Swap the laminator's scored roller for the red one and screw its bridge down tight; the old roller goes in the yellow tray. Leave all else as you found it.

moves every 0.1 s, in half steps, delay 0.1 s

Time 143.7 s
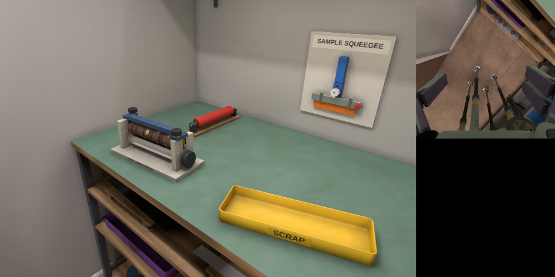C525 R369543382508599507599492489120e313530321

hold
R500494500
R500480500e500482500
R500466500e500464500
R500460500e498458499
R500466500e498464499
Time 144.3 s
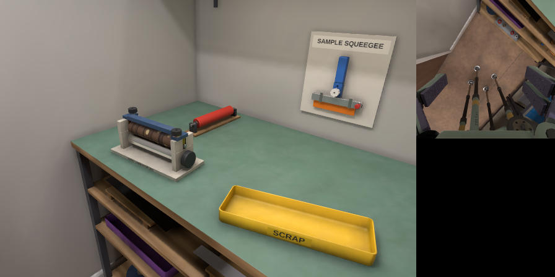C525 R369536382508599507599492489120e313524321

R500476500e498476499
hold
hold
hold
R500500500
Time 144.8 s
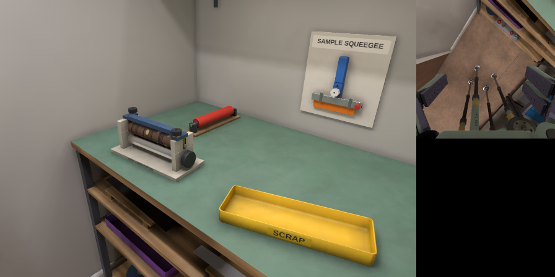C525 R369534382508599507599492489120e313521321

R500500500
Re498508508
Re496520521
hold
hold
hold
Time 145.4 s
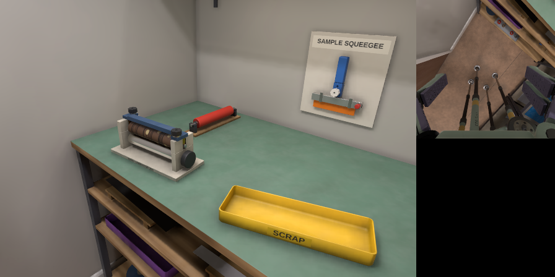C525 R369534382508599507599492489120e313523324

hold
B506500500
B517500500
B531500500
B543500500
B552501500
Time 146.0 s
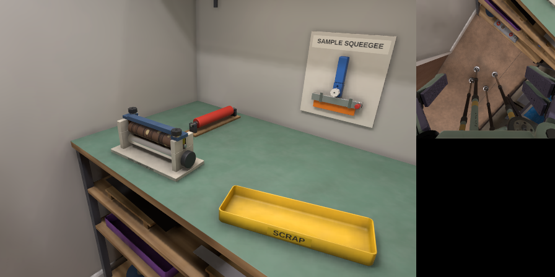C525 R374533389509599507599492489120e319523333

B559501500
B565501500
B566500500
B562500500
B557500500
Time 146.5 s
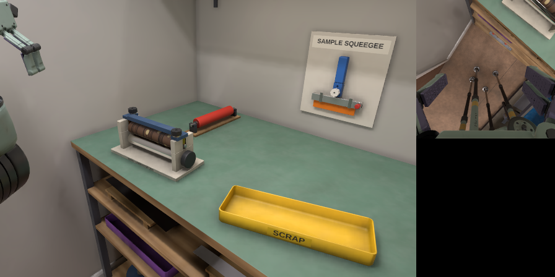C525 R392534417508599507599492489120e337523361

B549501500
B540501500
B528500500
B515500500
hold
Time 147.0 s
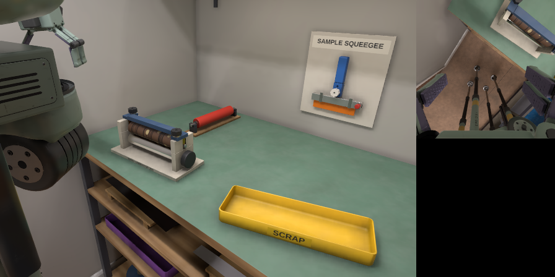C525 R404534436508599507599492489120e348523377

hold
hold
hold
hold
hold
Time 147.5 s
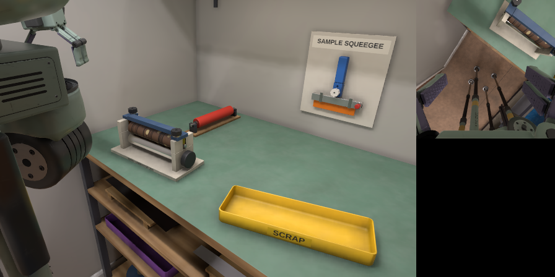C525 R404534435508599507599492489120e348523377

hold
R508504511501528503460e505484498
R518510522504560506460e513468497
R527516531505584507460e513472513
R532518538507600508460e513484531
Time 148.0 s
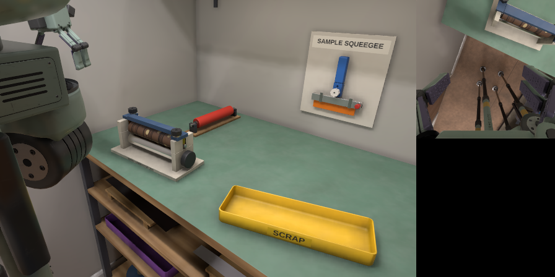C525 R407535439507600506589496454106e350519378

R535520542507608508460e515492546
R533520541505610507460e517498551
R534518539505610507468e517500551
R533518541505608507500e519502552
R533518541505610507500e520500550
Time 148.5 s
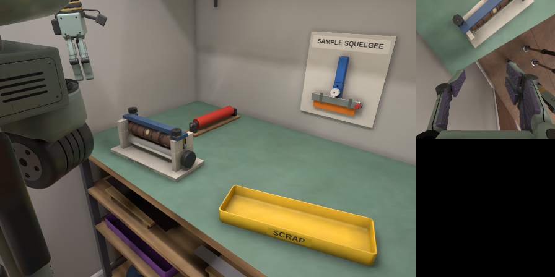C525 R416541450505600504509503400061e354518392

R533520541504610506500e522506555
R534518539504610506500e523506552
R534520539504610504500e525500544
R533518541503610504500e526504546
R533518541502610505500e530502548
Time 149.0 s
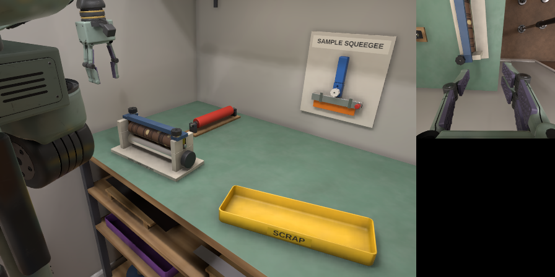C525 R425546461503600502420504440056e361519405

R535520542502610505500e530506548
R533520541503610504500e530512548
R534518539501610503500e530508542
R530518538501604503500e532512543
R527514531501588503500e529518541
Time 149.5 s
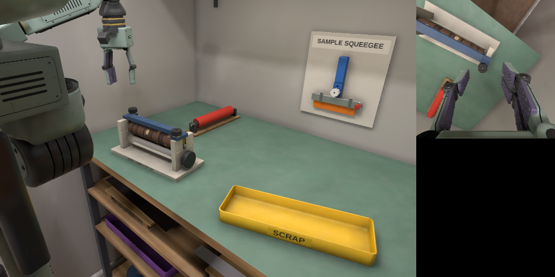C525 R434551472501600500406501534056e369521418

R520512523499568502500e522520533
R511506514500538500500
hold
hold
hold
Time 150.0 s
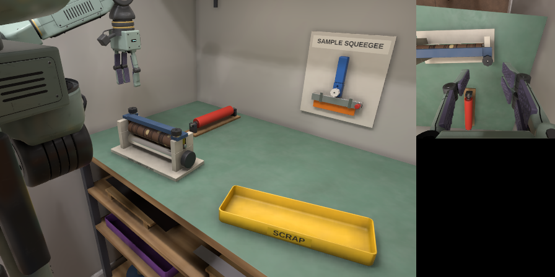C525 R437552476500600500422500562056e372524422

hold
hold
R499522502500502500490
R498546504500504500500
R497564505500504500500e487524498
R497568505500504500500e486506488
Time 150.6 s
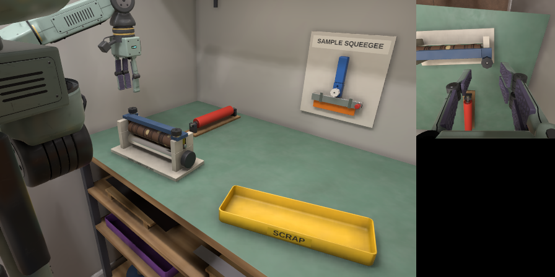C525 R437560476500600500423500564046e370528422

R498568504e487506489
R498562504500502500500
R499546502
R500530500500500500473
R499516497
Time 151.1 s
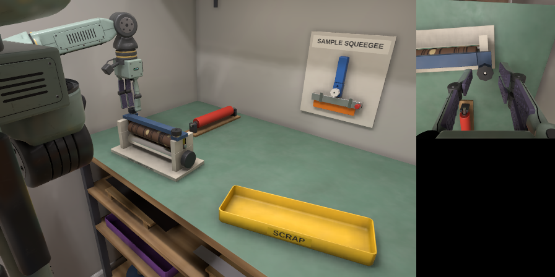C525 R436574477500600500424500565046e368531421

R500508500
hold
R500500500
hold
hold
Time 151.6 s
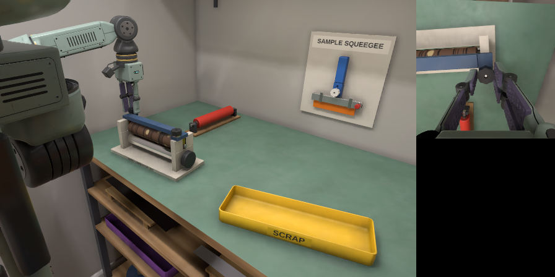C525 R436575477500600500424500565028e368532421

R499500502502454501500
R499500502502410501500
R499500502500388500500
R499500502500384500500
R499500502500386500500e504460487
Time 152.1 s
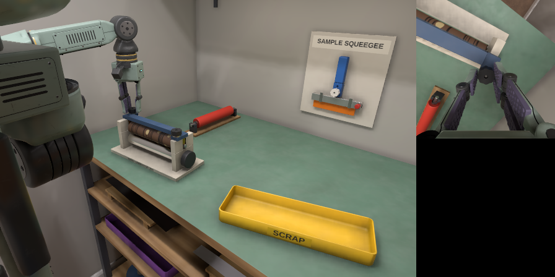C525 R436575477500600500400500499027e368527419

R499500502500386500500
R499500502500386500500e504480493
R500500500500386500500e501496498
R500500500500388500500e501496498
R500500500500388500500e499504502
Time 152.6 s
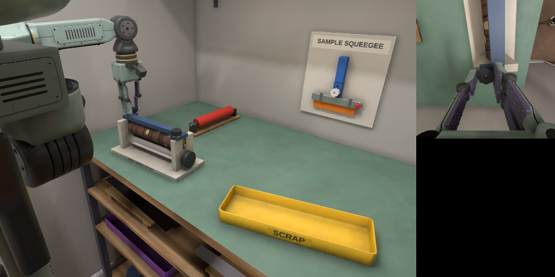C525 R436575477500600500450500414027e368521417

R500500500500388500500
R500500500500388500500e499504502
R500500500500390500500
R502500501500390500500e501502503
R502500501500390500500e501504503
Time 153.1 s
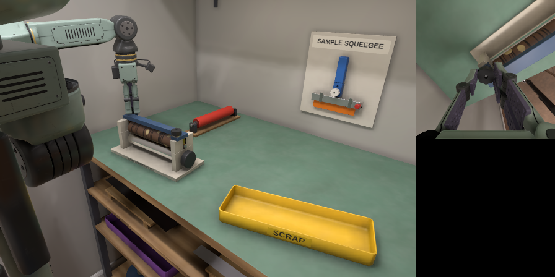C525 R436575477500600500547500412027e368521417

R502500501500386500500e502500501
R502500501500388500500e499504502
R502500501500390500500
R502500501500390500500e499504502
R501500503500388500500e500502500
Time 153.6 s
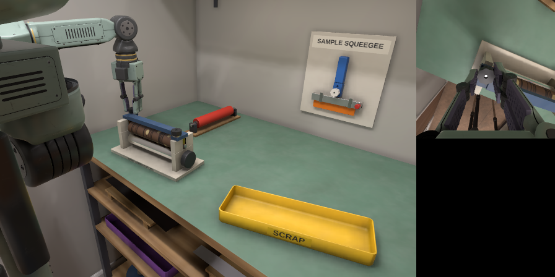C525 R436575477500600500600500494027e368522417

R501500503500388500500e499506502
R501500503502388501500e500500500
R501500503502388501500e501494498
R501500503502390501500e500500500
R501500503502386501500
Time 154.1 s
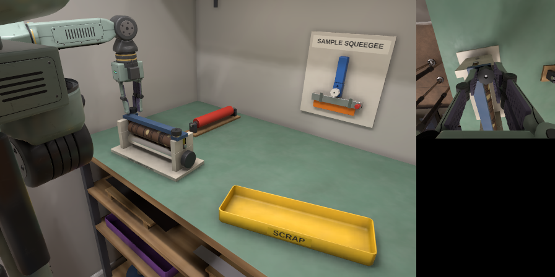C525 R436575476500600500557500582027e368522417

R501500503500388500500e502498501
R501500503500386500500e500500500
R500500504500396500512
R500500504500430500500
R501500503500474500500
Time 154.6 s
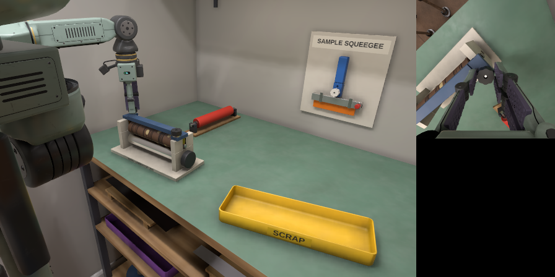C525 R436575477500600500470500595035e369519416

R500500500500536500500e495520506
R500498500500586500500
R500500500500610500500
R500500500502614501500
R501500498500616500500
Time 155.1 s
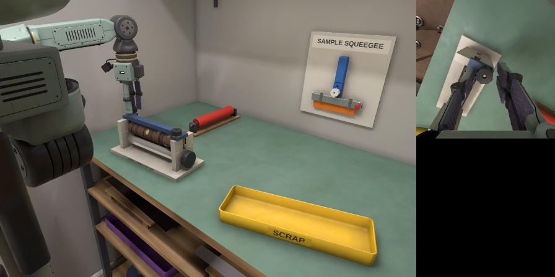C525 R436575477500600500538500593040e368526419

R500500500500616500500
R500502500500616500500
R500500500500614500500e499506502
R500500500500614500500
R498500499502612501500
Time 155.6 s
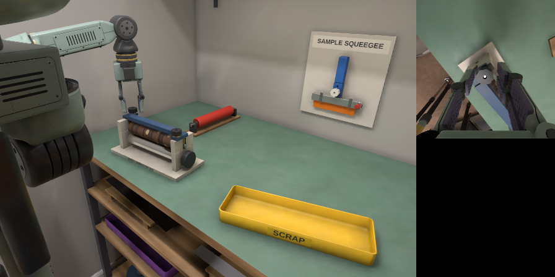C525 R436575477500600500599500513040e368531421

R500502500500614500500e499496497
R500500500500614500500
R500498500500614500500e500500500
R500500500500614500500e501492498
R500500500500612500500
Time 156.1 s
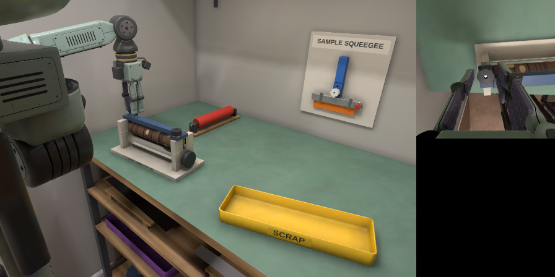C525 R436575477500600500561500421040e367531421

R500500500500614500500e499508502
R500500500500616500500e501496498
R500500500502614501500
R500500500500614500500e497496496
R500500500500614500500e501492498
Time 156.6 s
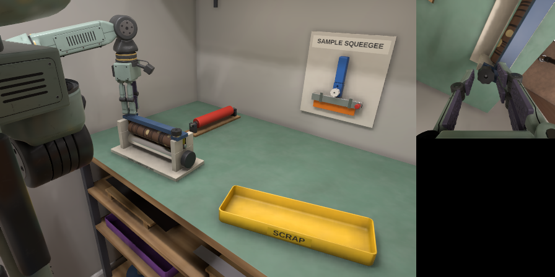C525 R436575477500600500462500408040e367531421

R499500502500612500500
R500500500500614500500e499496497
R500500500500612500500
R500498500500614500500e499506502
R500500500500616500500e502496501
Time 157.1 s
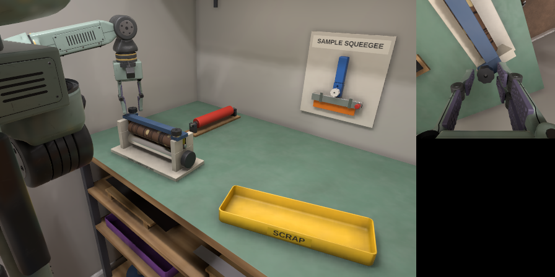C525 R436575477500600500401500485040e367532421

R500500500500608500479e501492498
R501500498500574500500
R500500500500536500500
hold
hold
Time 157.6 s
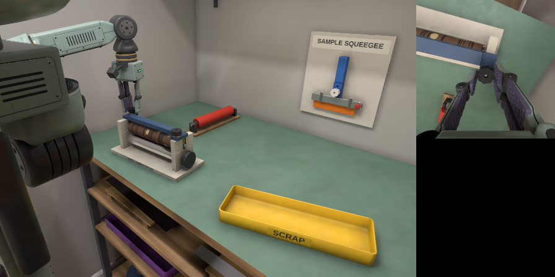C525 R436575477500600500408500540028e367531421

hold
hold
hold
R499500502500456500500
R499500502500414500500
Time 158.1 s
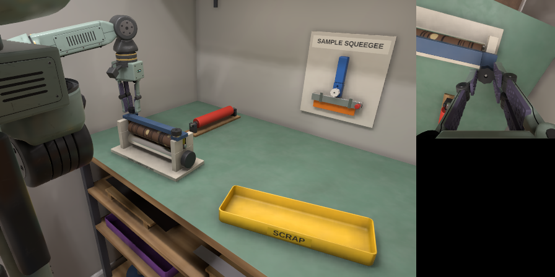C525 R436575477500600500405500530027e367531421

R500500500500394500500
R500500500500394500500
R500500500500394500500
R500500500500392500500e507458486
R500500500500392500500e504478493
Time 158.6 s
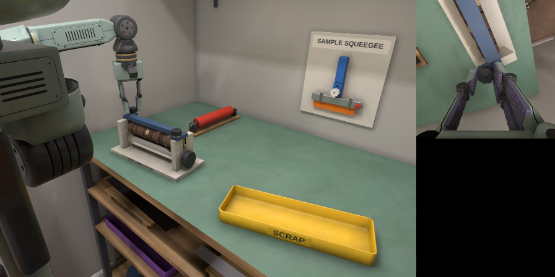C525 R436575477500600500421500438027e368522418

R500500500500394500500e501496498
R500500500500396500500
R502500501500394500500e500500500
R502500501500394500500e501502503
R502500501500394500500e500506504
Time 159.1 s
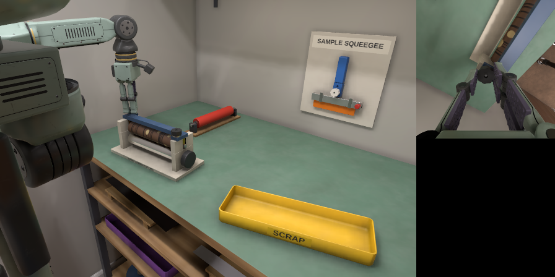C525 R436575477500600500507500400027e368521417

R502500501500394500500e499504502
R502500501500396500500e500500500
R502500501500396500500e501506503
R502500501501394498500
R504500502501392498500e500500500
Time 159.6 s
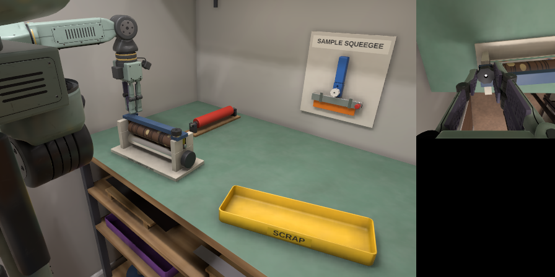C525 R436575477500600500586500449027e369521417

R503500504500394500500e501502503
R503500504500394500500e500498500
R501500503501394498500e499506502
R501500503501392498500
R501500503502394501500e500500500
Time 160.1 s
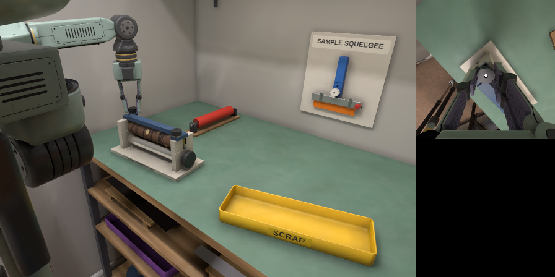C525 R436575476500600500591500543027e369521417

R501500503502396501500e499504502
R501500503500394500500e500500500
R500500504500396500500e499504502
R500500504502392501500
R500500504502394501500e504480493
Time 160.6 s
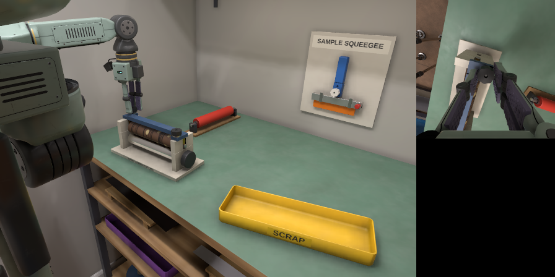C525 R436575477500600500517500599027e369521417

R499500502502400501512e503486495
R499500502500434500500
R499500502500476500500
R499500502502536501500
R500500500502586501500
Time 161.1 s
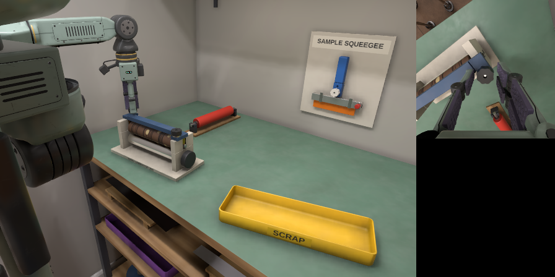C525 R436575477500600500479500598039e369519417

R500500500500610500500
R500500500500614500500e493542514
R500500500500616500500
R500502500500616500500
R500500500500614500500
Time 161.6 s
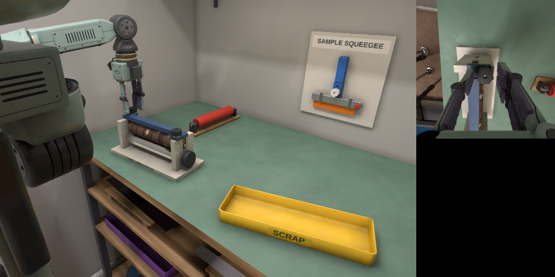C525 R436575477500600500572500569039e367529420

R500500500500614500500e500512504
R500500500499614502500e502498501
R500500500502614501500
R500500500500614500500e499494497
R500500500500612500500
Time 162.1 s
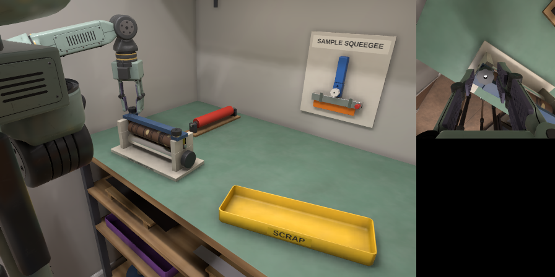C525 R436575477500600500596500471039e367531421

R500500500500612500500e498502499
R500502500500616500500e501494498
R500500500500614500500
R500498500500614500500e499506502
R500500500500616500500e499496497
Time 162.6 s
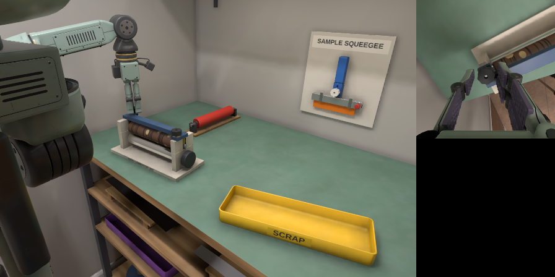C525 R436575477500600500524500403039e367531421

R500500500500614500500
R500500500500612500500e500500500
R500502500500612500500e501492498
R500500500502612501500
R500500500500616500500e500502500
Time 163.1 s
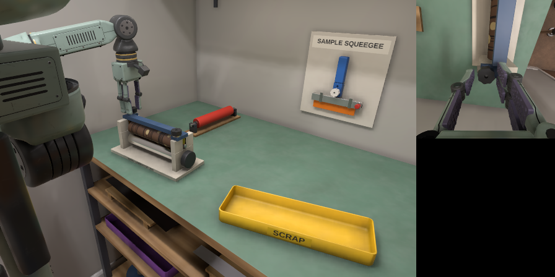C525 R436575477500600500428500430039e367531421

R500500500500614500500e501494498
R500500500500616500500
R500500500500612500500e502496501
R500500500500606500480e501492498
R500498500500570500500
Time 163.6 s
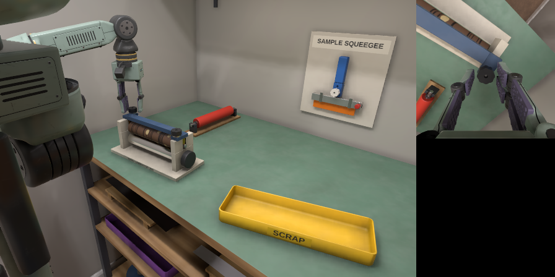C525 R436575477500600500403500525039e368530420

R500500500500534500500
hold
hold
R500500500500500500500
hold
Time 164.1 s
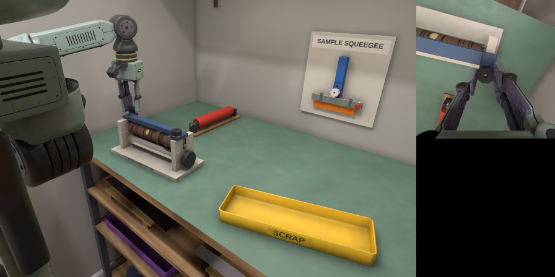C525 R436575477500600500408500539028e367531421

hold
R500500500500454500500
R500500500500408500500
R500500500500388500500
R500500500500384500500
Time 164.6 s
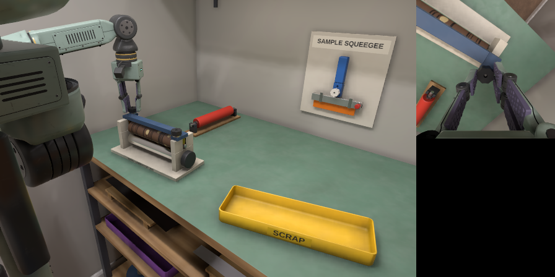C525 R436575477500600500401500487027e368527419

R500500500500386500500e506462487
R500500500500386500500
R502500501500386500500e504484496
R502500501500386500500e503496499
R502500501500384500500e500510504
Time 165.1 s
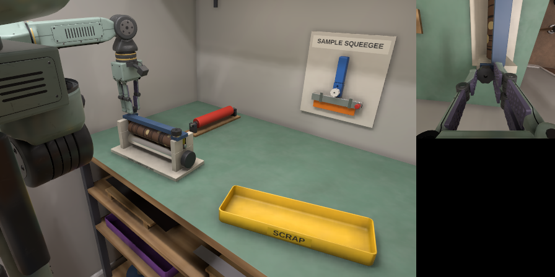C525 R436575477500600500460500408027e369521417

R502500501500384500500
R502500501500384500500e499504502
R502500501501386498500e498508504
R502500501501386498500e500498500
R501500503500386500500e499504502
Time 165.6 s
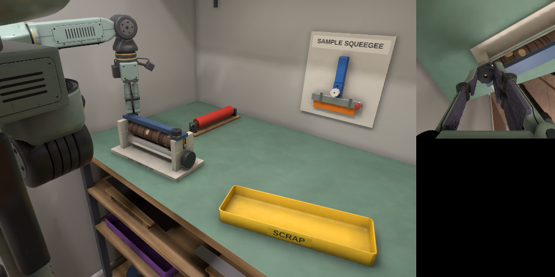C525 R436575477500600500560500420027e369521417

R501500503500386500500
R501500503502386501500e499504502
R501500503502386501500
R501500503502386501500e500502500
R501500503502386501500e500502500
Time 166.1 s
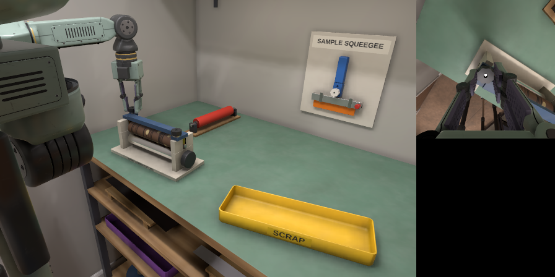C525 R436575476500600500599500511027e369521417

R501500503500384500500e500500500
R501500503500386500500e499502502
R500500504502386501500e500500500
R499500502500386500500e499506502
R499500502500388500500e501496498
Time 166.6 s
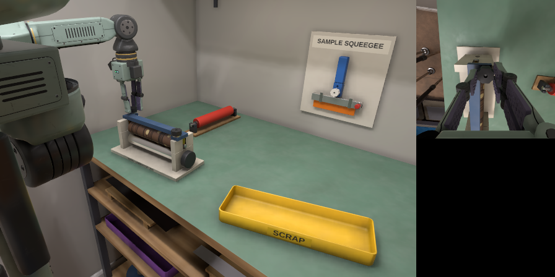C525 R436575477500600500541500591027e369521417

R499500502500384500500
R499500502500390500512e501494498
R499500502500426500500
R499500502500474500500e497514505
R498500499500536500500
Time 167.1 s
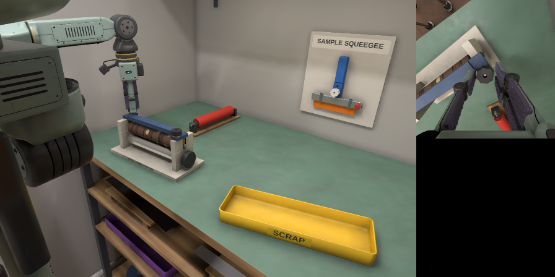C525 R436575477500600500469500595040e369521417

R500500500500586500500
R500500500499610502500
R500500500499612502500
R500500500500614500500
R500502500500614500500
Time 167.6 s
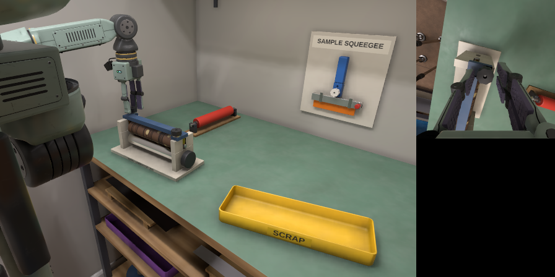C525 R436574477500600500556500583039e368528420

R502502501500616500500e499516506
R501500498500612500500e500502500
R500498500500614500500
R500500500500614500500e499496497
R500500500500614500500
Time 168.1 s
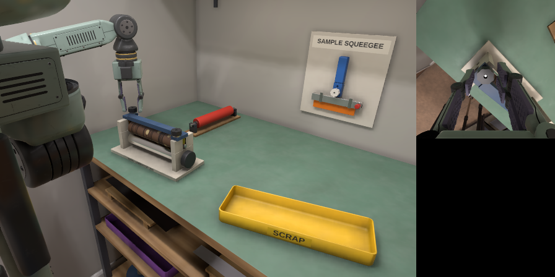C525 R436575477500600500600500493039e368531421

R498500499500614500500e498502499
R500502500500614500500e501492498
R500500500500614500500
R500498500500614500500e499508502
R500500500500614500500e499496497
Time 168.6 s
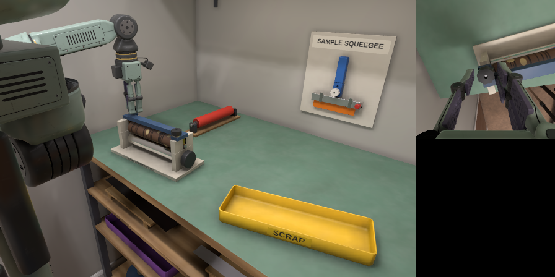C525 R436575477500600500544500410039e368531421

R500500500500614500500
R500500500500612500500e500498500
R502502501500614500500e501494498
R500500500500616500500
R500500500500614500500e499496497
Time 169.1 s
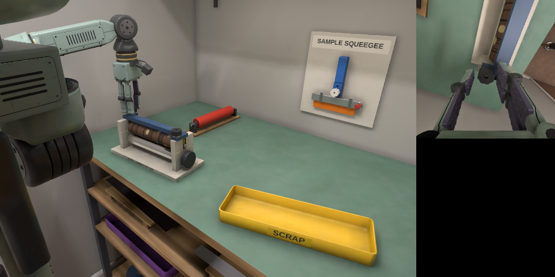C525 R436575477500600500444500417039e368531421

R499500502500614500500e499494497
R500500500500612500500
R500500500500606500480e502498501
R500500500500572500500e501484494
R500498500500534500500
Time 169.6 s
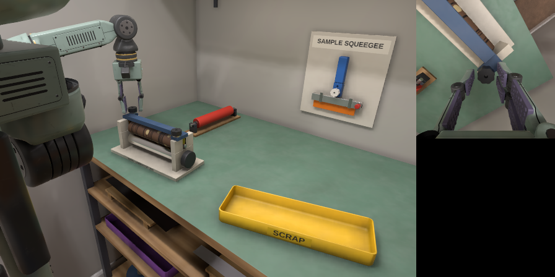C525 R436575477500600500400500495034e368530420

R500500500500510500500
hold
hold
hold
hold
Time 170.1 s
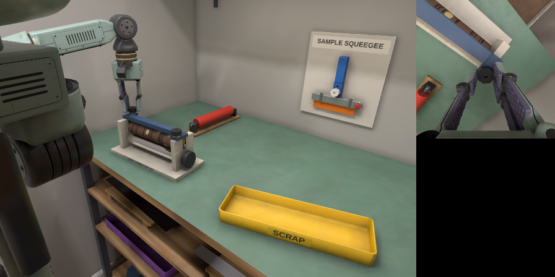C525 R436575477500600500400500499027e368530420

R500500500500456500490
R500500500500414500500
R500500500500394500500
R500500500500396500500
R500500500500394500500e506462487
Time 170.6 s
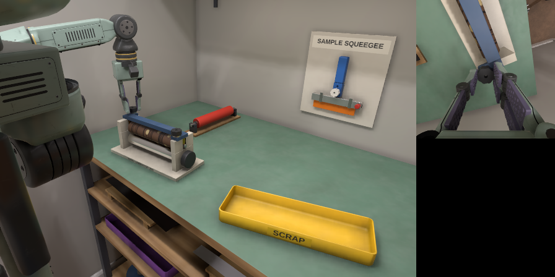C525 R436574477500600500423500436027e368524418

R500500500500394500500e504480493
R500500500500396500500e501496498
R502500501500396500500e500498500
R502500501500394500500e499504502
R502500501500392500500
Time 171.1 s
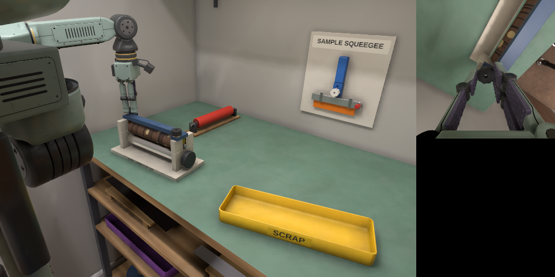C525 R436574477500600500508500400027e369521417

R502500501500392500500e500500500
R502500501501394498500e499504502
R502500501501396498500e500500500
R502500501500396500500e499506502
R501500503500394500500
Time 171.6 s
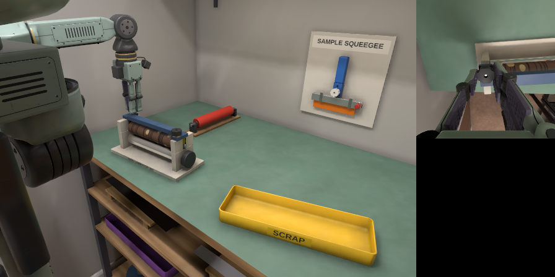C525 R436574477500600500587500450027e369521417

R501500503501394498500e500500500
R501500503501392498500e499502502
R501500503500394500500e500500500
R501500503500394500500e499506502
R501500503502394501500
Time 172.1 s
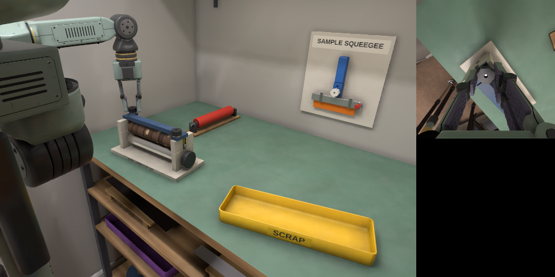C525 R436574476500600500590500543027e369521417

R501500503502394501500e499504502
R501500503500394500500e499504502
R501500503500396500500e501496498
R499500502502394501500e500500500
R499500502500396500500
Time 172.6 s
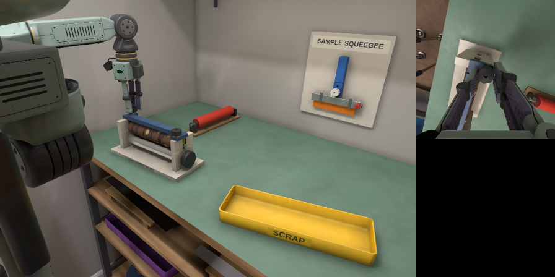C525 R436574477500600500516500599027e369521417

R499500502500400500512e504482493
R499500502502432501500
R499500502500474500500
R500500500500536500500
R500500500500588500500
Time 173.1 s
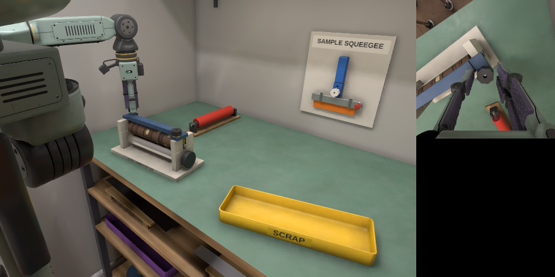C525 R436574477500600500478500598039e369519416

R500500500500610500500
R500500500500612500500
R500502500500612500500
R500502500500614500500e497536514
R500500500500614500500
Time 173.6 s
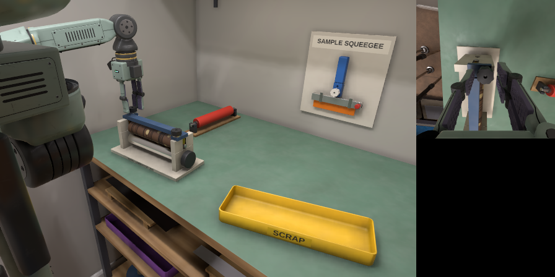C525 R436574477500600500572500570039e368528420

R500500500500614500500e501514507
R500500500502614501500e500500500
R500500500502612501500
R500500500500614500500e499496497
R500500500500614500500
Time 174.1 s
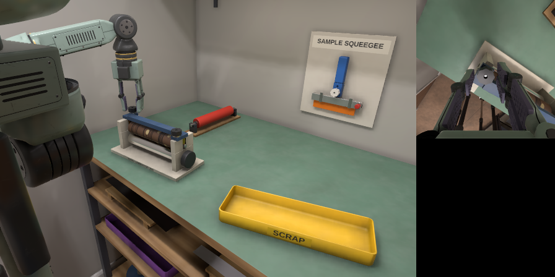C525 R436575477500600500596500473039e368530420

R500500500500616500500e499508502
R500502500500612500500e502498501
R500500500500612500500e501494498
R500498500500616500500e500500500
R500500500500614500500e501494498
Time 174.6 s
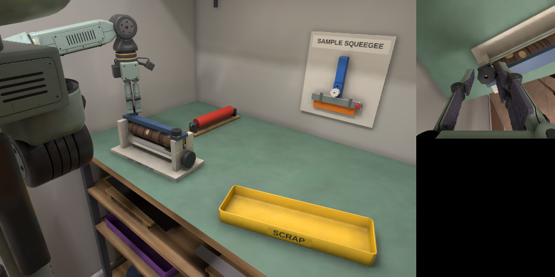C525 R436574477500600500524500403039e368531421

R500500500500612500500
R500500500500614500500e500498500
R500500500500614500500e499494497
R500500500502614501500
R500500500500614500500e501504503
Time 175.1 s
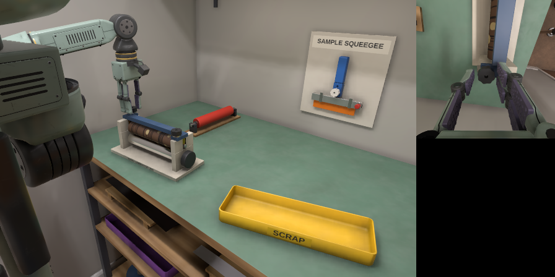C525 R436574477500600500429500429039e367531421

R500500500500616500500e502498501
R500500500500606500480
R500500500500570500500
R500500500500536500500
R500500500
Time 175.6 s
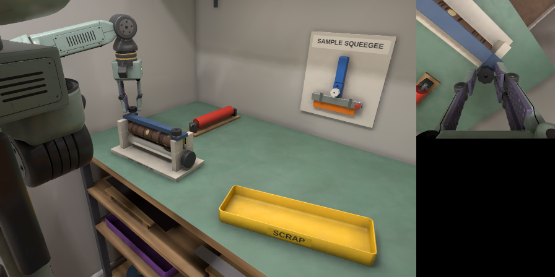C525 R436574477500600500400500497028e367533421

hold
hold
hold
R498500499500454500500
R500500500500408500500
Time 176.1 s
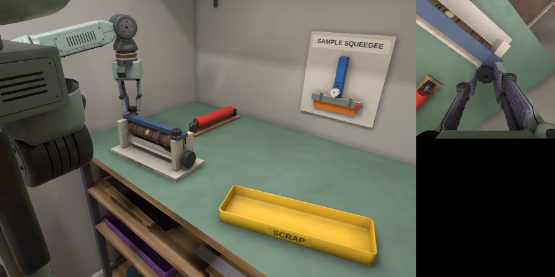C525 R436574477500600500401500486027e367532421

R500500500500388500500e502464487
R500500500500386500500
R501500498500386500500
R501500498500386500500
R501500498500388500500
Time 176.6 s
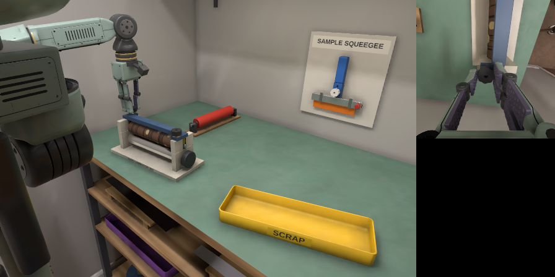C525 R436574477500600500461500408027e368523418

R503500499500388500500e502490496
R502500501500388500500
R502500501501388498500e499506502
R502500501501386498500
R504500502501388498500e499506502
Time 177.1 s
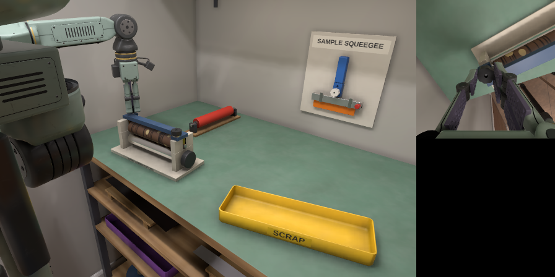C525 R436574477500600500559500419027e369520417

R504500502501386498500e499504502
R504500502501386498500e500500500
R503500504501390498500e499504502
R503500504501388498500e499504502
R503500504501386498500e498510504
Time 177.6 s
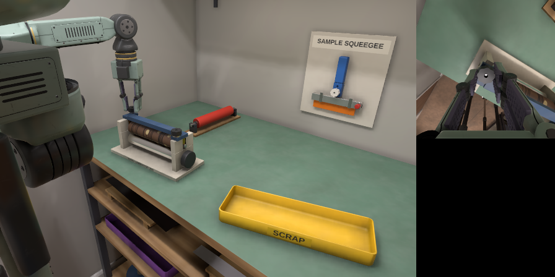C525 R436574476500600500600500509027e369521417

R503500504503386499500
R500500504502386501500e499506502
R500500504502386501500
R500500504500388500500e499504502
R500500504500394500500e498508504
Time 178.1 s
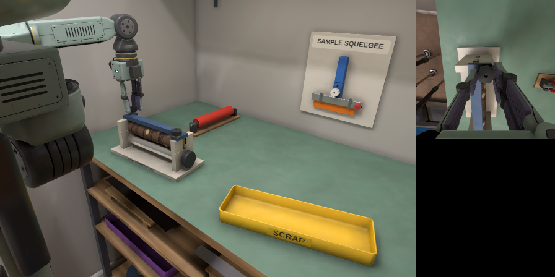C525 R436574477500600500543500590027e369521417

R499498502500432500500
R499496502502474501500
R499494502
hold
hold
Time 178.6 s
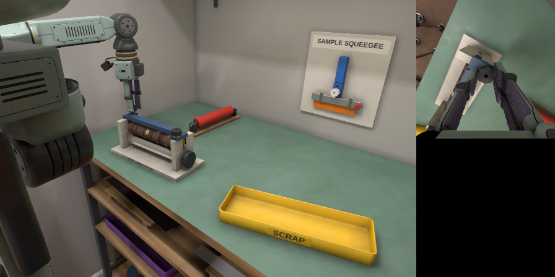C525 R436574477500600500514500599027e369521417

R499500502
R499498502
R499484502
R499468502
R501460503
R504460506500504500500
R514466521500516500500
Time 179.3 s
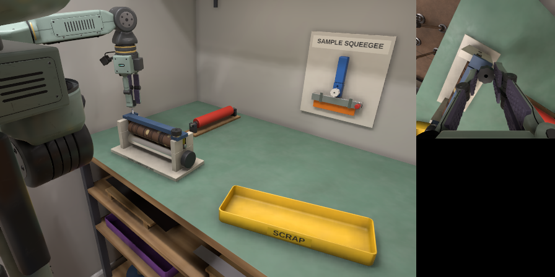C525 R436567477500600500514500599027e370518417

R528478534500530500500
R534490544500536500500
R533500546500536500500
R533504546502536501500
R532508543502536501500
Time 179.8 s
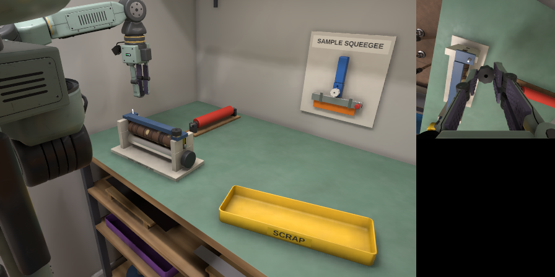C525 R444563487500600499541501591027e380519427

R531518540503538499500
R529528537501538498500
R524540532500538500500
R519552525502536501500
R513572518503534499500
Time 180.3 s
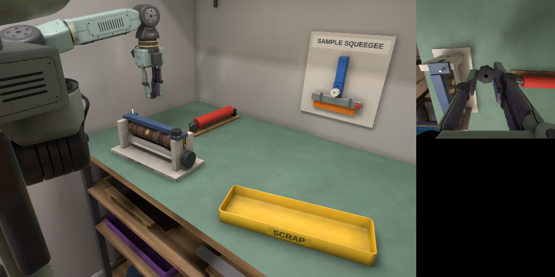C525 R451571497500600499569501572027e388526435

R506590510501532498500e491556513
R503602504500532500500
R500604500500530500500
R498592499500526500500
R498576499500522500500
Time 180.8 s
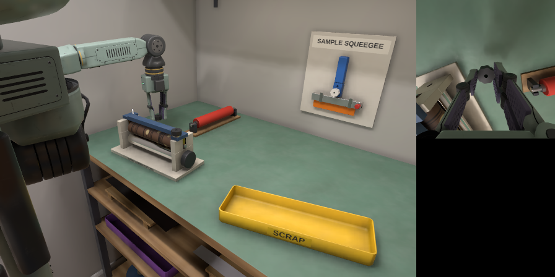C525 R452596499500600500587500549027e386540438

R500552500
R500530500501504498523
R500514500
hold
hold
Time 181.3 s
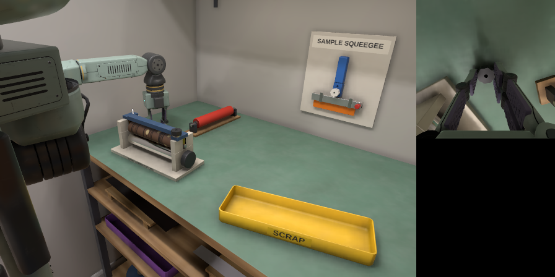C525 R452606499500600500591500542034e385544438

R500500500
hold
hold
hold
hold
R500474500500506500506
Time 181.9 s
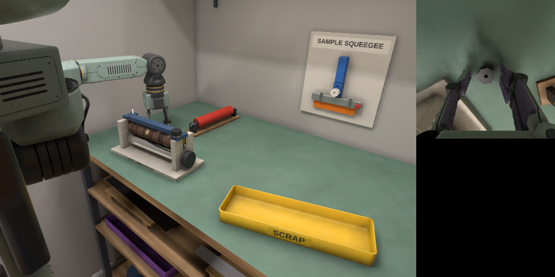C525 R452606499501600500591500542051e385544438

R500448500500518500500
R500418500502548501500
R500402500502578501500
R500394500499594502500
R501394498499600502500
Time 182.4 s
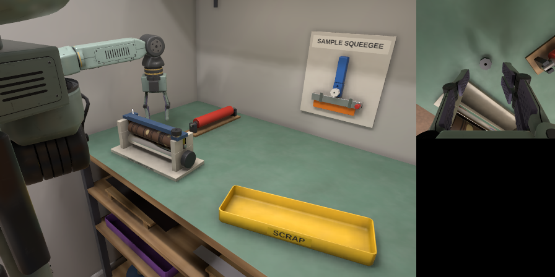C525 R452585499500600501600500492057e387535437

R504400491504604502500
R508408479509608500500e497476492
R514428462517608502500
R522452446524606501500
R529474429531604504500
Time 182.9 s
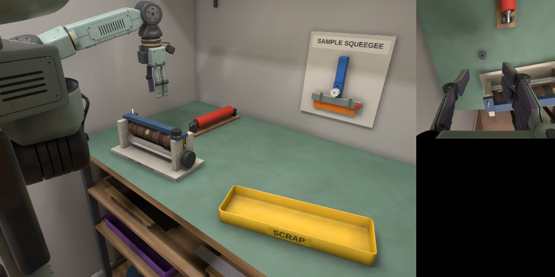C525 R455563491503599512551508414057e383529433

R531488419536602509500
R533496416533602514500
R534498419528604521500
R532500422521606529500
R529498428515604532500
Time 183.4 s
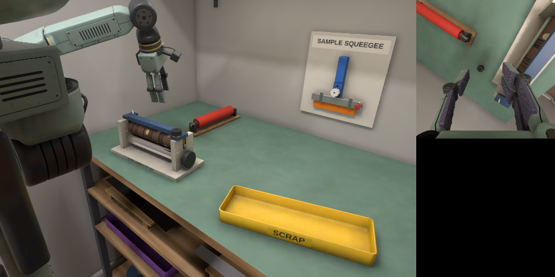C525 R464561470510594533458534416057e374531427

R527498433509602536500
R525498436505604536500e514488507
R521496439500606536500e514476503
R521494441496604536500
R521494445492602534500e527478513
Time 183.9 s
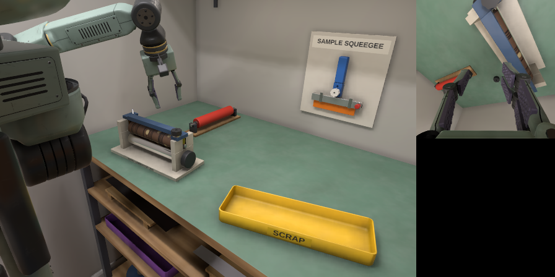C525 R470560453509596528401512490057e378527429

R522496446489606530500e530478512
R519494449487604527500e532494521
R519494449486606524500e534488517
R519496449483608521500e535496520
R518494451483602516500e539514529
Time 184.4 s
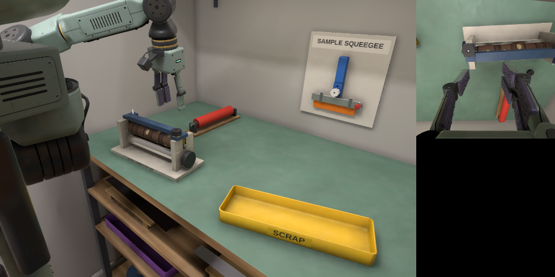C525 R475559439503599510436495577057e387524433

R514494458486588511500
R511498470487566507500
R506498483494536504500
R503500495497512501500
hold
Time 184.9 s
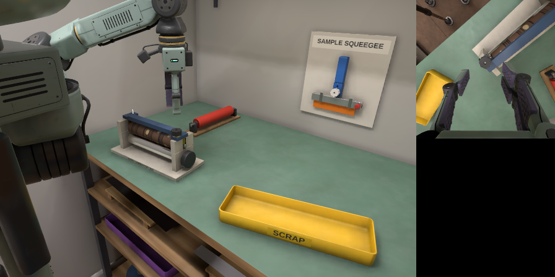C525 R478558432500600500481500598057e394529439

hold
R500524500500506500490e486486488
R500550500500512500500e479492487
R498564499500512500500
R499564502500510500500
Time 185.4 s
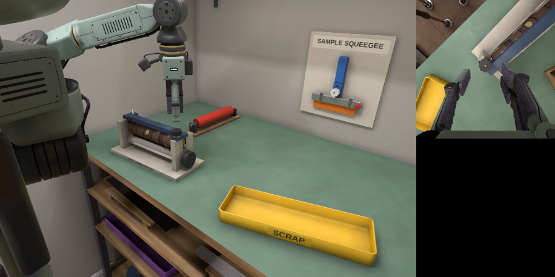C525 R478567432500600500487500599047e391529438

R499552502
R500538500501502498472
R500520500
R500508500
hold
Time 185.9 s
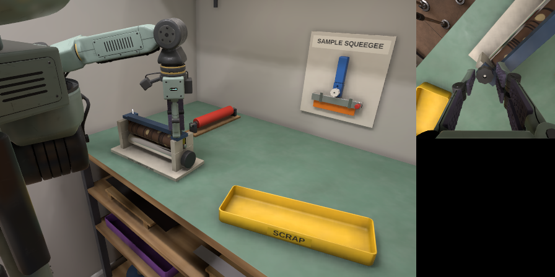C525 R478575432500600500490500599030e390534439

hold
hold
R501500503500454500500
R501500503500408500500e494452481
R499500502500388500500
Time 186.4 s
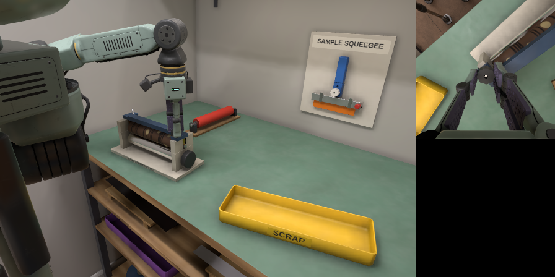C525 R478575432500600500459500591027e389530437

R498500504500388500500
R499500502499384502500
R499500502499386502500e499472488
R499500502500386500500e501496498
R499500502500386500500e501498498
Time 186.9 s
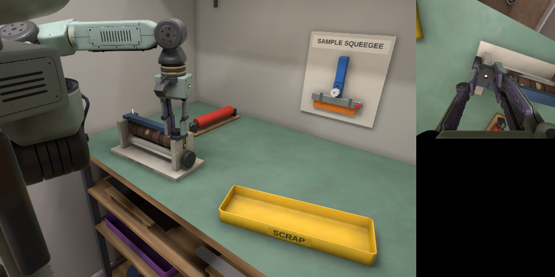C525 R478575432500600500401500513027e387521433

R499500502500386500500e502502501
R499500502500388500500e503498499
R499500502500388500500e502500501
R500500500500388500500e501504503
R500500500500390500500e500498500
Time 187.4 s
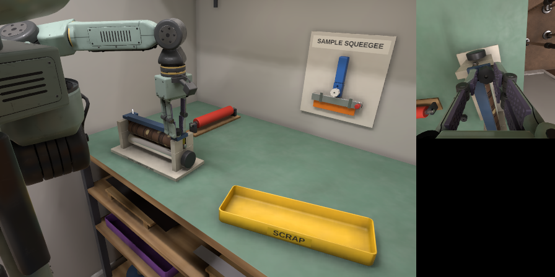C525 R478575432500600500438500421027e387522433

R500500500500390500500e502502501
R500500500500386500500e501498498
R500500500500388500500e500500500
R500500500500390500500e500490496
R502500501500388500500e496494498
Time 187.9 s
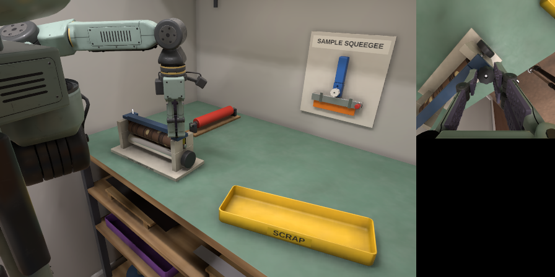C525 R477575432500600500534500406027e387521433

R502500501500388500500e501502503
R502500501500386500500e498498499
R502500501501388498500e500502500
R502500501501388498500e498500499
R502500501501386498500e500500500
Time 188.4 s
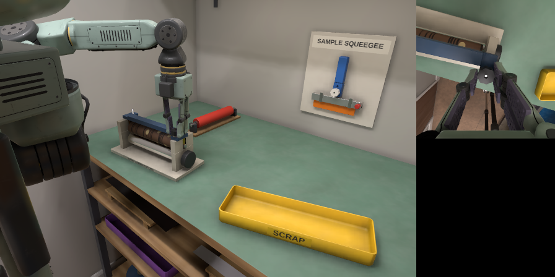C525 R477575432500600500598500480027e388520432

R502500501501388498500e497504501
R501500503501386498500e499498497
R501500503501388498500e500502500
R501500503501386498500e501490494
R501500503501396498512
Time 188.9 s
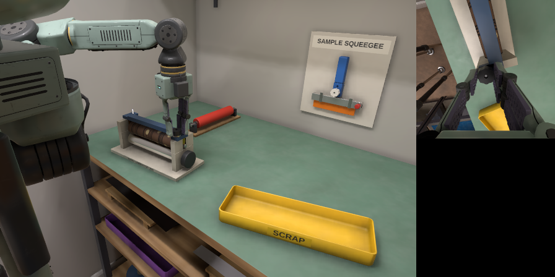C525 R478575432500600500568500573027e387520432

R501500503501428498500
R501500503500476500500
R500500500500536500500
R500500500502586501500e503548526
R500500500502610501500
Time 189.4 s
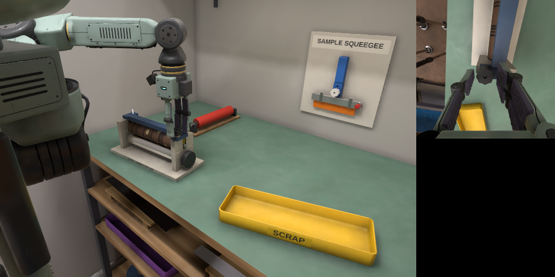C525 R478575432500600500567500575040e387520432

R500500500500614500500
R500500500500614500500
R500500500500614500500e508534515
R500502500500614500500e507518508
R500500500500614500500e503496499
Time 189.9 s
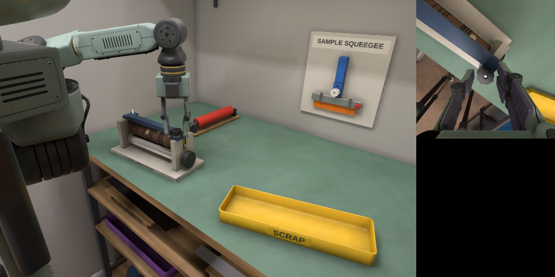C525 R478575432500600500598500480040e389531437

R500500500502614501500e500496500
R500500500502614501500e501494498
R500500500500614500500e501508503
R500500500500614500500e500502500
R500500500500616500500e499494497
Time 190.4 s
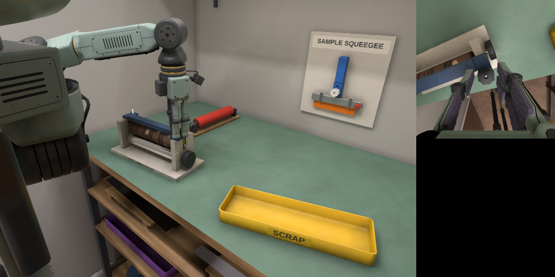C525 R478575432500600500532500405040e389531437

R498500499500616500500e501498498
R500500500500614500500e501496498
R500500500500614500500e503508504
R500500500500614500500e500500500
R500500500500614500500e502502501
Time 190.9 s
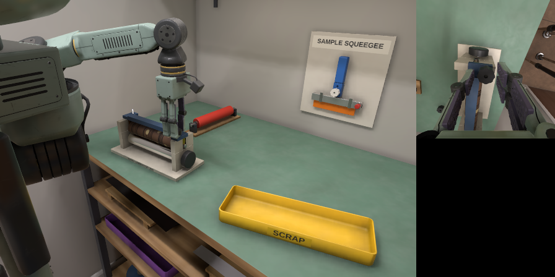C525 R478575432500600500435500424040e389531437

R500500500500616500500e501496498
R500500500500616500500e499494497
R500500500500612500500e502500501
R500500500500612500500e502502501
R500500500500616500500e503508504
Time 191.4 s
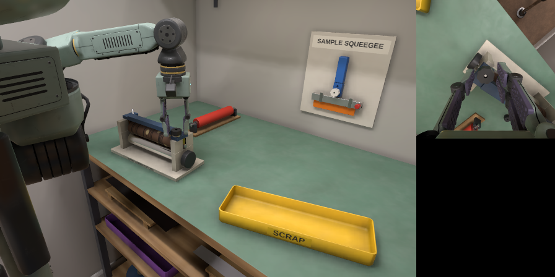C525 R478575432500600500402500519040e389530437

R500500500502614501500e501494498
R500500500500614500500e504502502
R500500500500608500479
R500500500500572500500
R500500500500534500500
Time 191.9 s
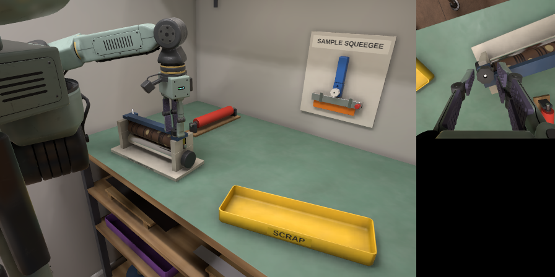C525 R478575432500600500456500590034e390534439

hold
hold
hold
hold
hold
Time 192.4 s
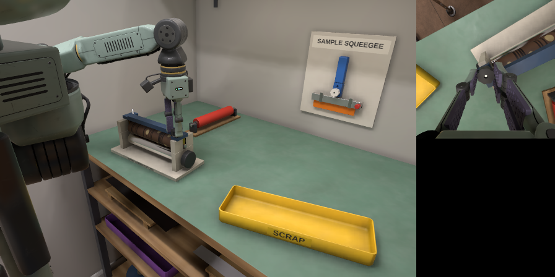C525 R478575432500600500460500592027e390535439

R499500502502454501500e490458484
R499500502502408501500
R499500502502384501500e488430470
R499500502500382500500
R499500502500386500500e497456479
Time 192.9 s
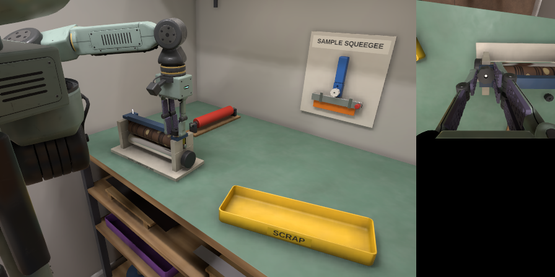C525 R478575432501600500409501542027e388523433

R499500502500384500500e498490495
R499500502500384500500e501496498
R500500500500382500500e504498500
R500500500500384500500e502500501
R500500500500384500500e501504503
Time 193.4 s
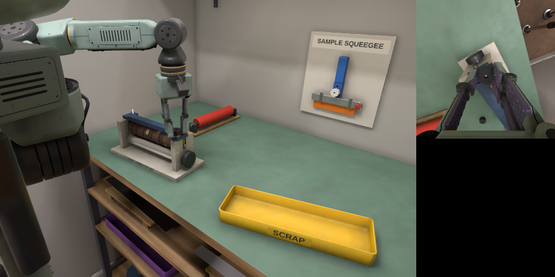C525 R478575432500600500419500441027e387521433

R500500500500386500500e501506503
R500500500500386500500e503506504
R500500500500386500500e501496498
R500500500500384500500e502500501
R502500501500386500500e500498500
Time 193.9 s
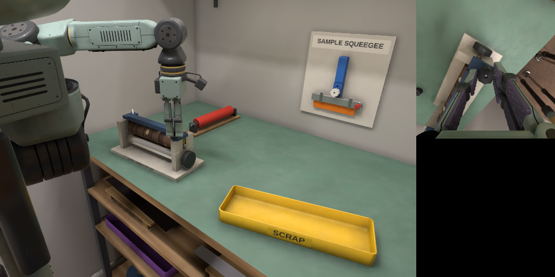C525 R477575432500600500509500400027e388521433

R502500501500384500500e502498501
R502500501500384500500e499502502
R502500501501386498500e499496497
R502500501501386498500e500502500
R502500501501384498500e498498499
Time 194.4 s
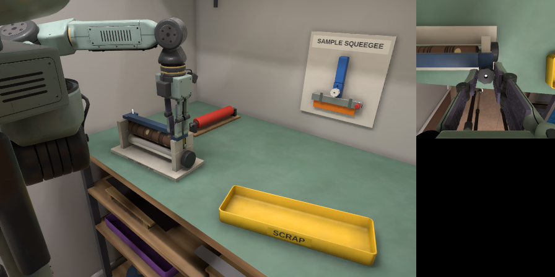C525 R477575432500600500591500458027e388521433

R502500501501386498500e500500500
R502500501501388498500e500502500
R501500503501386498500e502496496
R501500503501384498500e500502500
R501500503501384498500e499488493
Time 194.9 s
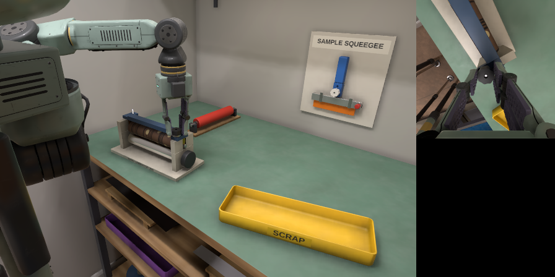C525 R478575432500600500582500557027e388520433

R501500503501392498512
R501500503501428498500
R501500503500472500500
R500500500500536500500
R500500500500586500500e501548525
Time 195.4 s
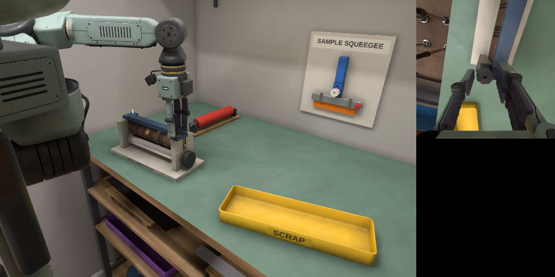C525 R478575432500600500552500586039e388516431

R500500500500610500500
R500500500500614500500
R500500500500614500500
R500500500500614500500e504528513
R500500500502614501500
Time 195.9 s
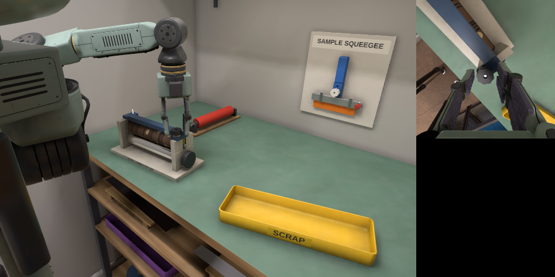C525 R478575432500600500600500500039e389530437

R498500499502614501500e500500500
R500500500500614500500e498500499
R500500500500614500500e499496497
R500500500500612500500e499494497
R500500500500614500500e500500500
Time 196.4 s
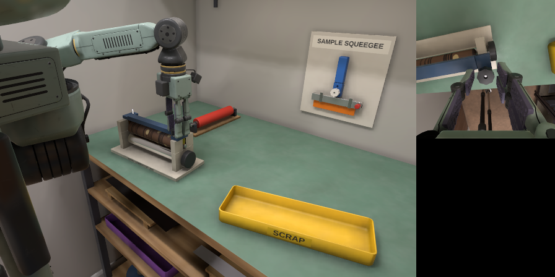C525 R478575432500600500550500413039e389530437

R500500500500612500500e499494497
R500500500500616500500e501506503
R500500500500614500500e500500500
R500500500500614500500e502502501
R500500500500614500500e503498499
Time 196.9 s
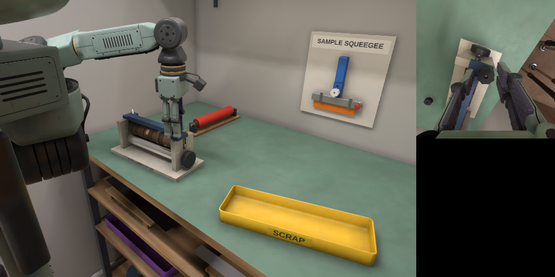C525 R478575432500600500451500413039e389530437

R500500500500614500500e499494497
R500500500500614500500e500500500
R500500500500616500500e502502501
R500500500500616500500e504504502
R500500500500614500500e499494497
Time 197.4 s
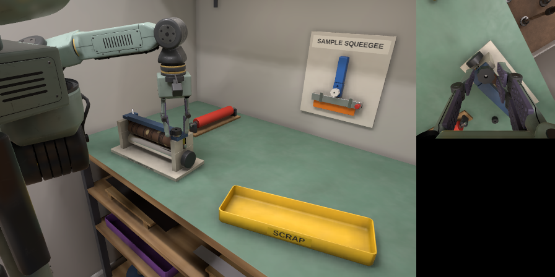C525 R478575432500600500400500500039e389530437

R500500500500612500500e500500500
R500500500500614500500e500498500
R500500500500616500500e501506503
R500500500502606501480e500500500
R500500500500572500500
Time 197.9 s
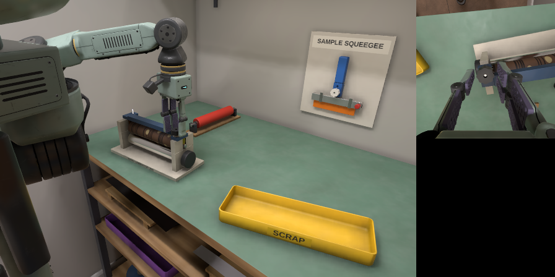C525 R478575432500600500447500585039e389530437

R500500500500534500500e500500500
hold
hold
hold
R500500500500456500500
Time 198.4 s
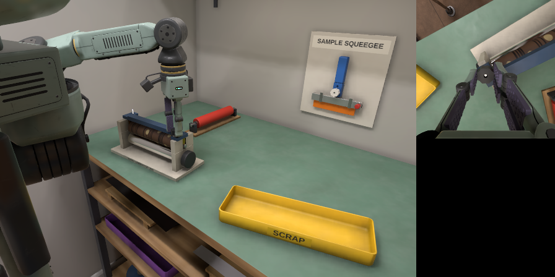C525 R478575432500600500461500592027e389531437

R500500500500414500500
R500500500500396500500
R500500500500394500490
R500500500500394500500e497474487
R500500500500394500500e500498500
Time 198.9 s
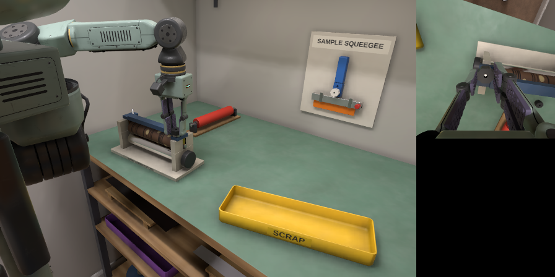C525 R478575432500600500404500527027e387521433

R500500500500396500500e500498500
R500500500500392500500e501496498
R500500500500394500500e500494496
R500500500500392500500e501504503
R500500500500392500500e501502503
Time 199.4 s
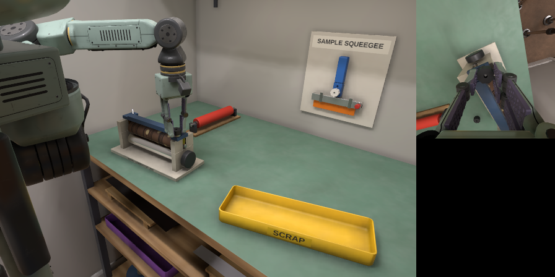C525 R477575432500600500423500436027e387521433

R502500501500394500500e501504503
R502500501500394500500e501506503
R502500501500392500500e500498500
R502500501500392500500e500496500
R502500501500392500500e499494497
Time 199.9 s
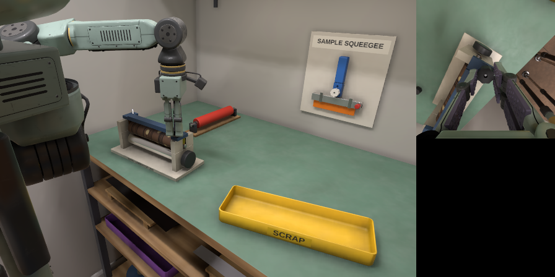C525 R477575432500600500510500400027e388521433

R502500501501394498500e499506502
R502500501501394498500e500502500
R501500503500394500500e499502502
R501500503501394498500e499506502
R501500503501394498500e499498497
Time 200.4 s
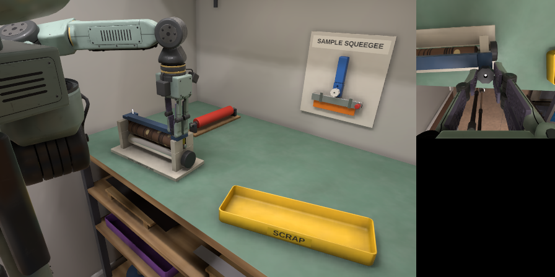C525 R478575432500600500588500452027e388521433

R501500503501394498500e499496497
R501500503501394498500e497496496
R501500503500394500500e499504502
R501500503500394500500e500500500
R501500503503394499500e498500499
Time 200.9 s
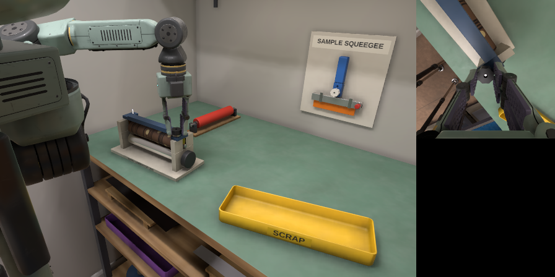C525 R478575432500600500590500545027e388521433

R499500502502392501500e500482491
R499500502500400500512
R499500502500430500500
R499500502502476501500
R500500500500538500500
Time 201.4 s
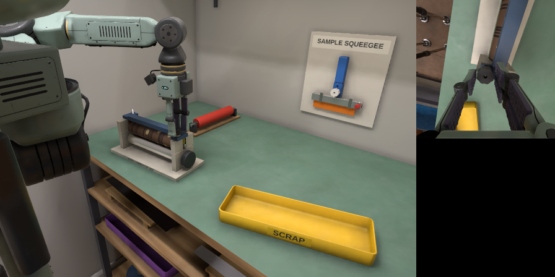C525 R478575432500600500540500592039e387515430

R500500500500586500500e498550526
R500500500500608500500
R500502500500614500500
R500500500500612500500
R500500500502612501500e505524512
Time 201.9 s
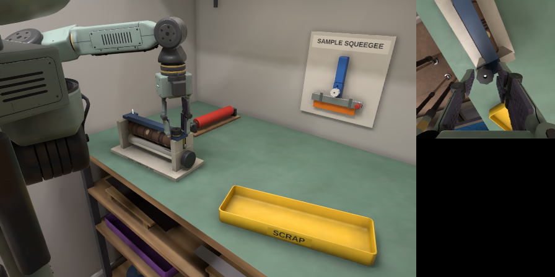C525 R478574432500600500597500523039e388529436

R500500500502614501500e504518509
R500500500500616500500e502502501
R500500500500616500500e500502500
R500500500500612500500e498498499
R500500500500614500500e499494497
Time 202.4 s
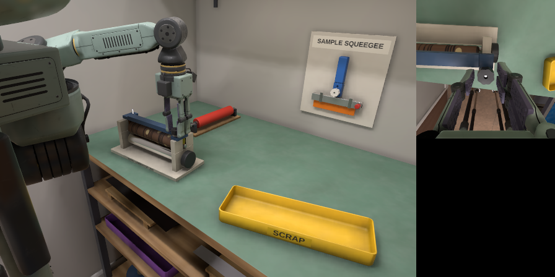C525 R478574432500600500569500427039e389530437

R500500500500614500500e500500500
R500500500500614500500e499494497
R500500500500614500500e501506503
R500500500500612500500e500500500
R500500500500612500500e502502501
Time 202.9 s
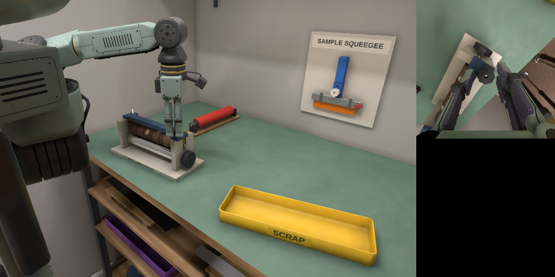C525 R478575432500600500472500404039e389530437

R500500500502614501500e500498500
R500500500500616500500e496496498
R500500500500614500500e502502501
R500500500500614500500e502502501
R500500500500614500500e501506503
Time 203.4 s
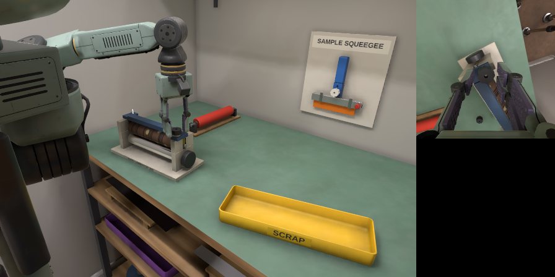C525 R478574432500600500403500475039e389530437

R500500500500616500500e499494497
R500500500500614500500e500500500
R500500500500608500480e499494497
R500500500500572500500
R500500500500532500500
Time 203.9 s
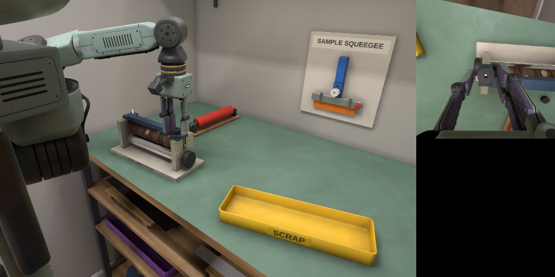C525 R478575432500600500422500563035e389530437

R500500500500510500500
hold
hold
hold
hold
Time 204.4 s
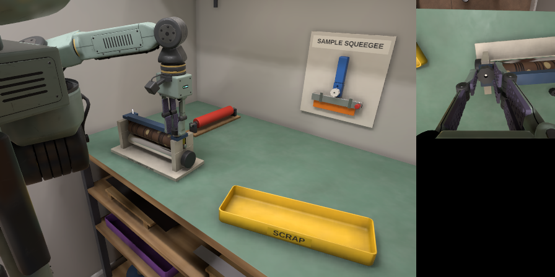C525 R478574432500600500425500567027e389531437

R499500502500454500500
R499500502500408500500e489450477
R500500500500386500500
R500500500500384500500e496460480
R500500500500384500500e499478488
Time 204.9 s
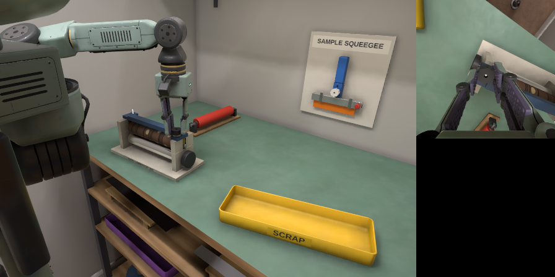C525 R478574432500600500400500499027e388521433

R500500500500384500500e501496498
R500500500500386500500e502508505
R500500500500388500500e501502503
R500500500500388500500e501504503
R500500500500384500500e501498498
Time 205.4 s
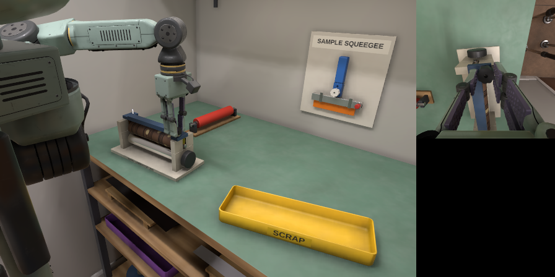C525 R477574432500600500450500413027e387521433

R502500501500384500500e500498500
R503500499500384500500e502498501
R502500501500388500500e501494498
R502500501500388500500e497502501
R502500501501386498500e500500500
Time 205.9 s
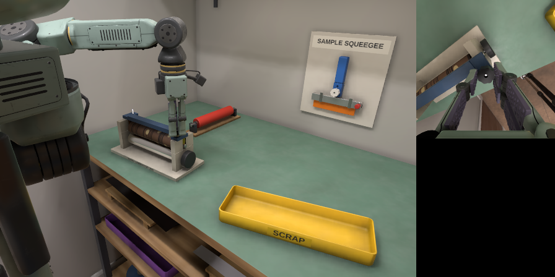C525 R477574432500600500550500414027e388520433

R502500501501384498500e500500500
R504500502501386498500e500502500
R504500502500384500500e499494497
R503500504501386498500e500500500
R501500503501386498500e496500498
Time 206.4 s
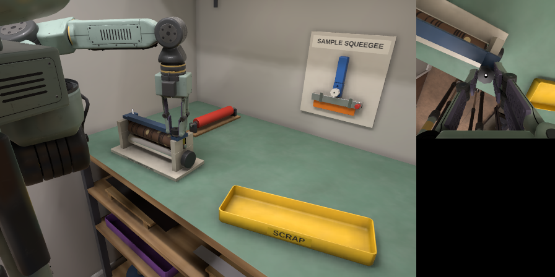C525 R477574432500600500600500500027e388520432

R501500503500386500500e500502500
R501500503500388500500e502510505
R501500503503386499500e499494497
R501500503502390501512
R501500503500426500500
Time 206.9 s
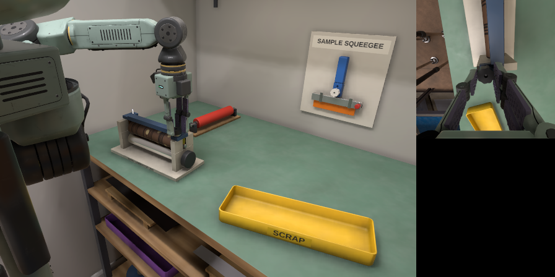C525 R478574432500600500552500585029e388518431

R499500502500472500500
R499500502501536498500
R500500500501586498500e502548523
R500502500500610500500
R500502500502614501500
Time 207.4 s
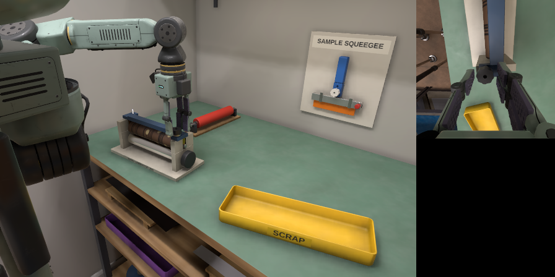C525 R478574432500600500579500561039e388523434

R500500500502616501500
R500500500500614500500e507528513
R500500500499616502500e505512507
R500500500502614501500e502498501
R500500500500614500500e501494498
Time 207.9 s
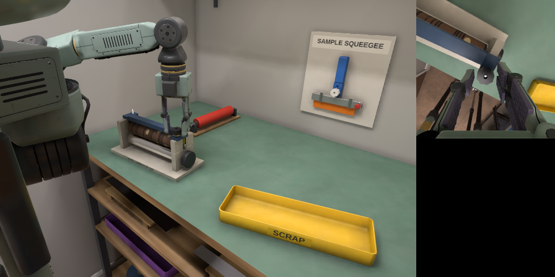C525 R478574432500600500592500461039e389530437

R498500499500612500500e498500499
R500500500500614500500e497494496
R500500500500614500500e501506503
R500500500500614500500e500502500
R500500500500614500500e502502501
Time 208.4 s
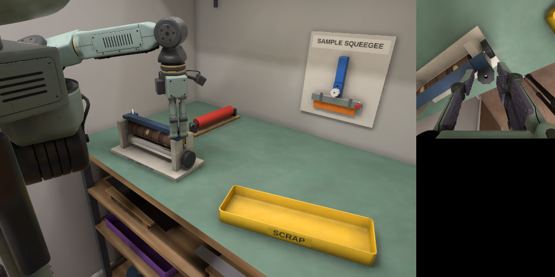C525 R478574432500600500513500401039e389530437

R500500500500614500500e500500500
R500500500500616500500e499494497
R500500500500612500500e500500500
R500500500500614500500e499494497
R500500500500616500500e501506503
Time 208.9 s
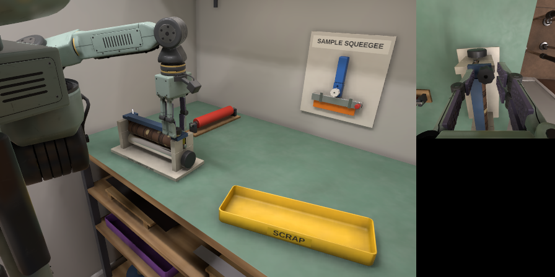C525 R478574432500600500421500438039e389530437

R500500500500614500500e499504502
R500500500500614500500e501506503
R500500500500608500480e499492497
R500500500500574500500
R500500500500534500500
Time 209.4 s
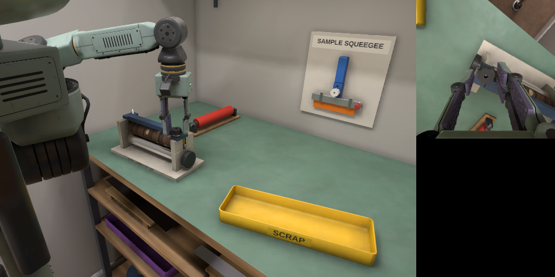C525 R478574432500600500403500526035e389530437

R500500500500510500500
hold
hold
hold
hold
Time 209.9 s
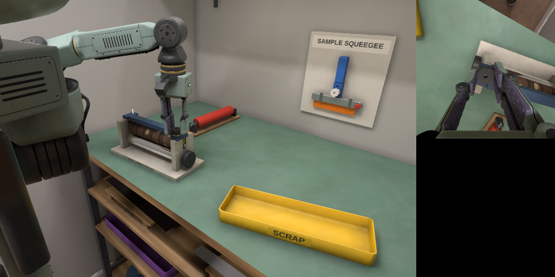C525 R478574432500600500405500531028e389531437

R500500500500454500500
R500500500500410500500e491452478
R500500500500392500500
R500500500500390500500e496464482
R500500500500390500500e500480491
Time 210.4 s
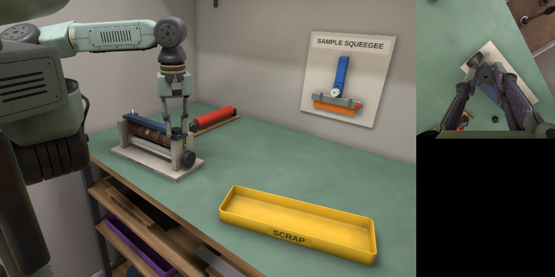C525 R478574432500600500408500461028e387522433

R500500500500388500500e504498500
R502500501500392500500e502500501
R502500501500388500500e502502501
R502500501500392500500e501504503
R502500501500392500500e500498500
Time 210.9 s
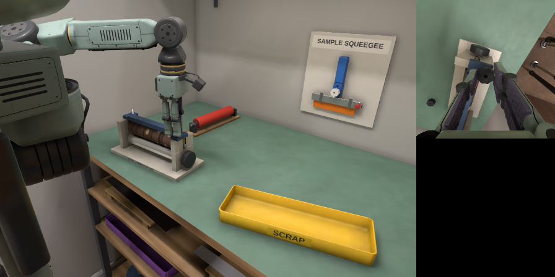C525 R477574432500600500485500401028e388521433

R502500501500390500500e499502502
R502500501501388498500e500500500
R502500501501390498500e500502500
R501500503500392500500e498490495
R501500503500390500500e499494497
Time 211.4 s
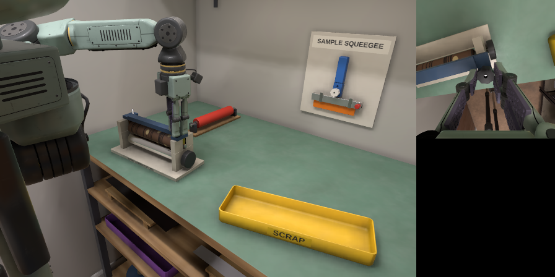C525 R478574432500600500575500434028e388520432

R501500503500388500500e500500500
R501500503501388498500e499498497
R501500503503390499500e500502500
R501500503502390501500e500498500
R501500503500388500500e500500500
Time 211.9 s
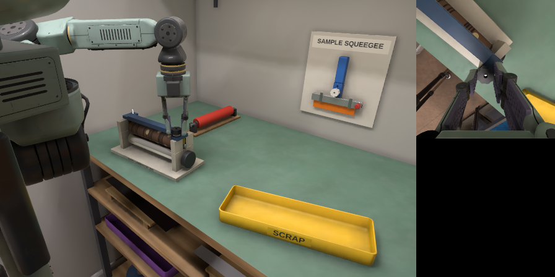C525 R478574432500600500596500529028e388520432

R501500503500390500500e499502502
R499500502500396500500e500500500
R499498502500434500500
R499494502502476501500
hold
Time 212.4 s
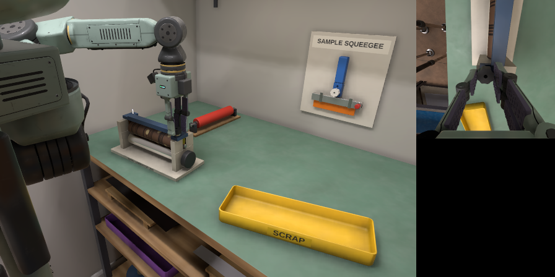C525 R478574432500600500555500584028e387519432

hold
hold
R500484500
R500470500
R500462500500502500500
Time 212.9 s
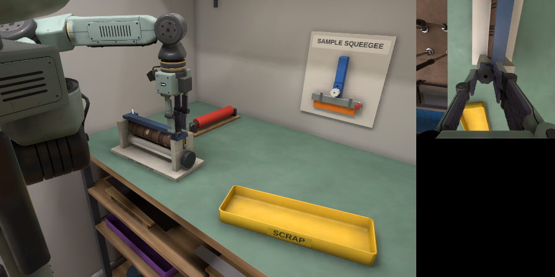C525 R478570432500600501555500584028e388517431

R505462498500504500500
R526468488500514500500e530494512
R547478477500528500500
R562490470500536500500
R564498470500538500500
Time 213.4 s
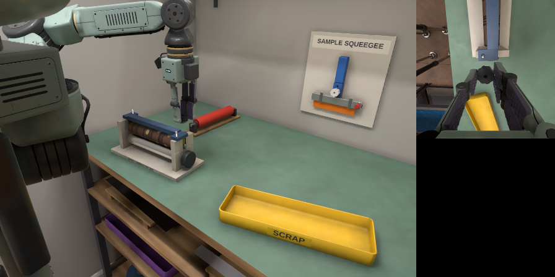C525 R486563428500600500569500573028e397515435

R562508470500538500500
R556518472500538500500
R550534476498538499500
R544550479499538497500
R530574486501536498500e533546528
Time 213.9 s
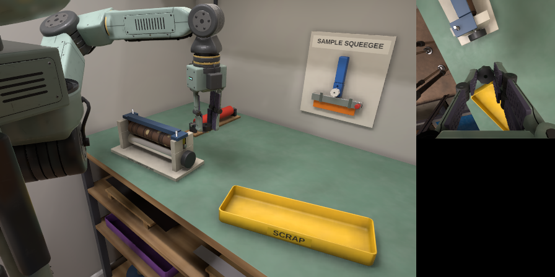C525 R501570421500600500590500545028e413518442

R517596493501534498500
R506606496498530499500
R501610498500528500500
R500598500501524498500
R500582500501520498500
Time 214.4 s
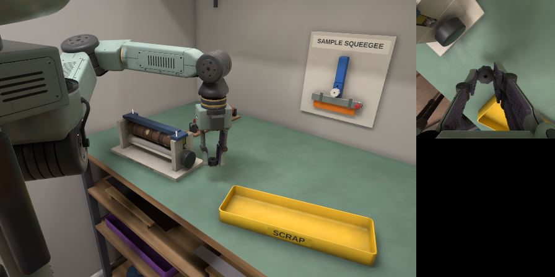C525 R503597420500600500598500518028e417532447

R500556500500512500500
R500532500500504500522
R500514500
R498506499
hold
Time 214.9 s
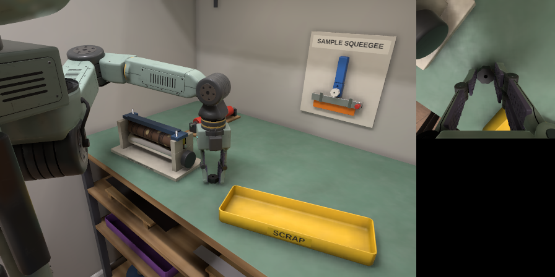C525 R503606420500600500599500513038e418536448

R499500502
hold
hold
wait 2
R500476500500500500508e501496498
R500450500502498501500
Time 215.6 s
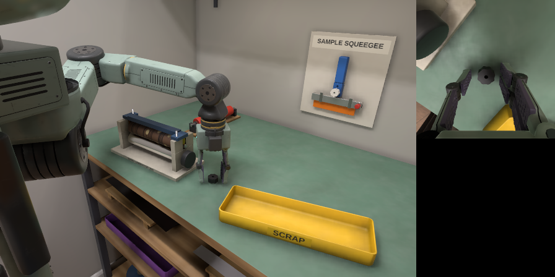C525 R503606420500600500599500513050e417536448

R500422500503492504500
R500406500504486506500
R497398501505484507500
R493396505505480507500
R479402514507476508500
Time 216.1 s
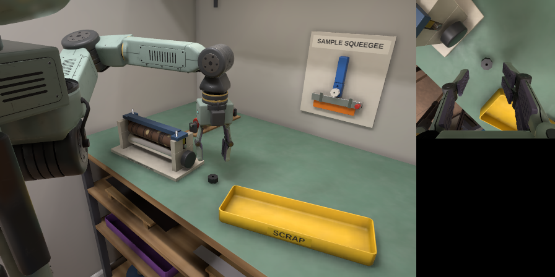C525 R503583421496600503597503523058e418521444

R465414525511472510500e482446473
R451430536513468511500
R443450543513468511500
R435466550513466511500
R431480553515468510500
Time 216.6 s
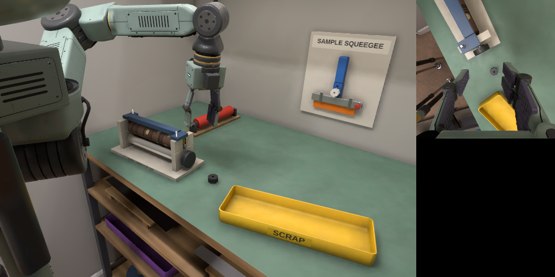C525 R491564429486598511587507549058e409510437

R428488556516468508500e448486474
R428490556516468508500
R428492556516468508500
R429492552518470509500
R440494544517476506500e465492476
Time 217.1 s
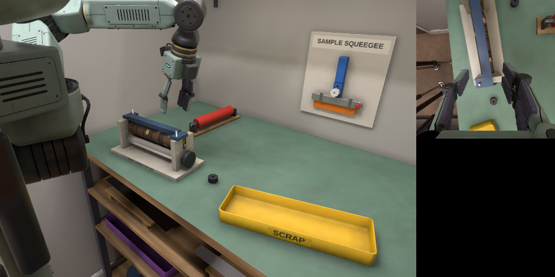C525 R472561443475595519568504573058e396506429

R457494532512482504500e475510492
R478498518505490503500e487512503
hold
hold
hold
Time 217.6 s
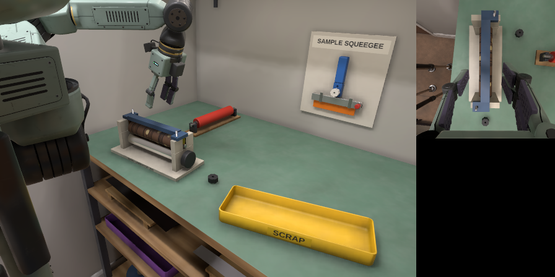C525 R464560449470593522559500580058e392507428

R496518504500500500486
R488538510
R483554512
R482558513
R482556513
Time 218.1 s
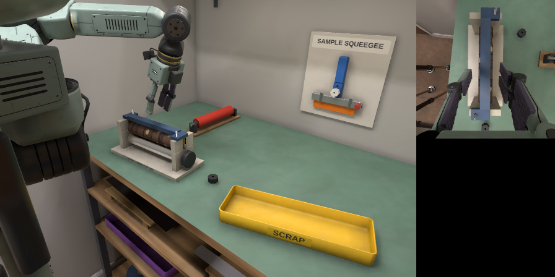C525 R461569451470593522559500580044e390511429

R483552512
R487538509
R492524507500500500460
R496514503500502500460
R499508502500502500460
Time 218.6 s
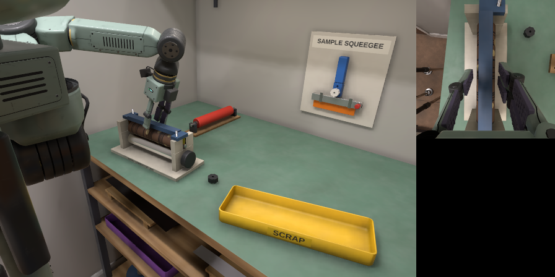C525 R458579454470593522559500580042e387515430

R500502500500500500461
hold
hold
hold
hold
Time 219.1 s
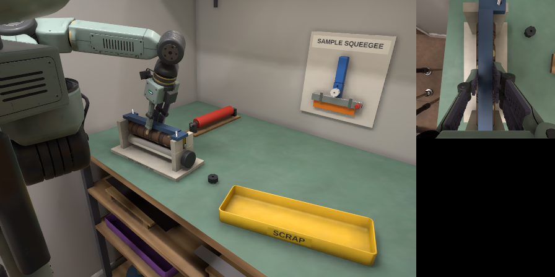C525 R458580454470593522560500580024e387516430

hold
hold
R500498500
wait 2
R498484499e496500498
R499470497e498494495
R501462498e499488493
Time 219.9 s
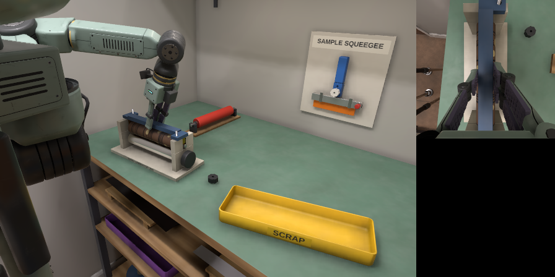C525 R458578454470593522560500580024e386515429

R502458501
R500452500
R506446501
R533450501
R564460503
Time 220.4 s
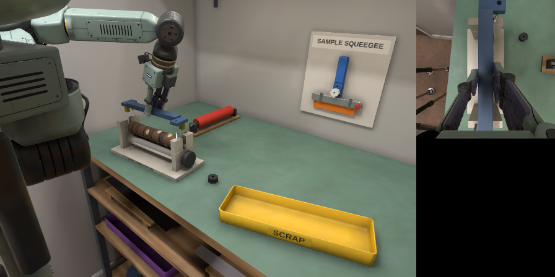C525 R459566454470593522560500580024e389510428

R590480503
R603492504
R607498504e601496535
R610500503e605504532
R609504505
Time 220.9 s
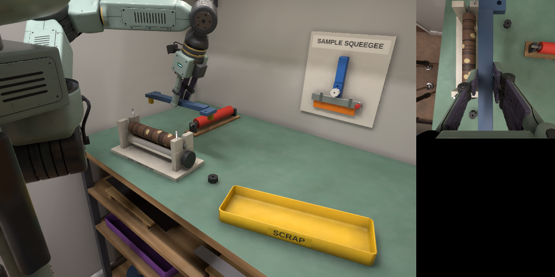C525 R484562455469593522559501580024e415507436

R609512505
R598532504
R586556503
R561580504
R539596502
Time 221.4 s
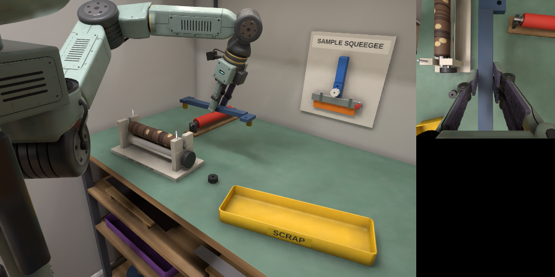C525 R509570456469593522560501580024e439513441

R517606502
R506608501
R500594500
R498572499501500498500e502542514
R498546499
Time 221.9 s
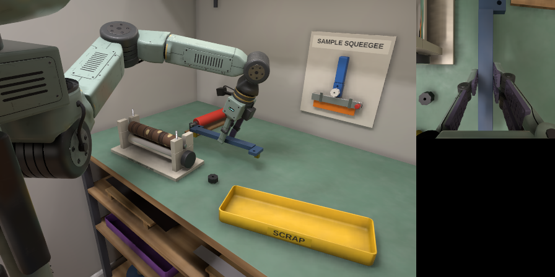C525 R513597456469593522560500580024e443525446

R498526499500500500522
R500512500
hold
R500502500
hold
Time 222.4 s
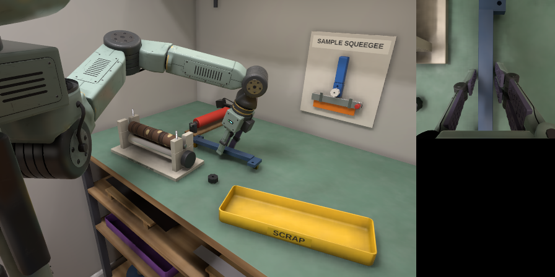C525 R513602456470593522560500580041e443527446

hold
hold
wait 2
R507478495
R513454491498506499520
R514428489495526502500
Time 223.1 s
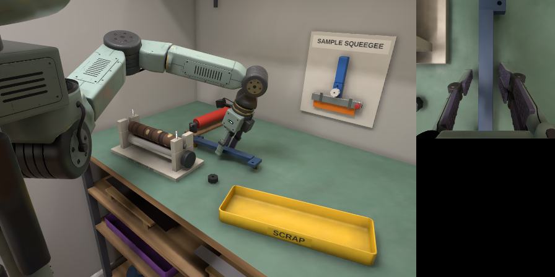C525 R514599456470593522560500580046e443525446

R508414493489548504500
R496408496484572505500
R482410500481590506500
R467422499483602507500
R452440498487604509500e414494497
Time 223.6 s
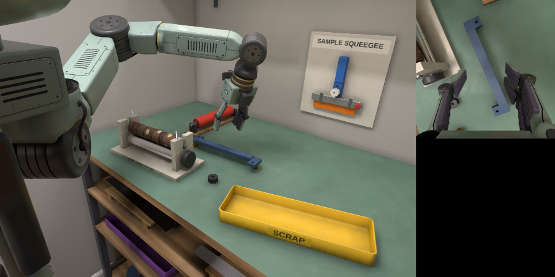C525 R513577454481595525594510532066e432516443

R438458498490606511500e401508497
R428470497494606513500e393520496
R419486496498602513500
R411494496502604514500
R406500496504604515500
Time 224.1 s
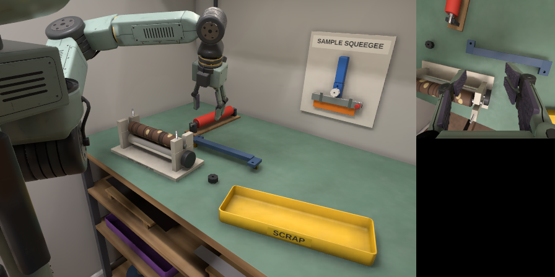C525 R495568453499595530579519442066e402522440

R403500497508606515500
R403502497513604515500
R403502497516604517500e384578442
R406502496520600519500e395588437
R409502495522596518500e407586427
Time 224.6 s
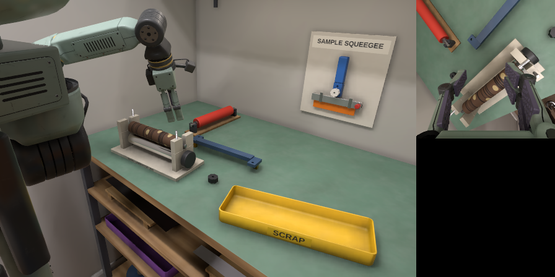C525 R469568452517593534496535406066e370541426

R426502496521578515500e427572432
R447500498516556513500e456554454
R473502500507532508500e477530475
R491502500e492512494
hold
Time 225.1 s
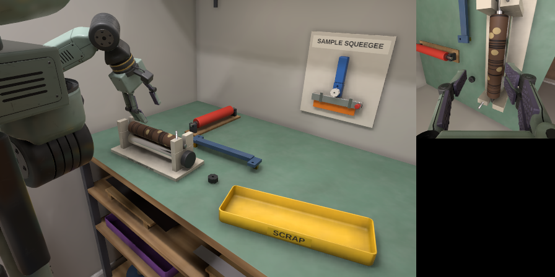C525 R455568451526590535446544428066e359554415

hold
hold
hold
R500520500500500500491
R499542502
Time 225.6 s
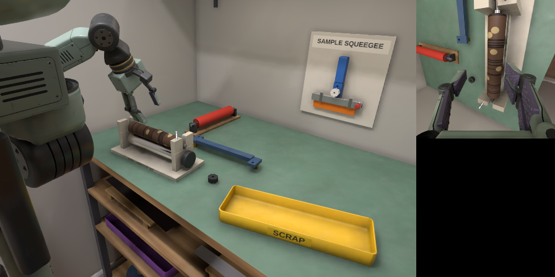C525 R455569451526590535446543428065e359555415

R499560502
R501564503
R506562505
R508556511
R508542511
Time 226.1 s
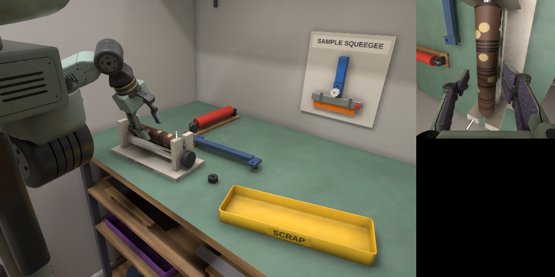C525 R456585452526590535446544428057e358565413

R505526507500500500460
R504514504500500500460
R501506503500500500460
R501502503500500500460
R500500500500500500460
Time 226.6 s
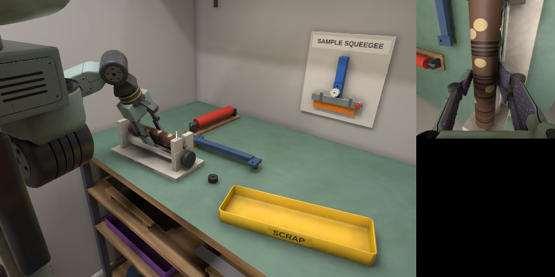C525 R456589454526590535446544428039e359567413

R500500500500500500461
hold
hold
hold
R500482500
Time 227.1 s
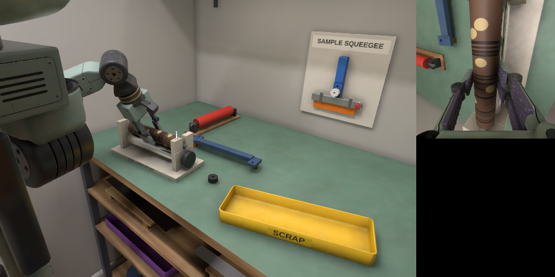C525 R456589454526590535446544428039e359567413

R500464500
R500450500
R500442500
R500430500
R502418496
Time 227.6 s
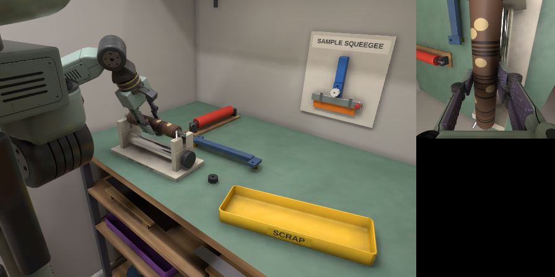C525 R456577454526590535446543428039e360559416

R516420481500498500500
R534430463499496502500
R554458442499492502500
R565484427497492501500
R569500420497492501500
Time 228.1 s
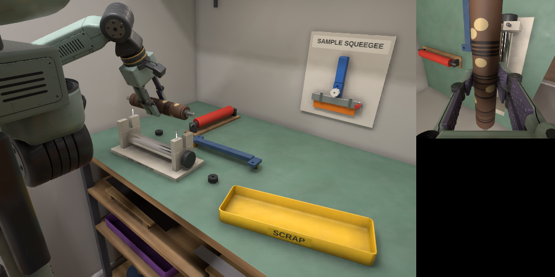C525 R467563442523591535449542425039e369540425

R569504420497492501500
R571508417500492500500
R569510416500492500500e592430539
R566512417501492498500
R565514419502492496500e611432524
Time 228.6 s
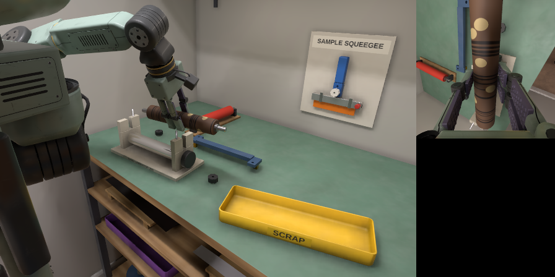C525 R485565421520591536456541421039e391521435

R564518416504492497500e632454532
R563518415504492497500e652476536
R562520417504492497500e660484524
R556520423504492496500e656492511
R545516437504494496500e624492497
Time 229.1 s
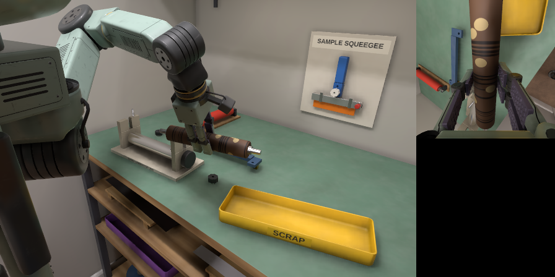C525 R502571399518589542463546419039e431513441

R532512453504496497500
R514504476
hold
hold
R500498500
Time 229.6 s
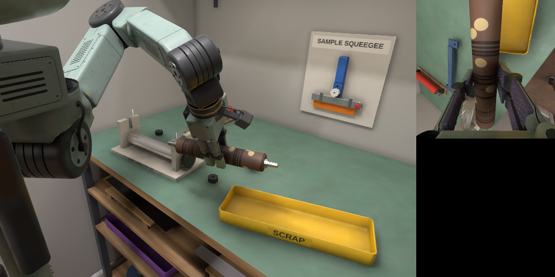C525 R506573393518588543465547419039e442510439

R504498497
R520502492e531518504
R539506484497500501500e560534505
R563512473495500502500e579526495
R580516466492500503500
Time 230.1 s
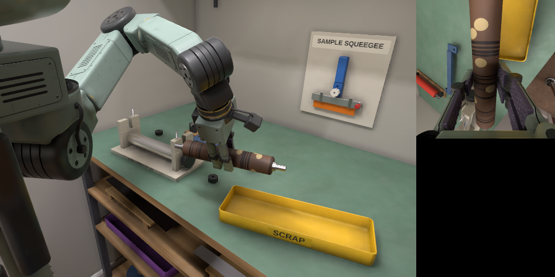C525 R514575390517589541465545418039e453515439

R586518462492500503500
R589518461492500503500
R589518461493502501500
R590520462490502502500
R580532464490500502500
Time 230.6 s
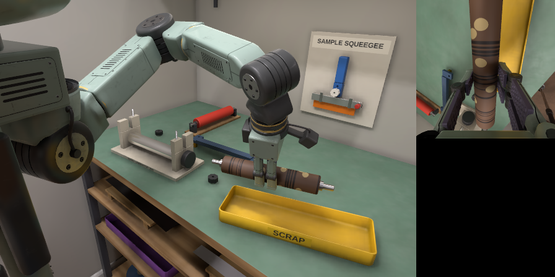C525 R537581380514593534463537415039e475518431

R568546471489500504500
R543562481487502503500e538552496
R522572491487500504500
R505568498489500504500
R500558500492500503500
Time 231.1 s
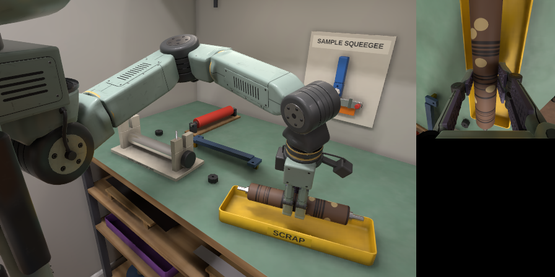C525 R548597376510596525462527411039e484530430

R498538499
R500524500497500501515
R500512500
hold
hold
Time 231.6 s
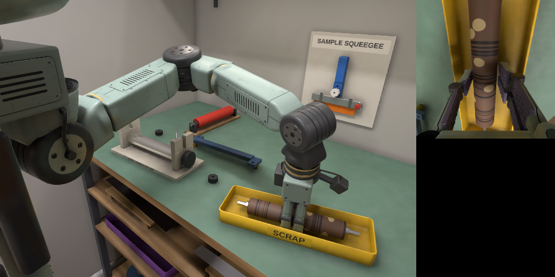C525 R548604376509597522462524411052e484534431

hold
hold
hold
hold
R496478494
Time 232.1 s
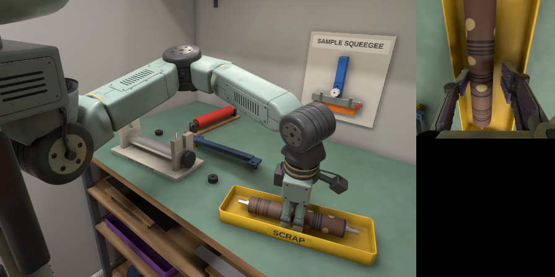C525 R548604376509597522462524411054e484534431

R495454488500498500516
R495430488499484502500
R495420497501466503500
R490426529503454499500
R483444561504454493500
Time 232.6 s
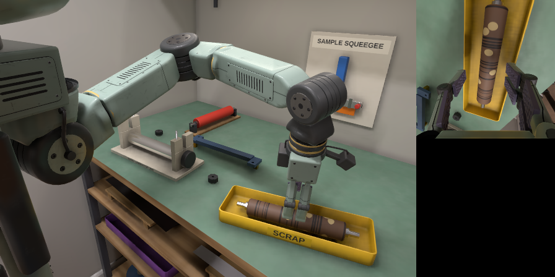C525 R546587376504597525481525405070e483524429

R477470587504466488500
R473488598504480484500
R472498605503488481500
R471500606504492479500
R472502605504492479500e395520544
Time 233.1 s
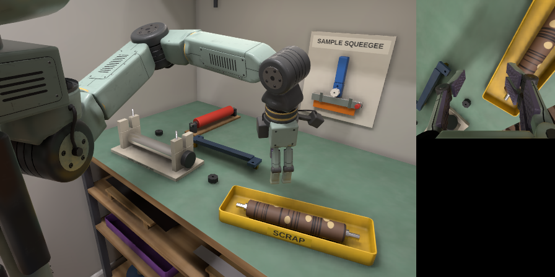C525 R539583402514595528504528404070e460523441

R473500603501490480500
R473500603501490480500
R472498605502488483500
R472498605500488487500
R473498603499486488500
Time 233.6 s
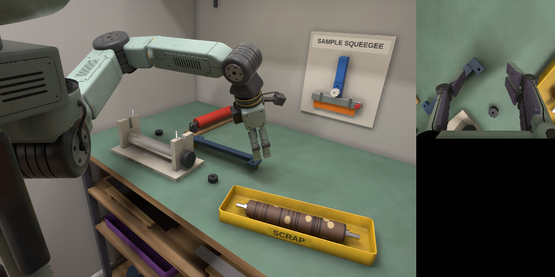C525 R532583429526592531518527405070e433529448

R473500603499484493500
R471498602499484497500
R471498604499482502500
R471496604497478505500
R470498601497476510500
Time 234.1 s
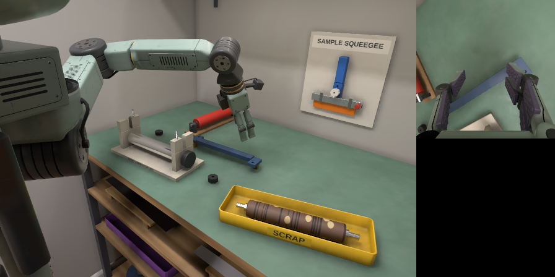C525 R524582457522592533534524409070e421532448

R469496603497476514500
R469496603498474517500
R471494602497472519500
R472496600499472520500
R469496603503470521500
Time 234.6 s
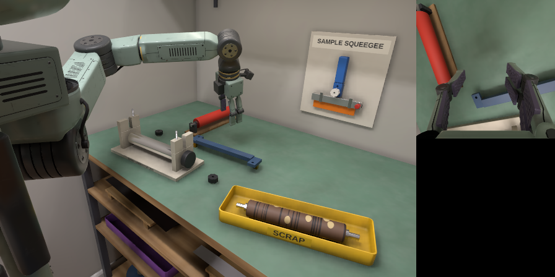C525 R515581484500595532551528418070e427529448

R469494603504470522500
R471494604504472522500
R472494600506472523500
R473496594507474521500
R479496579507478517500
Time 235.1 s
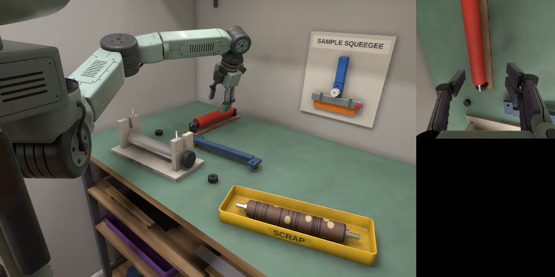C525 R507580511473591531563541435070e446530447

R486498555507486513500
R493498528505492507500
hold
R502498501
R502498501502502501500
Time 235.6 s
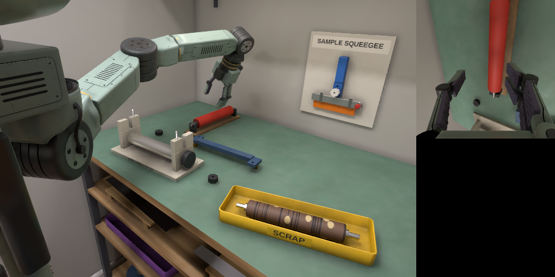C525 R505580519465588531566547441070e454531445

hold
R501504498500500500486
R500520500500500500500
R502540501
R501558503
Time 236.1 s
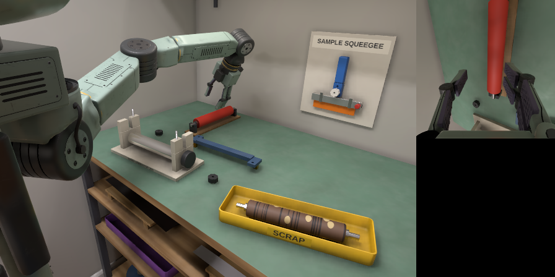C525 R505584519465588532565547440056e453533446

R501566503
R495564506
R491558509
R487540512
R491526509500500500460
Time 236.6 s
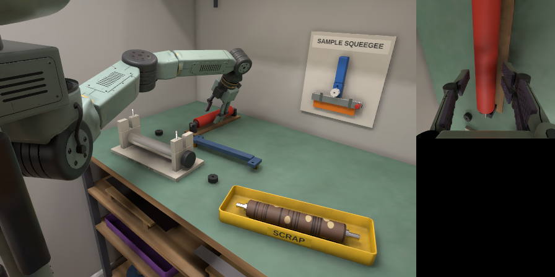C525 R503599521465588532565547440056e452540448

R496512504500500500460
R499506502500500500460
R500502500500500500460
R500502500500500500460
R500500500500500500490
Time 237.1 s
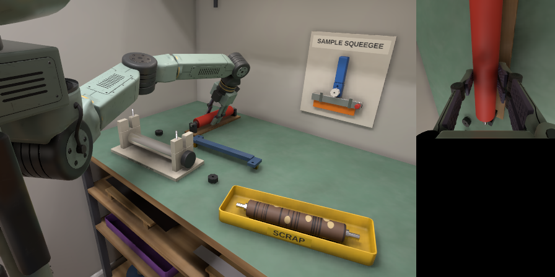C525 R503600521465588532565547440039e452541448

R500500500500500500490
R500500500500500500490
hold
hold
R500482500
R500458500
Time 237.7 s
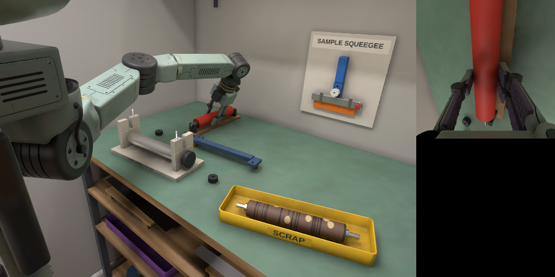C525 R503600521465588531565547440039e452541448

R500426500
R501402498
R499390497501502498500
R495390493501504498500
R481404479498512499500
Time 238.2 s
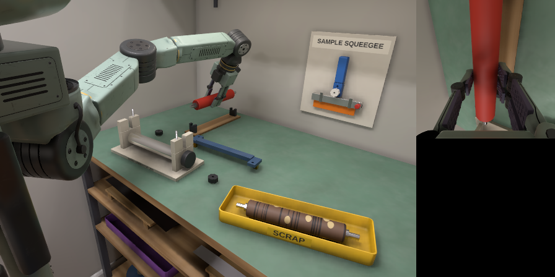C525 R502576521466589532564547439039e452530445

R471422463493522496500e428456500
R463452453491530496500
R459476448490532497500
R458492445492534498500
R459496444493534496500
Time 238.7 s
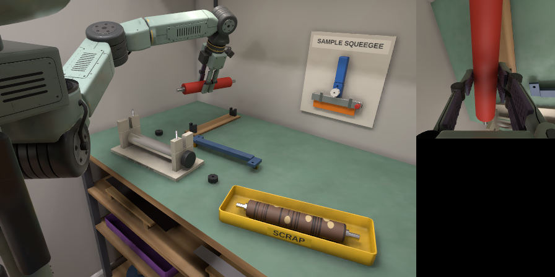C525 R493565509477591534547541421039e429521445

R459498444493534496500
R459498444493534496500
R460500446494534495500
R458500445496534496500
R460498446496534496500
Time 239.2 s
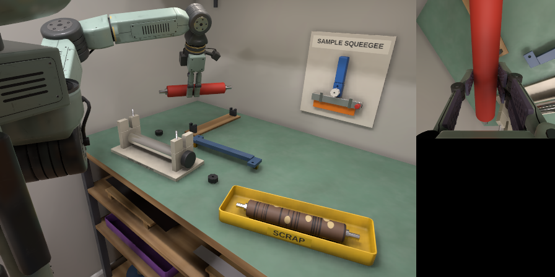C525 R482565494491593535521536409039e404520440

R461498445497534496500
R460498446499534497500
R460498446500534496500
R460500446500536496500
R458500445502536496500
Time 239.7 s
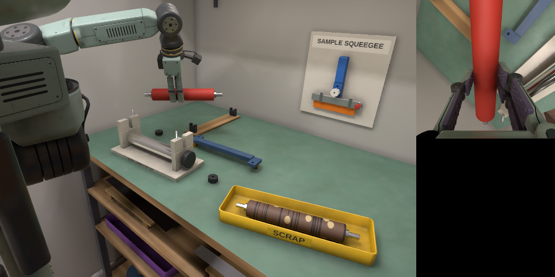C525 R472565480505594535492535407039e384524432

R459498444502536496500
R459496444503534495500
R460498446504534496500e434550458
R460498446506534496500e437552455
R460500446506534496500e440552450
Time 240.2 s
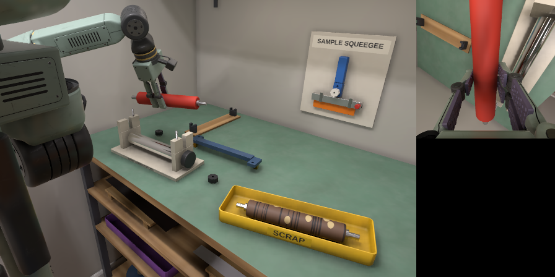C525 R461565465519592535463540416039e366534420

R461504449507532495500e444554445
R470524458505526494500e450558448
R479546470503518495500e462562459
R488554483498510495500
R495548493
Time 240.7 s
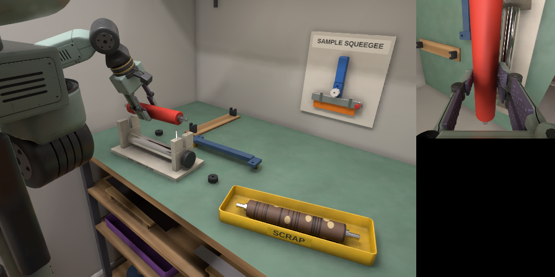C525 R453574456530589534448545427039e354549408

R498524499
hold
R500496500
hold
R500498500
R500502500
R500506500
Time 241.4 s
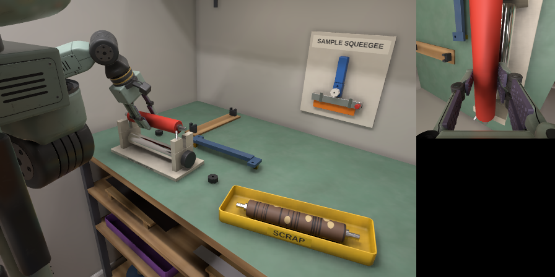C525 R453577456530589533449545427039e354552407

R500508500
R498508499499500497500
R498508499
R498506499
R498506499
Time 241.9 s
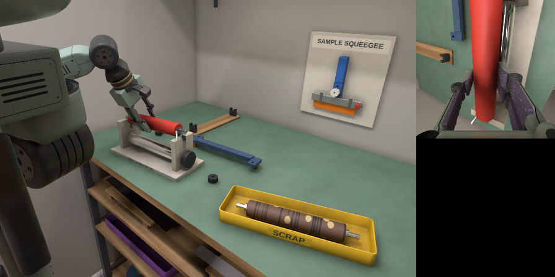C525 R453580456531589533449545427039e353554407

R497506501
R496504503
R496504503502500501500
R497506501
R498506499502500501500
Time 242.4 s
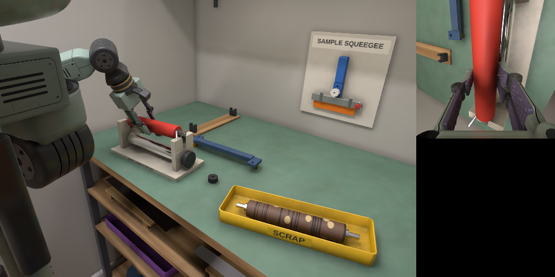C525 R453583457530589534449545427039e353555406

R498506499502500501500
R501508498501500503500
R501508498501500503500
R501508498503500504500
R500506500503500504500
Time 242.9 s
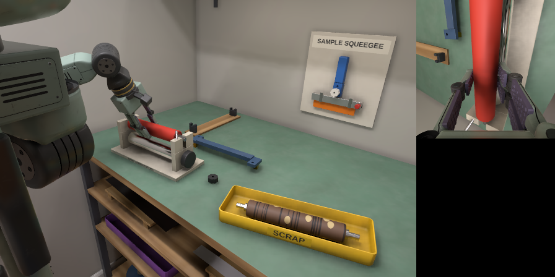C525 R453585456528589535448545428039e353555406

R501506498501500503500
R501508498
R501508498
R500508500500500500500
R498506499499500502500
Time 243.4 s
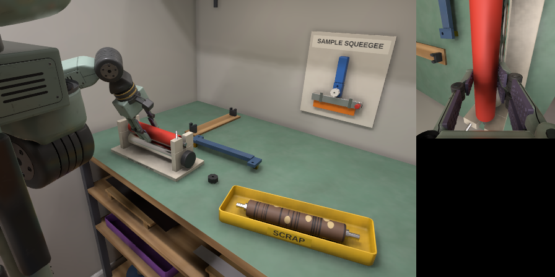C525 R453588456526590536447545428039e354556407

R498504499
hold
hold
R500500500500500500517
R499496497
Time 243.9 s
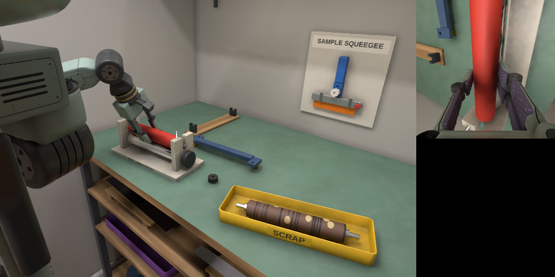C525 R453589456526590535446544428040e354556407

R494480490
R489462486498494499513
R489446486491468496500
R492442489483440489500
R501446494479416485500
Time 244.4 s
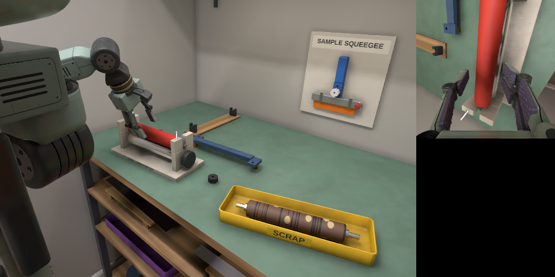C525 R451578453521591535466541415058e354547407

R514454498477406484500
R543466499479404485500
R570478499483406485500
R590490498488412487500
R602496497493420487500e615428573
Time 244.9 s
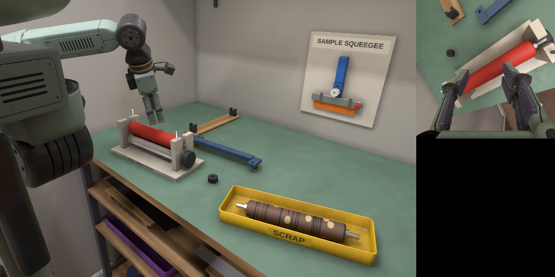C525 R464571453506595531546525415058e371524422

R609500496495422488500e627462581
R608500498496424489500e634474571
R608500498500424491500e635492565
R606500497503424490500e633496551
R607502495503424490500e635488534
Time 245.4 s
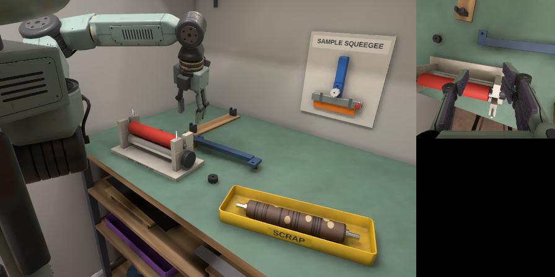C525 R492571452493596528592517466058e407518440

R606502497504422491500e633478515
R597508497509418491500e630482504
R588518499513410491500
R565534499516402490500
R540548500520402492500
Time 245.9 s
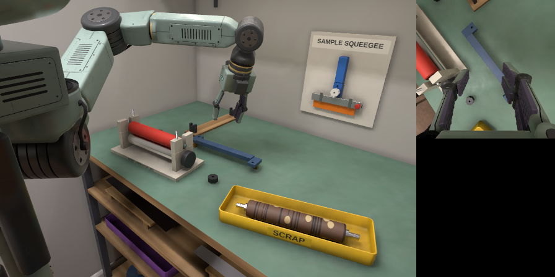C525 R517574452478594525590510543058e440514441

R518548500519416494500
R506540501516436495500
R500522500509466496500
hold
hold
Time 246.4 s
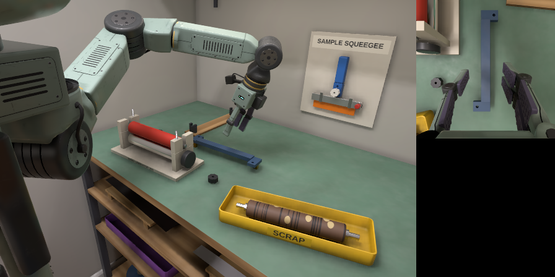C525 R519583452470593522560500580058e448516441

R500500500500500500500
hold
R499504502500500500486
R495518506
R488536510
R483552512
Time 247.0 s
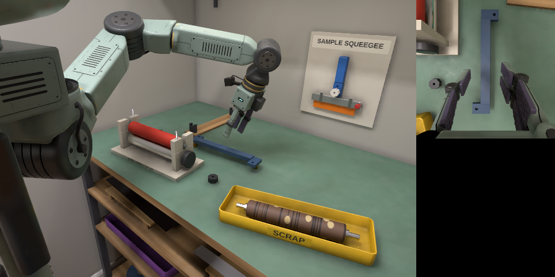C525 R518586453470593523560500580045e447517442

R480560513
R482558513
R483550512
R487538512
R492526507500500500460
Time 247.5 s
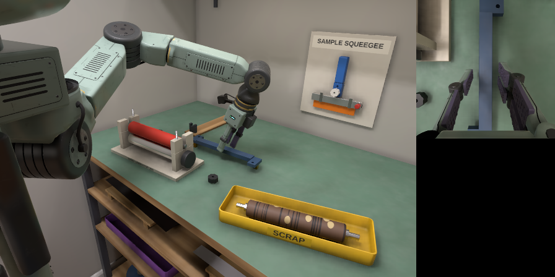C525 R513600456470593522560500580044e444523445

R496516503500500500460
R497508501500500500460
hold
hold
hold
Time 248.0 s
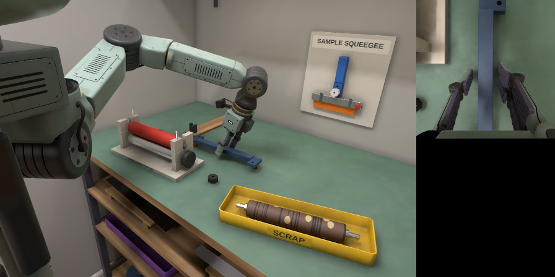C525 R513602457470593522560500580039e444524445

R500498500500500500461
hold
hold
R500476500e496496500
R500450500
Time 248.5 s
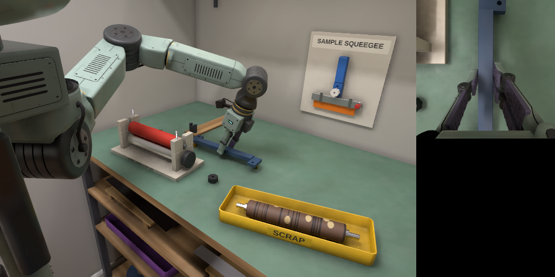C525 R513601456470593522560500580024e443524445

R500422500
R500404500
R496394498
R487396498
R470404498e466462483
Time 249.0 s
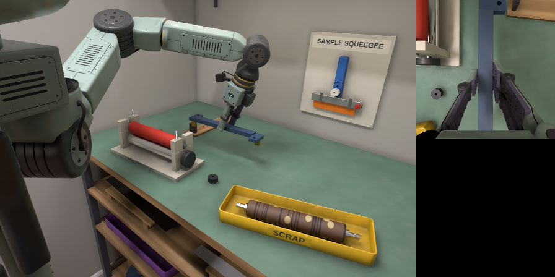C525 R512577456470593522560500580024e440512441

R449418499e446486496
R426440496e428494497
R408458497
R399478497
R394492497
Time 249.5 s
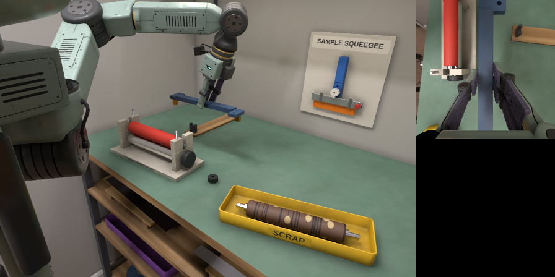C525 R492562455470593523560499580024e419508438

R397500496
R397500496
R397500496e402510469
R402504496e406518469
R421520497
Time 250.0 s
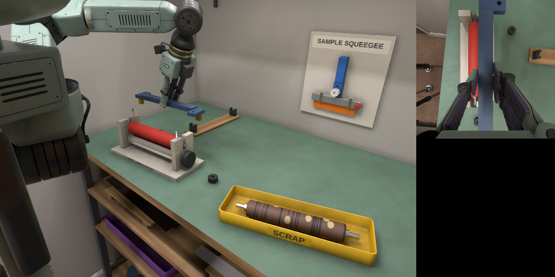C525 R465562454470593523560499580024e393510430

R449538499
R476546499
R493540501
R500522500
R501508498
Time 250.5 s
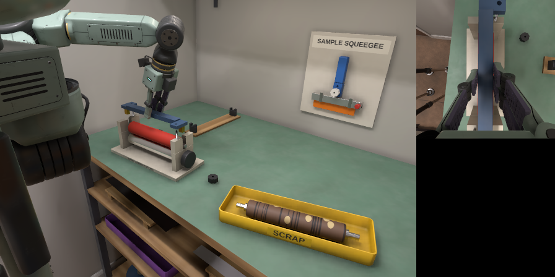C525 R458572454470593522560500580024e387514429

hold
hold
hold
R500502500
R500506500
R500508500
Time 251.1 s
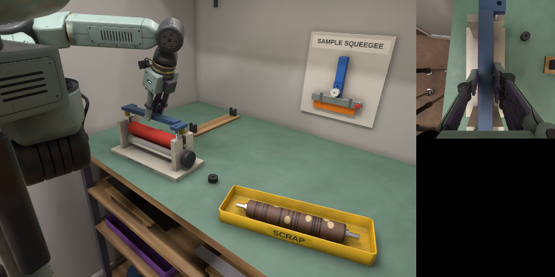C525 R458573454470593522560500580024e386515429

R500508500
R500510500
R500510500
R500508500
R500508500
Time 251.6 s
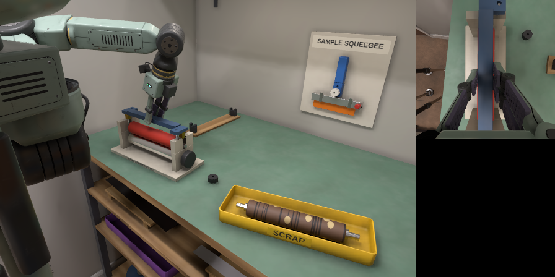C525 R458576454470593522560500580024e386516429

R500508500
R500508500
R500508500
R500510500
R501510498
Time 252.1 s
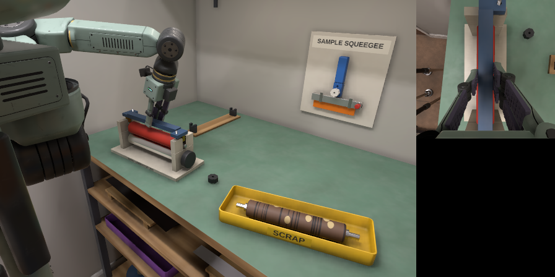C525 R458579454470593522560500580024e387517430

R501508498
R500504500
hold
hold
R500500500500500500520
R503496499
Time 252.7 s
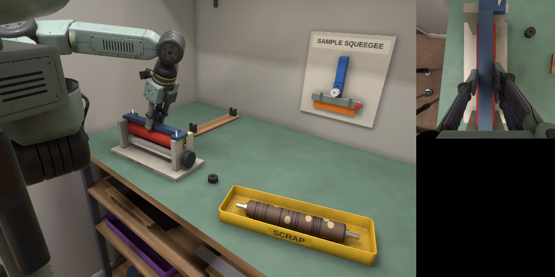C525 R458580454470593522560500580024e387517430

R507478495
R512460490501498498528
R513448488501490494500
R510448494499480488500
R504458506499474484500e487500491
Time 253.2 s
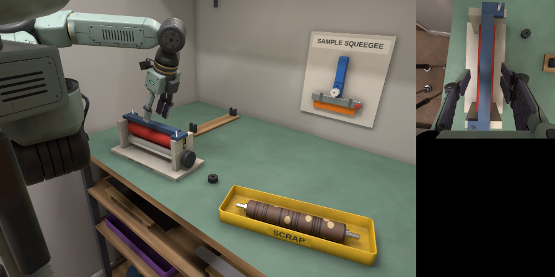C525 R460570452472594520553497584056e387513428

R497470523498472481500
R490484551497472483500
R486494578498474486500
R484500595497474487500
R483502601498474486500
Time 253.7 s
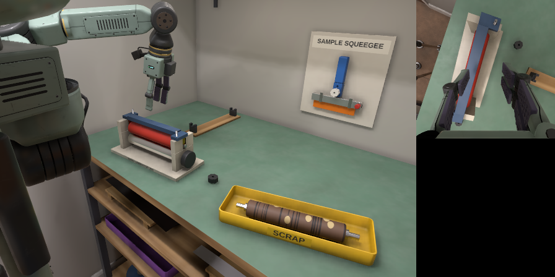C525 R458565467482598513530493595056e384516428

R483506606496472485500
R481512605496472485500
R483530597496470487500
R486550587496468487500
R490574564496470487500
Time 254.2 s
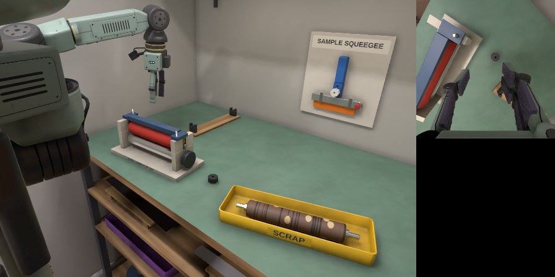C525 R453571493493600504502496600056e388524434

R495586542496474489500
R497576519497480492500
R499556506498486495500e492540507
R500530500e494526504
R500510500501498498500e497508501
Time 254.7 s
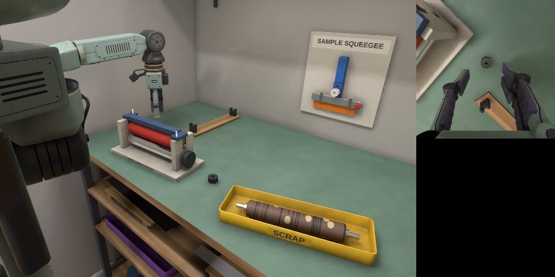C525 R452588498500600500486500599056e387535437

hold
R500498500
R502504501500500500490
R502524501500492500500
R501548503500486500500
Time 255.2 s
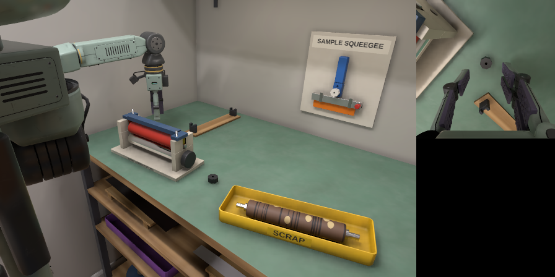C525 R452590499500600500483500599051e386536437

R499564502500486500500
R501566503500490500500
R500552500500494500500
R500536500500498500473
R500520500
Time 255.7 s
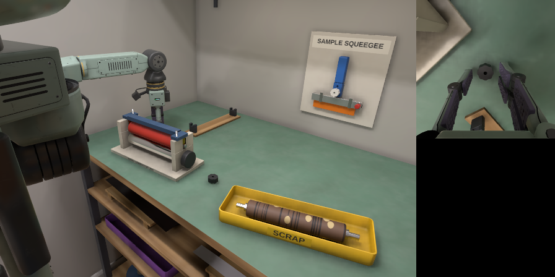C525 R452605499500600500475500597045e386542438

R500508500
hold
hold
hold
R500476500500498500500
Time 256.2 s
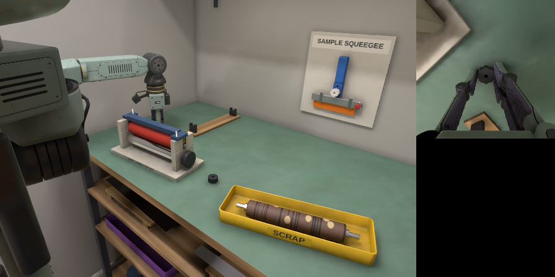C525 R452606499500600500476500597028e386543438

R500450500
R500420500500498500500
R500406500500498500500
R500398500500498500500
R498398495500496500500
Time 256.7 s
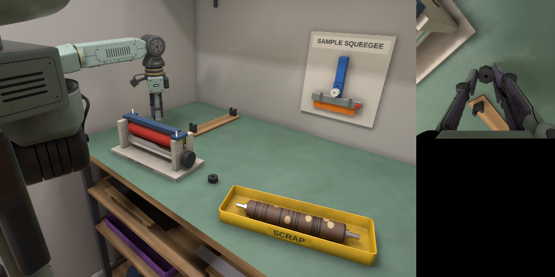C525 R452585499500600501474499596028e387532437

R487402480
R473412464e478462473
R457438443498498499500e453476461
R447464427e436484448
R443488422497498501500e429494440
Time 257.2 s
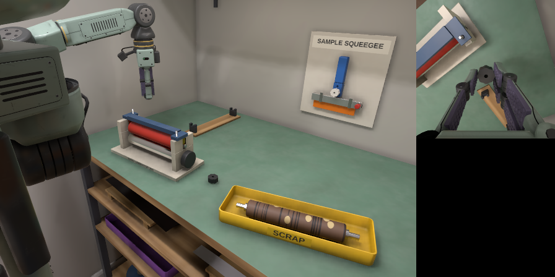C525 R444566488500600501471499596028e379523428

R447504427497498501500e436502444
R465520454e457512465
R484530479
R496524494
hold
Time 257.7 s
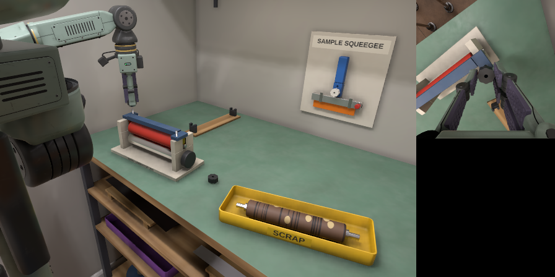C525 R436570477500600500471500596028e369525419

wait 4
R500502500
hold
hold
hold
R500502500
R500506500
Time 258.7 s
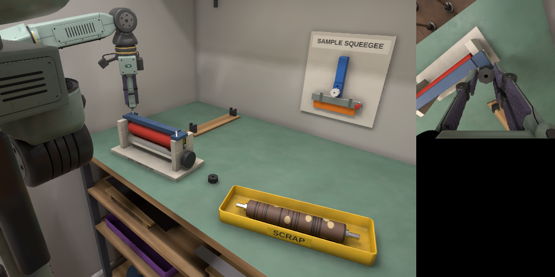C525 R436570477500600500471500596028e368526420

R500510500
R498512499
R498510499
R500510500
R500510500
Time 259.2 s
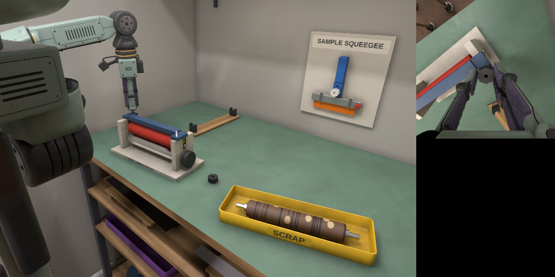C525 R436572477500600500471500596028e368527419

R500512500
R500508500
hold
hold
R499502502500544500500
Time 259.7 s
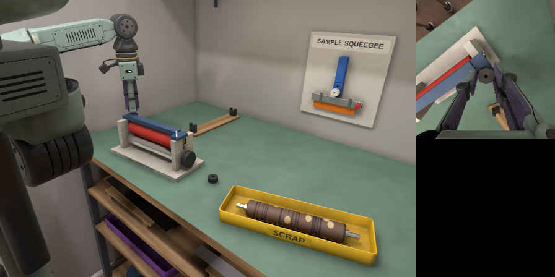C525 R436574477500600500471500596027e368527420

R499502502500590500500
R499502502500612500500e498514504
R499502502500612500500e498502499
R501502503500610500500
R501502503500614500500e498502499
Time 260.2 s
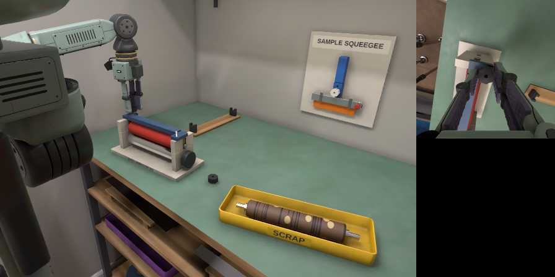C525 R436574476500600500558500581027e368530421

R501502503500612500500e499496497
R501502503500610500500
R501502503500612500500e500500500
R502502501500614500500e501494498
R502502501500612500500
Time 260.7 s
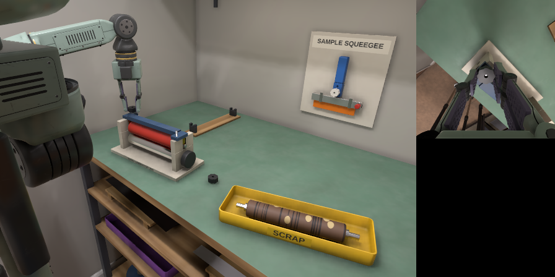C525 R436574477500600500600500493027e367530420

R502502501500612500500e500500500
R504502502500612500500e500498500
R502502501500612500500e501504503
R502502501500610500500e501494498
R503502499500614500500
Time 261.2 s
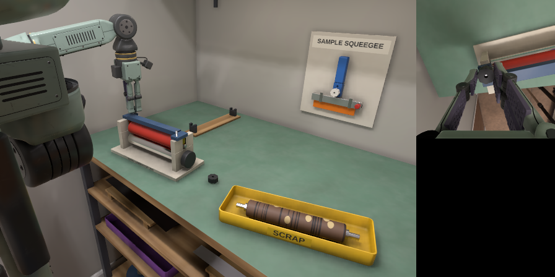C525 R436574477500600500547500412027e368530420

R503502499500612500500e499506502
R503502499500610500500e499494497
R503502499500612500500
R503502499500612500500e500500500
R503502499500614500500e501496498
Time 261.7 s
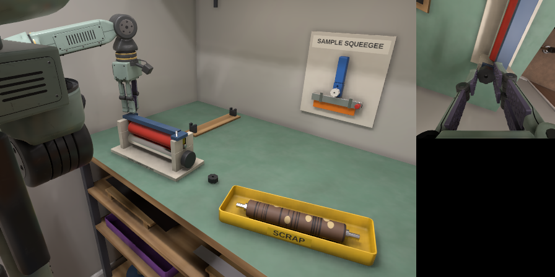C525 R436574477500600500450500414027e368530421

R501502498500614500500
R501502498500612500500e501504503
R501502498500610500500e499494497
R501502498500612500500
R500502500500614500500e500514504
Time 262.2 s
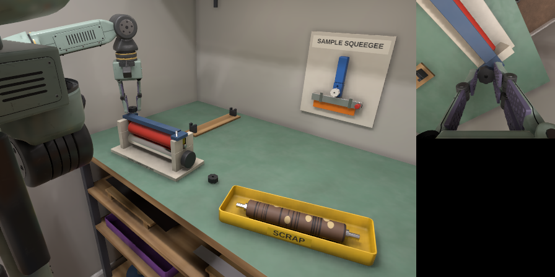C525 R436574477500600500400500498027e368531421

R500502500500612500500e500498500
R500502500500606500512
R500502500500570500500
R500502500500526500500
R500500500500464500500
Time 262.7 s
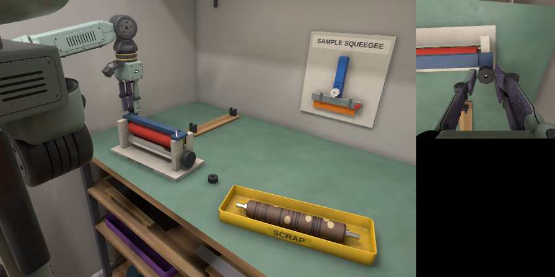C525 R436575477500600500423500564039e367533421

R500500500500414500500e503470490
R499500502500392500500
R498498499500388500500
R500498500500384500500
R500500500500386500500
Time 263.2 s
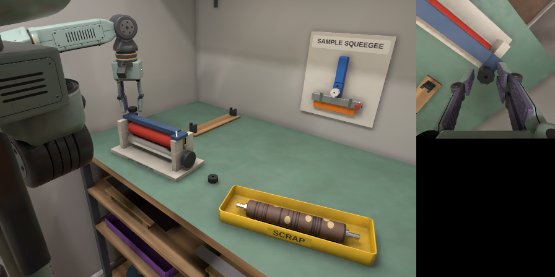C525 R436575477500600500403500478040e368524418

R500500500500386500500
R500500500500386500500e502490496
R500500500500386500500e498502499
R500500500501386498500e496510503
R500498500500386500500
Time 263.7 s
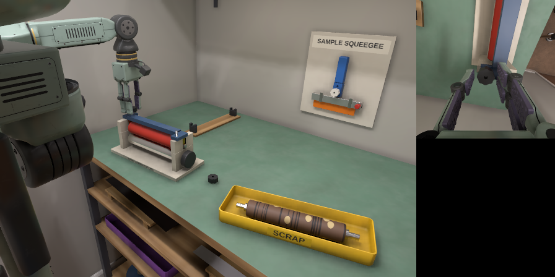C525 R436575477500600500470500405040e369522417

R500500500500386500500e499504502
R500500500500386500500e500502500
R500500500500386500500e497506501
R499498502500386500500e500500500
R500500500500388500500e499496497
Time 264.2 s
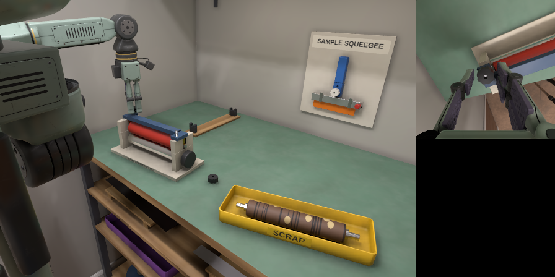C525 R436574477500600500568500426040e369522417

R500502500500386500500e498502499
R500500500500386500500
R500500500500386500500e498502499
R500498500500386500500e498500499
R500500500500384500500e499506502
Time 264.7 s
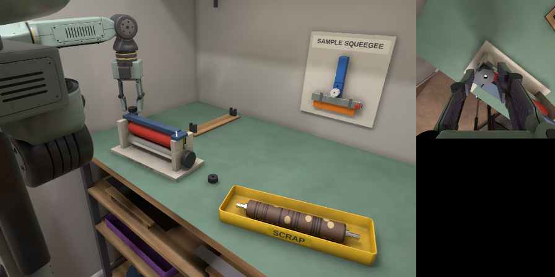C525 R436575477500600500598500520040e369521417

R500500500500384500500e500500500
R500500500500386500500e501496498
R500500500500386500500e500500500
R500500500500388500500
R500500500500392500479e499506502
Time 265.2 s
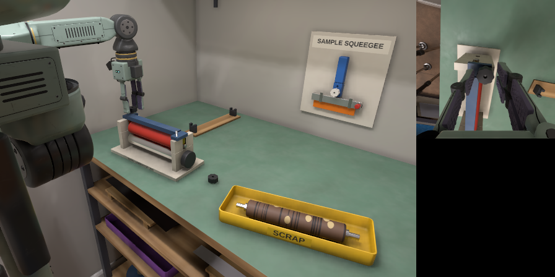C525 R436575477500600500531500595040e369520417

R500498500500426500500
R500502500500466500500e497512505
R500500500500490500500
hold
hold
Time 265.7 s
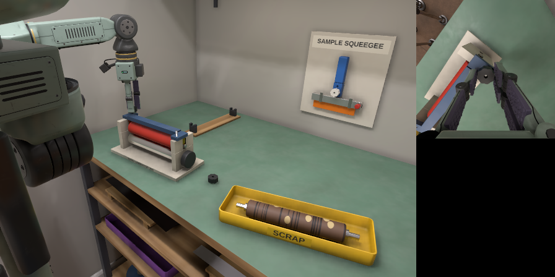C525 R436574477500600500497500600028e368522417

R499500502500548500500
R499500502500594500500
R499500502500614500500
R499500502500614500500
R501500503500614500500
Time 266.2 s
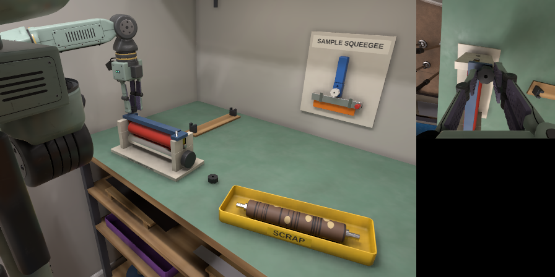C525 R436574477500600500565500576028e368528420

R501500503500614500500e499518506
R501500503500616500500e501506503
R501500503500614500500
R501500503500612500500e498502499
R501500503500614500500e499494497
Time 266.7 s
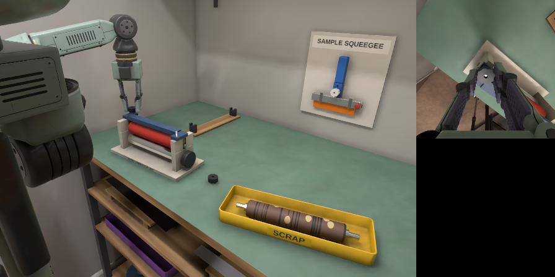C525 R436574477500600500599500483028e368531421

R502500501501614498500
R502500501501616498500e499496497
R502500501500616500500
R502500501500614500500e498502499
R500500500500612500500e498490495
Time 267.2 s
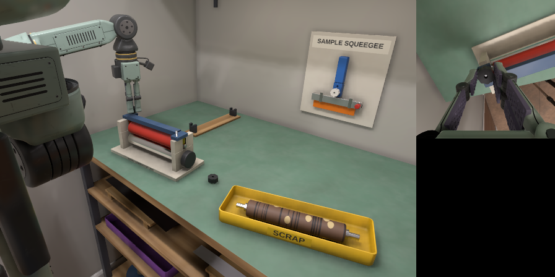C525 R436575477500600500535500406028e368531421

R500500500500616500500
R500500500500614500500e497510501
R500500500500614500500e499496497
R500500500500612500500
R500500500500614500500e499496497
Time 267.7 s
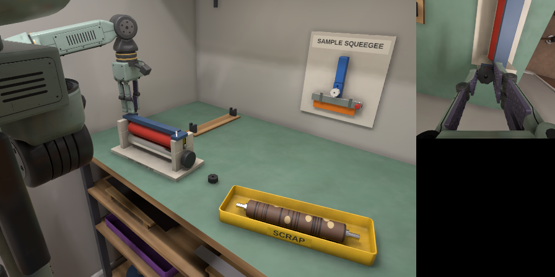C525 R436575477500600500436500423028e368531421

R500500500500612500500e501494498
R500500500500614500500
R500500500500616500500e501504503
R500500500500616500500e499494497
R499500502500614500500
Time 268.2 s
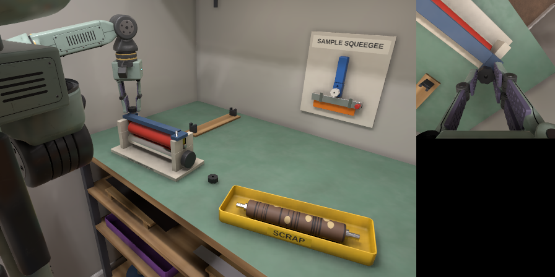C525 R436575477500600500401500515028e367531421

R499500502500608500511
R499500502500572500500
R500500500500526500500
R501500498500464500500
R500500500500414500500e502472492
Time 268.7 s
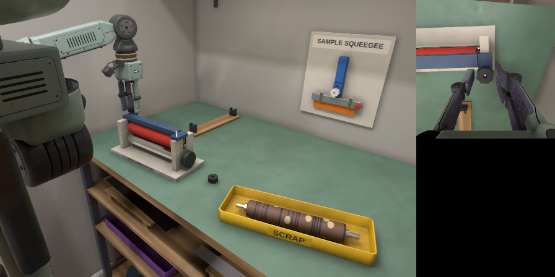C525 R436575477500600500416500555039e367533422

R500500500500388500500
R500500500500386500500
R500500500500386500500
R500500500500388500500
R500500500500386500500
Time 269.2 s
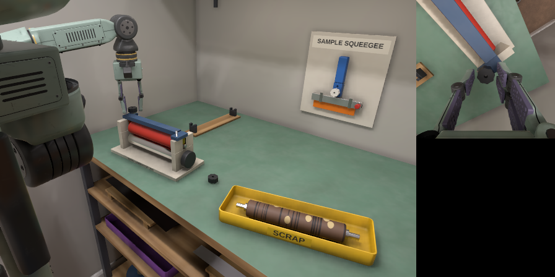C525 R436575477500600500410500457039e368525419

R500500500500386500500
R500500500501386498500e501488494
R500500500501388498500
R500500500500386500500e499506502
R500498500500386500500
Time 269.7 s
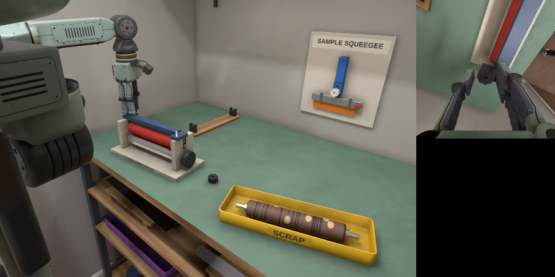C525 R436575477500600500493500400039e369521417

R500500500500388500500e499504502
R500500500500384500500e499502502
R500500500500384500500e498510504
R500500500500384500500e499504502
R500500500500386500500e501496498
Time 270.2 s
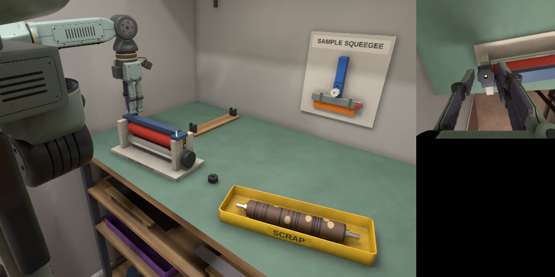C525 R436575477500600500582500443039e368522417

R500500500500386500500e500502500
R500500500500386500500
R500500500500384500500e499504502
R500498500500386500500
R500500500500388500500e499502502
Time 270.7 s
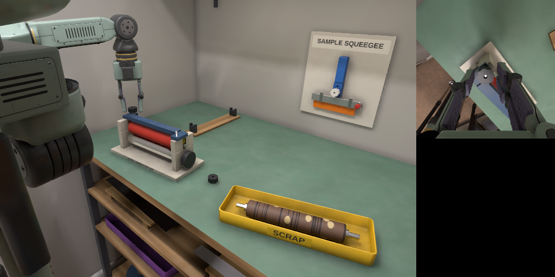C525 R436575477500600500590500543039e369521417

R500500500500386500500e499504502
R500502500500384500500e500500500
R500500500500386500500e500502500
R500498500500392500480
R500500500500426500500
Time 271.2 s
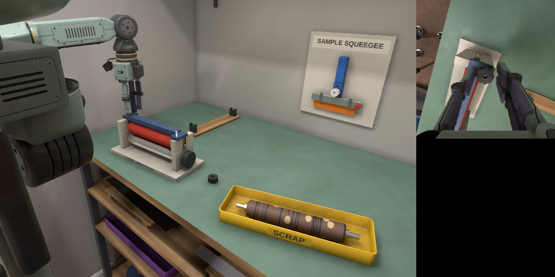C525 R436575477500600500511500599037e369521417

R500500500500466500500
R500502500500490500500
hold
hold
R499500502500546500500
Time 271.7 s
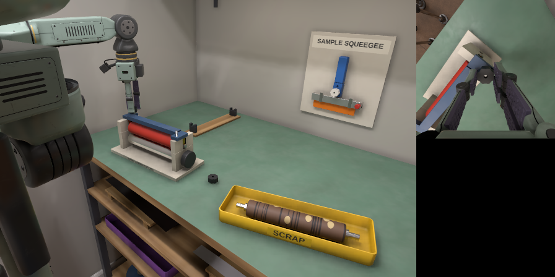C525 R436575477500600500495500600027e369519416

R499500502500592500500e491540513
R499500502500612500500
R499500502500616500500
R499500502500614500500
R499500502500614500500
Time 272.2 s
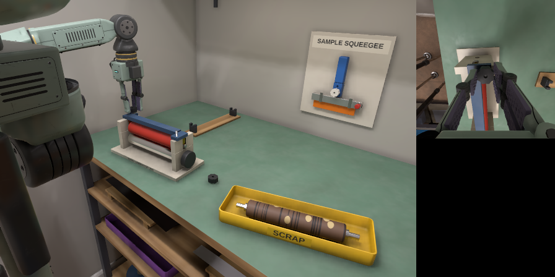C525 R436575477500600500578500562027e368528420

R499500502500614500500
R499500502500616500500e498502499
R499500502500616500500
R499500502500614500500e499496497
R499500502500616500500e501494498
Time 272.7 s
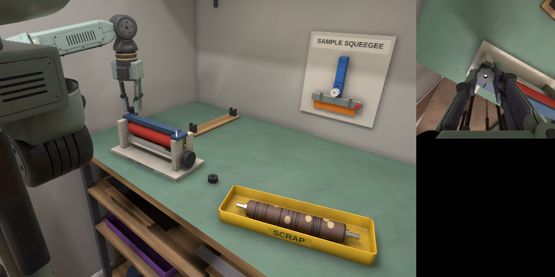C525 R436575477500600500593500464027e367531420

R499500502500614500500
R501500503500616500500e501504503
R501500503500614500500e499494497
R501500503500612500500
R499500502500616500500e501494498
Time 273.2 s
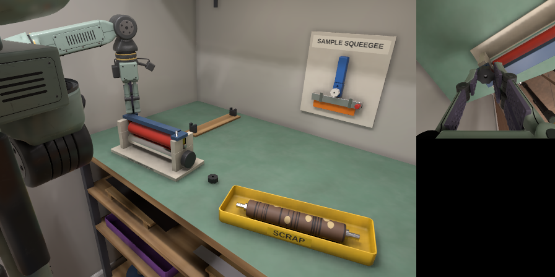C525 R436575477500600500516500401027e367531421

R499500502500614500500
R501500503500612500500e500510504
R502500501500614500500e499494497
R502500501500614500500
R500500500500612500500e500502500
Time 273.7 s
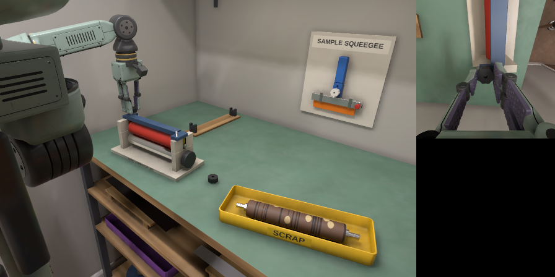C525 R436575477500600500423500436027e367531421

R499500502500614500500e500490496
R500500500500614500500
R500500500500614500500
R500500500500614500500
R500500500500610500512
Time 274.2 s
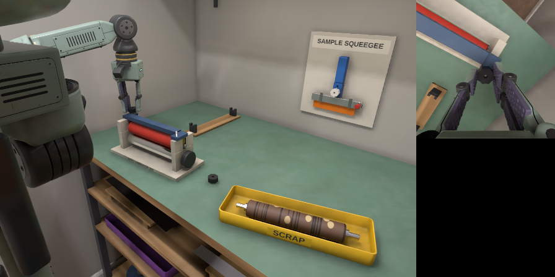C525 R436575477500600500406500534027e367534422

R500500500500572500500
R500500500500524500500e499492497
R502502501500464500500e499452484
R500500500500414500500
R500500500500390500500e502454483
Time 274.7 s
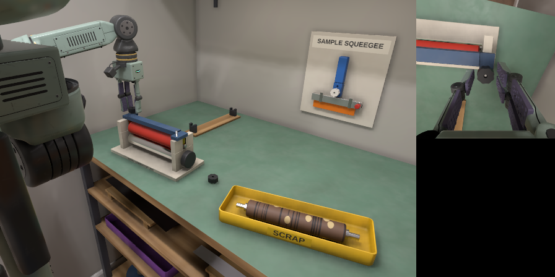C525 R436575477500600500407500536039e368529420

R500500500500386500500
R500500500500386500500e502480492
R500498500501386498500
R500500500501386498500
R500500500500386500500e504478493
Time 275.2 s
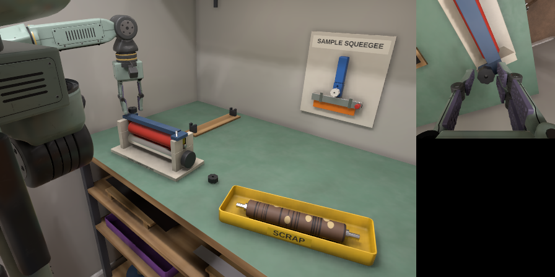C525 R436575477500600500422500438039e368522417

R500500500500386500500e502488496
R499500502500386500500e499504502
R498500499500386500500e499506502
R500500500500388500500e499506502
R500500500500388500500e501496498
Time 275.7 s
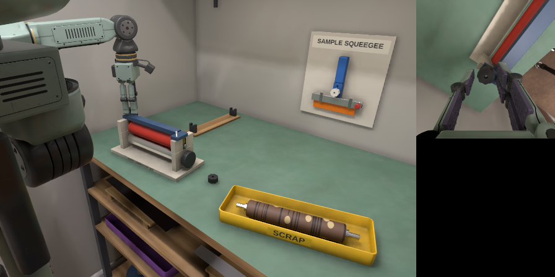C525 R436575477500600500515500401039e368522417

R500500500500386500500e499506502
R500500500500386500500
R500500500500384500500e499504502
R500498500500386500500e499504502
R500500500500388500500e501496498
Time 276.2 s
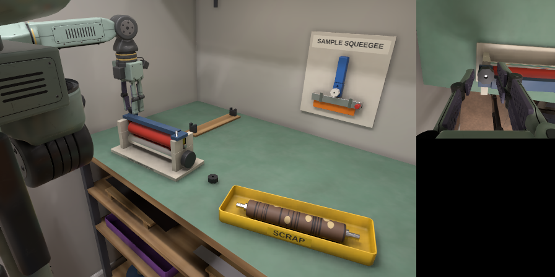C525 R436575477500600500593500463039e368522417

R500500500500384500500e500500500
R500500500500386500500
R500500500500388500500e499504502
R500500500500388500500e500500500
R500502500500386500500e499504502
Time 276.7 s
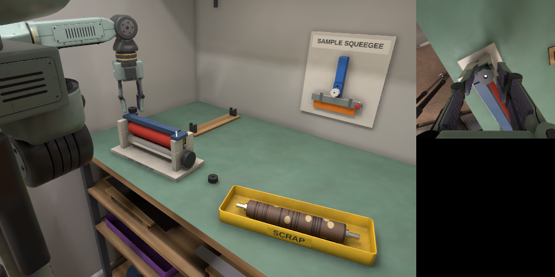C525 R436575477500600500578500562039e369521417

R500500500500386500500e500500500
R500500500500386500500e501496498
R500500500500394500480e499504502
R500500500500430500500
R500500500500466500500
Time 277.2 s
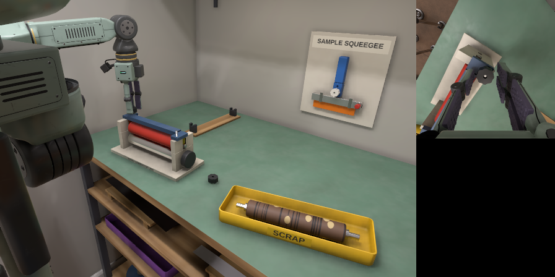C525 R436575477500600500498500600036e368521417

hold
hold
hold
hold
hold
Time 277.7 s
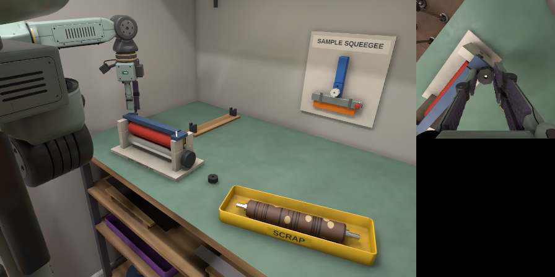C525 R436575477500600500493500600028e369521417

R501500503500544500500
R501500503500586500500e495532511
R501500503501604498500
R501498503501608498500
R501498503502608501500
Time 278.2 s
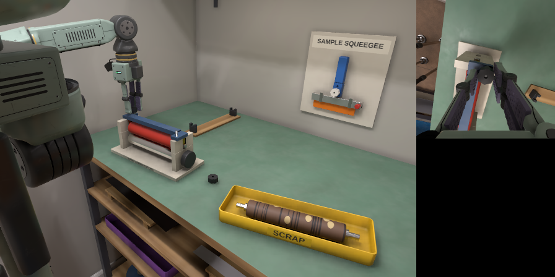C525 R436575477500600499557500582028e368527419

R501500503503608499500
R501498503501610498500e498514504
R501498503500610500500e498502499
R501498503500610500500
R502498501501608498500e500500500
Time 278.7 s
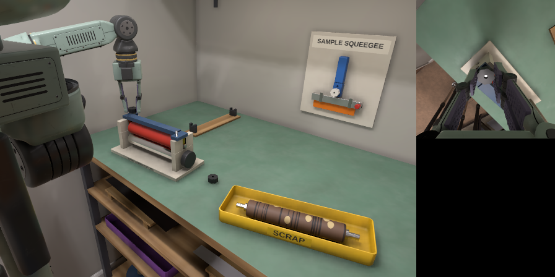C525 R436575477500600500600500499028e368531421

R502500501501610498500e499494497
R502500501500606500500
R502498501500610500500e500502500
R502498501500610500500e501494498
R500498500500608500500
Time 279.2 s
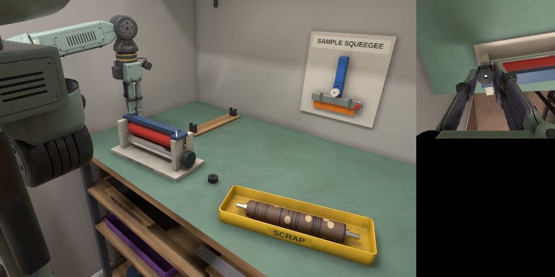C525 R436575477500600500555500416028e368530420

R500500500500606500500e500500500
R500500500500606500500e501492498
R500500500500604500500
R500500500500608500500e500500500
R500498500500606500500e501494498
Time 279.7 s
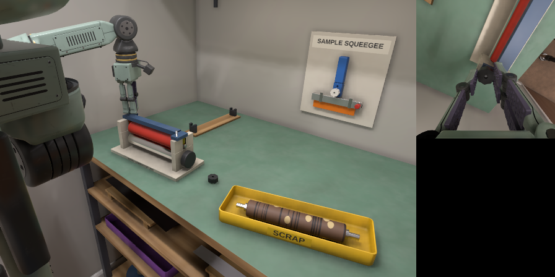C525 R436575477500600500461500408028e367531420

R500500500500606500500
R500500500500606500500e502500501
R500498500500606500500e503492499
R499498502500606500500
R499498502500608500500e502498501
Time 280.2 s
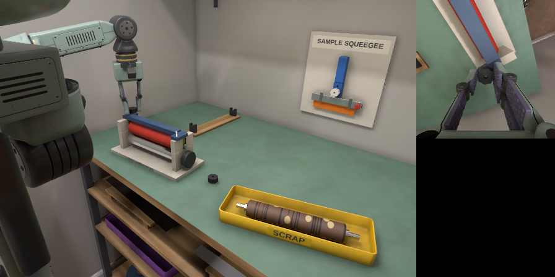C525 R436575477500600500402500480028e367532421

R499498502500604500500e503490499
R499500502502604501500
R499500502502600501511
R499500502502568501500
R500500500500526500500
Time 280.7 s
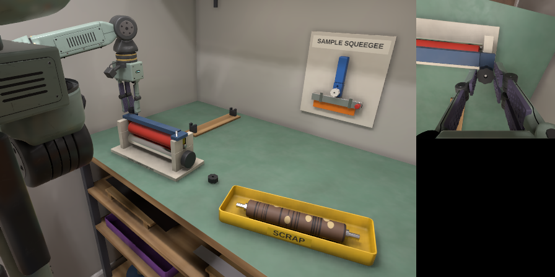C525 R436575477500600500420500561035e367534421

R501498498500464500500
R500500500500414500500e502472492
R500500500500390500500
R500500500500384500500
R500500500500386500500
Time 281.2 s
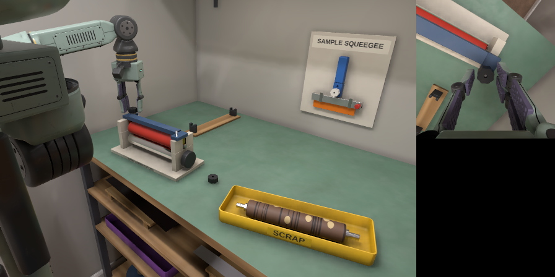C525 R436575477500600500400500496039e368528420

R500500500500386500500
R500500500501388498500e505462485
R500498500501388498500e503478490
R500498500500386500500e501496498
R500500500500386500500e500498500
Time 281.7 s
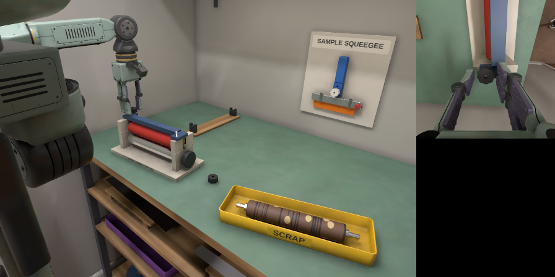C525 R436575477500600500453500412039e369522417

R500502500500386500500e499502502
R500500500500386500500
R500500500500386500500e499506502
R500500500500384500500
R500500500501384498500e498504499
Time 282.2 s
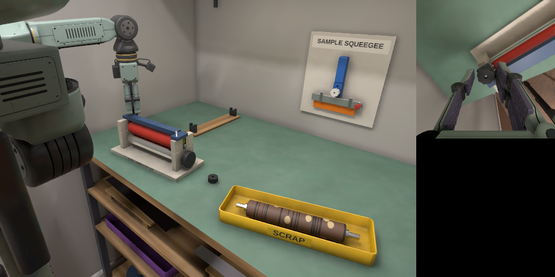C525 R436575477500600500553500415039e369521417

R499498502500386500500e498502499
R500500500500388500500e500498500
R500500500500386500500e499504502
R500500500500388500500e498502499
R500500500500386500500e499506502
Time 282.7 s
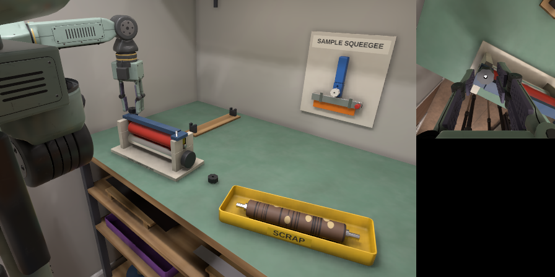C525 R436575477500600500600500504039e369521417

R500500500500388500500
R500500500500392500480e499506502
R500500500500428500500e497516505
R500500500500466500500
R500500500500490500500
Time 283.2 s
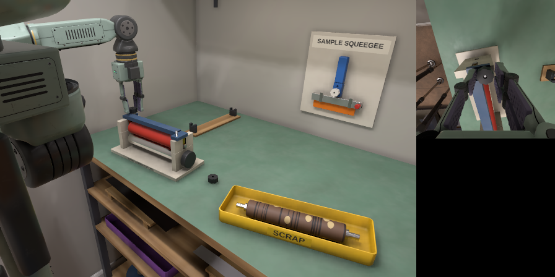C525 R436575477500600500571500571028e368523418

hold
hold
R502500501500542500500
R502500501500586500500
R502500501500604500500
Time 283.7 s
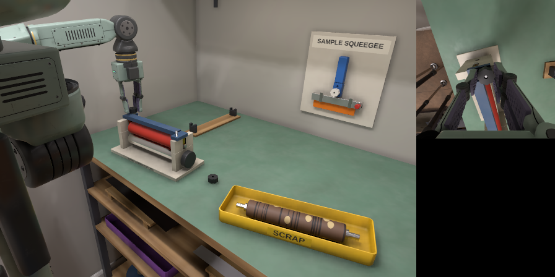C525 R436575477500600500588500548027e368525418

R502500501500606500500
R502500501500608500500
R503500499500608500500
R503500499500604500500e501502503
R501500498500604500500
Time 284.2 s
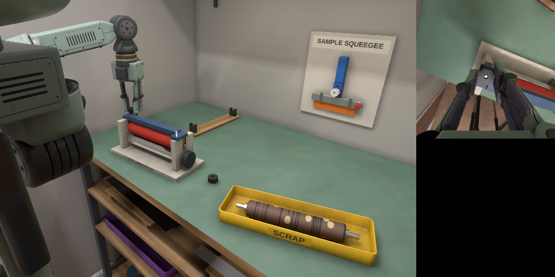C525 R436575477500600500589500455027e367531421

R500500500500604500500e501504503
R500500500500604500500e500490496
R500500500500606500500
R500500500500606500500e501506503
R500500500500606500500e501494498
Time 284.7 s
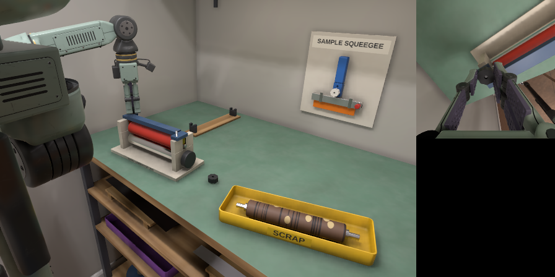C525 R436575477500600500515500401027e367531421

R498500499500606500500
R498500499500604500500
R497500501500604500500e502498501
R497500501502604501500e500488496
R499500502502604501500
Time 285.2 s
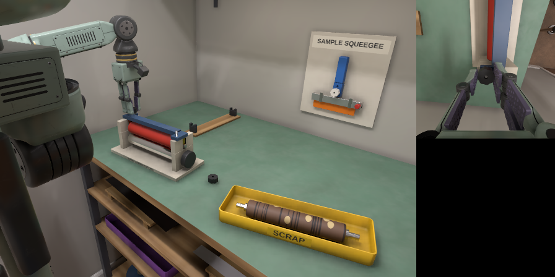C525 R436575477501600500428500431027e367531420

R499500502502606501500e501494498
R499500502502602501500
R498500504502578501500e500500500
R498500504500554500500
R498500504500544500500
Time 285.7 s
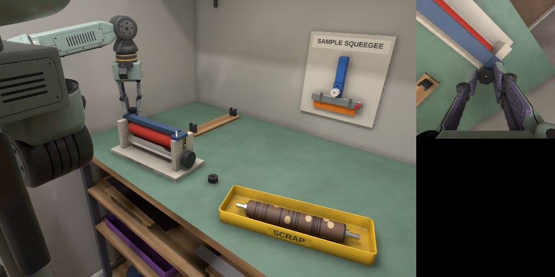C525 R436575477500600500400500501027e367532421

R499500502502540501500
R498500504502526501500
hold
R500500504
hold
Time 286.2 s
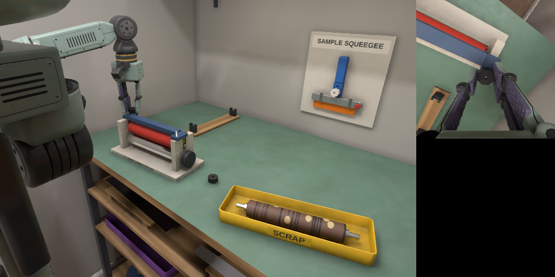C525 R436575476500600499402500519027e367533421

R500500504502502501519
R500498504
R501494503
R503476499501498498500
R507458495504490497514
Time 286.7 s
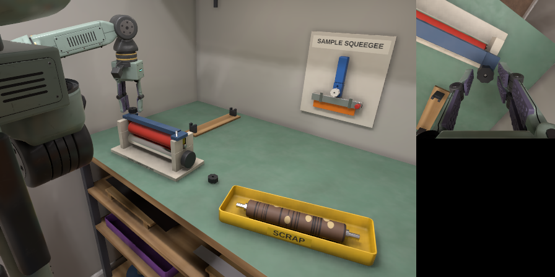C525 R436573477500600500402500520046e368532421

R527458478510460494500
R550468458517426488500
R564484447519406480500
R568494444519402476500
R568498444513404473500
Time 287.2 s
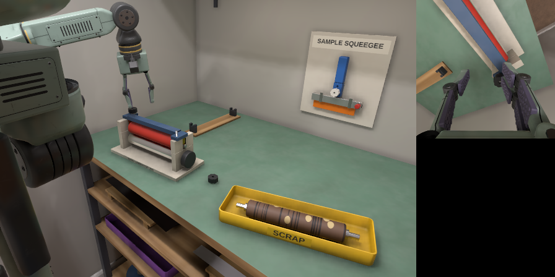C525 R449566467507598517410514458056e366523415

R568498444511406470500
R568500444506410470500e511478501
R570500441501410467500e522488518
R574500436495410469500e536492536
R578498434490410470500e554496554
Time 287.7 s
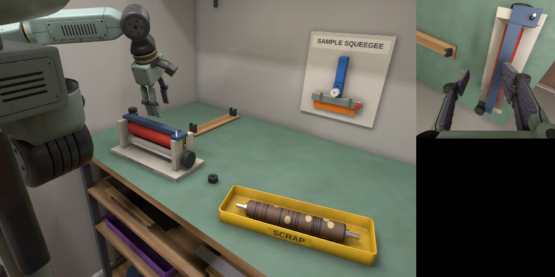C525 R467566451513594530476533408056e371516417

R581500431484412474500e572494563
R581500431477414479500e590506576
R580500428471418486500e607526585
R583504427469418491500e615512571
R580514428466414496500e615506555
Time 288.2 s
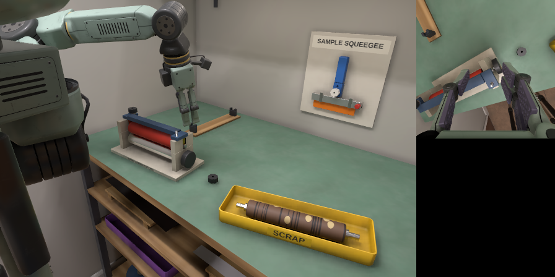C525 R489566433508598519553512416056e396518436

R573532434467404499500e606502539
R557554448473400500500e583526535
R539576466482398500500e554524522
R521584481491404500500e530536520
R509576491496422500500e513540518
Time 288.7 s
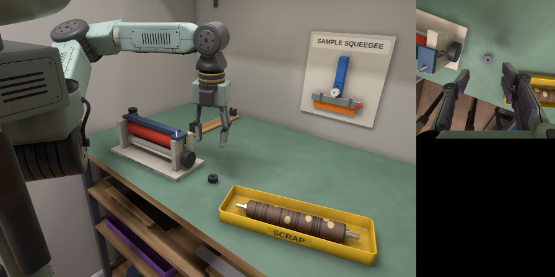C525 R503581421499600501599501488056e416523444

R502554496498450499500e504528511
R500528500501474498500
R499506502501492498500
hold
hold
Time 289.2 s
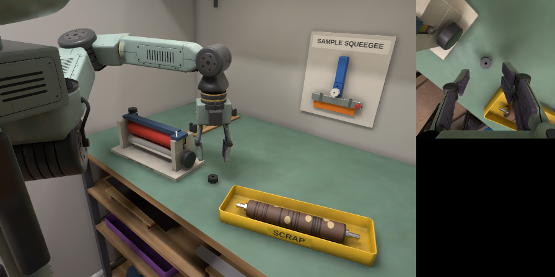C525 R503588420500600500599500511056e416526446

R500524500500500500490
R500550500
R502564501
R502562501
R501552498
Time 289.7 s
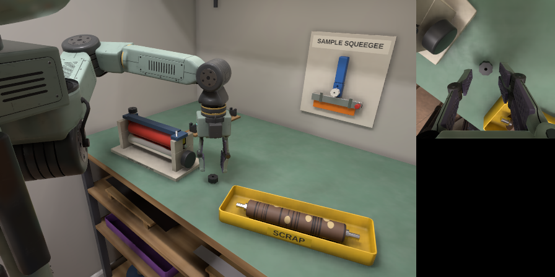C525 R503600420500600500599500511046e417531447

R498536499500498500473
R500520500
R500508500
R500502500
hold
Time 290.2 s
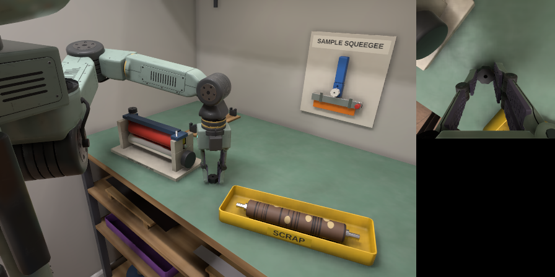C525 R503606420500600500599500512028e418533448

hold
R500478500500488500500
R500454500500474500500
R500440500500466500500
R500438500500464500500e494470490
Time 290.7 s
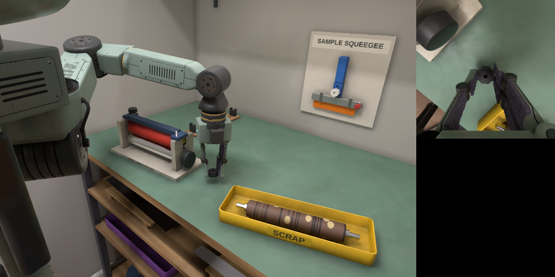C525 R503598420500600500596500528028e417528446

R500436500500462500500
R500436500500460500500
R500436500500462500500e496472489
R499436502500462500500e499494497
R496440504500462500500e496492496
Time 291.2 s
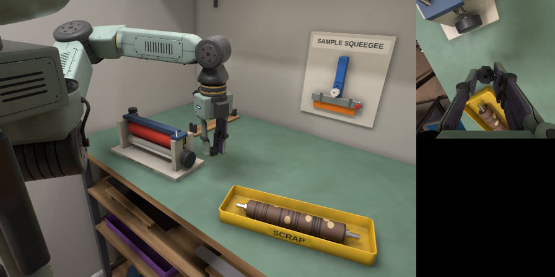C525 R503580420500600501581499559028e416522444

R488442505499462502500
R477446511499462502500
R465452516500464500500
R445464526500466500500
R424474536500466500500
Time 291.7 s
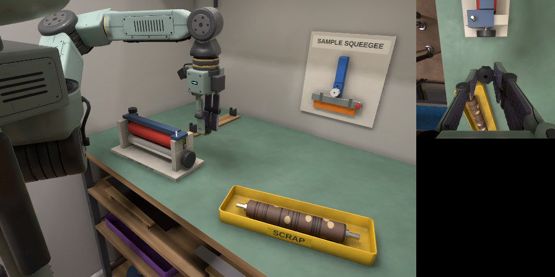C525 R495567424500600501556499583028e406515438

R413488539500472500500e408514470
R413502539499478502500
R441520529499486502500
R472530515
R493522505500498500500
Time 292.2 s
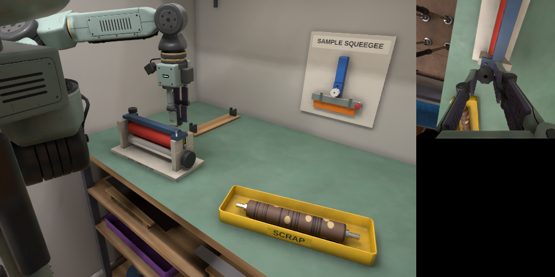C525 R478569432500600500540500591028e388519432

hold
R500500500500500500500
hold
hold
R501504498
R501508498
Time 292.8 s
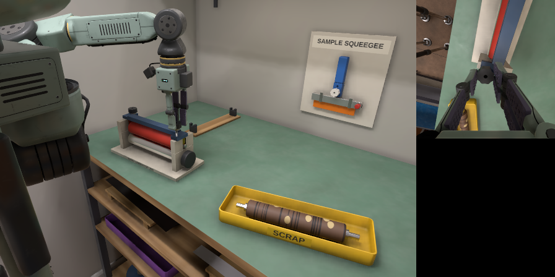C525 R478570432500600500540500592028e388519432

R500512500
R500510500
R500510500
R500510500
R500512500
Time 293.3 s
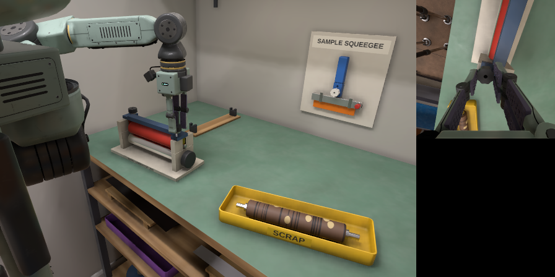C525 R478573432500600500540500592028e388520433

R500510500
R500506500
hold
hold
R500502500500544500500
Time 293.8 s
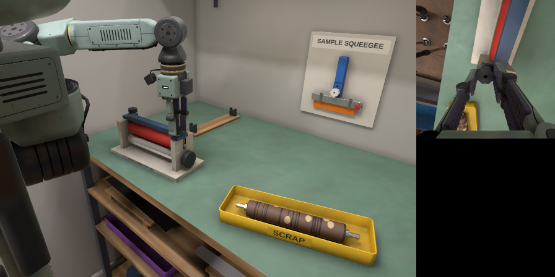C525 R478574432500600500540500592027e388521433

R500502500500590500500e508548524
R500502500500610500500
R500502500500614500500e504528513
R500502500500614500500
R500502500500612500500e499506502
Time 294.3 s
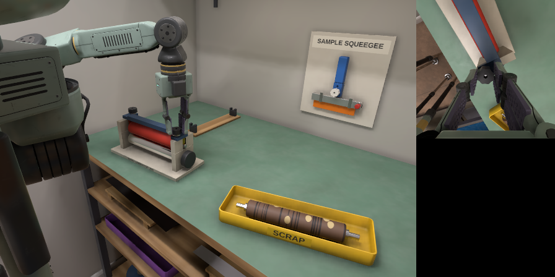C525 R478574432500600500597500523027e389530437

R500502500500612500500e498500499
R500502500500610500500e497494496
R500502500500612500500e499506502
R500502500500610500500e500502500
R500502500500610500500e499494497
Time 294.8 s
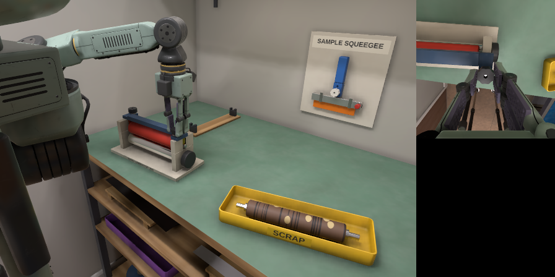C525 R478574432500600500571500429027e389530437

R500502500500610500500e498500499
R500502500500610500500e499494497
R500502500500612500500e501506503
R500502500500612500500e500500500
R500502500500612500500e502502501
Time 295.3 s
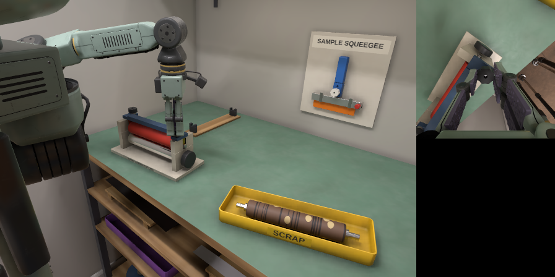C525 R478574432500600500477500403027e389530437

R500502500500610500500e498500499
R500502500500610500500e501508503
R500502500500612500500e500502500
R500502500500614500500e499494497
R500502500500610500500e500500500
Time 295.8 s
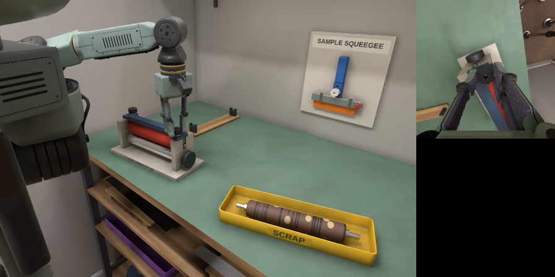C525 R478574432500600500406500467027e389530437

R500502500500612500500e502502501
R500502500500612500500e504504502
R500502500500612500500e499494497
R500502500500612500500e500500500
R500502500500610500500e500500500
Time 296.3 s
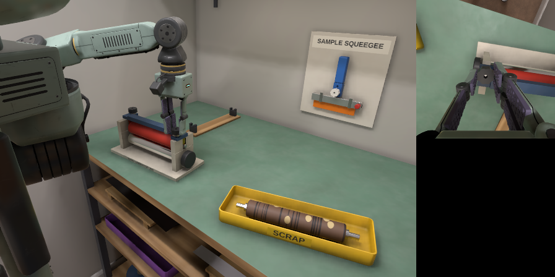C525 R478574432500600500422500563027e389530437

R500502500500610500500e504514506
R500502500500604500512
R500502500500570500500
R500502500500524500500
R500500500500464500500
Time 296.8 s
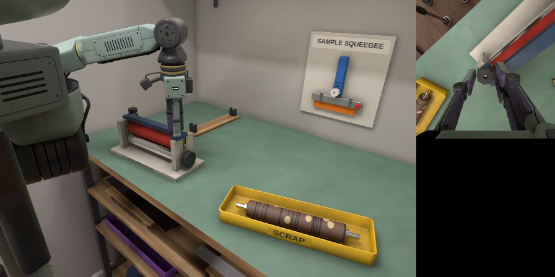C525 R478575432500600500482500598040e390535439

R500500500500414500500
R500498500500390500500e487444476
R500498500500388500500
R500498500500384500500
R500500500500384500500e496470485
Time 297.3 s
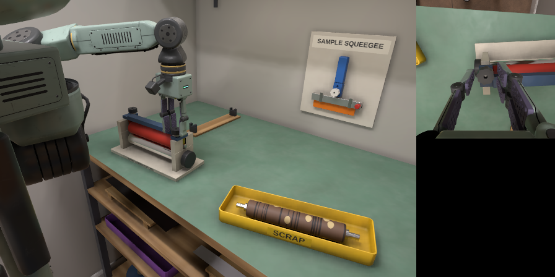C525 R478575432500600500411500545039e388522434

R500500500501388498500e497488492
R500500500501386498500e499498497
R500500500500384500500e501504503
R500500500500384500500e500498500
R502500501500388500500e500498500
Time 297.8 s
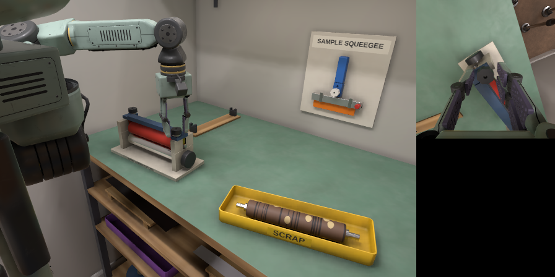C525 R478575432500600500416500446039e388521433

R500500500500386500500e499496497
R500500500500384500500e500500500
R500500500500386500500e499502502
R500500500500388500500e499504502
R500500500500386500500e499504502
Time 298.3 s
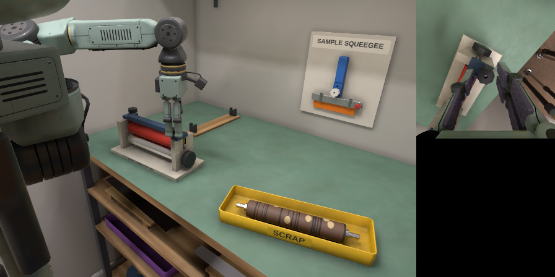C525 R478575432500600500505500400039e388520433

R500500500500386500500e499504502
R500500500500384500500e498498499
R500500500500386500500e499504502
R500500500500388500500e498498499
R500500500500388500500e500500500
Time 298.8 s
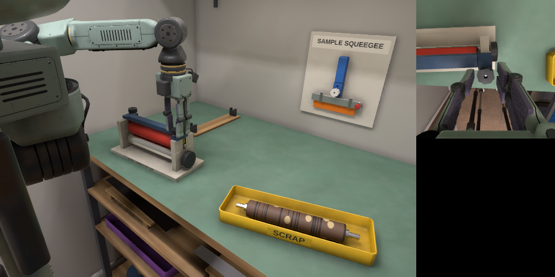C525 R478574432500600500588500453039e388521433

R500500500500384500500e500500500
R500500500500388500500e499496497
R500500500500386500500e500500500
R500500500500384500500e501496498
R501500498500392500480e502502501
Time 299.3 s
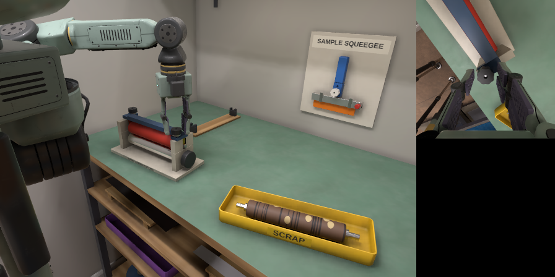C525 R478574432500600500585500553039e387520432

R500500500500428500500
R500500500500464500500e500500500
hold
hold
hold
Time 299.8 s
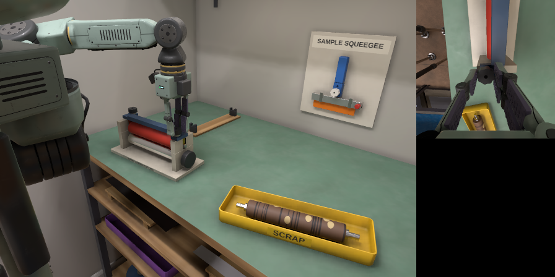C525 R478574432500600500562500579028e387520432

hold
hold
R502500501500546500500
R502500501500594500500
R502500501500616500500
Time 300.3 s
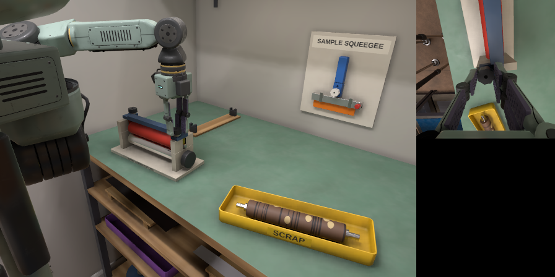C525 R478574432500600500584500554028e388524435

R502500501500612500500e507536517
R502500501500614500500e505524512
R502500501500614500500e503508504
R502500501500616500500e501506503
R503500499500616500500e501494498
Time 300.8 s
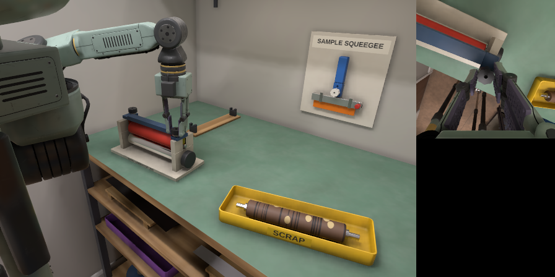C525 R478575432500600500589500455028e389530437

R501500498500614500500e500498500
R501500498500616500500e498498499
R500500500500614500500e499494497
R500500500500614500500e500502500
R501500498500614500500e502502501
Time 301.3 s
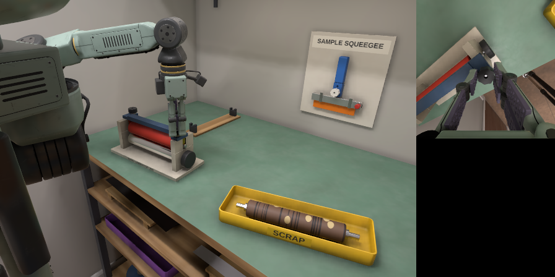C525 R478575432500600500506500400028e389530437

R501500498500612500500e501506503
R500500500500614500500e498498499
R500500500500616500500e501496498
R500500500500614500500e499494497
R500500500500614500500e499494497
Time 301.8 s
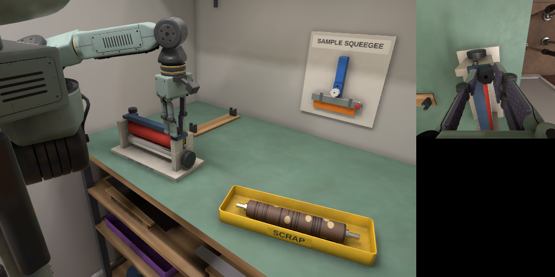C525 R478575432500600500417500445028e389530437

R500500500500612500500e501506503
R500500500500612500500e501506503
R500500500500614500500e503508504
R500500500500616500500e499494497
R500500500500614500500e501496498
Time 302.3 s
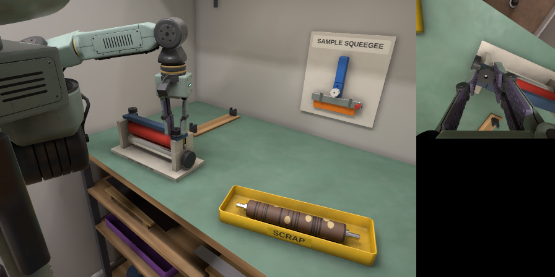C525 R478575432500600500410500543028e389530437

R500500500500616500500e496496498
R500500500500616500500
R500500500500608500511e508536515
R502500501500572500500
R500500500500528500500
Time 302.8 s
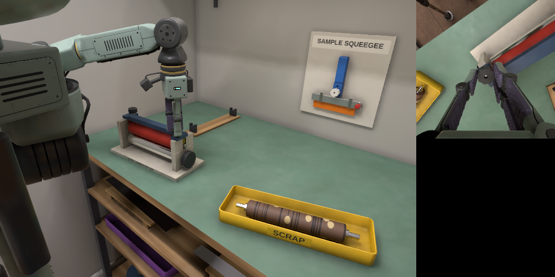C525 R478575432500600500481500598033e390535439

R500500500500464500500
R500500500500414500500
R500500500500390500500e487444476
R500500500500388500500
R500498500500384500500
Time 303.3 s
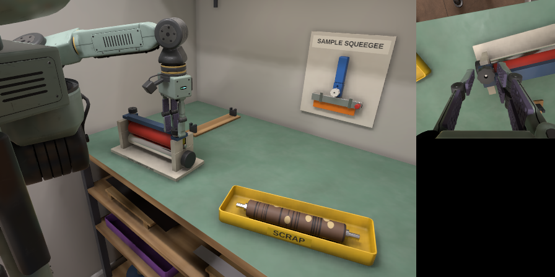C525 R478575432500600500423500564039e388525435

R500498500501384498500e494464481
R500500500501384498500e496486491
R500502500500386500500e499504502
R500500500500384500500e500508504
R500500500500386500500e498498499
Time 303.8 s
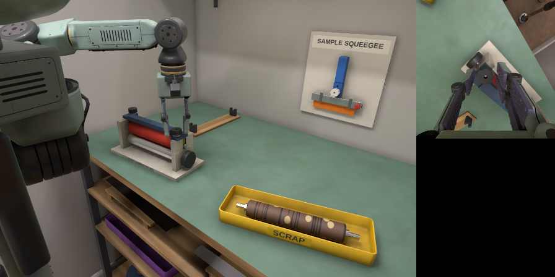C525 R478575432500600500407500464039e388521433

R500500500500388500500e500500500
R500500500500388500500e498500499
R502500501500384500500e499502502
R500500500500384500500e497502501
R500500500500386500500e495496497
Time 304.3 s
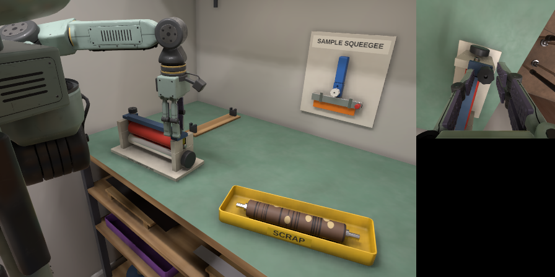C525 R478575432500600500485500401039e388521433

R500500500500388500500e498500499
R500500500500384500500e501496498
R500500500500388500500e498500499
R500500500500384500500e500500500
R500500500500388500500e499496497
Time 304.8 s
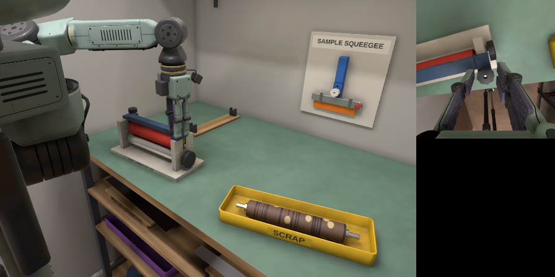C525 R478575432500600500577500436039e388520433

R500500500500386500500e500500500
R500500500500386500500e500510504
R500500500500384500500e501504503
R500500500500388500500e501504503
R500500500500386500500e500490496
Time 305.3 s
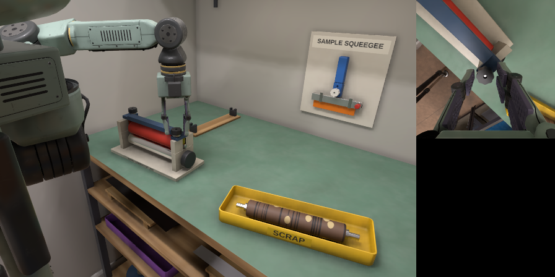C525 R478575432500600500594500534039e388521433

R500500500500392500480e501498498
R500500500500428500500e501506503
R500500500500466500500
R500500500500490500500
hold
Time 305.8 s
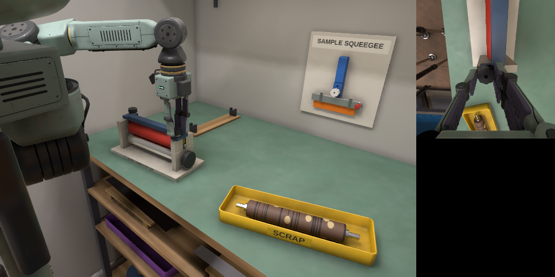C525 R478575432500600500562500579028e388521433

hold
hold
hold
R502500501500542500500
R502500501500586500500
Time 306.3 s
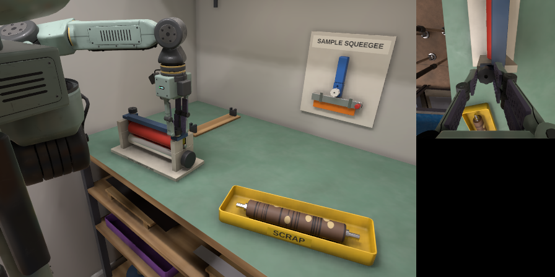C525 R478575432500600500570500572027e388522433

R502500501500606500500e509554527
R502500501500608500500
R502500501500608500500e504520509
R502500501500608500500e497492496
R502500501500608500500e499494497
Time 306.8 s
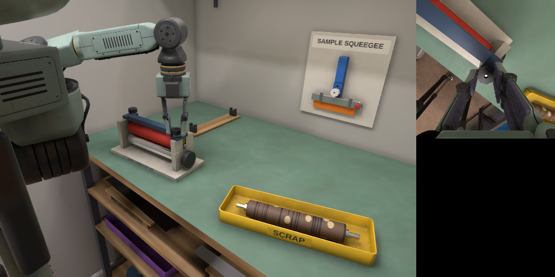C525 R477575432500600500599500484027e389530437

R502500501500608500500e500498500
R503500499500606500500e501504503
R503500499500608500500e502500501
R503500499500610500500e502502501
R503500499500608500500e499492497
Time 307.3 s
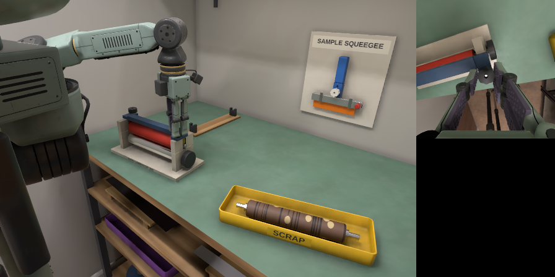C525 R477575432500600500542500409027e389530437

R503500499500608500500e501504503
R503500499500608500500e500496500
R501500498500610500500e503508504
R501500498500608500500e501496498
R501500498500608500500e502502501
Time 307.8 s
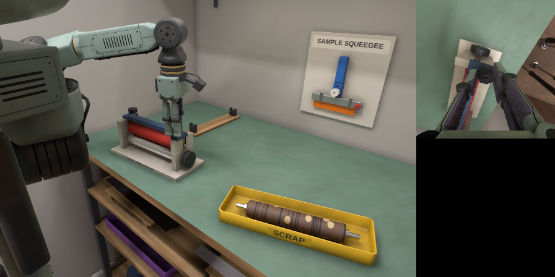C525 R478575432500600500450500414027e389530437

R501500498500608500500e503496499
R501500498500606500500e500500500
R501500498500606500500e499494497
R501500498500606500500e502502501
R500500500500606500500e500498500
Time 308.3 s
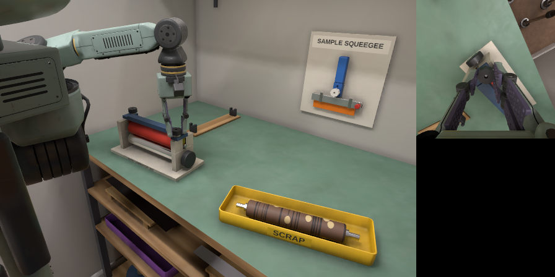C525 R478575432500600500400500494027e389530437

R500500500500606500500e499504502
R500500500500606500500e500500500
R500500500500606500500e499494497
R500500500500608500500e500500500
R500500500500606500500
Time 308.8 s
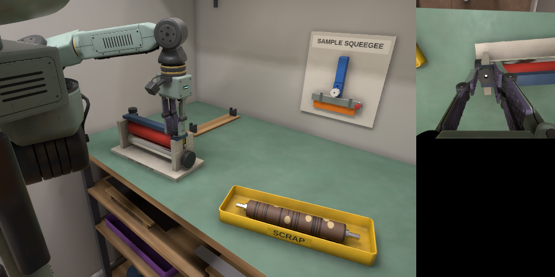C525 R478575432500600500438500579027e389530437

R500500500500600500512e508538515
R500500500500568500500
R500500500500526500500
R500500500500464500500
R500500500500414500500
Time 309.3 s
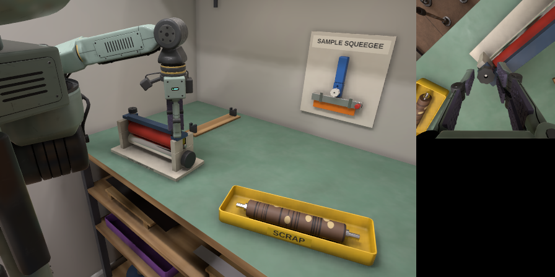C525 R478575432500600500472500596040e390534439

R500500500500390500500e487446478
R500500500500386500500
R500498500500386500500
R500500500500386500500e496464482
R500500500501386498500e495480488
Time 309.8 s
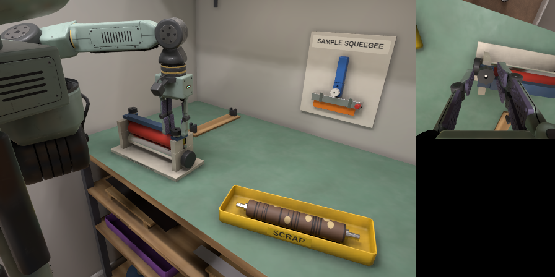C525 R478575432499600500403499525040e388521433

R499500502501388498500e496500498
R499500502500388500500e498500499
R500500500498386499500e498502499
R500500500500386500500e500502500
R500500500500384500500e501504503
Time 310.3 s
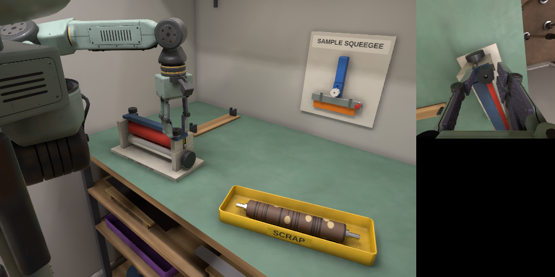C525 R478575432500600500429500430040e388521433

R500500500500386500500e501504503
R500500500500386500500e501504503
R500500500500386500500e500500500
R500500500500388500500e499504502
R500500500500386500500e496498498
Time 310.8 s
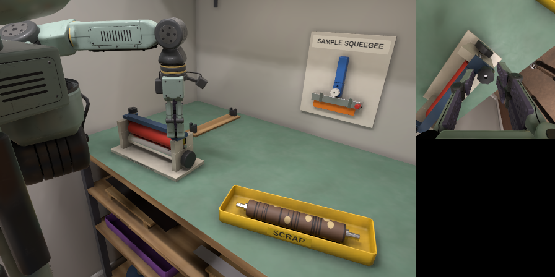C525 R478575432500600500525500403040e388521433

R500500500500386500500e501498498
R500500500500386500500e500500500
R501500498500384500500e501496498
R500500500500384500500e502500501
R500500500500386500500e503498499
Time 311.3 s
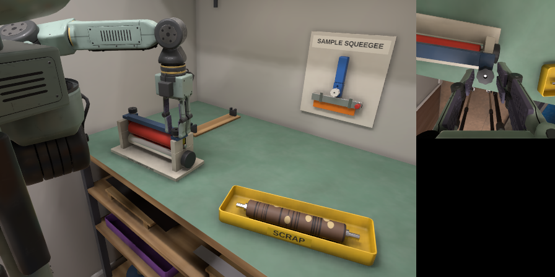C525 R478575432500600500596500472040e388521433

R500500500500384500500e500500500
R500500500500386500500e500502500
R500500500500388500500e499494497
R500500500500394500479e501488494
R500500500500428500500
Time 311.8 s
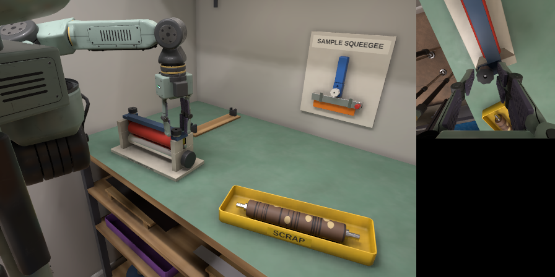C525 R478575432500600500573500568039e387519432

R500500500500468500500e501496498
R500498500500490500500
hold
hold
R502500501500546500500
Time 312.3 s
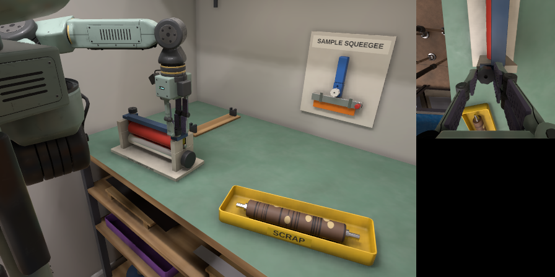C525 R478575432500600500562500579028e387519432

R502500501500592500500
R502500501500614500500
R502500501500616500500e509560527
R502500501500618500500e506532514
R502500501500614500500e502510505
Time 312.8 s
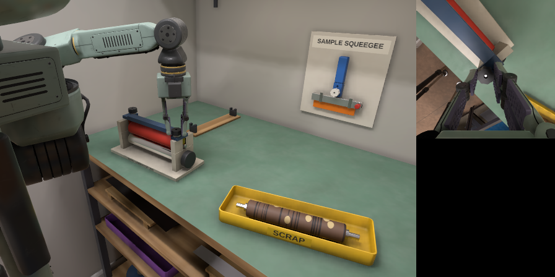C525 R478575432500600500600500496028e389530437

R502500501500616500500e500498500
R502500501500618500500e498498499
R502500501500616500500e502502501
R502500501500614500500e499504502
R502500501500616500500e499504502
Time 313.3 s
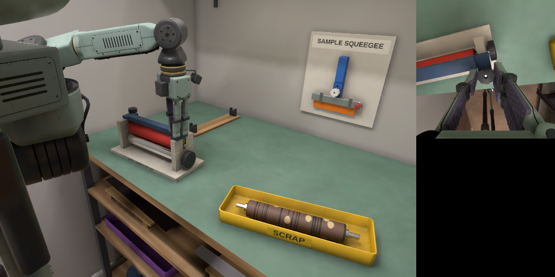C525 R478575432500600500547500412028e389530437

R503500499500616500500e499492497
R501500498500614500500e500500500
R500500500500616500500e501496498
R500500500500618500500e501506503
R500500500500616500500e504504502
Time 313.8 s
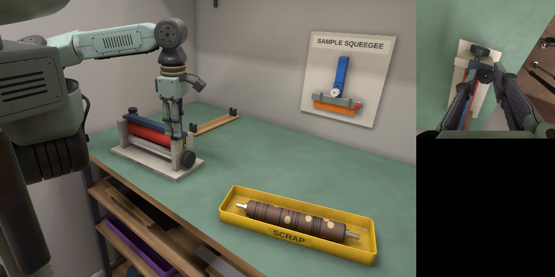C525 R478575432500600500447500415028e389530437

R501500498500616500500e501496498
R500500500500616500500e498500499
R500500500500614500500e499494497
R500500500500614500500e503508504
R500500500500614500500e502502501
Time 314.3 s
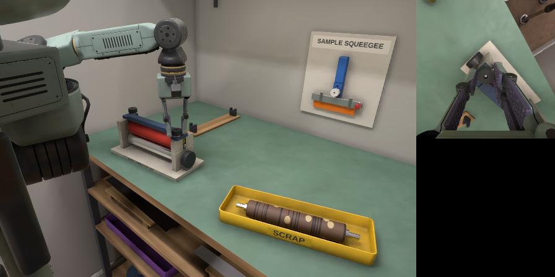C525 R478575432500600500400500502028e389530437

R500500500500616500500e502502501
R500500500500616500500e499494497
R500500500500614500500e504504502
R500500500500612500500e502502501
R500500500500608500511
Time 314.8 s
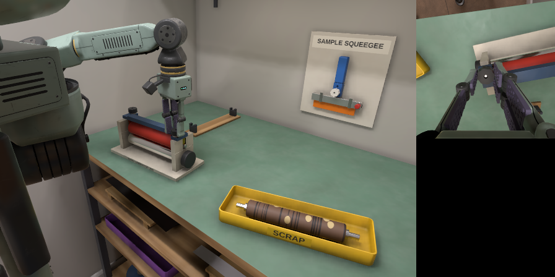C525 R478575432500600500452500588028e389531437

R500500500500574500500
R502500501500526500500
R500500500502464501500e497476492
R500500500500414500500
R500500500500390500500
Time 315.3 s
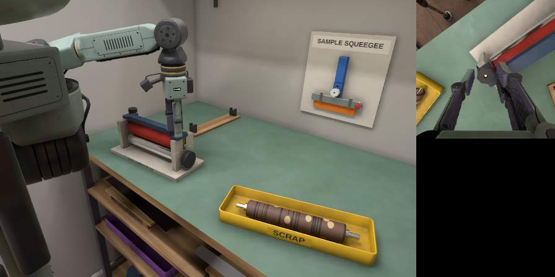C525 R478575432500600500454500589039e389530437

R500500500500386500500e491442473
R500500500500384500500
R500498500500386500500e493476487
R500498500501388498500e498510504
R500500500501388498500e498510504
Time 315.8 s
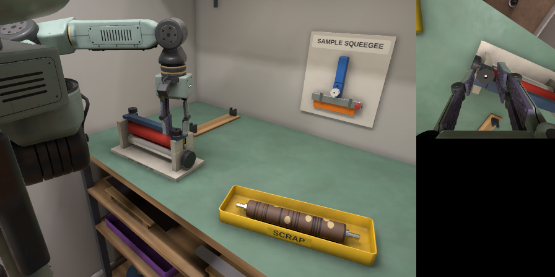C525 R478575432500600500400500505039e388521433

R500500500500384500500e499504502
R500500500500386500500e501504503
R500502500500386500500e499494497
R500500500500388500500e500500500
R500500500500386500500e498500499
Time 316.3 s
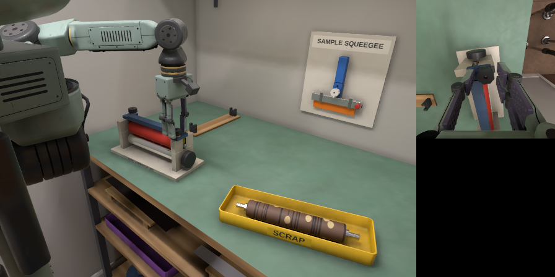C525 R478575432499600500446500416039e388521433

R502500501501386498500e496502500
R500500500500386500500e497502501
R500500500500388500500e501494498
R500500500500388500500e497502501
R500500500500386500500e498498499
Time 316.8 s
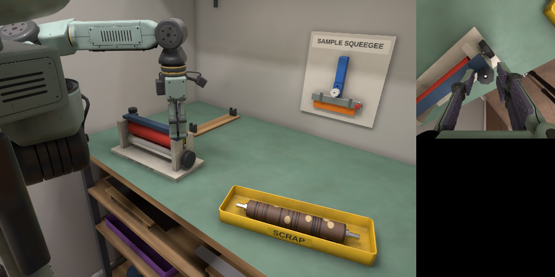C525 R478575432500600500545500411039e388521433

R500500500500386500500e498500499
R500500500500386500500e500500500
R500500500500388500500e498498499
R500500500500392500480e501504503
R500500500500426500500e500510504
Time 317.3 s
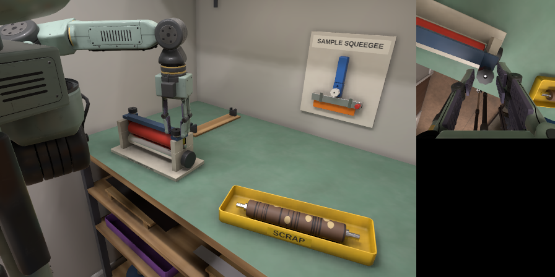C525 R478575432500600500600500493037e388521433

R500500500500468500500
R500500500500490500500
hold
hold
R500500500500544500500
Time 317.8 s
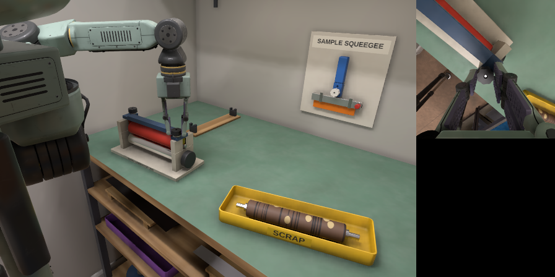C525 R478575432500600500600500508028e388521433

R500500500500586500500
R500500500500606500500
R500500500500606500500e506532514
R500500500500606500500e503518508
R500500500500606500500e499504502
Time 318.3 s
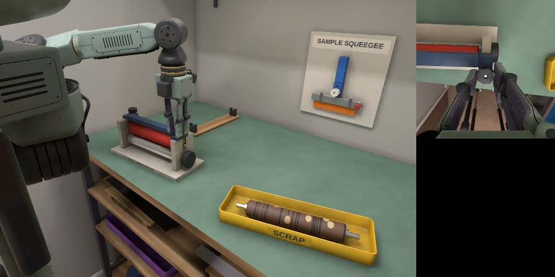C525 R478575432500600500570500429028e389530437

R500500500500606500500e501506503
R500500500500604500500e500500500
R500500500500604500500e502502501
R500500500500606500500e500500500
R500500500500606500500e502502501
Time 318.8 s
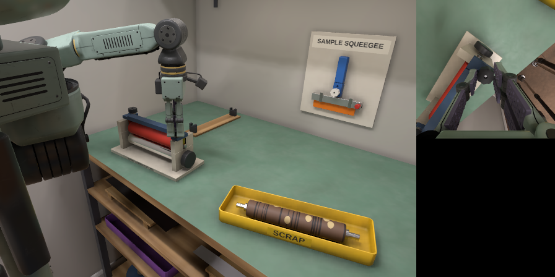C525 R478575432500600500480500402028e389531437

R500500500500604500500e497492496
R500500500500604500500e500500500
R500500500500606500500e499494497
R500500500500606500500e503508504
R500500500500606500500e500500500
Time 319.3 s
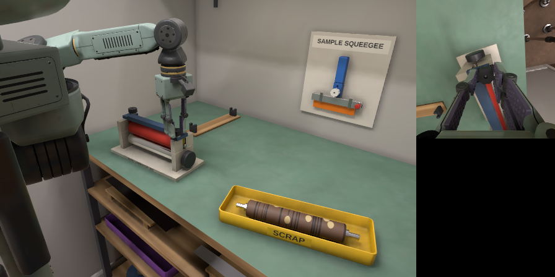C525 R478575432500600500409500459028e389530437

R500500500500608500500e503508504
R500500500500606500500e499494497
R500500500500606500500e501496498
R500500500500602500500e497492496
R500500500500582500500
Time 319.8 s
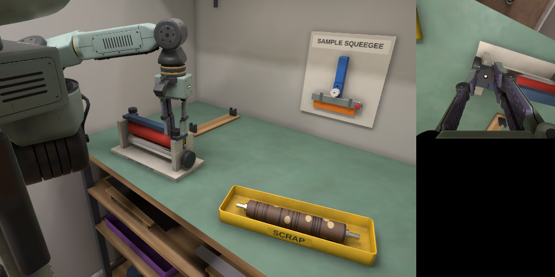C525 R478575432500600500414500551028e389530437

R500500500500556500500e503508504
R502500501500544500500e502500501
R502500501500540500500e495482493
R502500501500526500500
hold
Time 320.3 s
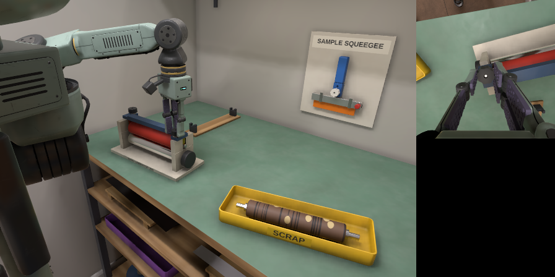C525 R478575432500600500440500580027e389529436

R498500499500504500500
hold
R498500499500502500519
R498498499
R498494499
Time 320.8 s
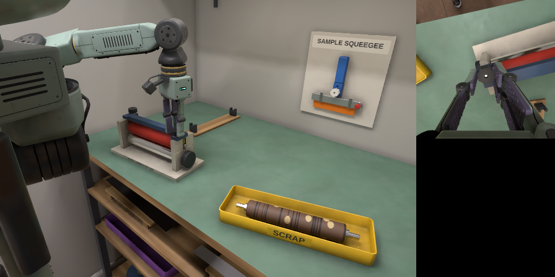C525 R478575432500600500440500580031e389529436

R500476500
R497458501503500499540
R487444504513498496540e478470478
R474440507522496491540e460470464
R464444509529496487540
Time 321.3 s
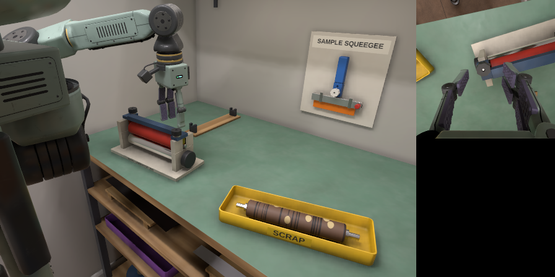C525 R475564433504600509439495579067e385523432

R462454510530494486540
R459458511531494487540
R460458509531494487536
R464462509529494487500
R471468508522494487500
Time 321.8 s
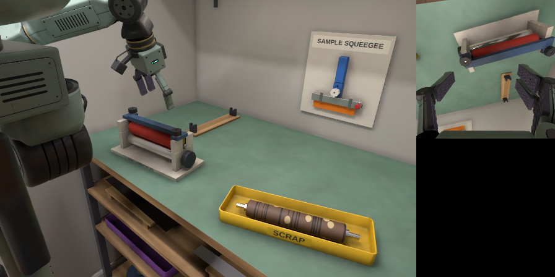C525 R465552435515592537434482573111e370524420

R482482504513498493500
hold
hold
hold
hold
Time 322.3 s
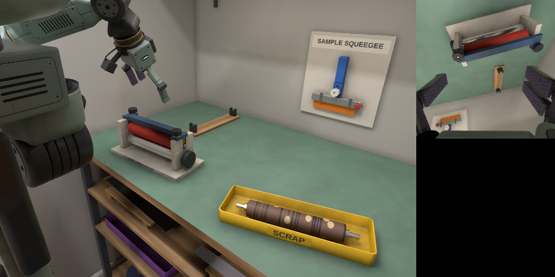C525 R462550436517589542433480571120e367526418

hold
hold
hold
hold
hold
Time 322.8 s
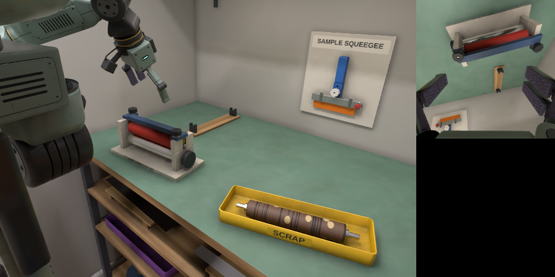C525 R462550436517589542433480571120e367526418

hold
hold
hold
hold
hold
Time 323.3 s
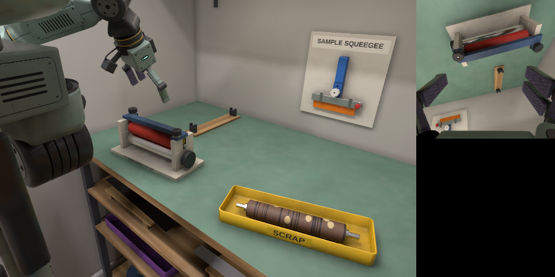C525 R462550436517589542433480571120e367526418

done
